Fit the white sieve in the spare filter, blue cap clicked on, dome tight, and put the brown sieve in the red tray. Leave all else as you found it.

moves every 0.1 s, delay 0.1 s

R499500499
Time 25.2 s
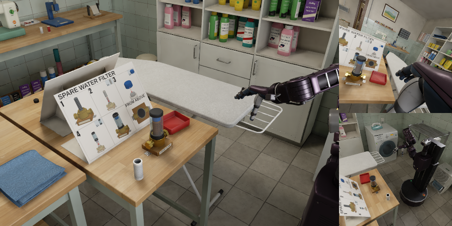C532 R563635468458589515465469588081t513490603i518589604m503590605r489590602l476588586e650609472

R499499499
R499496499e500496500
R500491499e500491500
R500486499e501486500
R500482499e500482500
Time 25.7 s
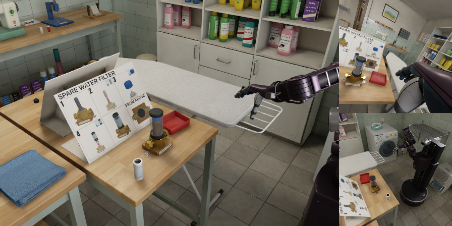C532 R563633468458589515465469588081t513490603i518589604m503590605r489590602l476588586e650606472

R499479499e500479500
R499475499e500478500
R499473499e500478499
R499475499e500478500
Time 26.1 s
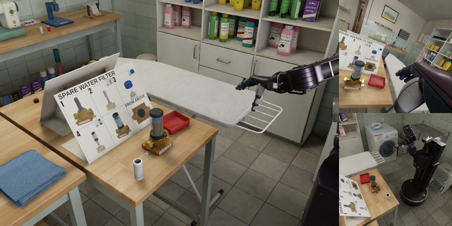C532 R563623468458589515465469588081t513490603i518589604m503590605r489590602l476588586e650597472

R499477499e500478500
R499478499e500478500
R500479499e500478500
R500479499e500478501
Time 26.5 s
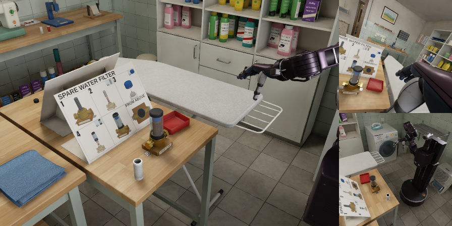C532 R563614468458590515465469588081t513490603i518589604m503590605r489590602l476588586e650588472

R499478499e500478500
R499478499e500478500
R499478498e500478500
R499478499e500478500
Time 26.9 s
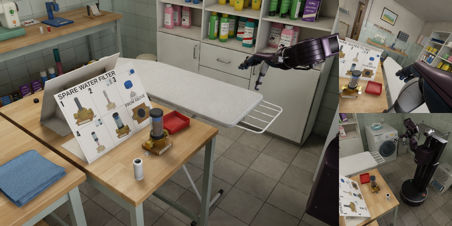C532 R563605468458589515465469588081t513490603i518589604m503590605r489590602l476588586e650579472

R499477499e500478500
R499478499e500478500
R500479499e500478500
R499479499e500478500
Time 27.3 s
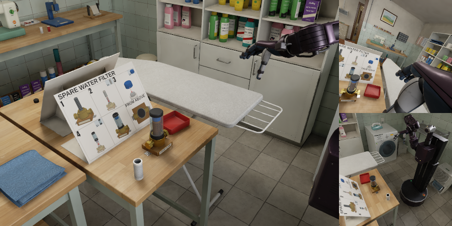C532 R563596468458589515465469588081t513490603i518589604m503590605r489590602l476588586e650570472

R499477499e500478500
R499479499e500479500
R499479499e500479500
R500478499e500479500
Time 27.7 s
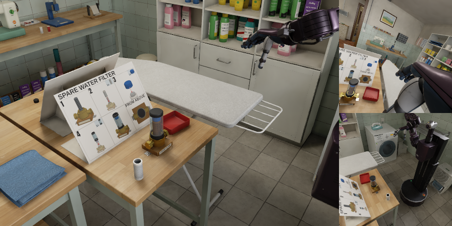C532 R563587468458589515465469588081t513490603i518589604m503590605r489590602l476588586e650561472

R500478499e500478500
R499478499e500478500
R499478499e500478500
R499479498e500478500
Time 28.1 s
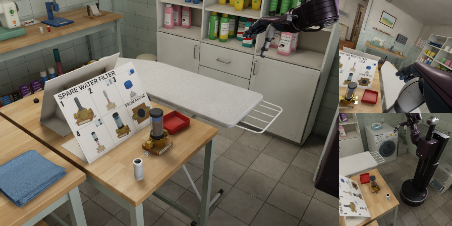C532 R563578468458589515465469588081t513490603i518589604m503590605r489590602l476588586e650552472

R499478498e500478500
R499478499e500479501
R499480499e500479501
R499483499e500478501
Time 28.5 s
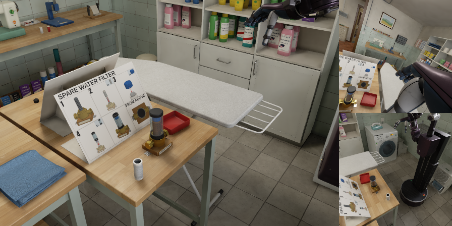C532 R563569468458589515465469588081t513490603i518589604m503590605r489590602l476588586e650543472

R499487499e500481501
R499491499e500488501
hold
hold
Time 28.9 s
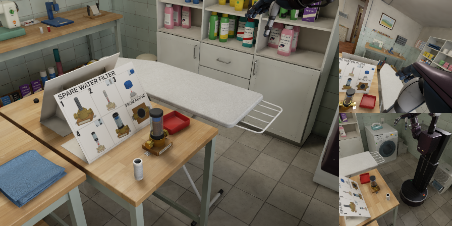C532 R563564468458589515465469588081t513490603i518589604m503590605r489590602l476588586e650538472

hold
hold
hold
R499500497499500500500
R497504495497500501500
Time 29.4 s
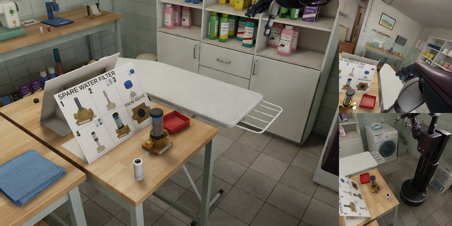C532 R563564468458590514465469589081t513490603i518589604m503590605r489590602l476588586e650538472

R494508490493500502500e497499500
R490513485488500503500e495499499
R488518480482500504500e494499500
R486522475477501505500e492500501
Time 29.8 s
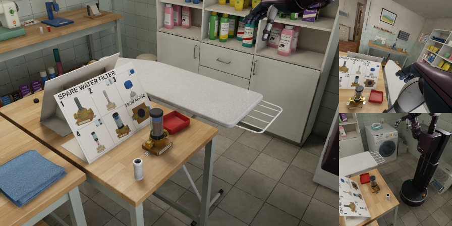C532 R560569462454589500466482592081t513490603i518589604m503590605r489590602l476588586e648538472

R486525470472503505500e490500501
R486528465467506505500e487501501
R486529460462509504500e486501501
R487529456457512502500e484501501
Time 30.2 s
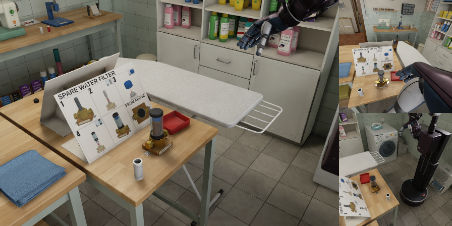C532 R554580448447577466474523594081t513490603i518589604m503590605r489590602l476588586e643538472

R488527454453516500500e483502501
R489525453449522497500e481503502
R490523453446527493500e479504502
R491521456444531489500e479504502
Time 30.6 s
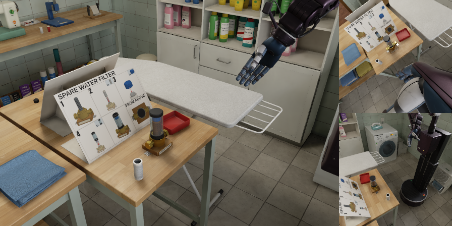C532 R549590428434545440500580560081t513490603i518589604m503590605r489590602l476588586e635538472

R491519459442536485500e478505502
R491517464441540481500e477506502
R490516470441543477500e476507502
R488517476441547473500e475508502
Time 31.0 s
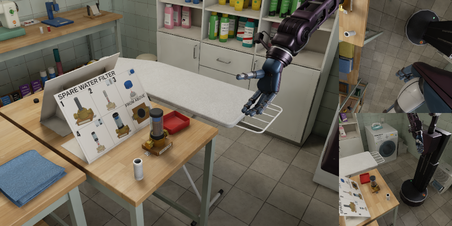C532 R545596414411521459534590472081t513490603i518589604m503590605r489590602l476588586e626540471

R487519482442549469500
R487521488442550468500
R488524495443552467500
R489526501445553468500e476512501
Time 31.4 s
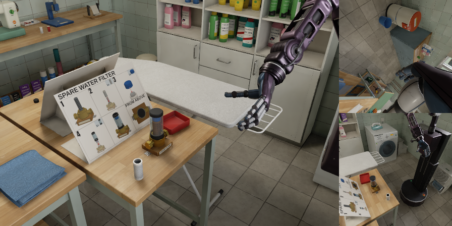C532 R540606410412547501511521403081t513490603i518589604m503590605r489590602l476588586e616544471

R490528506449552470500e477512499
R493530510452552472500e478512498
R496532515455553475500e479512498
R499534519459553478500e480512497
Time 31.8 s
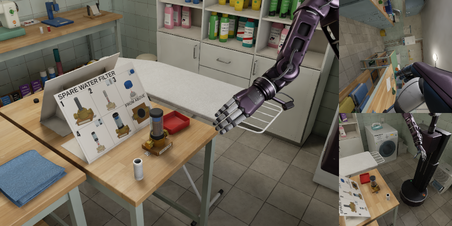C532 R538619415445583510438467429081t513490603i518589604m503590605r490590602l476588586e607549471

R503534522464552481500e481512497
R507532524470550485500e482511496
R510530526475548488500e483510495
R513527526480545492500e485510495
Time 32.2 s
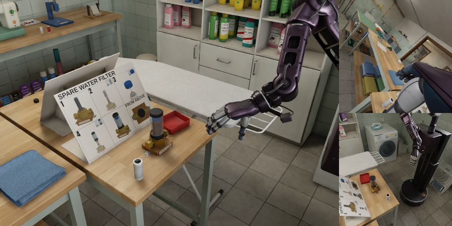C532 R541633425469595499405469504081t513490603i518589604m503590605r490590602l476588586e599553470

R516524525484541494500e487510495
R517520523489537496500e488509495
R517516521492532498500e489508495
R515513518495528499500e490507495
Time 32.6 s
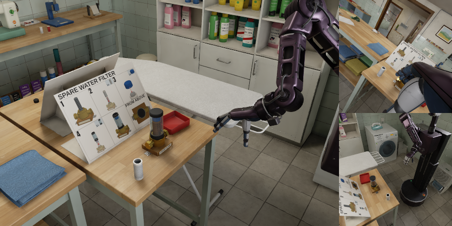C532 R547641435473596496420480557081t513490603i518589604m503590605r490590602l476588586e595557469

R513510515497523500500
R512507512499518500500
R509504508500512500500
R505502505500507500500
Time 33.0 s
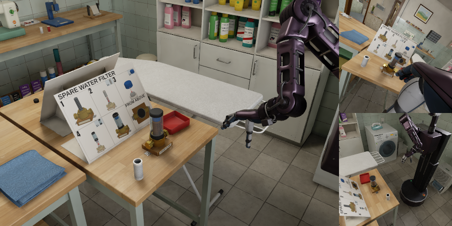C532 R552644441473596500438482577081t513490603i518589604m503590605r489590602l476588586e592559468

R502501502
R501500500500501500500
R500500499
hold
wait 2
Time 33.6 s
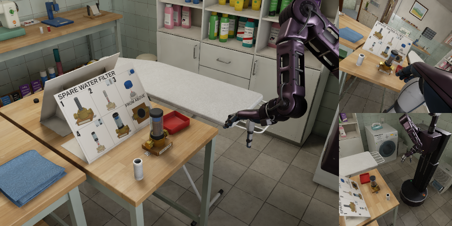C532 R553645441473596501441483578081t513490603i518589604m503590605r490590602l476588586e592560467

hold
hold
R500500498
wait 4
Rr500497501
Ri501500500m501500500r500480500l501490505
Ri502500500r501451484l504464503
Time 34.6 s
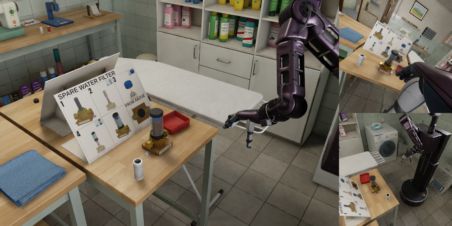C532 R553645441473596501440483578081t513490603i518589604m503590605r490588603l476588586e592560467

Rm502500500r502449462l506447484
Rr502468456l505457462
Rr501490469l502481464
Rl500498480
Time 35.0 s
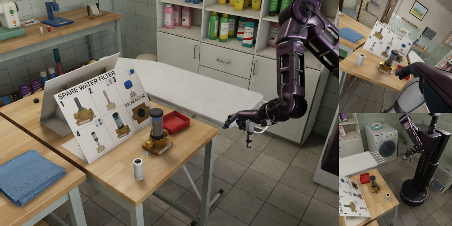C532 R553645441473596501441483578081t513490603i520589604m505590605r491534563l482532564e592560467

Rr500500496l500501493
Rl500500496 B501500500
Rr500500499l501500498 B506500500
B516500499
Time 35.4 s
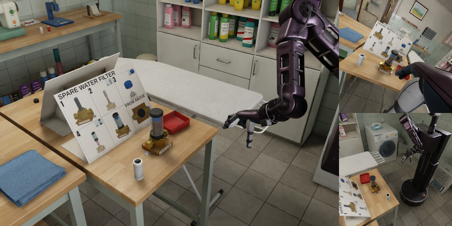C532 R553645441473596501441482578081t513489603i520589604m505590605r491534556l482533551e591560468

B527500498
B536500498
B545501497
R498500501 B552501497
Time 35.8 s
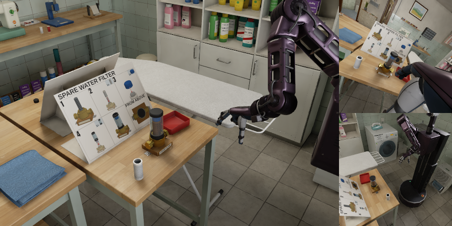C532 R544645449472596501441482579081t513489603i520589604m505590605r491534556l482533551e580560477

B558501496
B563500496
B567500496
B569500496
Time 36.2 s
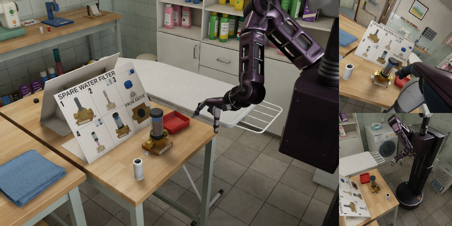C532 R525645465473596501442482579081t513489603i520589604m505590605r491534556l482533551e561560493

B568501496
B566501496
B563501496
B559500496
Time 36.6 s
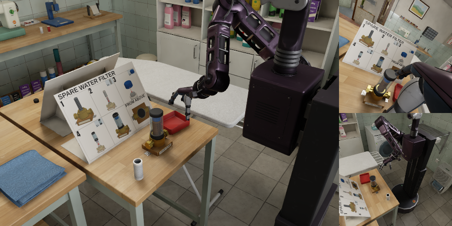C532 R503645484473596501443483580081t513489603i520589604m505590605r491534556l482533551e540560511

B552500497
B546500498
B537500498
B526500498
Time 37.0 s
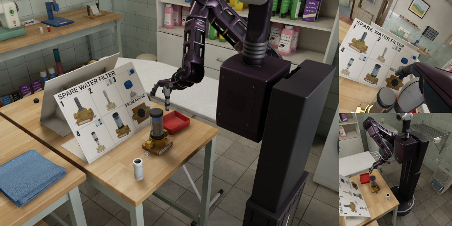C532 R487645498473596501443483581081t513489603i520589604m505590605r491534556l482533551e526559524

B516501499
hold
hold
hold
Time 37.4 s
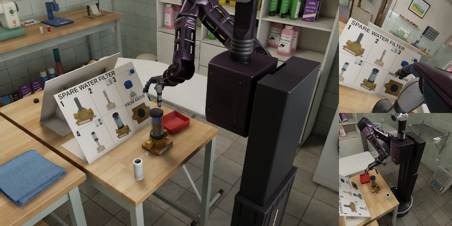C532 R483645502473596502444483581081t513489603i520589604m505590605r491534556l482533551e523559526

hold
hold
hold
hold
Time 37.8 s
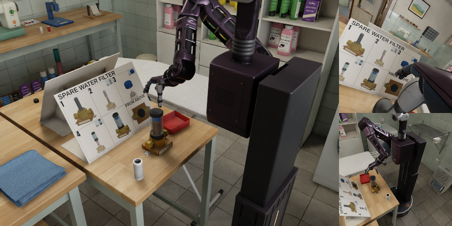C532 R483645501473596502444483581081t513489603i520589604m505590605r491534556l482533551e523560526

hold
R502505500498509496500i500497501m500499500e494509502
R503512501496519492500t500511503i500492503m500494501r500500499l500500499
R503516502495525489500t500504501i500497501m500496500r500500499
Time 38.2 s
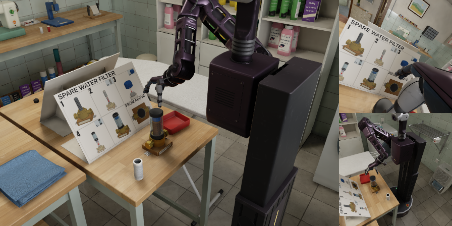C532 R484646502476597502450486585081t513490603i520588605m505589605r491534556l482533551e521562527

R503518503495527489500t500514503i500492502m500493501e486512491
R503519502496528489500t500499500i500502500m500501500r500500501e486511489
R503521501496528490500t500497500m500501500r500500501e485514489
R502521501497525493500m500502499e486516490
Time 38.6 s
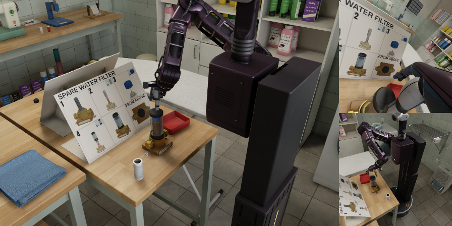C532 R485654503492600502485497599071t513498606i519580607m505584606r492534555l482533550e515568523

R500521501498523495500e486516491
R500519500499520497500e488516492
R500517499499518498500e489515493
R500510499500511499500
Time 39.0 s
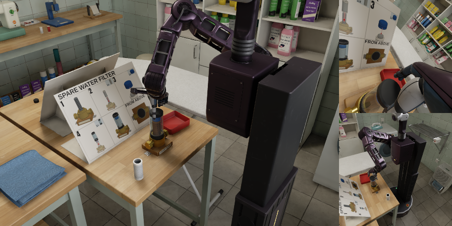C532 R486662503499600500516500599078t513494604i520583606m505585605r492534556l482533550e510574520

R500503499
hold
hold
hold
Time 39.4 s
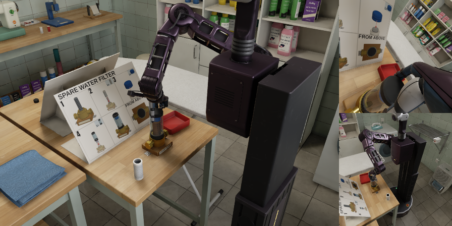C532 R486664503500600500523500597078t513494604i520583606m505585605r492534556l482533550e509575519

R500500500t500512500i500493499m500488500
R501501501500499500500
R501501501t500511500i500493499m500488500
R501500501t500509499i501492499m500488500
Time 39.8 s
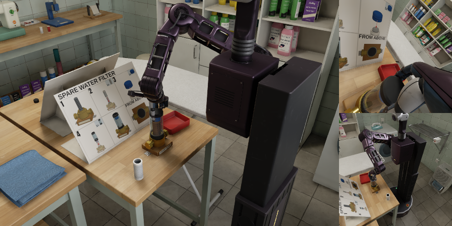C532 R486664504500600500522500598057t513505605i519576606m505574605r492534556l482533550e509575519

R501500501t500511500i500489500m500488500
R501500501500498500500t500507500i500489500m500501500
R500500500500492499500t500509500i500498500m500497499r500500499e502500505
R500500499500485499500t501526495i499492499m500490497r500500498l500500499e503500507
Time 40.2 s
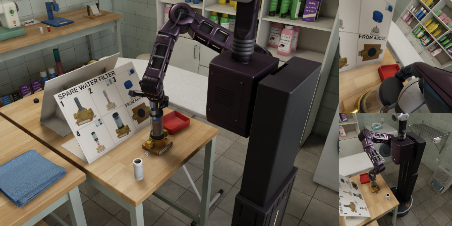C532 R486664504500600500518500598051t514507605i520570606m505571605r492533556l482533550e510575520

R500500499500474500500t502540489i499484498m499481495r500500497l501500498e505502513
R500499500500463500500t501542486i499480497m500480494e508502520
R500499500500452500500t498542485i499477496m500478494r500500498l501500498e512505530
R499499500500445501500m501479494r500500498l500500498e517507538
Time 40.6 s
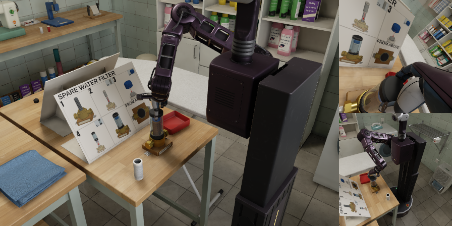C532 R486664504501600500470500595048t518510605i519571605m504569605r492533553l483533548e512577528

R499499500500443501500t496541485r500500498e522498534
R500499500500443500500r500500498l500500498
R500499499500442500500e531489530
R500499499500442500500t502542485i499479496r500500498l500501498
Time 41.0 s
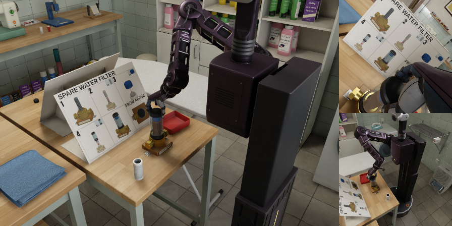C532 R486664504500600500410500545048t511510604i520570605m505570605r492533551l482533545e522575541

R501499500500442500500e535490528
R500499500500442500500
R500499499500442500500t505542486r500501498l500501499
R500499499499442500500
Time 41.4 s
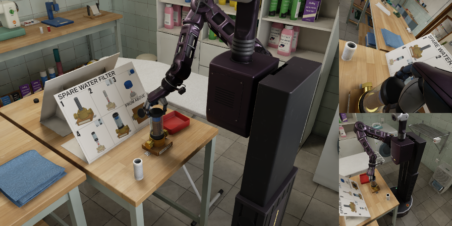C532 R486664504499600501406500465048t510510604i521570605m505570605r492533549l482534544e534572550

R500499499500442499500
R500498499500442499500t507542485r500501499l500501499e488496488
R500498498500442500500e486509495
R501498498500443500500e487524505
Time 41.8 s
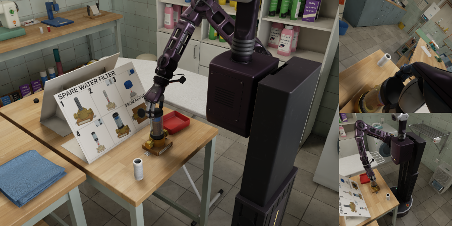C532 R486664504499600500462500407048t511509604i520570605m505570605r492535547l482535543e531571547

R501498498500443499500e486536509
R501499498501443499500r499501500e483542507
R501499498501443500500e479545501
R501499499501443500500
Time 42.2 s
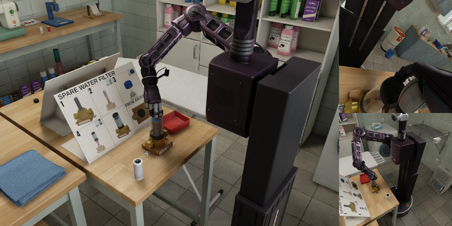C532 R486664504499600500541500409048t512509604i520570605m505570605r491535547l482535543e524586549

R502499499500443499500
R502499498501443499500e469493460
R502499498501450500500e472474450
R502499499501459500500e479468449
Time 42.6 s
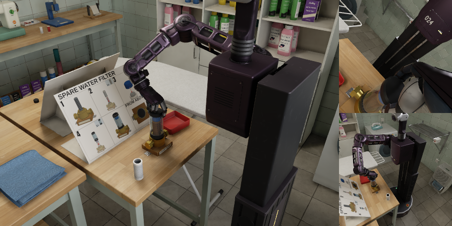C532 R486664504500600500593500464048t512510604i520570605m505570605r491536547l481535543e513586535

R502499499500473500500e488478464
R502499500500483500500
R502499500500492500500
hold
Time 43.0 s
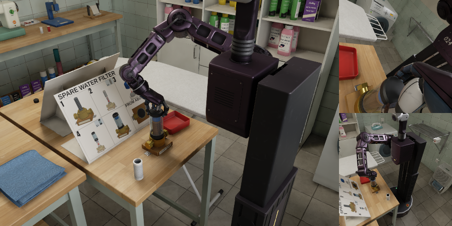C532 R486664504500600499600500492048t512509604i520570605m505570605r491536547l481535543e509581525

hold
Rt504533491i498484498m500483496
R502499500500502500500t501512499i499494500m500494499
R502499500500508500500t500499500i500501500m500501500
R502499499500516500500t500497500i500503500m500503500e505505514
R501499499500526501500t501496500i500505500m500505500e511513529
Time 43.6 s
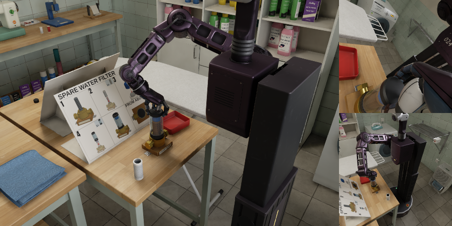C532 R486664504500600500599500486052t511507604i520571605m505571605r491536547l481535543e510581528

R501500500500537500500t501487499i500514500m500514500r500500503l500499503e517519540
R501500501500547500500t502488499i500509500m500509500r500499503
R501500500500554500500t501494500i500503500m500504500r500498506l501498505e528510541
R501499498500557500500t500501501l500499502e536513545
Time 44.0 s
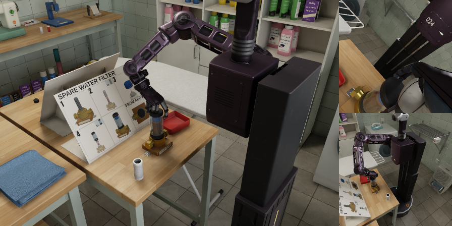C532 R486664505500600500577500436074t513495604i520582605m505582605r491535550l481534545e518587543

R501499498499558500500t500504501r500500503l501498503e540509542
R500499499500558501500r500500502l501499502
R500499499500558501500
R500499497499558501500r500500502l500500501
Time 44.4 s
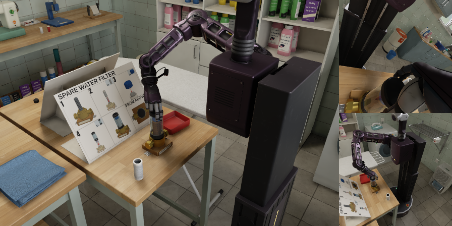C532 R486664505500600501505501400070t513498605i520580606m505580606r491534554l482532549e532585555

R500499497499557500500
R500499497500552500500l500500501
R500499498500546500500
R499499498500545501500e490471470
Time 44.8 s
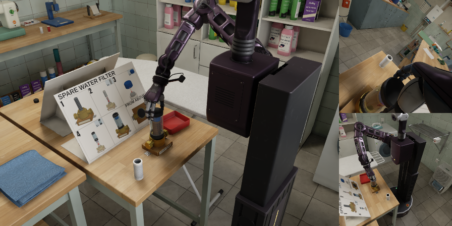C532 R486664504501600500434500424069t513499605i520580606m505580606r491534556l482532550e533568547

R499499500500550501500e489484477
R500501502501556500500e487498486
R501501501501557500500e485513497
R501501500501558499500e482529505
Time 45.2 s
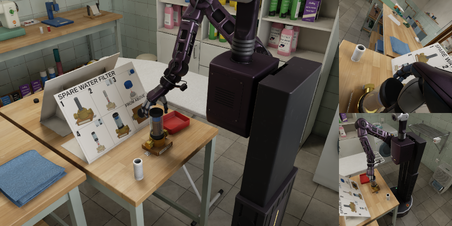C532 R486664504499600499401499488069t513499605i520580606m505580606r491534556l482532550e528566541

R501500499501557499500e476536502
R501500498500557499500e471524485
R499500497500557500500
R498500497500557500500e473506467
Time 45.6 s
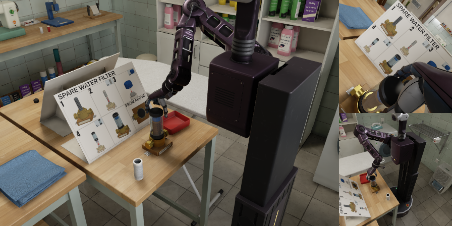C532 R486664505500600500423501564069t513499605i520580606m505580606r491534556l482532550e518576537

R499500497500557500500e477498461
R499499497500555500500e482493461
R499499497500548500500e487495469
R498500497500537500500e492497480
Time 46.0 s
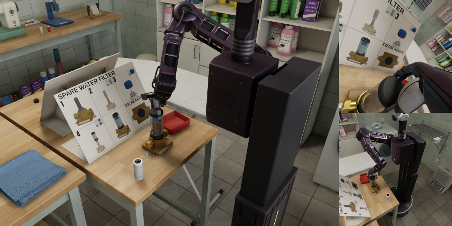C532 R486664504500600500491500600069t513499605i520580606m505580606r491534556l482532550e511575523

R499500499500524500500
R500500499500514500500
R500500499500506500500e499500496
R500500499500502500500
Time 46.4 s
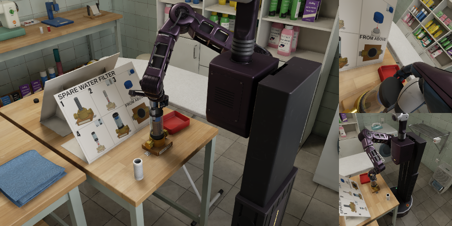C532 R486664504500600500522500597069t513499605i520580606m505580606r491534556l482532550e510575520

hold
hold
Rt500503500i500497500m500497500
R501501499500499500500t500511500i500489500m500489500
Rt500511500i500489500m500489500
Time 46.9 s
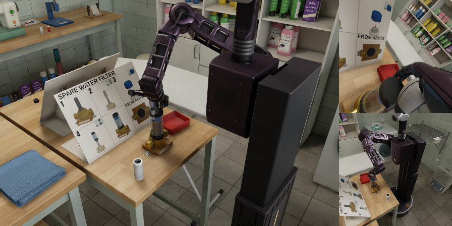C532 R486664504500600500523500597066t513500605i520578606m505579606r491534556l482532550e510575520

R501501498500498500500t500510500i500489500m500488500
R500500499500493500500t500498500i500496500m500488500
R500500499500485500500t500503500i499498500m500498499e502500506
R500500499500473500500t500513499i499495499m500495498r500500498l500501498e504502513
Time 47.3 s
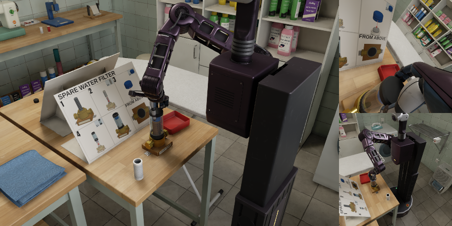C532 R486664504501600500516500599052t513505605i520570606m505568606r491534556l482532550e510575521

R500500498500463500500t500524497i499491499m500493497l501500498e507504520
R500500498500453500500t500524497i499490499m501491498r500500497l501500498e511506529
R500499499500446501500t500523496i499486499m501487497l501501498e517508538
R499499499499443501500r500500498l501500498e522498534
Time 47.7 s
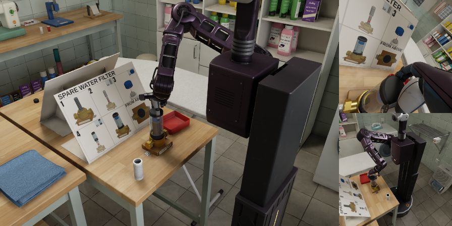C532 R486664504501600500461500592049t513509605i520571605m505570605r491534553l482533548e514577532

R499499498500442501500t501522496r500500498l500500498
R500499497500443500500t502523496r500500498l500500498e528485524
R500499497500443500500e532486526
R501499497500442500500r500500498l500501498
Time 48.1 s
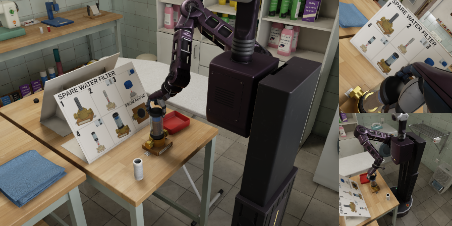C532 R486664504500600500406500535048t512509604i520570605m505570605r491534551l482533545e525572543

R501499497500442500500e530492521
R501499497500442500500
R501499497500442500500t504522496r500501498l500501499
R501499497500442500500
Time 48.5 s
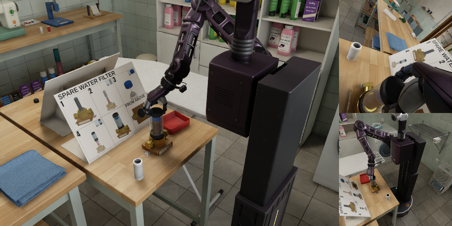C532 R486664504500600501410500455048t511509604i520570605m505570605r491534549l482534544e534569549

R501499497500442499500
R502499496500442499500e487513498
R502499496500442499500e487528508
R503499498500443499500t506525497i500490499m500489498r500501499e486540512
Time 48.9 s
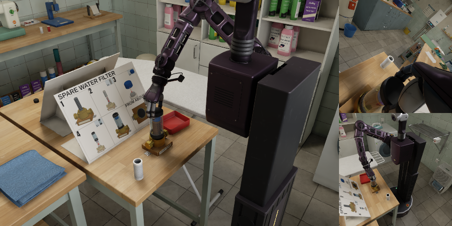C532 R486664504499600500472500404049t510507604i520569605m505568605r492535548l482535543e530574549

R502499499500443499500e482546508
R502499499501443499500e479545500
R502499499501443500500
R502499499501444500500
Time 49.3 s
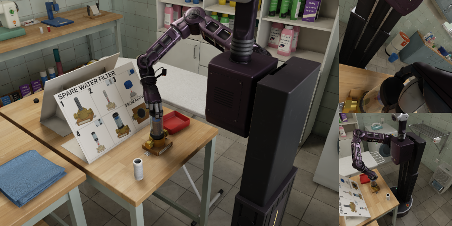C532 R486664504500600500551500414049t511508605i520569605m504569605r492535547l482535543e522590548

R502500499501444500500e468489458
R501500499501450499500e471472448
R501499499501460499500e478468448
R501499500500473500500e487479463
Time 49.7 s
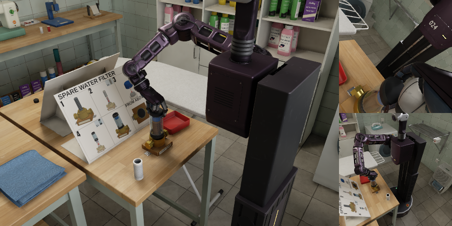C532 R486664504500600500596500471049t513507605i520569605m504568605r492536547l482535543e511583531

R501500501500483500500
R501500500500492501500
hold
hold
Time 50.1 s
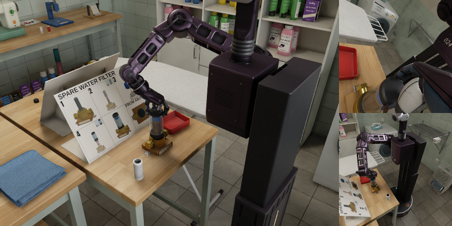C532 R486664504500600499600500493049t513507605i520569605m504568605r492536547l482535543e509581526

Rt503519498i499492499m500493498
R501500500501502500500t501506500i500497500m500497500
R501500500501508500500t500499500i500501500m500501500
R500500500500516500500t500497500i500504500m500503500e504506513
R500500500500527501500t501496500i500506500m500505500e510514529
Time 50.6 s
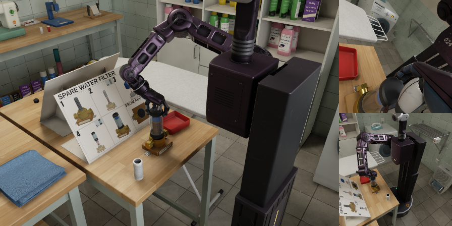C532 R486664504500600500599500487052t512504605i520569605m504569606r492536547l482535543e510581528

R500500499500538501500t502492500i500510500m501513500r500500503l500500501e517519540
R500500499500548500500t501494500m501510500r500499503l500498504
R500499499499555500500t500497500r500499506l500499504e529509541
R500499498499558500500t500501500m500501500l500499502e537513546
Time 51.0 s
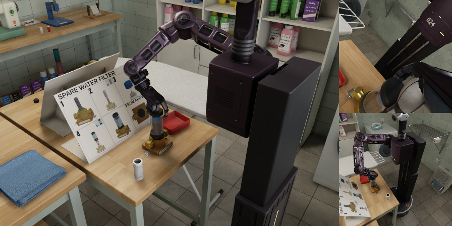C532 R486664504500600501577500436070t513497605i520579606m505580606r492535550l482534545e518586543

R500499498499558501500l500500501e539509541
R500499498500558500500r500500502l500500501
R500499498500558500500l500500502
R499499497499558501500t499500500l501500501
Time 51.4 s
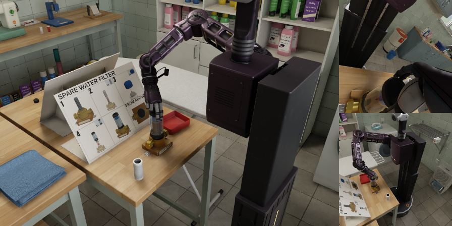C532 R486664504500600501506501400069t513499605i520580606m505580606r492534554l481533547e532585555

R499499497499558501500r500500501l501500501
R499498497499552500500l501500501
R499498497499548500500
R499499498500546501500l500500501e488470468
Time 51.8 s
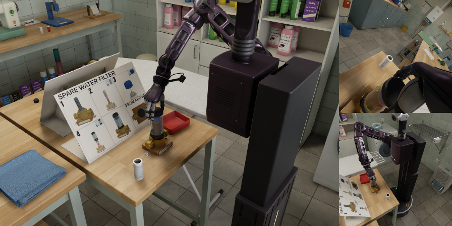C532 R486664504501600499435500424069t512499605i520580606m505580606r492534555l482533549e534568547

R499500500501550500500e487483475
R500501502501555500500e487497485
R500501501501558500500e484512496
R500501500501558499500e481528505
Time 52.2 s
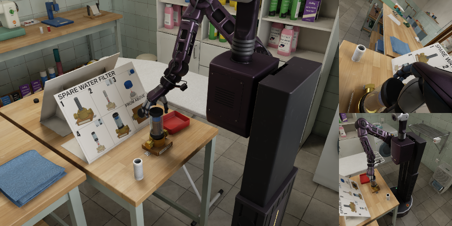C532 R486663504499600499401499487069t512499605i520580606m505580606r492534555l482533550e528566541

R501500499501557499500e476535502
R501501498500557499500e471525485
R499500497500558500500
R498500497501557500500e472507467
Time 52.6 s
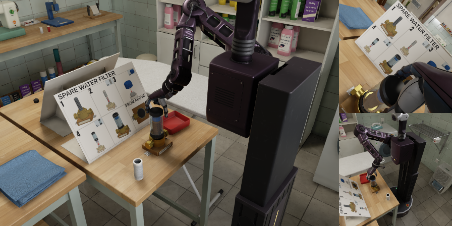C532 R487664505501600499423501564069t512499605i520580606m505580606r492534555l482533550e518576537

R499500497501557500500e477499462
R499499497500555500500e483493462
R498499497500548501500e488495470
R498500497500537501500e492498480
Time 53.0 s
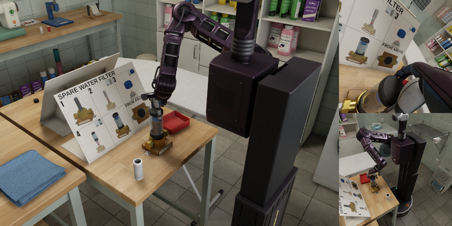C532 R487664504501600500490500600069t512499605i520580606m505580606r492534555l482533550e511575523

R499500498500525500500
R499500499499514500500e498500494
hold
R500500499
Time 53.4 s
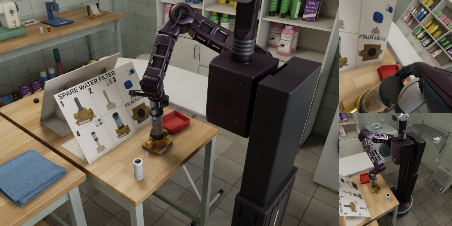C532 R486664504500600500523500597069t512499605i520580606m505580606r492534555l482533550e510575520

R500499499500500500500
hold
R500500499t500503500i500497500m500497500
Rt500511500i500489500m500489500
Rt500511500i500489500m500489500
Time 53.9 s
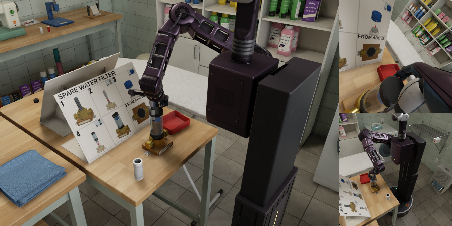C532 R486664504500600499523500597066t512500605i520578606m505579606r492534555l482533550e510575520

R501500500500499500500t500510500i500489500m500488500
R501500499500498500500i500502500m500497500
R500499499500494500500t500506500i499498500m500497499
R500499499501487500500t501515498i499494499m500494498r500500498l500500498e502499505
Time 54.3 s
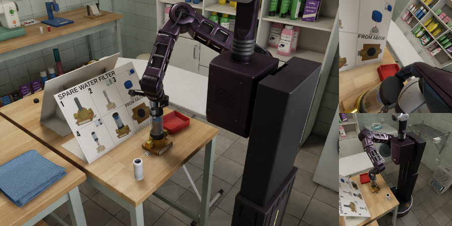C532 R486664504500600499521501598052t513507605i520572606m505571606r492534555l482533550e510574520

R500500499501476500500t501522497i499487499m500489497e503502511
R500500499500465500500r500500498l501500498e506503518
R500499500499455500500t500523496i499486499m500487497r500500498l501501498e511504527
R500499499500447500500r500500498e516508537
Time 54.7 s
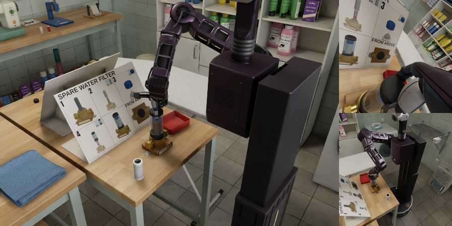C532 R486664504501600500482500598049t513509605i520571605m504570605r492534553l482533548e512575527

R500499499500444501500i499487499r500500498l500500498e521501534
R500499498500443501500r500500498l500500498
R500499498500443500500e529485526
R500499498500443500500m501488498r500500498l500500498e532485526
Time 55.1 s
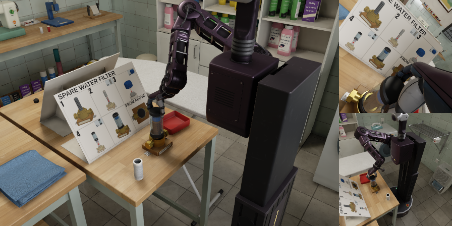C532 R486664504500600500417500556049t512509604i519571605m504570605r492534551l482534545e522574540

R500499498500443500500
R501499497500442500500r500500498l500501499e531492522
R501499497500442500500
R501499497500442500500
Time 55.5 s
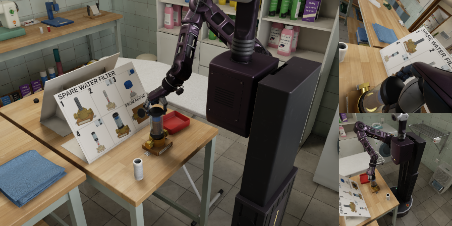C532 R486663504500600501402500478049t511509604i520571605m505571605r492534549l482534544e534570548

R501499497499442500500t503523496m500487497r500501499l500501499
R501499497499443499500
R501499497500443499500e486509496
R502499496500442499500e486523505
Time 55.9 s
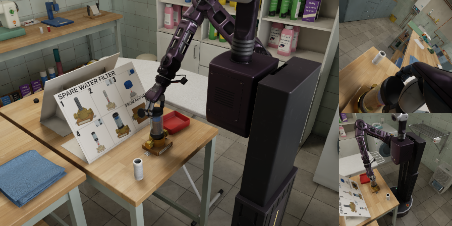C532 R486663504499600500449500414049t511509604i519570605m504570605r492535548l482536543e532570547

R503499497500443499500t504524497i500489499m501489498r499501499e486536511
R502499498500443499500e484544510
R502499498501443500500e480548504
R502499498501442500500
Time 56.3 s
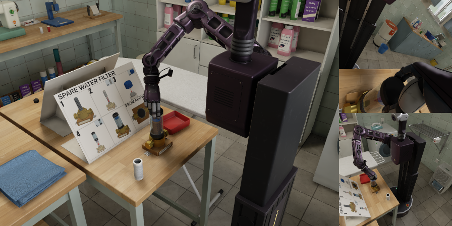C532 R486663504500600500528500404049t511508604i520570606m505569605r491536547l482536542e525586550

R502499499501443500500t505525496
R502499499500443499500e469495462
R502499499500450499500e471476451
R502499499501457500500e477467447
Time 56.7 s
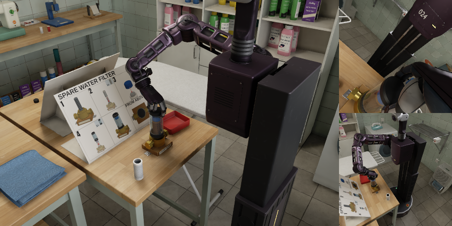C532 R486663504500600499589500454049t511508605i520570606m505569605r491536547l482536542e513586536

R502499499501469500500e486476459
R502499500500480500500e492486474
R502500500500491500500
hold
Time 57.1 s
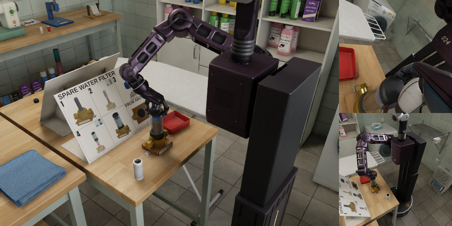C532 R486663504500600500600500491049t513508605i520570606m505569605r491536547l482536542e509580525

hold
Rt502521497i499490499m500491498
R502499500500502500500t501509500i500496500m500496500
R502499500500508500500t500499500i500501500m500501500e503503508
R501500500500515500500t500497500i500503500m500503500e506507517
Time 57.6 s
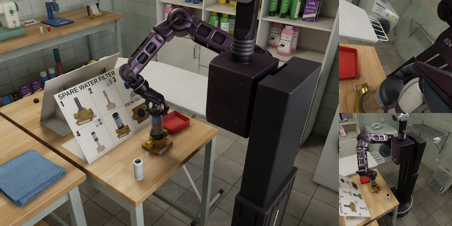C532 R486663504500600500600500491050t512507605i520570606m504569606r491536547l482536542e510580525

R501500499499527501500t501496500i500505500m500505500e510514530
R501500499499538501500t502491500i500510500m500511500r500500502l500499503e517517540
R501500499500548500500t501493500i500507500m501509500r500499503
R501500499500554500500t500496500m501505500r500498506l500499503e529509541
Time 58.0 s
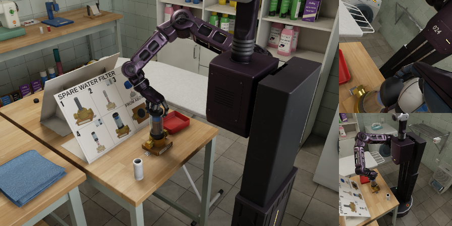C532 R486663504499600500588500452065t513500605i520578606m505578606r491536548l482535544e515585539

R501499498500558500500l501498504e536514546
R501499498499558500500t500501500r500500503l500499503e539510542
R501499498499558500500r500500502
R500499498499558501500r500500502l500500501
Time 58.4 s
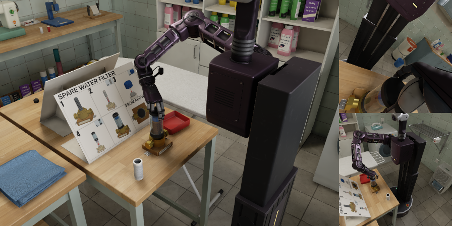C532 R486663504500600501526501403069t513498605i520579606m505580606r491534553l482533548e529587554

R500499497500558501500l501500501
R500499497500556501500
R500499497499548500500r500500501l501500501
R500499498499538500500
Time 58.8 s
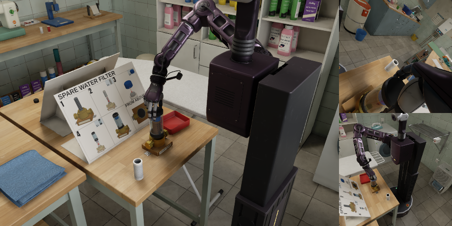C532 R486663504500600500449501414069t513499605i520579606m506580606r491534555l482533549e535572551

R500499499500532500500
R499499499500535501500e491479476
R499499498500544501500e489487479
R500500500501553500500e487498486
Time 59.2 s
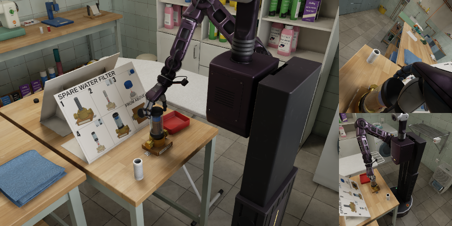C532 R486663504499600499413499450069t513499605i520579606m506580606r491534556l482533550e531564542

R500501500501557499500e485511495
R501501500501558499500e481527504
R501501499500558499500e476534502
R501500499500558499500
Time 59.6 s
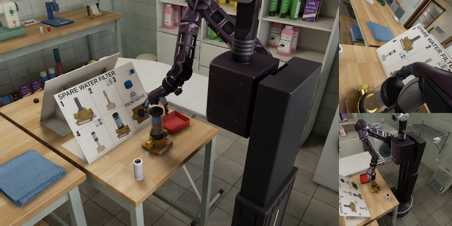C532 R486663504500600500404500528069t513499605i520579606m506580606r491534556l482533550e524572541

R500500498500558500500
R499500496501557500500e472509468
R499500496500558500500e476499461
R498500497500555500500e482493461
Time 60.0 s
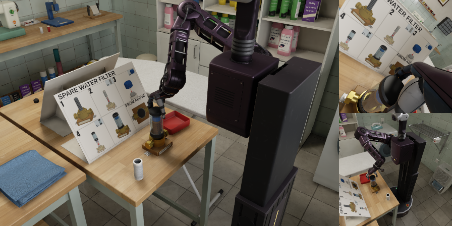C532 R487663504501600500454500589069t513499605i520579606m506580606r491534556l482533550e514576529

R498499497500547501500e488495470
R499499498500537501500e493497480
R500500499500524500500
R500500499500515500500e497500493
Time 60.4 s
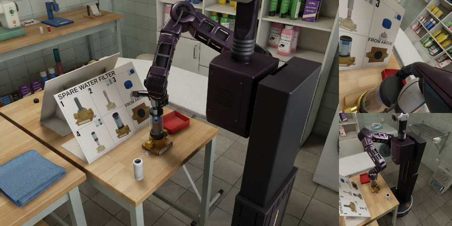C532 R486663504500600500514500599069t513499605i520579606m506580606r491534556l482533550e510574521

hold
R499500499500502500500
hold
hold
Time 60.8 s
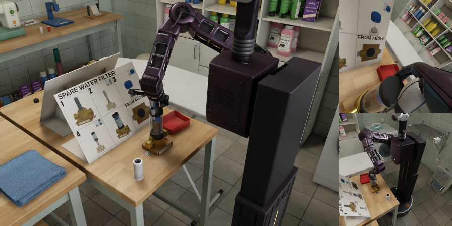C532 R486663504500600500523500597069t513499605i520579606m506580606r491534556l482533550e510574520

R501500500500499500500t500503500i500498500m500497500
Rt500511500i500489500m500489500
R500499499500499500500t500511500
R500499499500498500500t500510500i500490500m500488500
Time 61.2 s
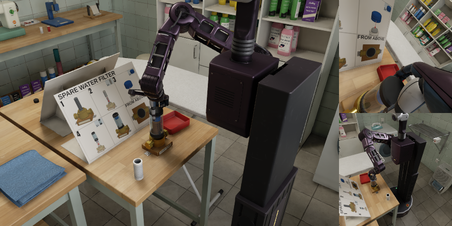C532 R486663504500600500522500597056t513505605i520573606m505574606r491534556l482533550e510574520

R500499499500493500500t500498500i500502500m500491500
R500499499500485500500t500506500i499497500m500496499r500500499e503500506
R500499499500474500500t500516499i499493500m500494498r500500497l500500498e505502513
R500500499500463500500t501525497i499489499m500490497e507504521
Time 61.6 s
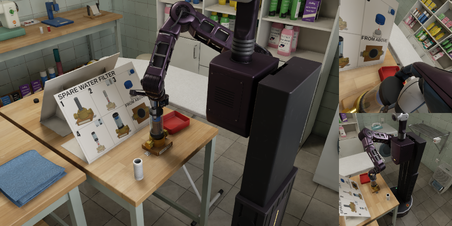C532 R486663504500600500508500600052t513507605i520571606m505570606r491534555l482533550e511574522

R500500499500453500500t500522497e511506530
R500499499500446500500t501523496i499488499m500488497r500500498l501500498e517506536
R500499499500443501500r500500498e522498533
R500499499500443501500t501522496r500500498l501500498
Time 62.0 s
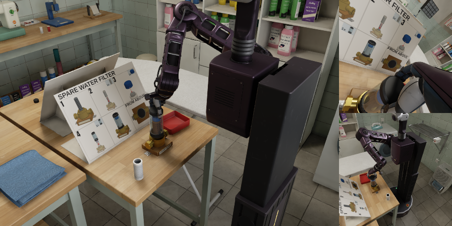C532 R486663504501600500443500582049t513509605i520571606m505570606r491534552l482533547e517576535

R500499498500442500500r500500498l500500498e530486527
R500499498500442500500e534487527
R500499498500442500500r500500498l500500498
R501499497500442500500e530492521
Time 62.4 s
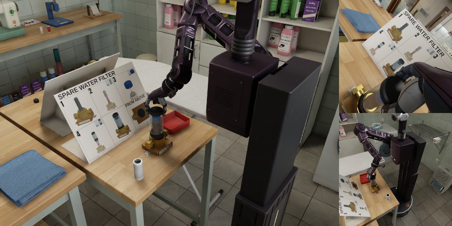C532 R486663504500600500401500515049t512509605i520571606m504570605r492534550l482533545e530571546

R501499497500442500500
R501499497500442500500m501487497r500501499l500501499
R501499497500443500500
R501499497500443499500
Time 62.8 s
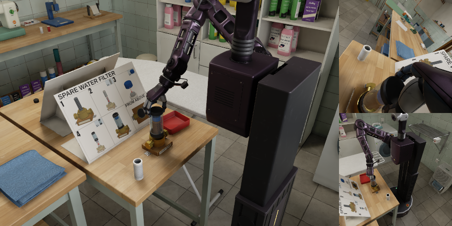C532 R486663504499600501422500438049t511509604i520571606m505570605r492534548l482534543e534568548

R501498497499442499500e486511497
R502499497499441499500t504522497r500501499l500501500e486527507
R503499498500442499500e486538512
R503499498501443500500e483544509
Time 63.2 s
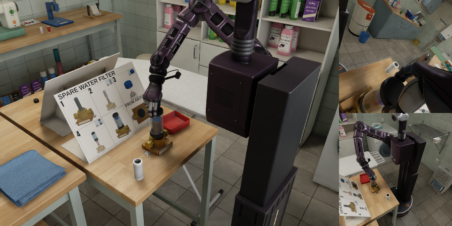C532 R486663504499600499492499400049t511508604i520570606m505569605r492535548l482535543e528577549

R502499499501443500500e480546503
R502499499501443500500
R502499499501443500500e470514474
R502499499501444499500e469490459
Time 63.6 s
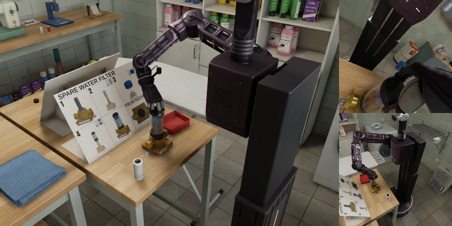C532 R486663504499600500567500426049t511508604i520570606m505569605r492535547l482535543e519589545

R502499499500451499500e472474449
R502499499500460500500e479468448
R501498499500472500500e488477461
R501498499501482500500t502524496i498490499m500490498r500501499
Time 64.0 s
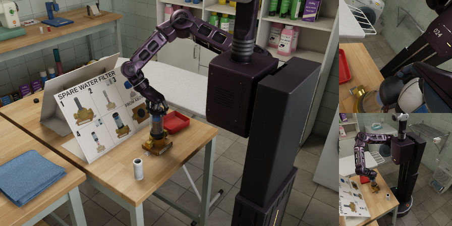C532 R486662504500600499598500481049t513508605i520570606m505569605r492535547l482535543e510580526

R500497499500492500500e498493489
R500496499
R501497499500500500500
R501499499
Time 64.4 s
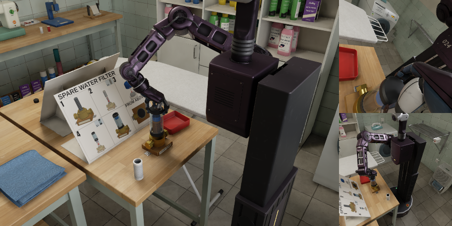C532 R486661504500600499600500492049t513508604i520570606m505569605r492536547l482535543e510578524

hold
hold
hold
R501496499500512500500e504501510
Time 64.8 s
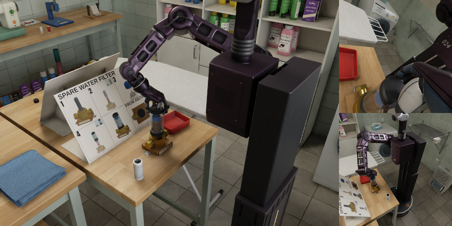C532 R486661504500600500600500492049t513508604i520570606m505569605r492536547l482535543e510578524

R501492499500524500500e510504524
R501489499500533500500e515509535
R501488500500536500500t501522497m501489498e519509537
R501487500500538500500e521501531
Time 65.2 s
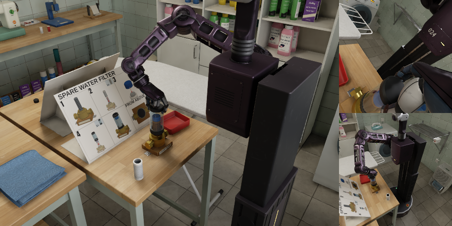C532 R486658504500600500588500453049t513508604i520570606m505569605r492536547l482535543e515580535

R500485499500538500500e522492524
R500480498500537500500e525492525
R500474498500536500500e530493528
R501465499500536500500e533485523
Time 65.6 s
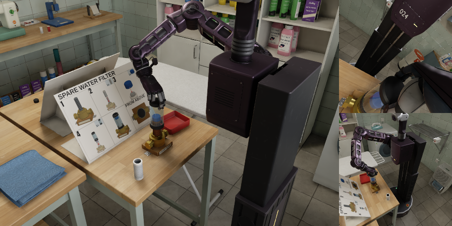C532 R486650504500600500552500415049t513508605i520570606m505569605r492536547l482535543e525577546

R499458498500534500500t500523497e533474512
R490460491500529500500e519474498
R477469483500521500500e502483489
R463483476500510500500e479502483
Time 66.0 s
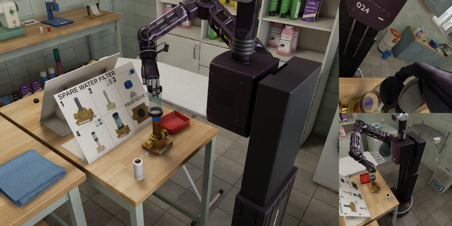C532 R482635501500600500513500401049t512508605i520570606m505570605r492536547l482535543e533568547

R454496472500501500500e463516477
R453510472500497500500e456524471
R456520472500496501500e458531471
R468534478500497501500e467543483
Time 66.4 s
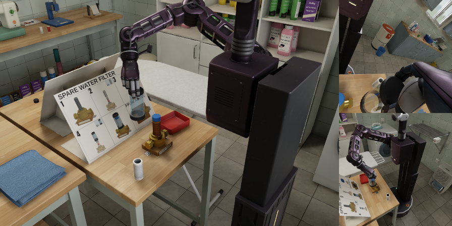C532 R463637490501600500514500401049t512508605i520570606m505570605r492536547l482535543e517577536

R481546486500498501500e477550495
R492555495e487553504
R498558498e492554506
R501557499e497554506
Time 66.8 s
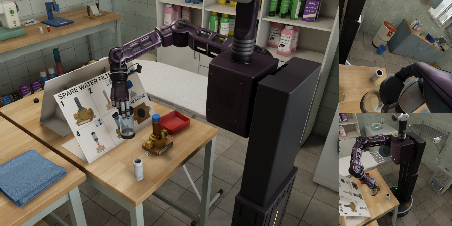C532 R458658487500600500515500401049t512508605i520570606m505570605r492536547l482535543e510598536

R501554499
R501544499e500544499
R501532498e503537499
R501521499e503526499
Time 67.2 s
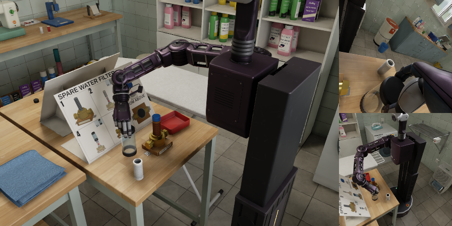C532 R458677487500600500515500401049t512508605i520570606m505570605r492536547l482535543e510617536

R501514499
hold
R500502499
R501501499t503523497
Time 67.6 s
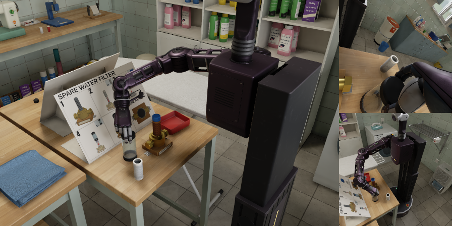C532 R458680487500600500515500401049t512508605i520570606m505570605r492536547l482535543e510620535

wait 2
Rt501512499i499495500m500494499
R501501499500499500500t499500500i500499500m500499500e500506499
Rt500498500i500502500m500502500e501509499
R501499499500501500500t500496500i500504500m500504500
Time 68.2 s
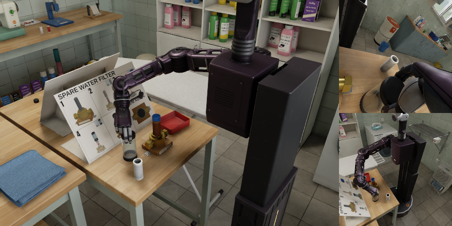C532 R458680487500600500516500401051t512506605i520571606m505570605r492536547l482535543e511622535

R500487500t500497500i500505500m500505500
R501471500500502500500i500503500m500503500
R506457502500504500500m500502500r500499503l500499502
R513451506500507500500t501500500
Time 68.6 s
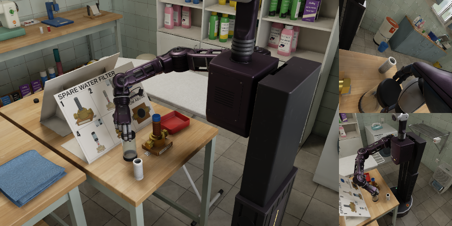C532 R458673487500600500514500401059t512503605i520575606m505575605r492536547l482535543e512616539

R527459515500511500500t501500500r500498506l501498504
R540473523500514499500r500500504l500499502
R549489528500515499500r500500503l501498503
R549499528499514499500r500500502e550487539
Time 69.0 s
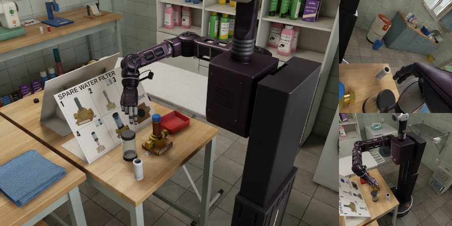C532 R470658494499600501497501400059t512503605i520575606m505575605r492535552l482533547e526606555

R541503523499512500500l501499502
R531502516500509499500r500500502
R517501508500505499500r500500501
Rl500500501
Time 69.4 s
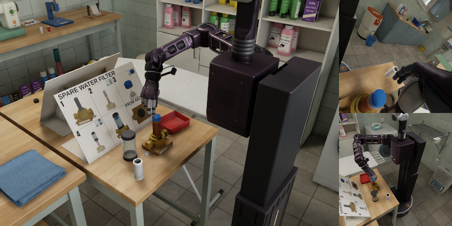C532 R486659504499600500482500402059t513503605i520575606m505575605r492534554l483532549e541603564

Rr500499501
Rl500501501
R500500499
R500505499t500504500i500496500m500495500
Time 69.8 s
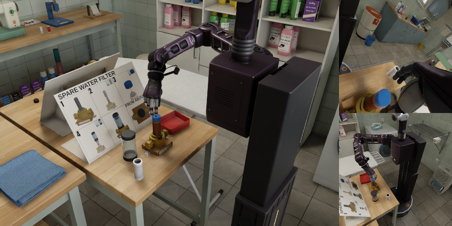C532 R486659504500600500481500402059t513503605i520575606m505575605r492534556l482532550e541603564

R500513499
R500519499t500504500m500495500
R499520499t500504500i500496500m500495500
R499516499t500504500i500496500m500495500
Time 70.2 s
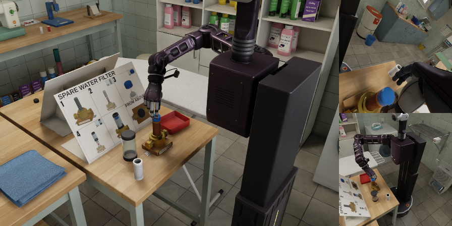C532 R486665504500600500481500402051t513507605i520571606m505570606r492534556l482533550e540607564

Rt500504500i500496500m500495500
Rt500504500i500496500m500495500
Rt500504500i500495500m500494500
Rt500504500i500495500m500495500
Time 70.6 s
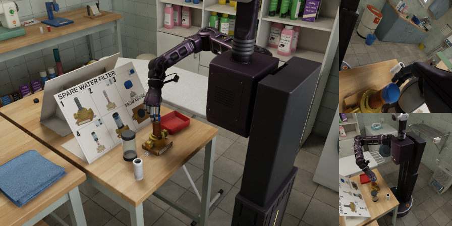C532 R486668504500600500481500402041t513512605i520566606m505564606r492534556l482533550e540608564

R500500499t500504500i500494500m500494500
Rt500504500i500494500m500499500
Rt500505500i500494500
Rt500505500i500498500
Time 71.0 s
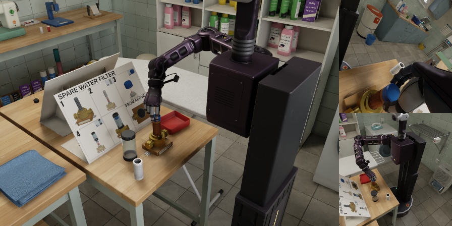C532 R486668504500600500481500402032t513516605i520560606m505561606r492534556l482533550e540608564

Rt500501499i500497499m500497499
Rt501510498i499492498m500492498r500500499l500500499
Rt502520495i498487497m500488496r500500497l500500498
R500499499t502527491i498484495m500485494
R500498499i498485496m500486495l501500498
R500497499t502519495i499488497m500489496r500500498l501500498
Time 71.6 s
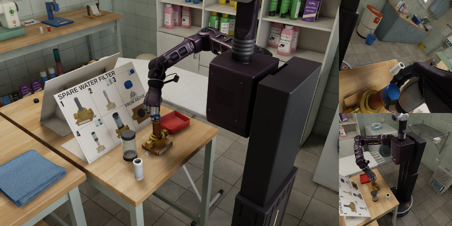C532 R486668504500600500481500402027t512519604i520558605m505559605r492534553l482533548e540608564

R500496499t502521494i498487497m500488496r500500498
R500494499t503524493i498486496m499486495r500500498l500500498
R501493499t503527491i498485495r500500498l500500498
R501490499t502519495i498488497m500489497r500500498
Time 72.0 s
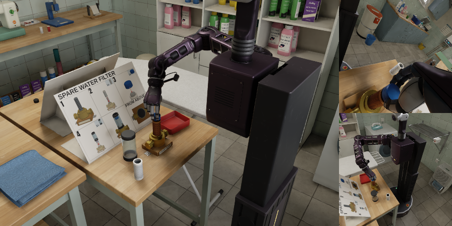C532 R486666504500600500481500402027t513519605i520558606m505559605r492533551l483533546e540607564

R500483498i498489497m500490497r500500498l500500498
R507479499500501500500r499501498
R520481502500503500500l500501499
R535488505500505500500
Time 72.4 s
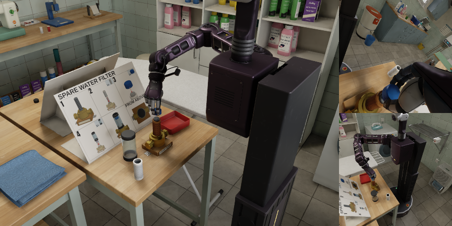C532 R489659505500600500479500402028t513518605i520558606m505559606r492534548l482533544e544602566

R547497507500507500500t502522494i498488497m500489496r500501499
R553506508500507499500t502525492i498486496m500488495l500501499
R553513508500507499500t502527491i498485496m500486495r500501499
R546524506500506499500m500487495r500501499
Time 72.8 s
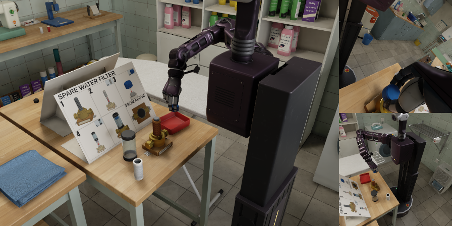C532 R510660509499600500470500405027t513518605i520558606m505558605r492535547l482535543e565602572

R535537504500505499500
R523547503500504499500
R511552501
R503555500e494529498
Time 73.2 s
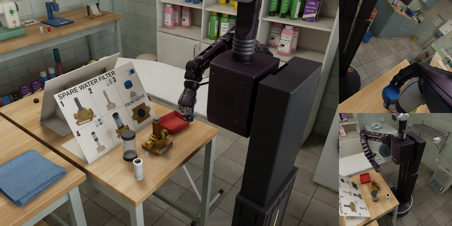C532 R521678510500600500464500407027t513518605i520558606m505559605r492536547l482535543e574611573

R500556499e488527497
R500549499
R501538499
R500525499
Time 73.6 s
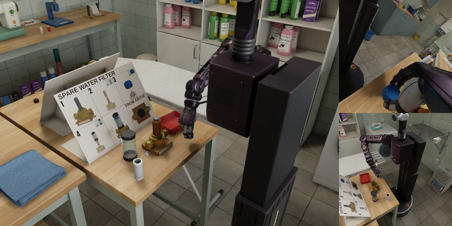C532 R521698510500600499464500407027t513518605i520558606m505558605r492536547l482535543e570622571

R500517499
R500510499t501520495i499489497m500491497r500501500
Rt500519495
hold
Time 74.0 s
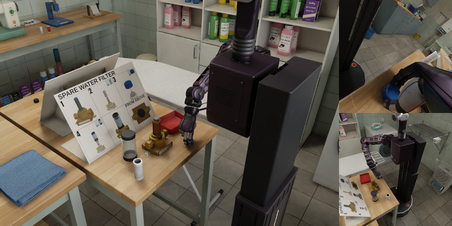C532 R521703510500600500464500407028t513518605i520558606m505559605r492536547l482535543e569625570

Rt501521494m500490497
R499500499t501520495m501491497
Rt501515497i499492498m500493498
Rt500505499i500497499m500497499
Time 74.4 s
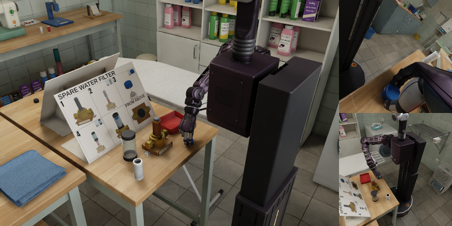C532 R521703510500600500464500407028t512518605i520558606m505559606r492536547l482535543e569625570

Rt500499500i500501500m499501500
Rt500497500i500503500m500503500
R500497499t500496500i500505500m500505500
R500486499501499501500t500485499i500518499m500516499r500498502l500500502
R500471499501499502500t500487500i499516500r500499503l500499502
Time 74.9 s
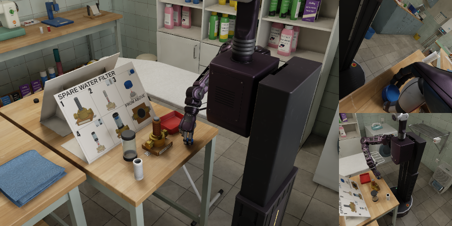C532 R521701511500600500465500406041t512511605i521565606m505566606r492536547l482535543e570624571

R500456499500499502500t500491500i499511500r500498505l500498505e510474505
R500446499500499502500m501503500r500500504l500499503e512468505
R500442498501499502500r500500502e513466504
R498441498501498503500i500499500r500500502l500500501
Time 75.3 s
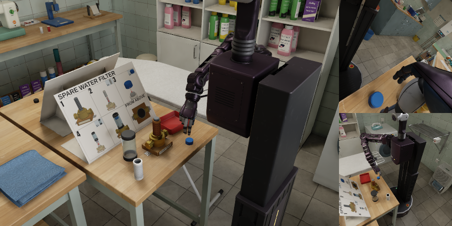C532 R521680511496600501466500406061t512502605i520576606m505576605r492535552l482533547e574612573

R491445496501496506500l500500501
R482452493502494510500
R471468491503492513500r500499502l501500502
R464485489504491515500
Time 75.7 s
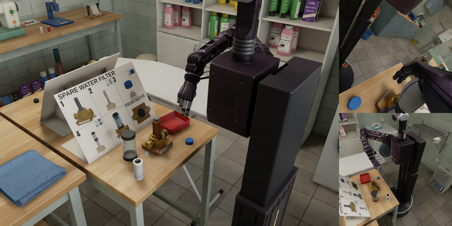C532 R514661509483599503473499404061t512502605i520575606m506576605r492534554l482533548e573603573

R459498488504491517500e467499497
R460503488504491517500
R464505490504491515500
R471504492503493513500
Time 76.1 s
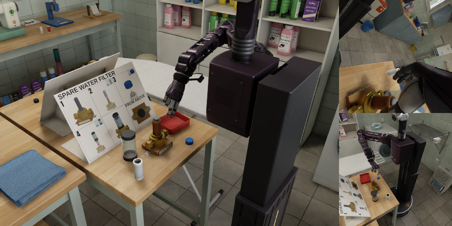C532 R498661504462592505486500401061t512502605i520575606m506576605r492533555l482533550e560604571

R483503494501496508500
R494501497
R499500499500500501500
hold
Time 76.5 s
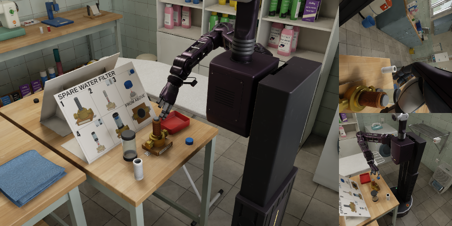C532 R493662503455589504490500400061t512502605i520575606m506576605r492533555l482533550e557605571

hold
R496508499t500504500i500497500m500495500
R492516499
R489521500i500497500m500495500
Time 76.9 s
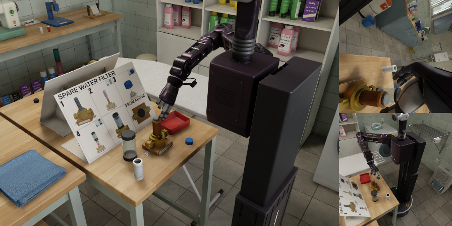C532 R491665503455589504490500401055t512505605i520573606m506572605r492533555l482533550e556608570

R489522500t500504500i500496500m500495500
R489521500m500495500e490510497
R491518500t500504500i500496500m500495500
R495510499t500504500i500496500m500495500
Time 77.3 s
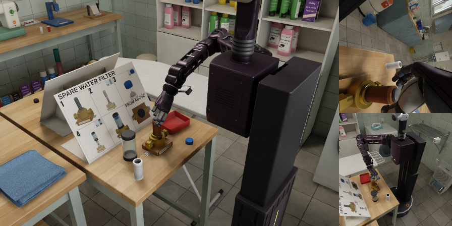C532 R487673504455589504490500401047t512509605i520569606m506567605r492533555l482533550e552612569

R498504499t500504500i500496500m500495500
Rt500504500i500495500m500495500
Rt500504500i500495500m500495500
Rt500504500i500494500m500495500
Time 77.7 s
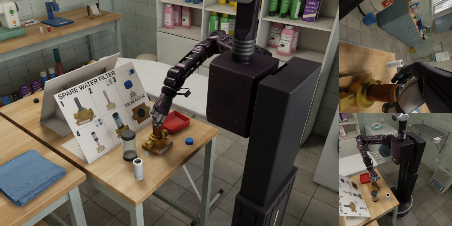C532 R487674504455589504490500401036t512513605i520564606m505561605r492533555l482533550e551613569

Rt500504500i500494500m500495500
Rt500505500i500494500m500499500
Rt500502500i500494500
Rt500502499i500498499m500497499
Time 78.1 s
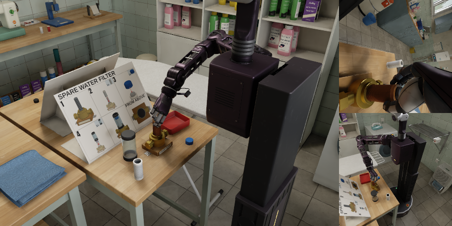C532 R487674504455589504490500401031t512516605i520558606m506559606r492533555l482533550e551613569

Rt501507499i500496499m500494499
R500500499t501510498i499495498m500493498r500500498l500500498
Rm500494498
R501499499r500500497
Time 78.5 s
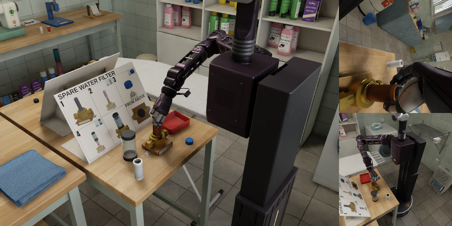C532 R486674504455589504490500401029t512517604i520558605m506558606r492533554l482533548e551613569

R500496499l500500498
R500486499t501510498m499494498r500500498
R501474499t501511498i499494499r500500498l501500498
R501465499r500500498l501501498
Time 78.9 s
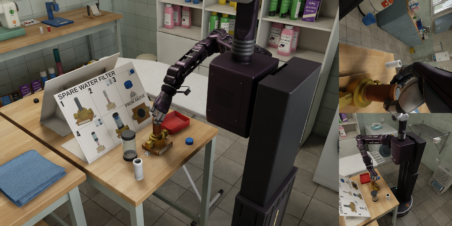C532 R487669504455589504490500401029t512517604i520558605m505558606r492533551l482533546e552610569

R500461499m500493498r500500498e504473501
R500459498i500493498r500500498l500500498
R500460500
R504463507500503500500t500512498r500501498l499500499
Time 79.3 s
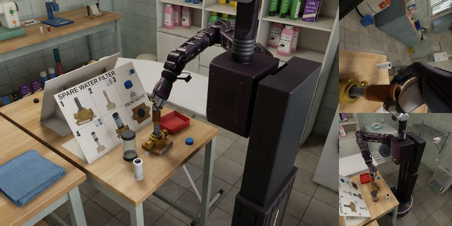C532 R487653504455589504490500401028t513517604i520558605m505557606r492533549l482534544e554600569

R509469516500507500500l500501499
R516481530500512500500i499494499
R521494541500515500500r499501499l500501499
R523502546500517500500
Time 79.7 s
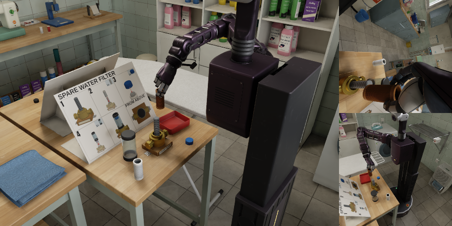C532 R493645516456589511475500403028t512516604i520557605m505557606r492534548l482535543e569597572

R523505547500518499500
R522511545501518499500e548507497
R520519541501517499500r500501500
R516532532501513500500
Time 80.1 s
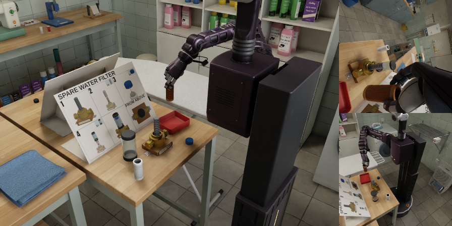C532 R502649535460589522452500412028t512516604i520557605m505557606r491535547l482535543e589600571

R511543522500509500500
R505551512
R502551504
R500544499501500500500e493514502
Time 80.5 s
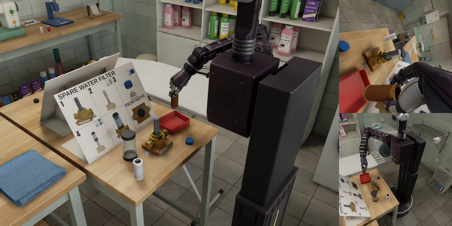C532 R505668542462589524445499416028t512517604i520557605m505557606r492536547l482535543e592609571

R500532498
R500516498
hold
R500500499
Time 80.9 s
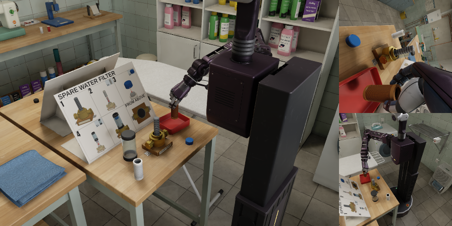C532 R505677542462589525445500417028t512517604i520557605m505557606r492536547l482535543e590612571

hold
hold
R499508499
R499517499
R500522499
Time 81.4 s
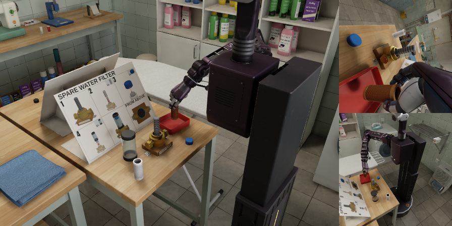C532 R505680542462589525445500417028t512517604i520557605m505557606r492536547l482535543e590613571

R500522499
R500518498
R500512498
R500506498
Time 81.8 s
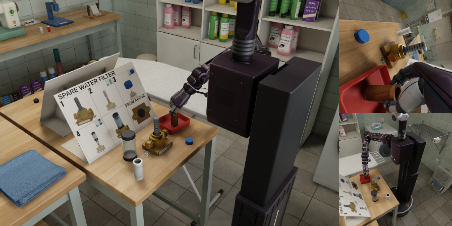C532 R505688542462589525445500417028t512517604i520557605m505557606r492536547l482535543e588618571

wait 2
Rt501510498i499495499m500495498
Rt500503500i500498500m500498500
R499500499t500499500i500501500m500501500
R499498499t500497500i500503500m500503500
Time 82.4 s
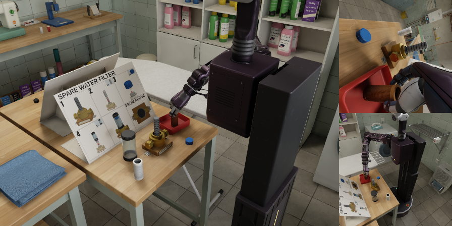C532 R505688542462589525445500417030t512515605i520558606m505558606r492536547l482535543e588618571

R500487499500499500500t500495500i500505500m500505500e502489501
R500473499500498500500t500484499i500518499m500519499r500500503l500499503
R500459499500496500500t500487500i500517500r500499503
R499451497500495500500t501491500r500498506l501498505
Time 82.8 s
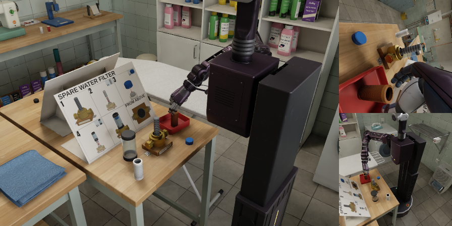C532 R505679542461589524447500415057t512503604i520573605m505573605r492535549l481534545e590612571

R496449489500493500500t501498500m500504500r500500503l500499502
R493454479500492500500r500500503
R488467465501490500500r500500502l500500501e481483504
R484480454500489501500r500500502e465485504
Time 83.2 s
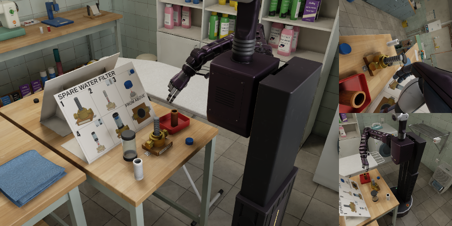C532 R503661534458589520457500410064t513501604i520577606m505577605r492534553l481533547e588605572

R482492448500489501500
R483498448500490501500r500500501l501500501
R483500448500490501500l500500501
R483500447500490501500l500500501e446504494
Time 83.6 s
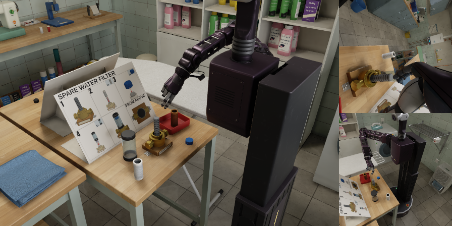C532 R496659513455588514471500404063t513501604i520577606m505577605r492534555l482533548e568603572

R483500447500490501500l500500502e445504490
R483500446500489501500e444506485
R483500447500489501500e447515482
R483500446500490501500e449523478
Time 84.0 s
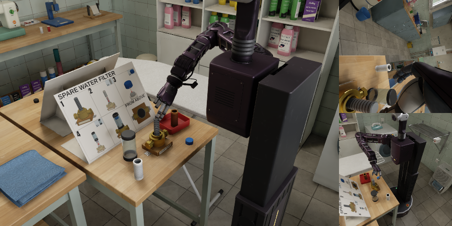C532 R489659492453588507485500401063t513501604i520577606m505577605r492534555l482533550e545606567

R483499447499490501500e452528473
R483500447499490501500
R483506449500490501500
R484514452500490501500e463526464
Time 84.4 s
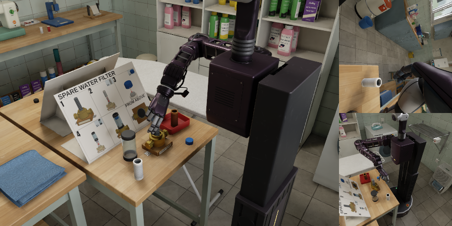C532 R482659471452588500499500400063t513501604i520577606m505577605r492534555l482533550e526615554

R488528461500492501500e478543470
R492539474500495500500e492549477
R497539488
R500531496
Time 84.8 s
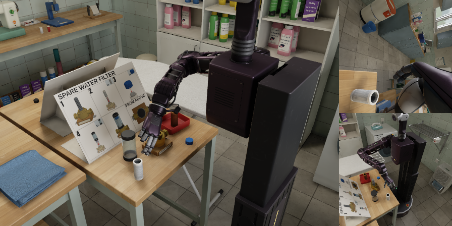C532 R478673459452588496508500400063t513501604i520577606m505577605r492534555l482533550e520631544

R501518499500500501500
hold
hold
hold
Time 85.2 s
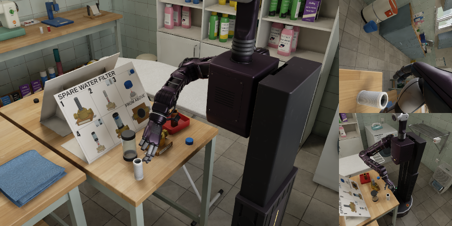C532 R478677458451587496508500400063t513501604i520577606m505577605r492534555l482533550e522635544

R495507500t500505500i500496500m500495500
R491515499
R489521499t500505500i500496500m500495500
R489521498t500505500i500496500m500495500e498507493
R489520499t500505500i500496500m500495500e497505493
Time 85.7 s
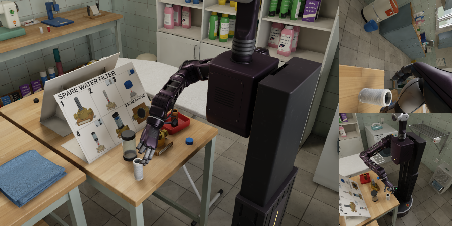C532 R474684458451587496508500400054t513506604i520573606m505572605r492534555l482533550e521638541

R490517499i500496500m500495500e498505494
R494511499t500504500i500495500m500495500
Rt500504500i500495500m500495500
Rt500504500i500495500m500495500
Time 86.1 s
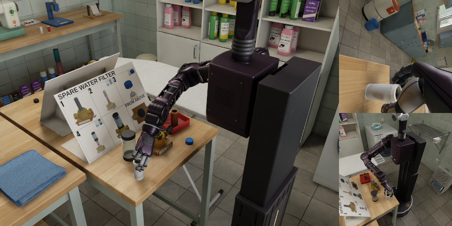C532 R471689458451587496508500400043t513511604i520568606m505566605r492534555l482533550e521639540

Rt500504500i500495500m500495500
Rt500504500i500494500m500495500
Rt499504500i500494500m500494500
Rt499504500i500494500m500494500
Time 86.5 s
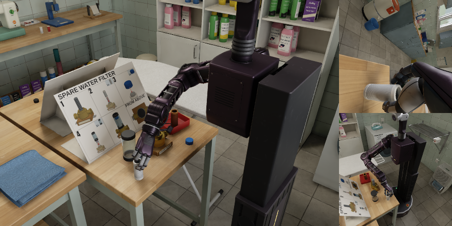C532 R471689458451587496508500400032t513516605i520561606m505560606r492534555l482533550e521639540

Rt500499500i500494500m500499500
Ri500494500
Rt500503500i500498500m500497499
Rt501510499i499498499m500495499l500500499
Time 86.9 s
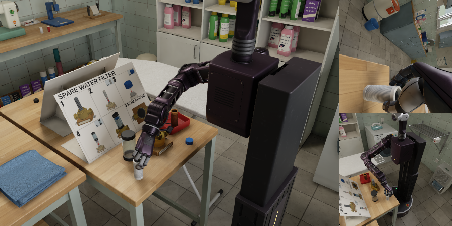C532 R471689458451587496508500400030t513514605i520555606m505558606r492534555l482533550e521639540

Rt501511499m500495499r500500497l501500498
R500499499t501511498i499497498m500495498
R500496499i500496499l501500498
R500484499r500500498l501500498
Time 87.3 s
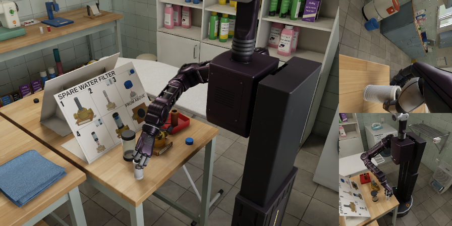C532 R471689458451587496508500400028t513516605i520556605m505557606r492534553l482533548e521639540

R500470499t500509498r500500498e494482505
R501455499e492472507
R501445499i499496499r500500498l500500498e491466507
R501442501t500510498m500494498r500500498e493463508
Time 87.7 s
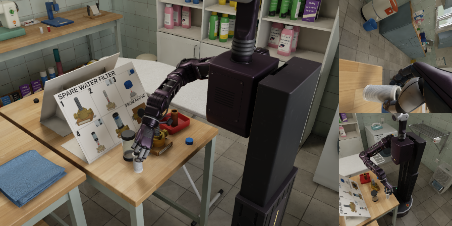C532 R471675458451587496508500400028t513516604i520556605m506557605r492534551l483533547e518629542

R502442504t500512498i499495499r500500498l500500498e496463509
R505447514500502500500t500513498m499493498r500501498e504465514
R509454526500503500500i499494499l500501499e515467523
R514467540500505500500i499494498l500501499
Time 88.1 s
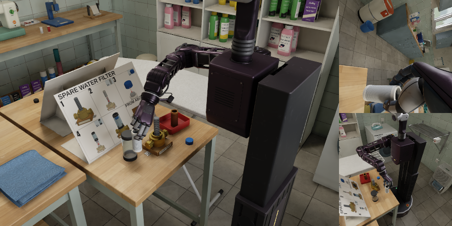C532 R473652462451587497506500400028t513517604i520556606m505558606r492534548l482533544e519615548

R518480548500505500500r499501499
R519492554500506500500
R519499556500506499500
R519502555500507499500e554501529
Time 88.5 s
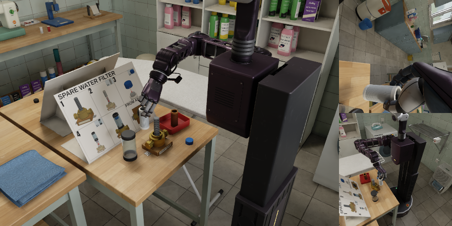C532 R479645482451587501498500400027t513516605i520556605m505557606r491535548l482534544e537612562

R519503552500506500500e554500523
R515508540501505500500r500501499l500501499
R509512526
R504511512
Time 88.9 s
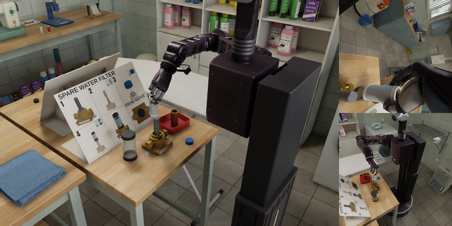C532 R486647502451587504491500400027t513516605i520556605m505557606r491536547l482535543e555613570

R500504503500501499500
hold
R500500499
hold
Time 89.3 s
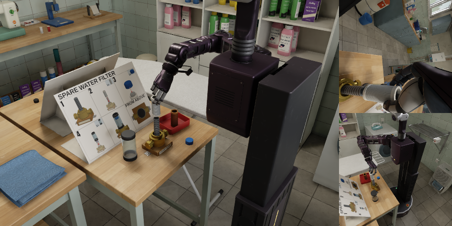C532 R487649504452587505490500401027t513516605i520556605m505557606r491536547l482535543e556614570

R500503499
R499508497
R499512497
R499512498
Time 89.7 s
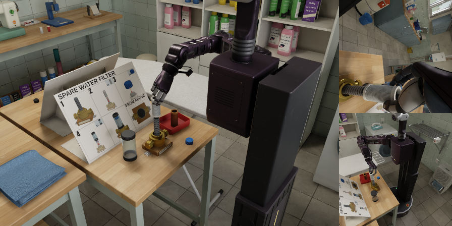C532 R487651504452587505490500401027t513516605i520556605m505557606r491536547l482535543e556616570

R500514499
R500519498
R501524498
R501527498
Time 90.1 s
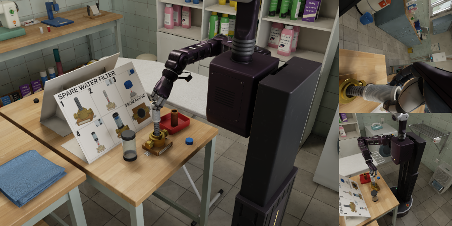C532 R487658504452587505490500401027t513516605i520556605m505557606r491536547l482535543e556621569

R501529498
R500531498t499513497i500495499m500493497e502515497
R500528499
R500522499
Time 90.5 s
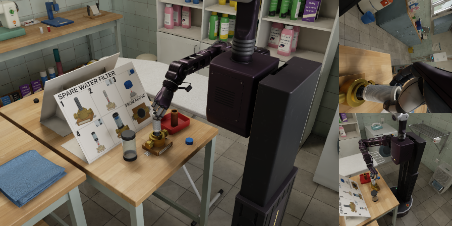C532 R487670503452587505490500401027t512516605i520556605m505557605r491536547l482535543e557627568

R501513499
R500505499
R500501499
hold
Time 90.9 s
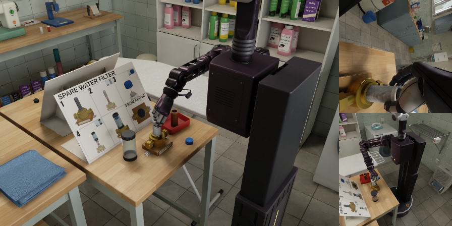C532 R487675503452587505490500401027t511517604i521555605m505557605r491536547l482535543e558629568

Rt502513498
Rt502510498i499497499m500494498
Rt500503500i500499500m500498500
Rt500499500i500501500m500501500
Rt500497500i500503500m500503500
R499498499t500495500i500505500m500505500
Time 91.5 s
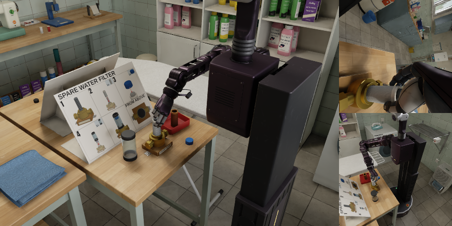C532 R487675503452587505490500401030t511515605i521556605m505558605r491536547l482535543e558629568

R499486499t501484500i500519500m500518500r500499504l500499503
R502472499t501488500i500518500r500499503
R512464501499502495500r500498506l501498505
R523465503498505490500t501499500r500500503l500500503e511473508
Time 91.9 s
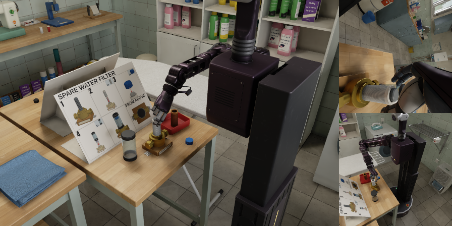C532 R488667504452588505489500401059t512502605i520574606m505575606r491535550l481534545e558624569

R532477506497508486500r500501503e519477508
R537490507496509483500r500500502l500500501
R540498508495509482500r500500502l500500501
R540501508495509482500
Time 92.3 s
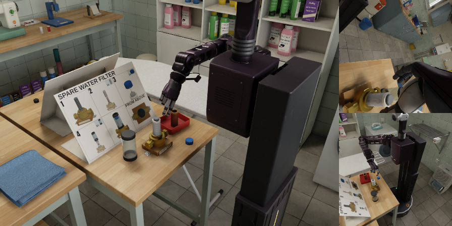C532 R502660507471596505479499402062t513502605i520576605m505577605r491535554l482534548e567617572

R539509508496509482500r500500501l501500501
R536520507496508483500r500499501
R528536505497506487500
R518549503498504491500
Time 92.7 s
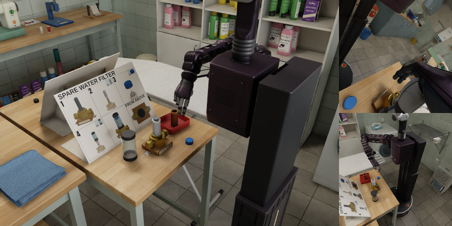C532 R518665510494600501467499406062t513502605i520576605m505577605r492534555l482533549e579619572

R508556501l500499501e505523495
R502555500500501498500e500523495
R500547499e498520495
R500535498
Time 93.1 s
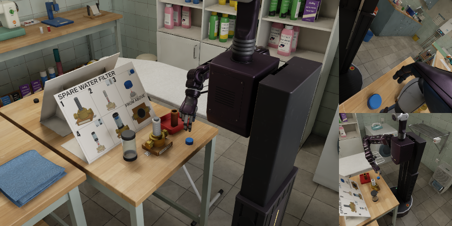C532 R521688511501600500464500407062t513502605i520576605m505577605r492534555l482533550e579629570

R500518499
R500507499
hold
hold
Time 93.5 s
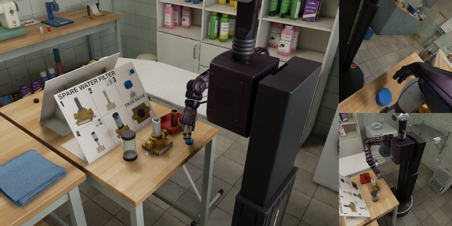C532 R521695511500600500464500407062t513502605i520576605m505577605r492534555l482532550e579631569

hold
R499508499t500503500i500495500m500495500
R499516499
R499521499t500503500i500495500m500495500
R499519499t500503500i500495500m500495500
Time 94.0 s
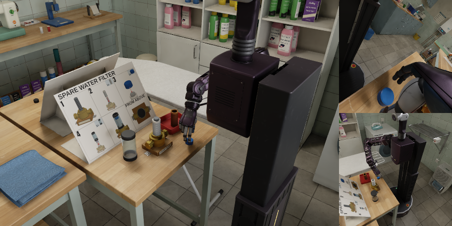C532 R521699511500600500464500407055t513504605i520572605m505573605r492534555l482532550e578634568

R499512499t500503500i500495500m500495500
Rt500503500i500495500m500495500
Rt500503500i500495500m500495500
Rt500504500i500495500m500495500
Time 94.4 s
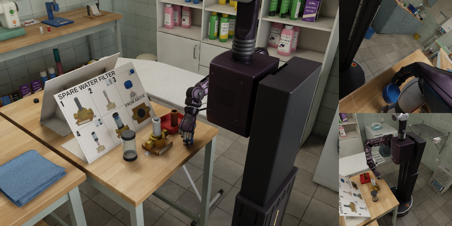C532 R521703511500600500464500407047t513507605i520566605m505567605r492534555l482532550e578636567

Ri500495500m500495500
Rt500504500i500495500m500495500
Rt500505500i500495500m500495500
Ri500495500m500495500
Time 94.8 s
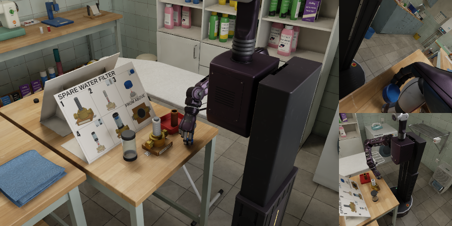C532 R521703511500600500464500407036t513512605i520560605m505561605r492534555l482532550e578636567

Rt500505500i500495500m500495500
Rt500501500i500495500m500495500
Rt500506499i499498499m500498499
Rt501517496i498494498m500494497r500500498l500501498
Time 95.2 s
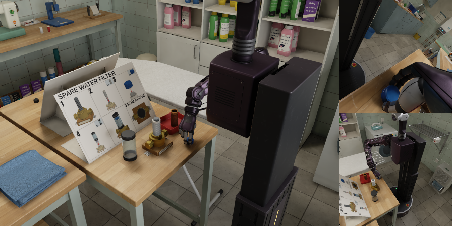C532 R521703511500600500464500407031t513513605i521556606m505556606r492534555l482532550e578636567

Rt502527492i498490496m500490495l501500498
Rt502528492i498487496m500488495r500500497l501500498
R500499499t502527492i498485496m500486495l501500498
R500496499m500486494r500500498
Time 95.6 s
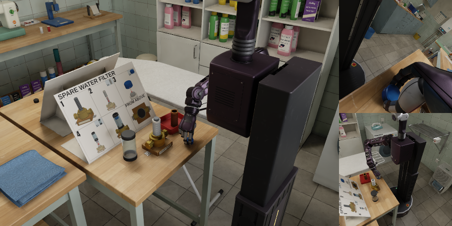C532 R521703511500600500464500407028t513517604i520556605m505557605r492534553l483533548e578636567

R500486499r500500498l500500498
R499475499500499500500r500500498l500500498
R499462499
R500452499500498500500m499487495r500500498l500501498e502475508
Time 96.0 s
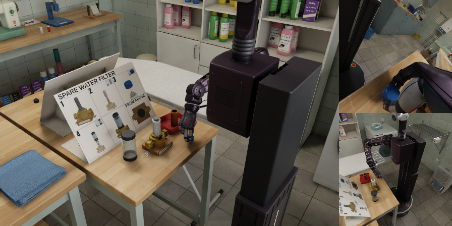C532 R521696511500600500465500406027t513516604i520555606m505556605r492534551l482533546e579631569

R500448499e502472508
R499448499500498500500
R495448498500497500500r500501498l500501499
R489451497500496499500
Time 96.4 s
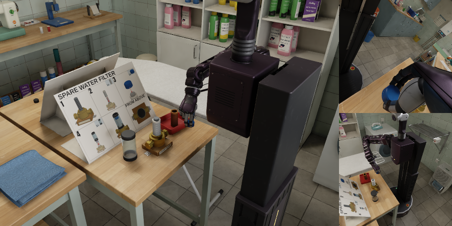C532 R521675511499600500467500406027t513516604i520556606m504556605r492534549l482534544e579621572

R475460494500496499500
R461471492500495499500
R451485490500495500500
R449495489500495500500
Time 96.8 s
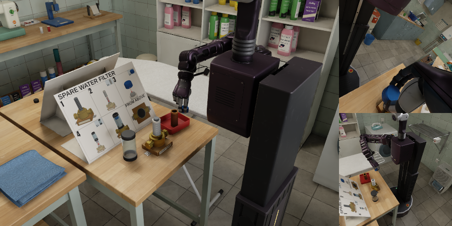C532 R509660509500600500473500404027t513516604i520556606m504556605r492535548l482535543e562616571

R449501489500495500500r500501499l500501499
R453503490500495501500
R465509492500496501500
R480514495e483505492
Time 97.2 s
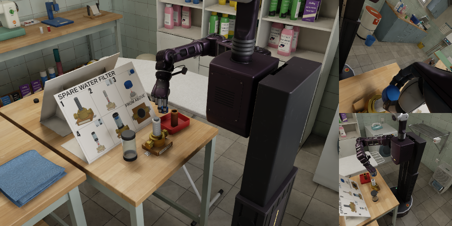C532 R489660505500600500480500402027t513516604i520556606m504556605r492535547l482536543e544618565

R493511498
hold
hold
hold
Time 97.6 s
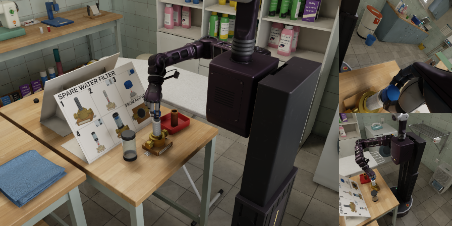C532 R486663504500600500481500402027t513516604i520556606m504556605r492535547l482536542e542618564

R499500498
R499502497t501527492r499501500
R498506496
R498509496
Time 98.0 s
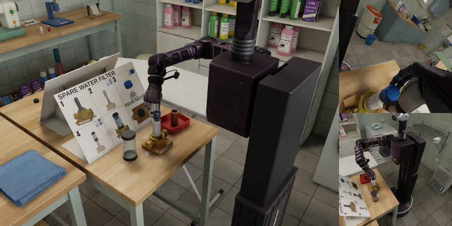C532 R486665504500600500481500402027t512516604i520555606m504556605r491536547l481536542e542619564

R499509497
R500508498
R500508498
R499508498
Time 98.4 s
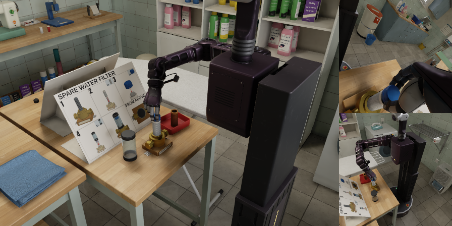C532 R486668503500600500481500402027t512516604i520555606m504556605r491536547l481536542e542621564

R499510498
hold
R499504499t503529491
R499500500
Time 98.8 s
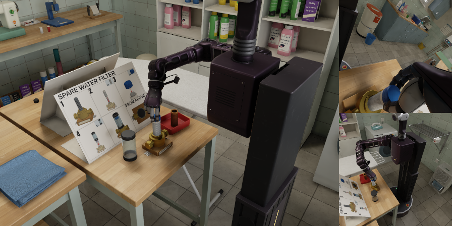C532 R486668503499600500481500402027t512515604i520554605m504555604r491536547l481536542e542621564

R499498499
R499497499
R499497499
hold
hold
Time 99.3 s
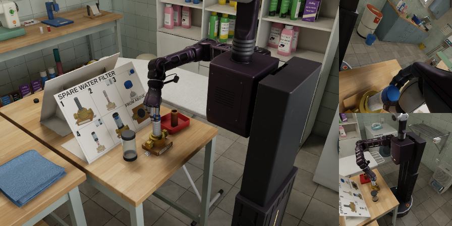C532 R486668503500600500481500402027t512515604i520555606m504556605r491536547l481536542e542621564

Rt501515497i499493498m500493497
R499498499500499500500t500501500i500499500m500499500
Rt500498500i500502500m500502500
R499496499500500500500t500496500i500504500m500504500
R500485499t500492499i500513499m500511499r500500501l500500501
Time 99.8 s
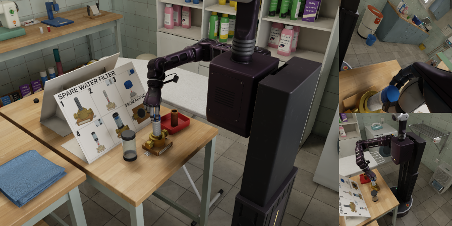C532 R486667503500600500482500402033t513513605i520558606m504558605r491536547l481536542e541620564

R498474497500499500500t500481499i500527498m500522500r501497503l501498503
R484475488500494500500t500482500i500525499m501524500r500499504l501498505
R467482479501488500500t500488500i500516500r500498504l500499503
R455491472501484500500i500504500r500500505l501498503e447491465
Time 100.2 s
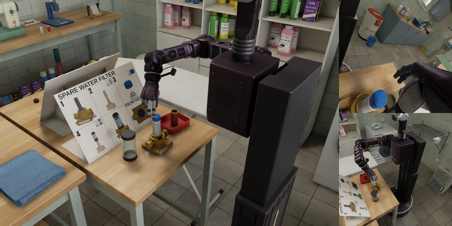C532 R480658500500600500490500401077t512494604i520585605m505582605r491534551l482534546e533616560

R452499470500483500500m500502500l501499503e446485458
R456512472500484500500t500501500e454489456
R463523476500486501500r500500502e462502456
R478529485500492501500l500500501e476510469
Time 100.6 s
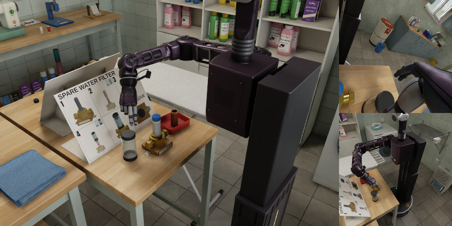C532 R461662488501600500512499401077t513494604i520584605m505585605r492534555l483533549e514613542

R490528493501496501500e491514484
R498518499
hold
hold
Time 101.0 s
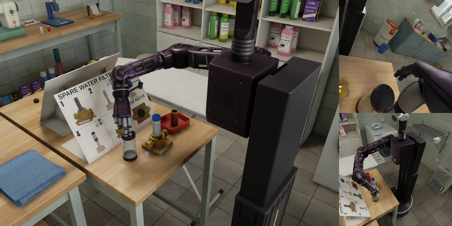C532 R459670487500600500516500401077t513495604i520584605m505585605r492534556l482533550e511617537

hold
R501506499t500505500i500494500m500495500
R501513499
R501518499t500505500i500494500
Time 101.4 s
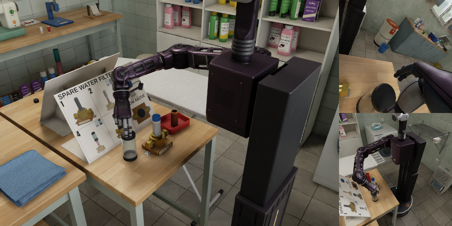C532 R459672487500600500516500401069t513498605i520579605m505581605r492534556l482533550e511618537

R501518499t500505500i500495500m500495500
R501517499t500505500i500494500m500495500
R501515500t500505500i500494500m500495500
R500509500t500505500i500494500m500495500
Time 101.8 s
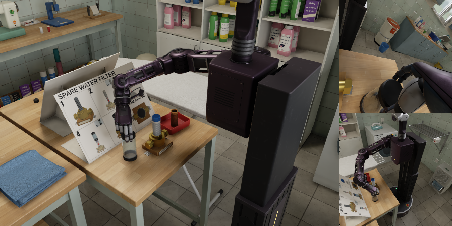C532 R459679487500600500516500401058t513504604i520573605m505576605r492534556l482533550e511623536

Rt500505500i500494500m500495500
R500500499t500505500i500498500m500495500
Rt500499500i500501500m500495500
Rt500501500i500499500m500499500
Rt500510500i499494500m500496499r500500499l500500499
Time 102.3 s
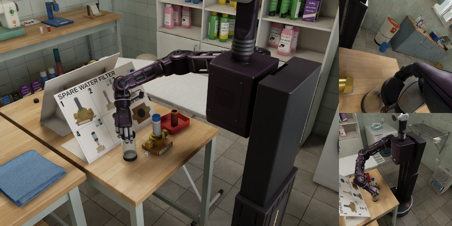C532 R459680487500600500516500401051t513506604i520570605m505571605r492534555l482533550e511623536

Rt501520498i499490499m500492498r500500497l500500498
Rt501525497i499488499m500489498
R501499499l501500498
R501496499t501524496i499487499m500488498r500500498l501501498
R501485499r500500498
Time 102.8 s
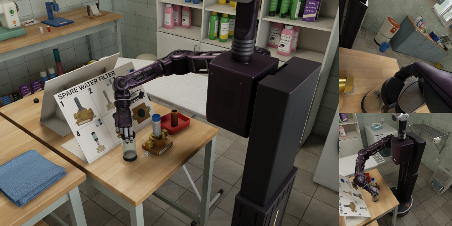C532 R459680487500600500516500401049t513509605i520569605m505571605r492534552l483533547e511623536

R500471499r500500498l500500498
R500458499500501500500
R501449498t502523496r500500498l500500498e501463507
R501443498e501458506
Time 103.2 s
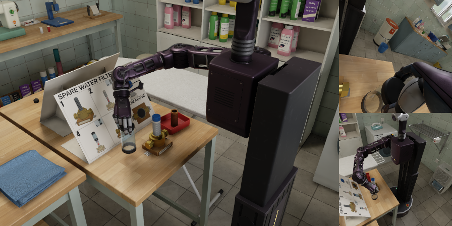C532 R459664487500600500515500401048t512509605i520569606m505570605r492534550l482533545e511613538

R501443499500501500500e502454502
R500444499r500501498l500501499e503457499
R501445499e504458496
R502444499500501500500e505457494
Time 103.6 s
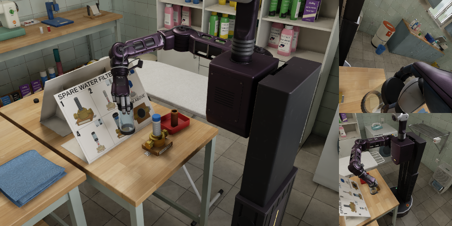C532 R459641487499600500514500401048t513509605i520569606m505570605r492535548l482534544e512595538

R505447501e509459496
R519461510500502500500e519468511
R534477520499503499500
R545491527499503499500r499501499l500501499
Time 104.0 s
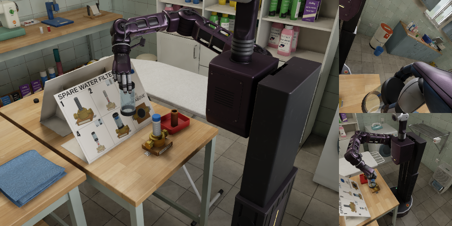C532 R466625491500600500511500401048t513509605i520569606m505570605r492535548l482534544e520581543

R547498529500502500500
R545504526500502500500
R538508522
R524513513500501499500
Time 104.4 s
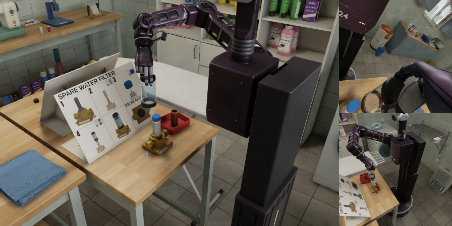C532 R484626503499600500508500400048t513509605i520569606m505570605r491536547l482535543e537580557

R510517505
R502519499
R499518498
R500517498
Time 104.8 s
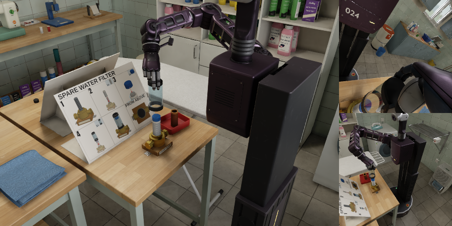C532 R486633504500600500507500400048t513509605i520569606m505570605r491536547l482535543e539584559

R501516499
R501510499
hold
hold
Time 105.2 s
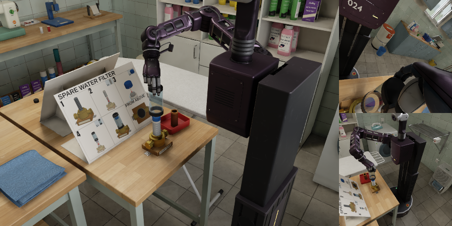C532 R486637504500600500507500400048t513509605i520569606m505570605r491536547l482535543e538586560

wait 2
R500507498500498500500
R500516498500494500500
R500524499500484500500
R499527499501473500500e478515490
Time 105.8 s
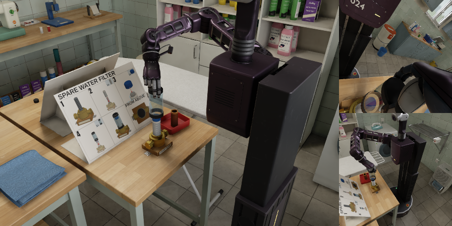C532 R486642504500600500513500401048t513509605i520569606m505570605r491536547l482535543e535590559

R499528498501466500500e472506482
R499526498500465500500e471497477
R500520498500465500500e472491474
R501514499501465501500e474488472
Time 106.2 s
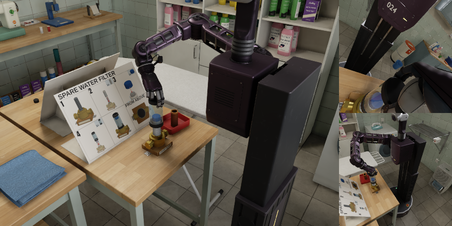C532 R486653504500600499556499417048t513509605i520569606m505570605r491536547l482535543e524591551

R501511498501464501500e473479464
R500510498500464500500e474471455
R499508498500465500500e476470450
R500509499501466500500e480477452
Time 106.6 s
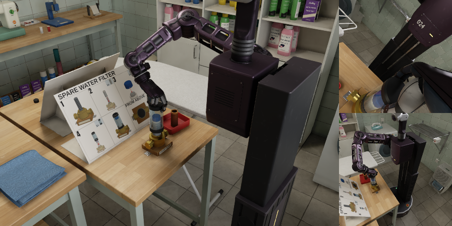C532 R486658504500600499589499455048t513509605i520569606m505570605r491536547l482535543e514581534

R500508499501472501500e486487464
R500508499500479500500e491496478
R501508499500488500500e494503491
R501508500e497506500
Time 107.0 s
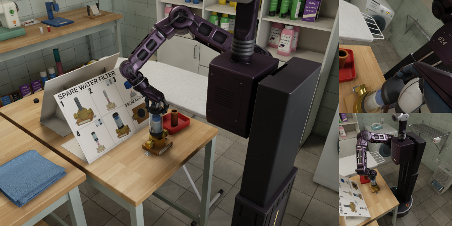C532 R486662504500600500600500490048t513509605i520569606m505570605r491536547l482535543e509578524

hold
R500503500
R500503500
hold
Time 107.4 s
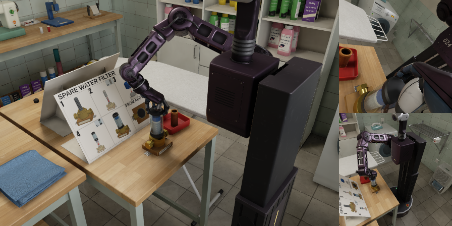C532 R486663504500600500600500492048t513509604i520569606m505570605r491536547l482535543e509579524

hold
R500500500
R500498500
R501498501
hold
R501498500
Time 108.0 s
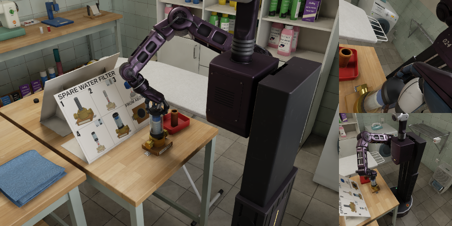C532 R486662504500600500600500492048t513508604i520569606m505570605r491536547l482535543e510578524

hold
R501499499
hold
hold
hold
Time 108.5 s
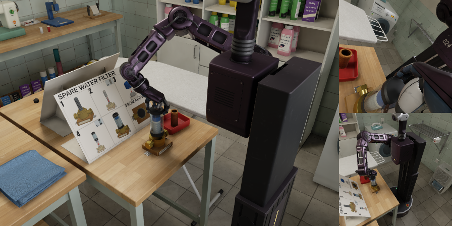C532 R486662504500600500600500491048t513508604i520569606m505570605r491536547l482535543e510578524

R500501499
R500502500
R500503500
R501503499
R501503499
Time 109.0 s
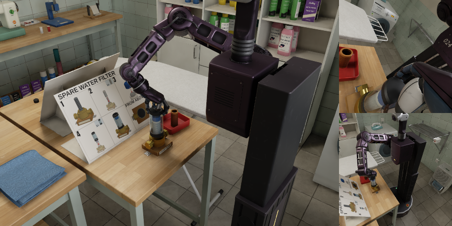C532 R486663505500600500600500491048t513508604i520568606m505570605r491536547l482535543e509579524

hold
R501502499
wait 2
R501500498
R501499497500501500500
R501499497500507500500e502504508
R501499497500515500500e505508517
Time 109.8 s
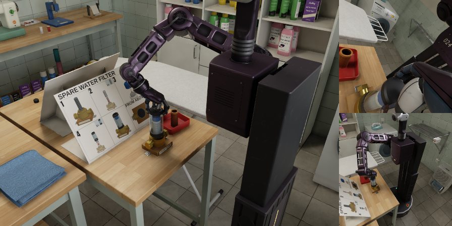C532 R486663504500600500600500490049t513508605i521568606m505570605r491536547l482535543e510579525

R501500497500527500500e510515530
R501500498500537500500e517519540
R501500498500547500500t499524496i498488498m500490498r500501500e523515542
R501500498500554501500e529509541
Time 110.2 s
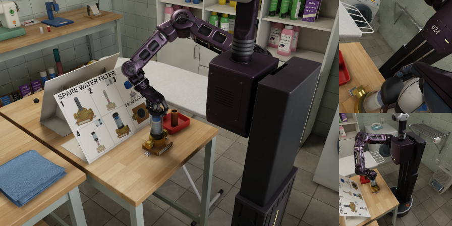C532 R486663504500600500587500451049t514508605i521568606m505570605r491536547l482535543e516586539

R500500498500557501500e535509542
R500499498499558500500
R500500499499558500500
R500500498500558500500
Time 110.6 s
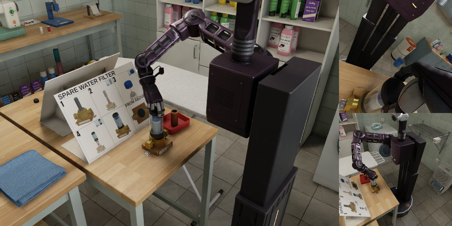C532 R486663504500600500525500403049t512508604i520568605m506570605r491536547l482535543e529585553

R499499498500558500500
R499500498500558500500t503524496m500489498
R499499498499556500500
R499499498499554501500
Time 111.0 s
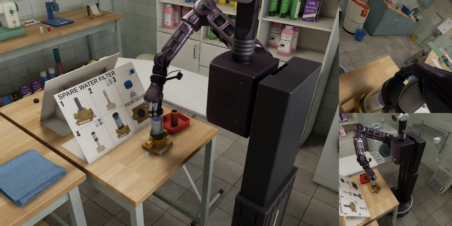C532 R486663504500600500447500415048t511508604i520568605m506570605r491536547l482535543e535571550

R499499499500555501500e487472468
R499499499501556500500e486488478
R499500500501557499500t505525496m499489498e486505491
R500500500501557500500e483522501
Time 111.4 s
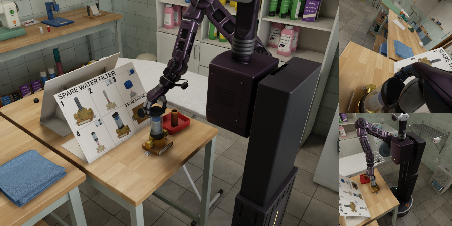C532 R486663504500600499402499478049t512508604i521568605m506570605r491536547l482535543e529565541

R501500500501558500500e479534506
R501500500501557499500
R501500500500557499500t501523496i498486498e470516476
R501500499501558499500
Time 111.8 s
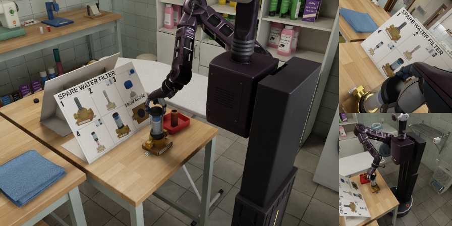C532 R486663504500600500417500556048t516509605i521569605m505570606r491536547l482535543e519575538

R502500499501558500500t498523496e475503465
R502500499500557500500e481495462
R502500499500551500500e486494466
R502499499500542500500e491497477
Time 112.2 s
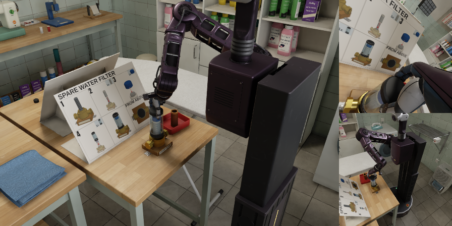C532 R486663504500600500484500599048t515509605i520569605m505570605r491536547l482535543e511575524

R502499499500530500500e494499485
R502500499500519500500t497523496
R502499498499509500500
R503499499499503500500
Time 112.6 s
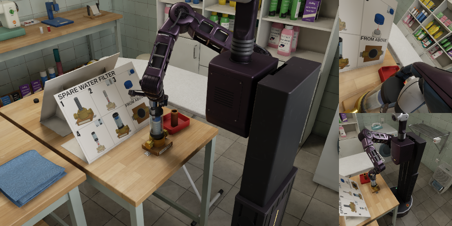C532 R485663504500600501523500597048t514509605i520569605m505570605r491536547l482535543e510575520

Re501497498
hold
hold
R503500498t498514498i499492499m500493499
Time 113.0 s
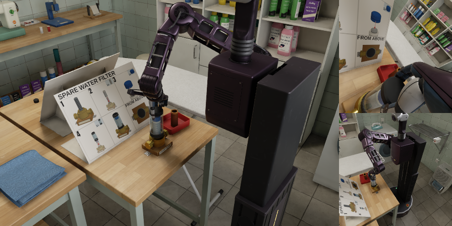C532 R486663504500600500524500597049t514509605i520569605m505570606r491536547l482535543e510574519

R502500498500498500500t500502500i500499500m500499500
R502500498500492499500t500498500i500502500m500502500
R502500499500484499500t500496500i500503500m500504500e503500509
R502500499499473500500t499492500i499507500m500507500r500499501l500499501e505502515
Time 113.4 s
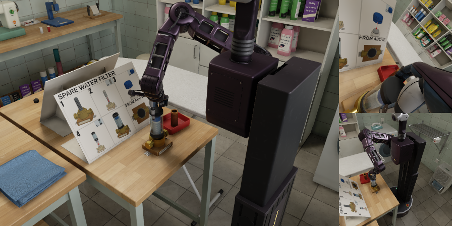C532 R486663504501600501514499599054t515506605i521572605m505573606r491536547l482535543e510574520

R501500500499462500500t498490500i499510500m500509500r500500503e508503522
R500500500499452500500t498493500i499507500m500506500r500498505l500498504e512505529
R500500499500446500500t499498500i500503500r500499503e516508537
R500499499500444501500r500498504e521499533
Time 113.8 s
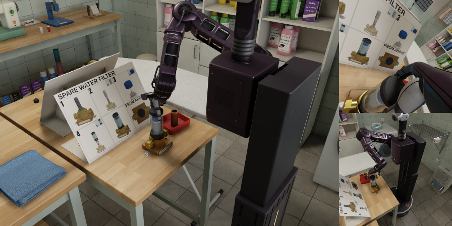C532 R486663504501600500453500588071t513497605i520581605m505580606r491535551l481533546e514576531

R500500499500442501500i500499500l501500504e526491530
R500499499500442501500m500499500r500499503e530485526
R501499499500442500500l501500502
R501499499500442500500l500500501e534491527
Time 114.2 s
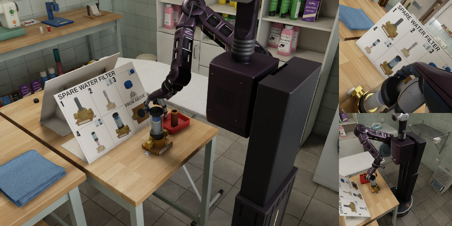C532 R486663504500600501404500527069t513498605i520580605m505580606r491533555l482533550e526572543

R500500500500442500500r500500501
R500500500500442500500
R500500499499442500500
R499499499499442500500
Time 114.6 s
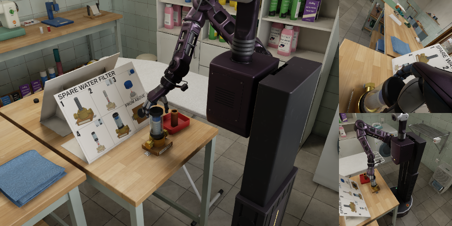C532 R486663504499600500415500448069t513498605i520580605m505580606r491533555l482533550e535569549

R499499500500442499500e490499492
R499499500500443499500e487511497
R500500500500442499500e486526506
R500500500500442500500e485538510
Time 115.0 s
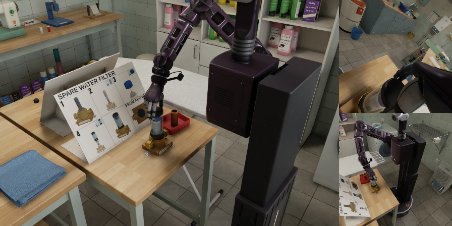C532 R486663503500600499481499402069t513498605i520580605m505580606r491533555l482533550e530573548

R500500501501443500500e483545509
R500501500501443500500e479545501
R499501500501443500500
R499500498501443500500
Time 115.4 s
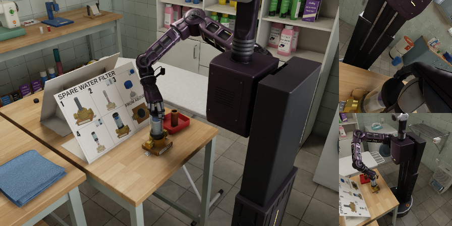C532 R486664505499600499558500419069t513498605i520580605m505580606r491533555l482533550e522589549

R499499497501444500500e468491459
R500499497501450500500e470473448
R500499497501459499500e477470448
R500499498500472499500e486480462
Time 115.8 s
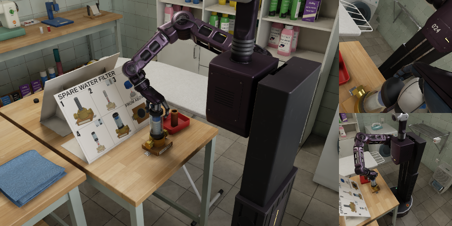C532 R486663504500600500597500476069t513498605i520580605m505580606r491533555l482533550e511583531

R500499499500483500500
R500499500500492501500e497494489
R501500500
hold
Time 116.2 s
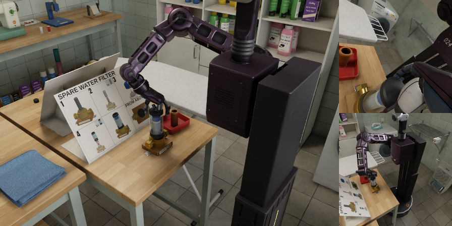C532 R486663504500600499600500492069t513498605i520580605m505580606r491533555l482533550e509580525

hold
hold
Rt499512500i500488500m500489500
hold
Rt500511500i500489500m500489500
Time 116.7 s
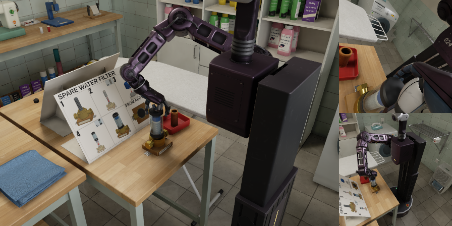C532 R486663504500600499600500491054t512505605i520571605m505572606r491533555l482533550e510579525

R500500499500502500500t500497500i500488500m500488500
R501499498500508500500t500504500i500498500m500498499e501505508
R500499499500515500500t501514499i499495499m500495498r500501498l501500498e505508517
R499500499500526500500t502526497i499493499m500493497r500500497e510515529
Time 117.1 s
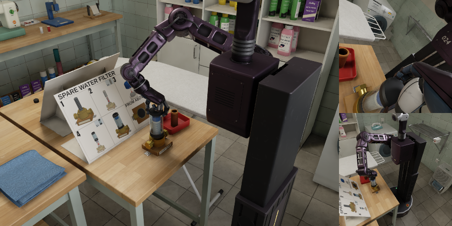C532 R486663504500600500598500481051t512505605i520568606m505568605r491534555l482533550e510581528

R500500499500537500500t502525497i499491499m500492498e515516536
R501500500500547500500t502524496i499487498m500488497r500500498l501500498
R501500499500554500500r500500498e526500534
R501500499500558500500r500500498l500500498
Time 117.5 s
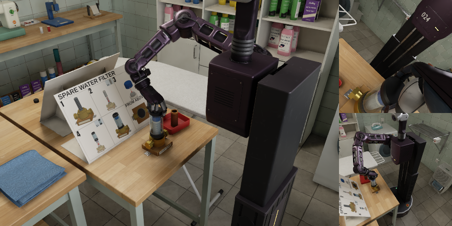C532 R486664504500600500569500427049t511507604i521568605m506569605r492534552l483533547e518585542

R501499499500558500500t504524497r500500498l500500498
R501499500500557500500
R501499499500558500500t505524497r500500498l500500498
R502499499500558501500
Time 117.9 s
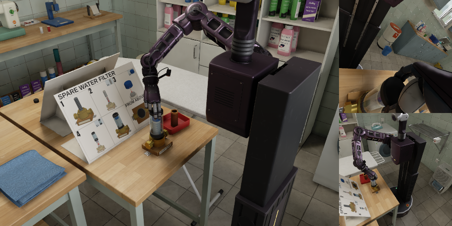C532 R486664504500600500494501400049t511507604i521568605m506569605r492533550l482533545e530578551

R502499499500558501500
R502499499500558500500r500501499l500501499
R502499498500557500500
R501499498500558500500e492482480
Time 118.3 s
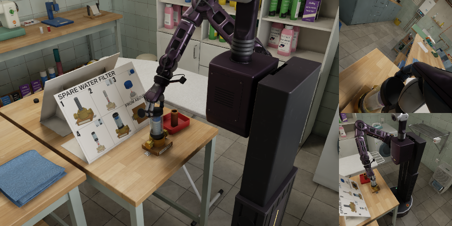C532 R485664504500600499423500436049t511507604i520568605m505569605r492534548l482534544e533567546

R501499499500558501500t506524497i498488499r500501499l500501499e490498490
R502499499501558500500e488515501
R502500499501558499500e483532508
R502500498501558499500e475537501
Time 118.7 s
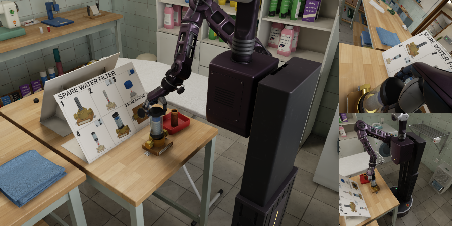C532 R485664504500600499401500512049t513507605i520569605m505568605r492535548l482535543e528572546

R503500498501558499500i499487498r500501499e468520479
R502500497501557499500e466502461
R501500497501558499500e469499458
R501500497501557499500e475497459
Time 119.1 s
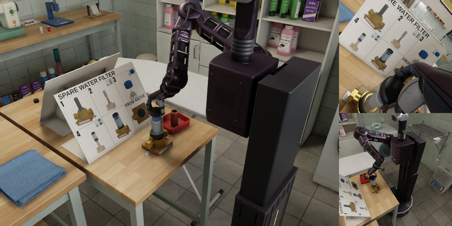C532 R486664504500600499441501581049t514507605i520569605m505569605r492536547l482535543e516577535

R501500497501557499500e480494460
R501499497501550499500t501524496e486494466
R500499497501540499500e491497477
R500499498500528500500e494500485
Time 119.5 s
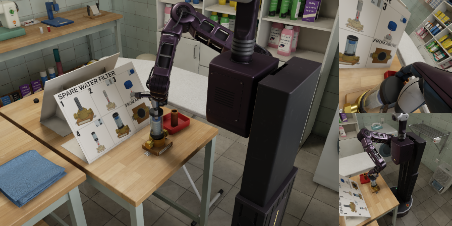C532 R486664504500600500507500600049t514508605i520569605m505569605r492536547l482535543e510575522

R501499498500518500500
R501499498500508500500
hold
hold
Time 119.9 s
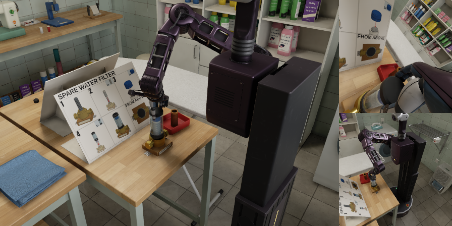C532 R486664504500600500523500597049t514508605i520570605m505569605r492536547l482535543e510575521

Rt501512499i499493499m500494499
R500499498500499500500t499500500i500499500m500499500
R500499498500493500500t500498500i500502500m500502500
R500499499500485500500t500496500i500504500m500504500
R501500499500474500500t500490500i500510500m500510500r500500501l500500501e504500510
R501500499501463500500t499492500i500510500m500511500r500499505l501499504e507503520
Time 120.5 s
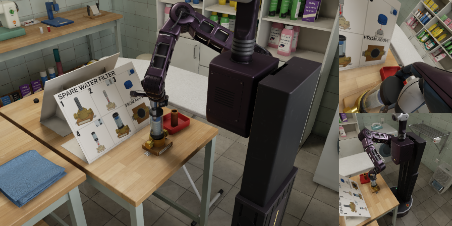C532 R486664504500600500503500600059t514503605i520575605m505574605r492536547l482535543e510575522

R500500499500453500500t499495500i500505500m500506500r500499504l500499503e511507529
R500500500500447500500t499500500l500499505e516508537
R500500500500443501500r500498503l500499503e521498533
R501500500500442501500r500498503l501499503
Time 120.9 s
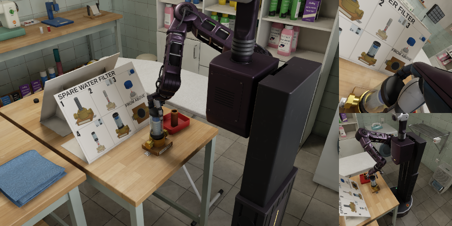C532 R486664504500600500436500577070t513498605i520580605m505581605r492534551l482533548e516576535

R501499499500443500500e530485526
R501499499500442500500r500500502l500500501e533486527
R500499499500442500500l500500501
R500500500500442500500e530492522
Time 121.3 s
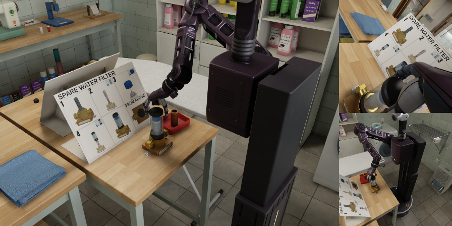C532 R486664504500600500400500506069t513498605i520580605m505580605r492533554l482533550e529571546

R500500500500443500500r500501501
R500500500500443500500
R499500500500442500500
R499499500499442500500
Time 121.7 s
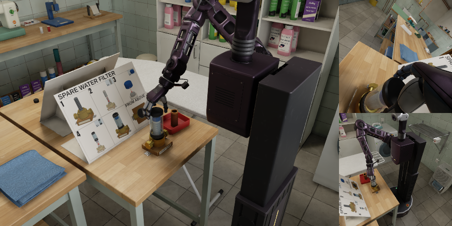C532 R486664504499600501428500431069t513498605i520580605m505580605r492534555l482533550e534569548

R499499499499442499500e488513499
R500500499500442499500e487527507
R500501501501443499500e486539511
R500500501501444500500e484545509
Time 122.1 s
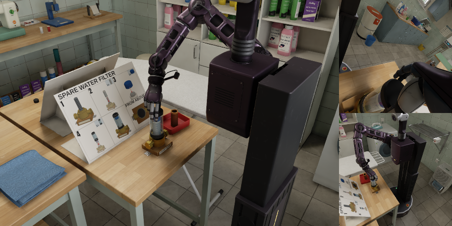C532 R486664503500600499501499400069t513498605i520580605m505580605r492534555l482533550e529578550

R499500501501443500500e479546501
R499500500501443500500
R499500498501443500500
R499500496501444500500e467491458
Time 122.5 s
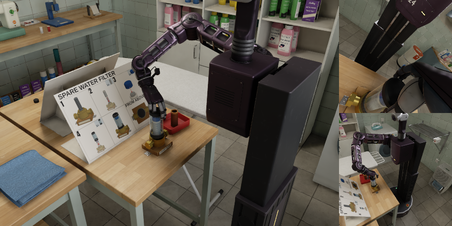C532 R486664505499600500573500432069t513498605i520580605m505580605r492534555l482533550e519591546

R500500496501450499500e470473448
R500499497501460499500e477468448
R500499498500472500500e486478462
R500499499500483500500
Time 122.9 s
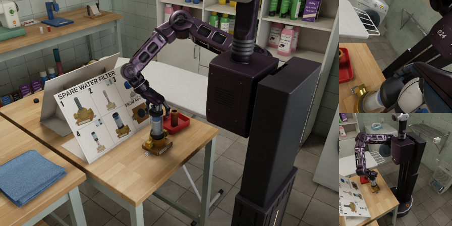C532 R486664504500600500599500484069t513498605i520580605m505580605r492534555l482533550e510582528

R501500500500492500500e497495489
hold
hold
hold
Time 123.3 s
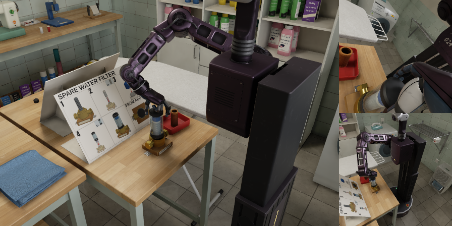C532 R486664504500600500600500491069t513498605i520580605m505580605r492534555l482533550e509580525

hold
R500499499t500505500i500494500m500494500
Rt500511500i500488500m500488500
Ri500488500m500488500
R500500499500502500500t500510500i500488500m500488500
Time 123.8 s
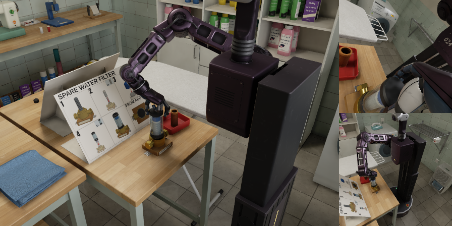C532 R486664504500600500600500491052t513506605i520570605m505571605r492534555l482533550e509580525

R500500499500508500500t500499500i500498500m500491500e502504508
R500500499500515500500t500507500i499497500m500497499r500500499l500500499e506508518
R500500499500526501500t501517499i498493499m500494498r500500497l500500498e511515531
R500500500500537500500t502525497i498489499m499492497l501500498e517519539
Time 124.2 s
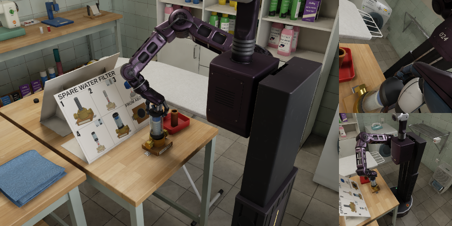C532 R486664504500600500596500471050t512506605i520569606m506569605r492534554l482533549e511583532

R500500500500547500500m499490498l501500498
R501500499500554500500t503524496i499488498m500488497r500500498l501501498e528509540
R501500499500558500500i499487498r500500498l500500498e536515546
R501500500500558500500r499500498l500500498e539509541
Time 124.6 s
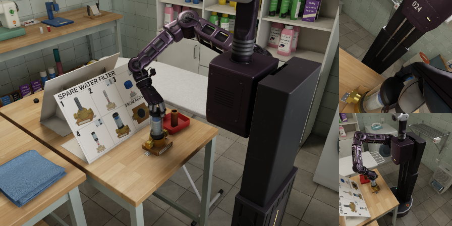C532 R486664504500600500553500415049t511507605i520569605m505569605r492534552l483533547e522589548

R501500500500558500500r499500498l500500498
R501500499500558501500
R501499499500558501500t505523497m499488498r500501498l500501498
R501499499499556500500
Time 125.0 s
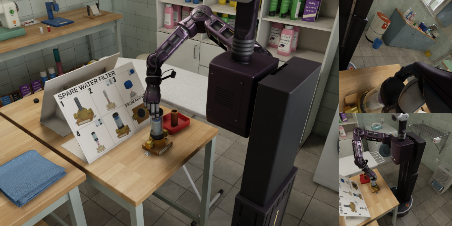C532 R486664504500600501474500403049t511508604i520569605m505569605r491534549l482533545e534582556

R501499499499548500500
R502499498500538500500
R502499498501533500500r500501499l500501499e490472473
R501499498501536500500
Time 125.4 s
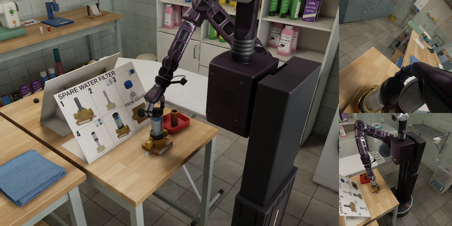C532 R486664504500600499424499435049t511507604i520569605m504568605r492535548l482534543e533568546

R501499499501546500500e489489481
R501499499501554500500e489502491
R502500499501557499500e486517500
R502500499501557499500e481531505
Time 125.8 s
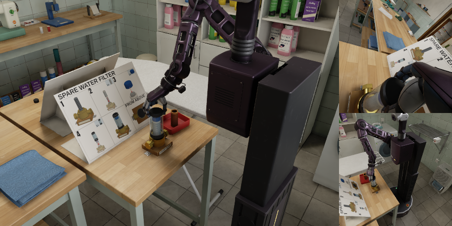C532 R485664504499600498400499500049t512507605i520568605m504568605r492535548l482535543e528568542

R502500499501557499500e476536501
R503500498501558498500e469520479
R502500498501558499500
R502500497502558499500e472501461
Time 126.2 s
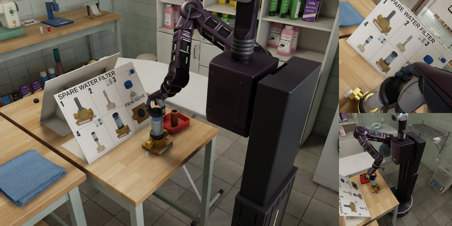C532 R486664505500600499432501573049t513507605i520569605m505568605r492535548l482535543e517577537

R502500497501557499500e478494459
R501500497501554499500e483492461
R501500497501547499500e488495470
R501500497500536499500e492498480
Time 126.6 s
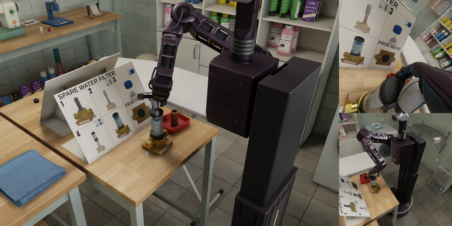C532 R486664504500600500500500600049t513508605i520569605m505568605r492535548l482535543e510576523

R501499498500523500500
R500499498500513500500
Rt501523496r500501499
hold
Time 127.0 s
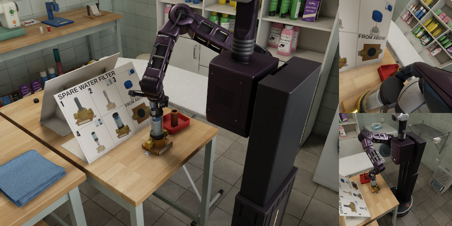C532 R486664504500600500523500597049t513508605i520569605m505568605r492536547l482535543e509576521

Re500497496
hold
R501499498500500500500
Rt500518498i499489499m501491498
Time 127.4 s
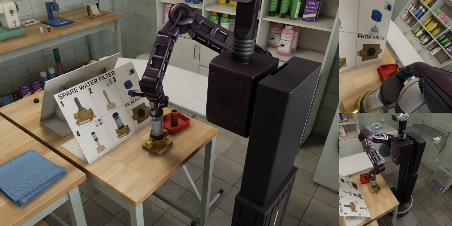C532 R486664504500600500523500597049t513508605i520570605m505569605r492536547l482535543e509575520

Rt500507500i500496500m500496500
R500499498500499500500t500499500i500501500m500501500
R500500498500493500500t500497500i500503500m499503500
R500500498500486500500t500495500i500504500m500504500e502501505
R501500499500475499500t500490500i500510500m500511500r500500501l500499501e504502512
R501500500500464500500t499493500m501511499r500498505l500498505e507503519
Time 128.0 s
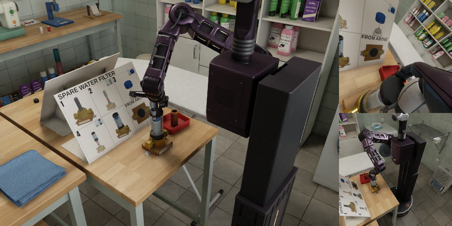C532 R486664504500600500510500599057t513504605i520574605m504573606r492536547l482535543e510575522

R500500500500454500500i500505500m501507499r500499504l500499503e510505526
R500500499500447500500m501501500r500497504l500499502e515508535
R501499499500444500500t500501500i500499500m500498500r500499504l500500501e520499533
R501499499500443501500r500499504
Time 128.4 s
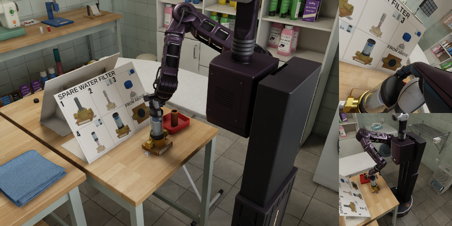C532 R486665504501600500446500584071t513498605i520581605m505582605r492534552l482533546e516577534

R501499499500443501500l501500501
R500500499500442500500l501500501
R500500500500443500500l500500501
R500500500499442500500l500500501e533491523
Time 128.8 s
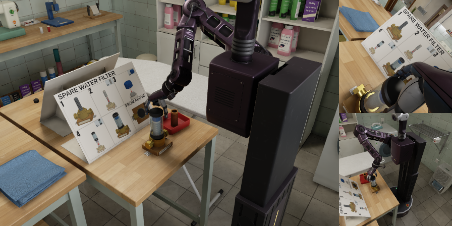C532 R486664504500600501402500518069t513499605i520580605m505580605r492533555l482533547e528575548

R500499500499442500500l500500501
R500499500500442500500l500500501
R499500499500443500500l500500501
R499500499500443500500l500500501
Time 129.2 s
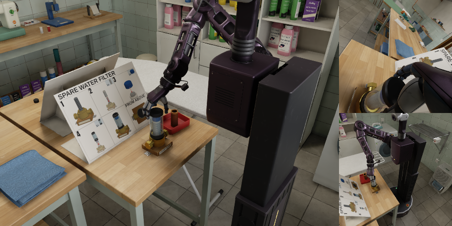C532 R486664504499600501420500440069t513499605i520580605m505580605r492533555l482533549e534570549

R499499500500443500500e486506492
R499499500500442499500e486521502
R500500501500442499500e485534508
R500501501501443499500e483542508
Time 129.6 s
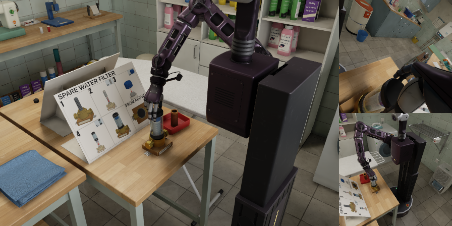C532 R486664504499600500489500401069t513499605i520580605m505580605r492533555l482533549e528576548

R500501500501443500500e480545503
R499500499501443500500
R499500498501442500500
R499499497501444500500e470499464
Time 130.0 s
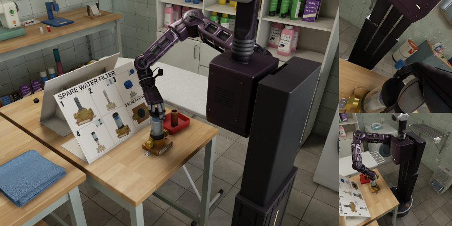C532 R486664505499600499565500424069t513499605i520580605m505580605r492533555l482533549e519590545

R499499497501451499500e473482455
R500499497501459499500e478474452
R500499497500471500500e486479462
R501500498500481500500
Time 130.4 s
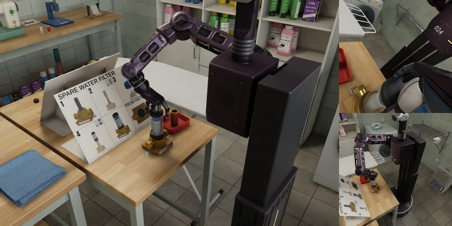C532 R486664504500600500598500480069t513499605i520580605m505580605r492533555l482533549e510582528

R500500500500491500500e497494489
hold
hold
hold
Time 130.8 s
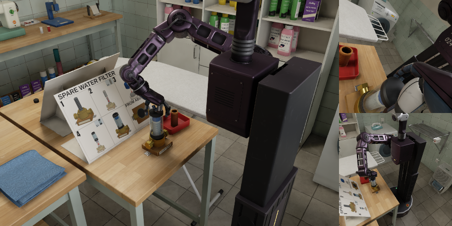C532 R486664504500600499600500491069t513499605i520580605m505580605r492533555l482533549e509581525

R501499498
hold
Rt500510500i500489500m500489500
Rt500511500i500488500m500488500
Rt500511500i500488500m500488500
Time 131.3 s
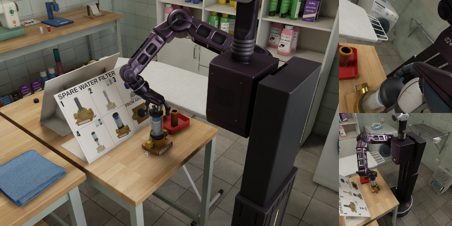C532 R486664504500600499600500491059t513503605i520575605m505575605r492533555l482533549e509581525

R500500499500501500500t500498500i500488500m500488500
R501500499500504500500t500505500i499497500m500498500
R500500499500510501500t501523497i498491499m500491498r500501498l501500499e504505512
R499500499500519501500t503540491i498485497m500486495r500500497l501500498e507512523
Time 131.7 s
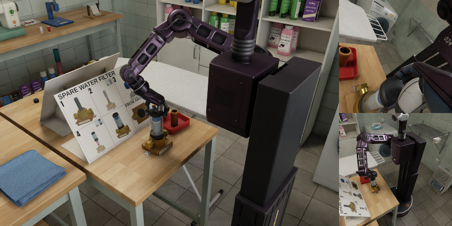C532 R486664504500600500599500488051t512504605i520568606m505568606r492533555l482533549e510581527

R499500499500531500500t504544488i498481496m500482494e513518534
R501500500500541500500t504543486i498477495m499479493r500500498l500500498
R501500500500550500500m499478493r500500498l500500498e524509538
R501500499500555500500r500500498e532512544
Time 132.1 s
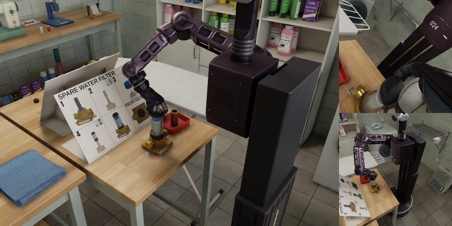C532 R486664504500600500583500444048t512508605i521568605m505569605r492534552l482533547e516586541

R501500499500557500500r500500498l500500498e538513545
R501500499500557500500
R501500499500556500500r500500498l500501498
R501500499500556501500
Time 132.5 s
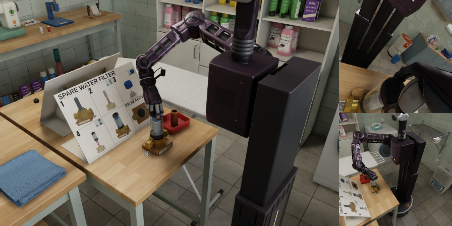C532 R486665504500600500518500402048t512508604i521568605m505569605r492534550l482533545e530587555

R501500499500557501500
R501500499500553500500r500501499l500501499
R501500498500544500500
R501499498500535500500
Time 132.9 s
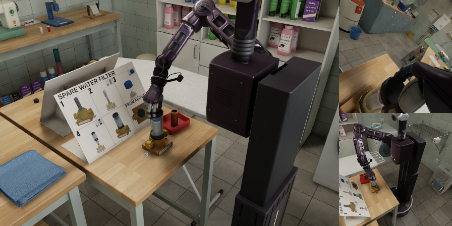C532 R486665504500600499445500417048t511508604i521568605m505569605r492534548l482535543e534573551

R501499498500534500500e491476475
R501499498500541500500t507542486r499501499e490483478
R501499499501550500500e489492484
R501500499502555500500e487507494
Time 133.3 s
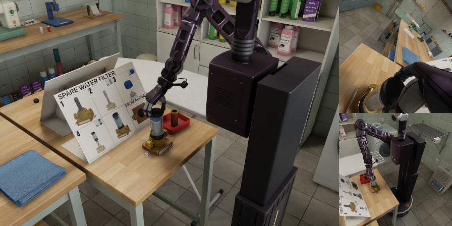C532 R486665504499600498409499458048t511508604i521568605m505569605r492535548l482535543e530566543

R501500499502556499500e485523503
R502500499501556499500e480535505
R502500499501556498500
R502500498501557498500e468512471
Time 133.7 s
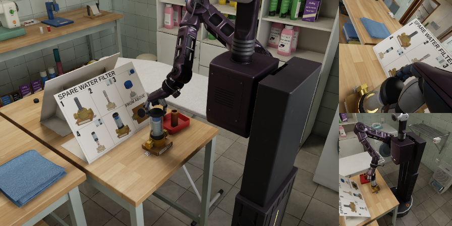C532 R486665504499600499406500535048t513508604i521568605m505569605r491535547l482535543e523577543

R502500497501556499500
R501500497501556500500e474501463
R501500498501556499500e479495461
R502500498501550499500e485493465
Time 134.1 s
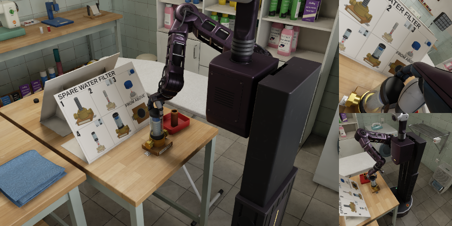C532 R486665504499600499460500591048t510508604i522568605m505569605r491535547l482535543e512577528

R502499498500542499500t510542487r500501499e491496475
R502500498499530499500
R503499498499520499500t519541487i494478494m498476492e496499491
R505499498500511500500t524541487m497475492
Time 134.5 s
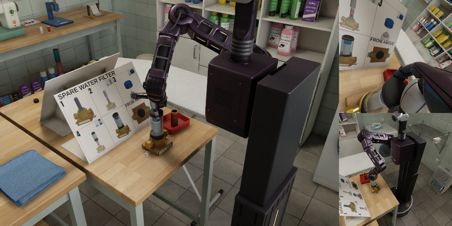C532 R485665504500600500509500600045t499511602i525566605m507570605r491536547l482535543e509576521

Rt527541486i492478494
R503499498499503499500
hold
hold
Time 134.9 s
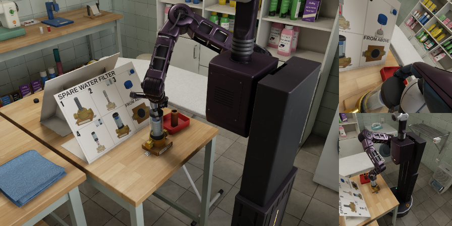C532 R486665504500600500514500599045t500511603i524567605m507570605r491536547l482535543e509576520

Rt516524497i495486498m498486497
Rt501502500i500499500m500499500
R502499498499502500500t500498500i500502500m500502500
R502497498500500500500t500496500i500504500m500504500
R501487498501496501500t503489500i499508500m500508500r500500501l500500501
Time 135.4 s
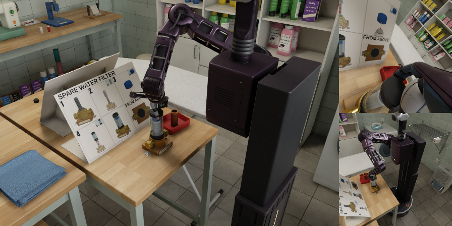C532 R486665504499600500515500599049t500509603i524570605m507572605r491536547l482535543e509575520

R501476499502492503500t508480500i499519499m499520500r500499503
R501466499502487505500t510485501i496516500m499516500r500498506l500498504
R502462499503483506500t509493501i497507500m498507500r500500504l500499503
R502463499503480507500t505501501i497498500m499497499r500500502l501499505
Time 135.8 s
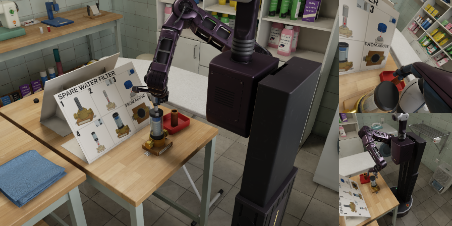C532 R486654504494600502501498600081t508491603i522588605m506590606r492534551l482534545e516565521

R502466499504478507500t503502501m499496500r500500502l501499503
R501469499504477508500
R501472499504478508500l500500501e527476506
R501475500503479508500r500500502l500500501e530473497
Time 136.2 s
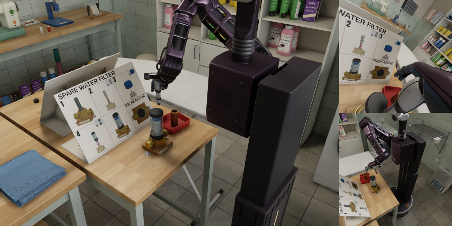C532 R486641504482598504471491595080t512493604i520585605m505586605r492534553l482533549e526555524

R501478499503482507500e530471490
R501486499502489504500e520481491
R500494499501496501500e508493497
Rr500499501
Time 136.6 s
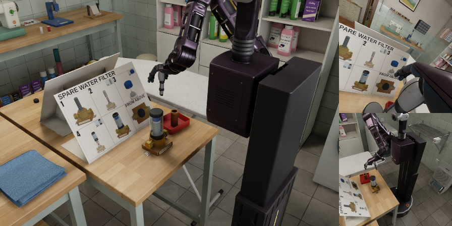C532 R487633504474597502453485587080t512493604i520585605m505586605r492534555l482533550e535547521

hold
hold
hold
hold
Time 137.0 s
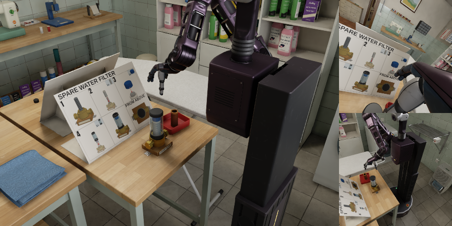C532 R486633504474597502453485587080t512493604i520585605m505586605r492533556l482533550e534547521

hold
hold
hold
hold
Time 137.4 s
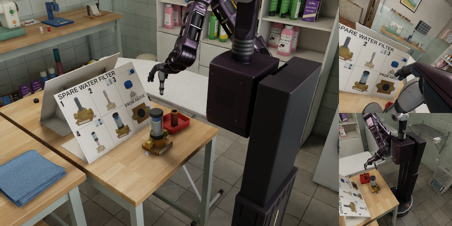C532 R486633504474597502453485587080t512493604i520585605m505586605r492533556l482533550e534547521

hold
hold
R500500499
hold
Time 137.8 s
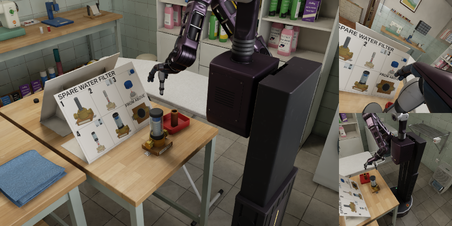C532 R486633504474597502453485587080t512493604i520585605m505586605r492533556l482533550e534547521

done
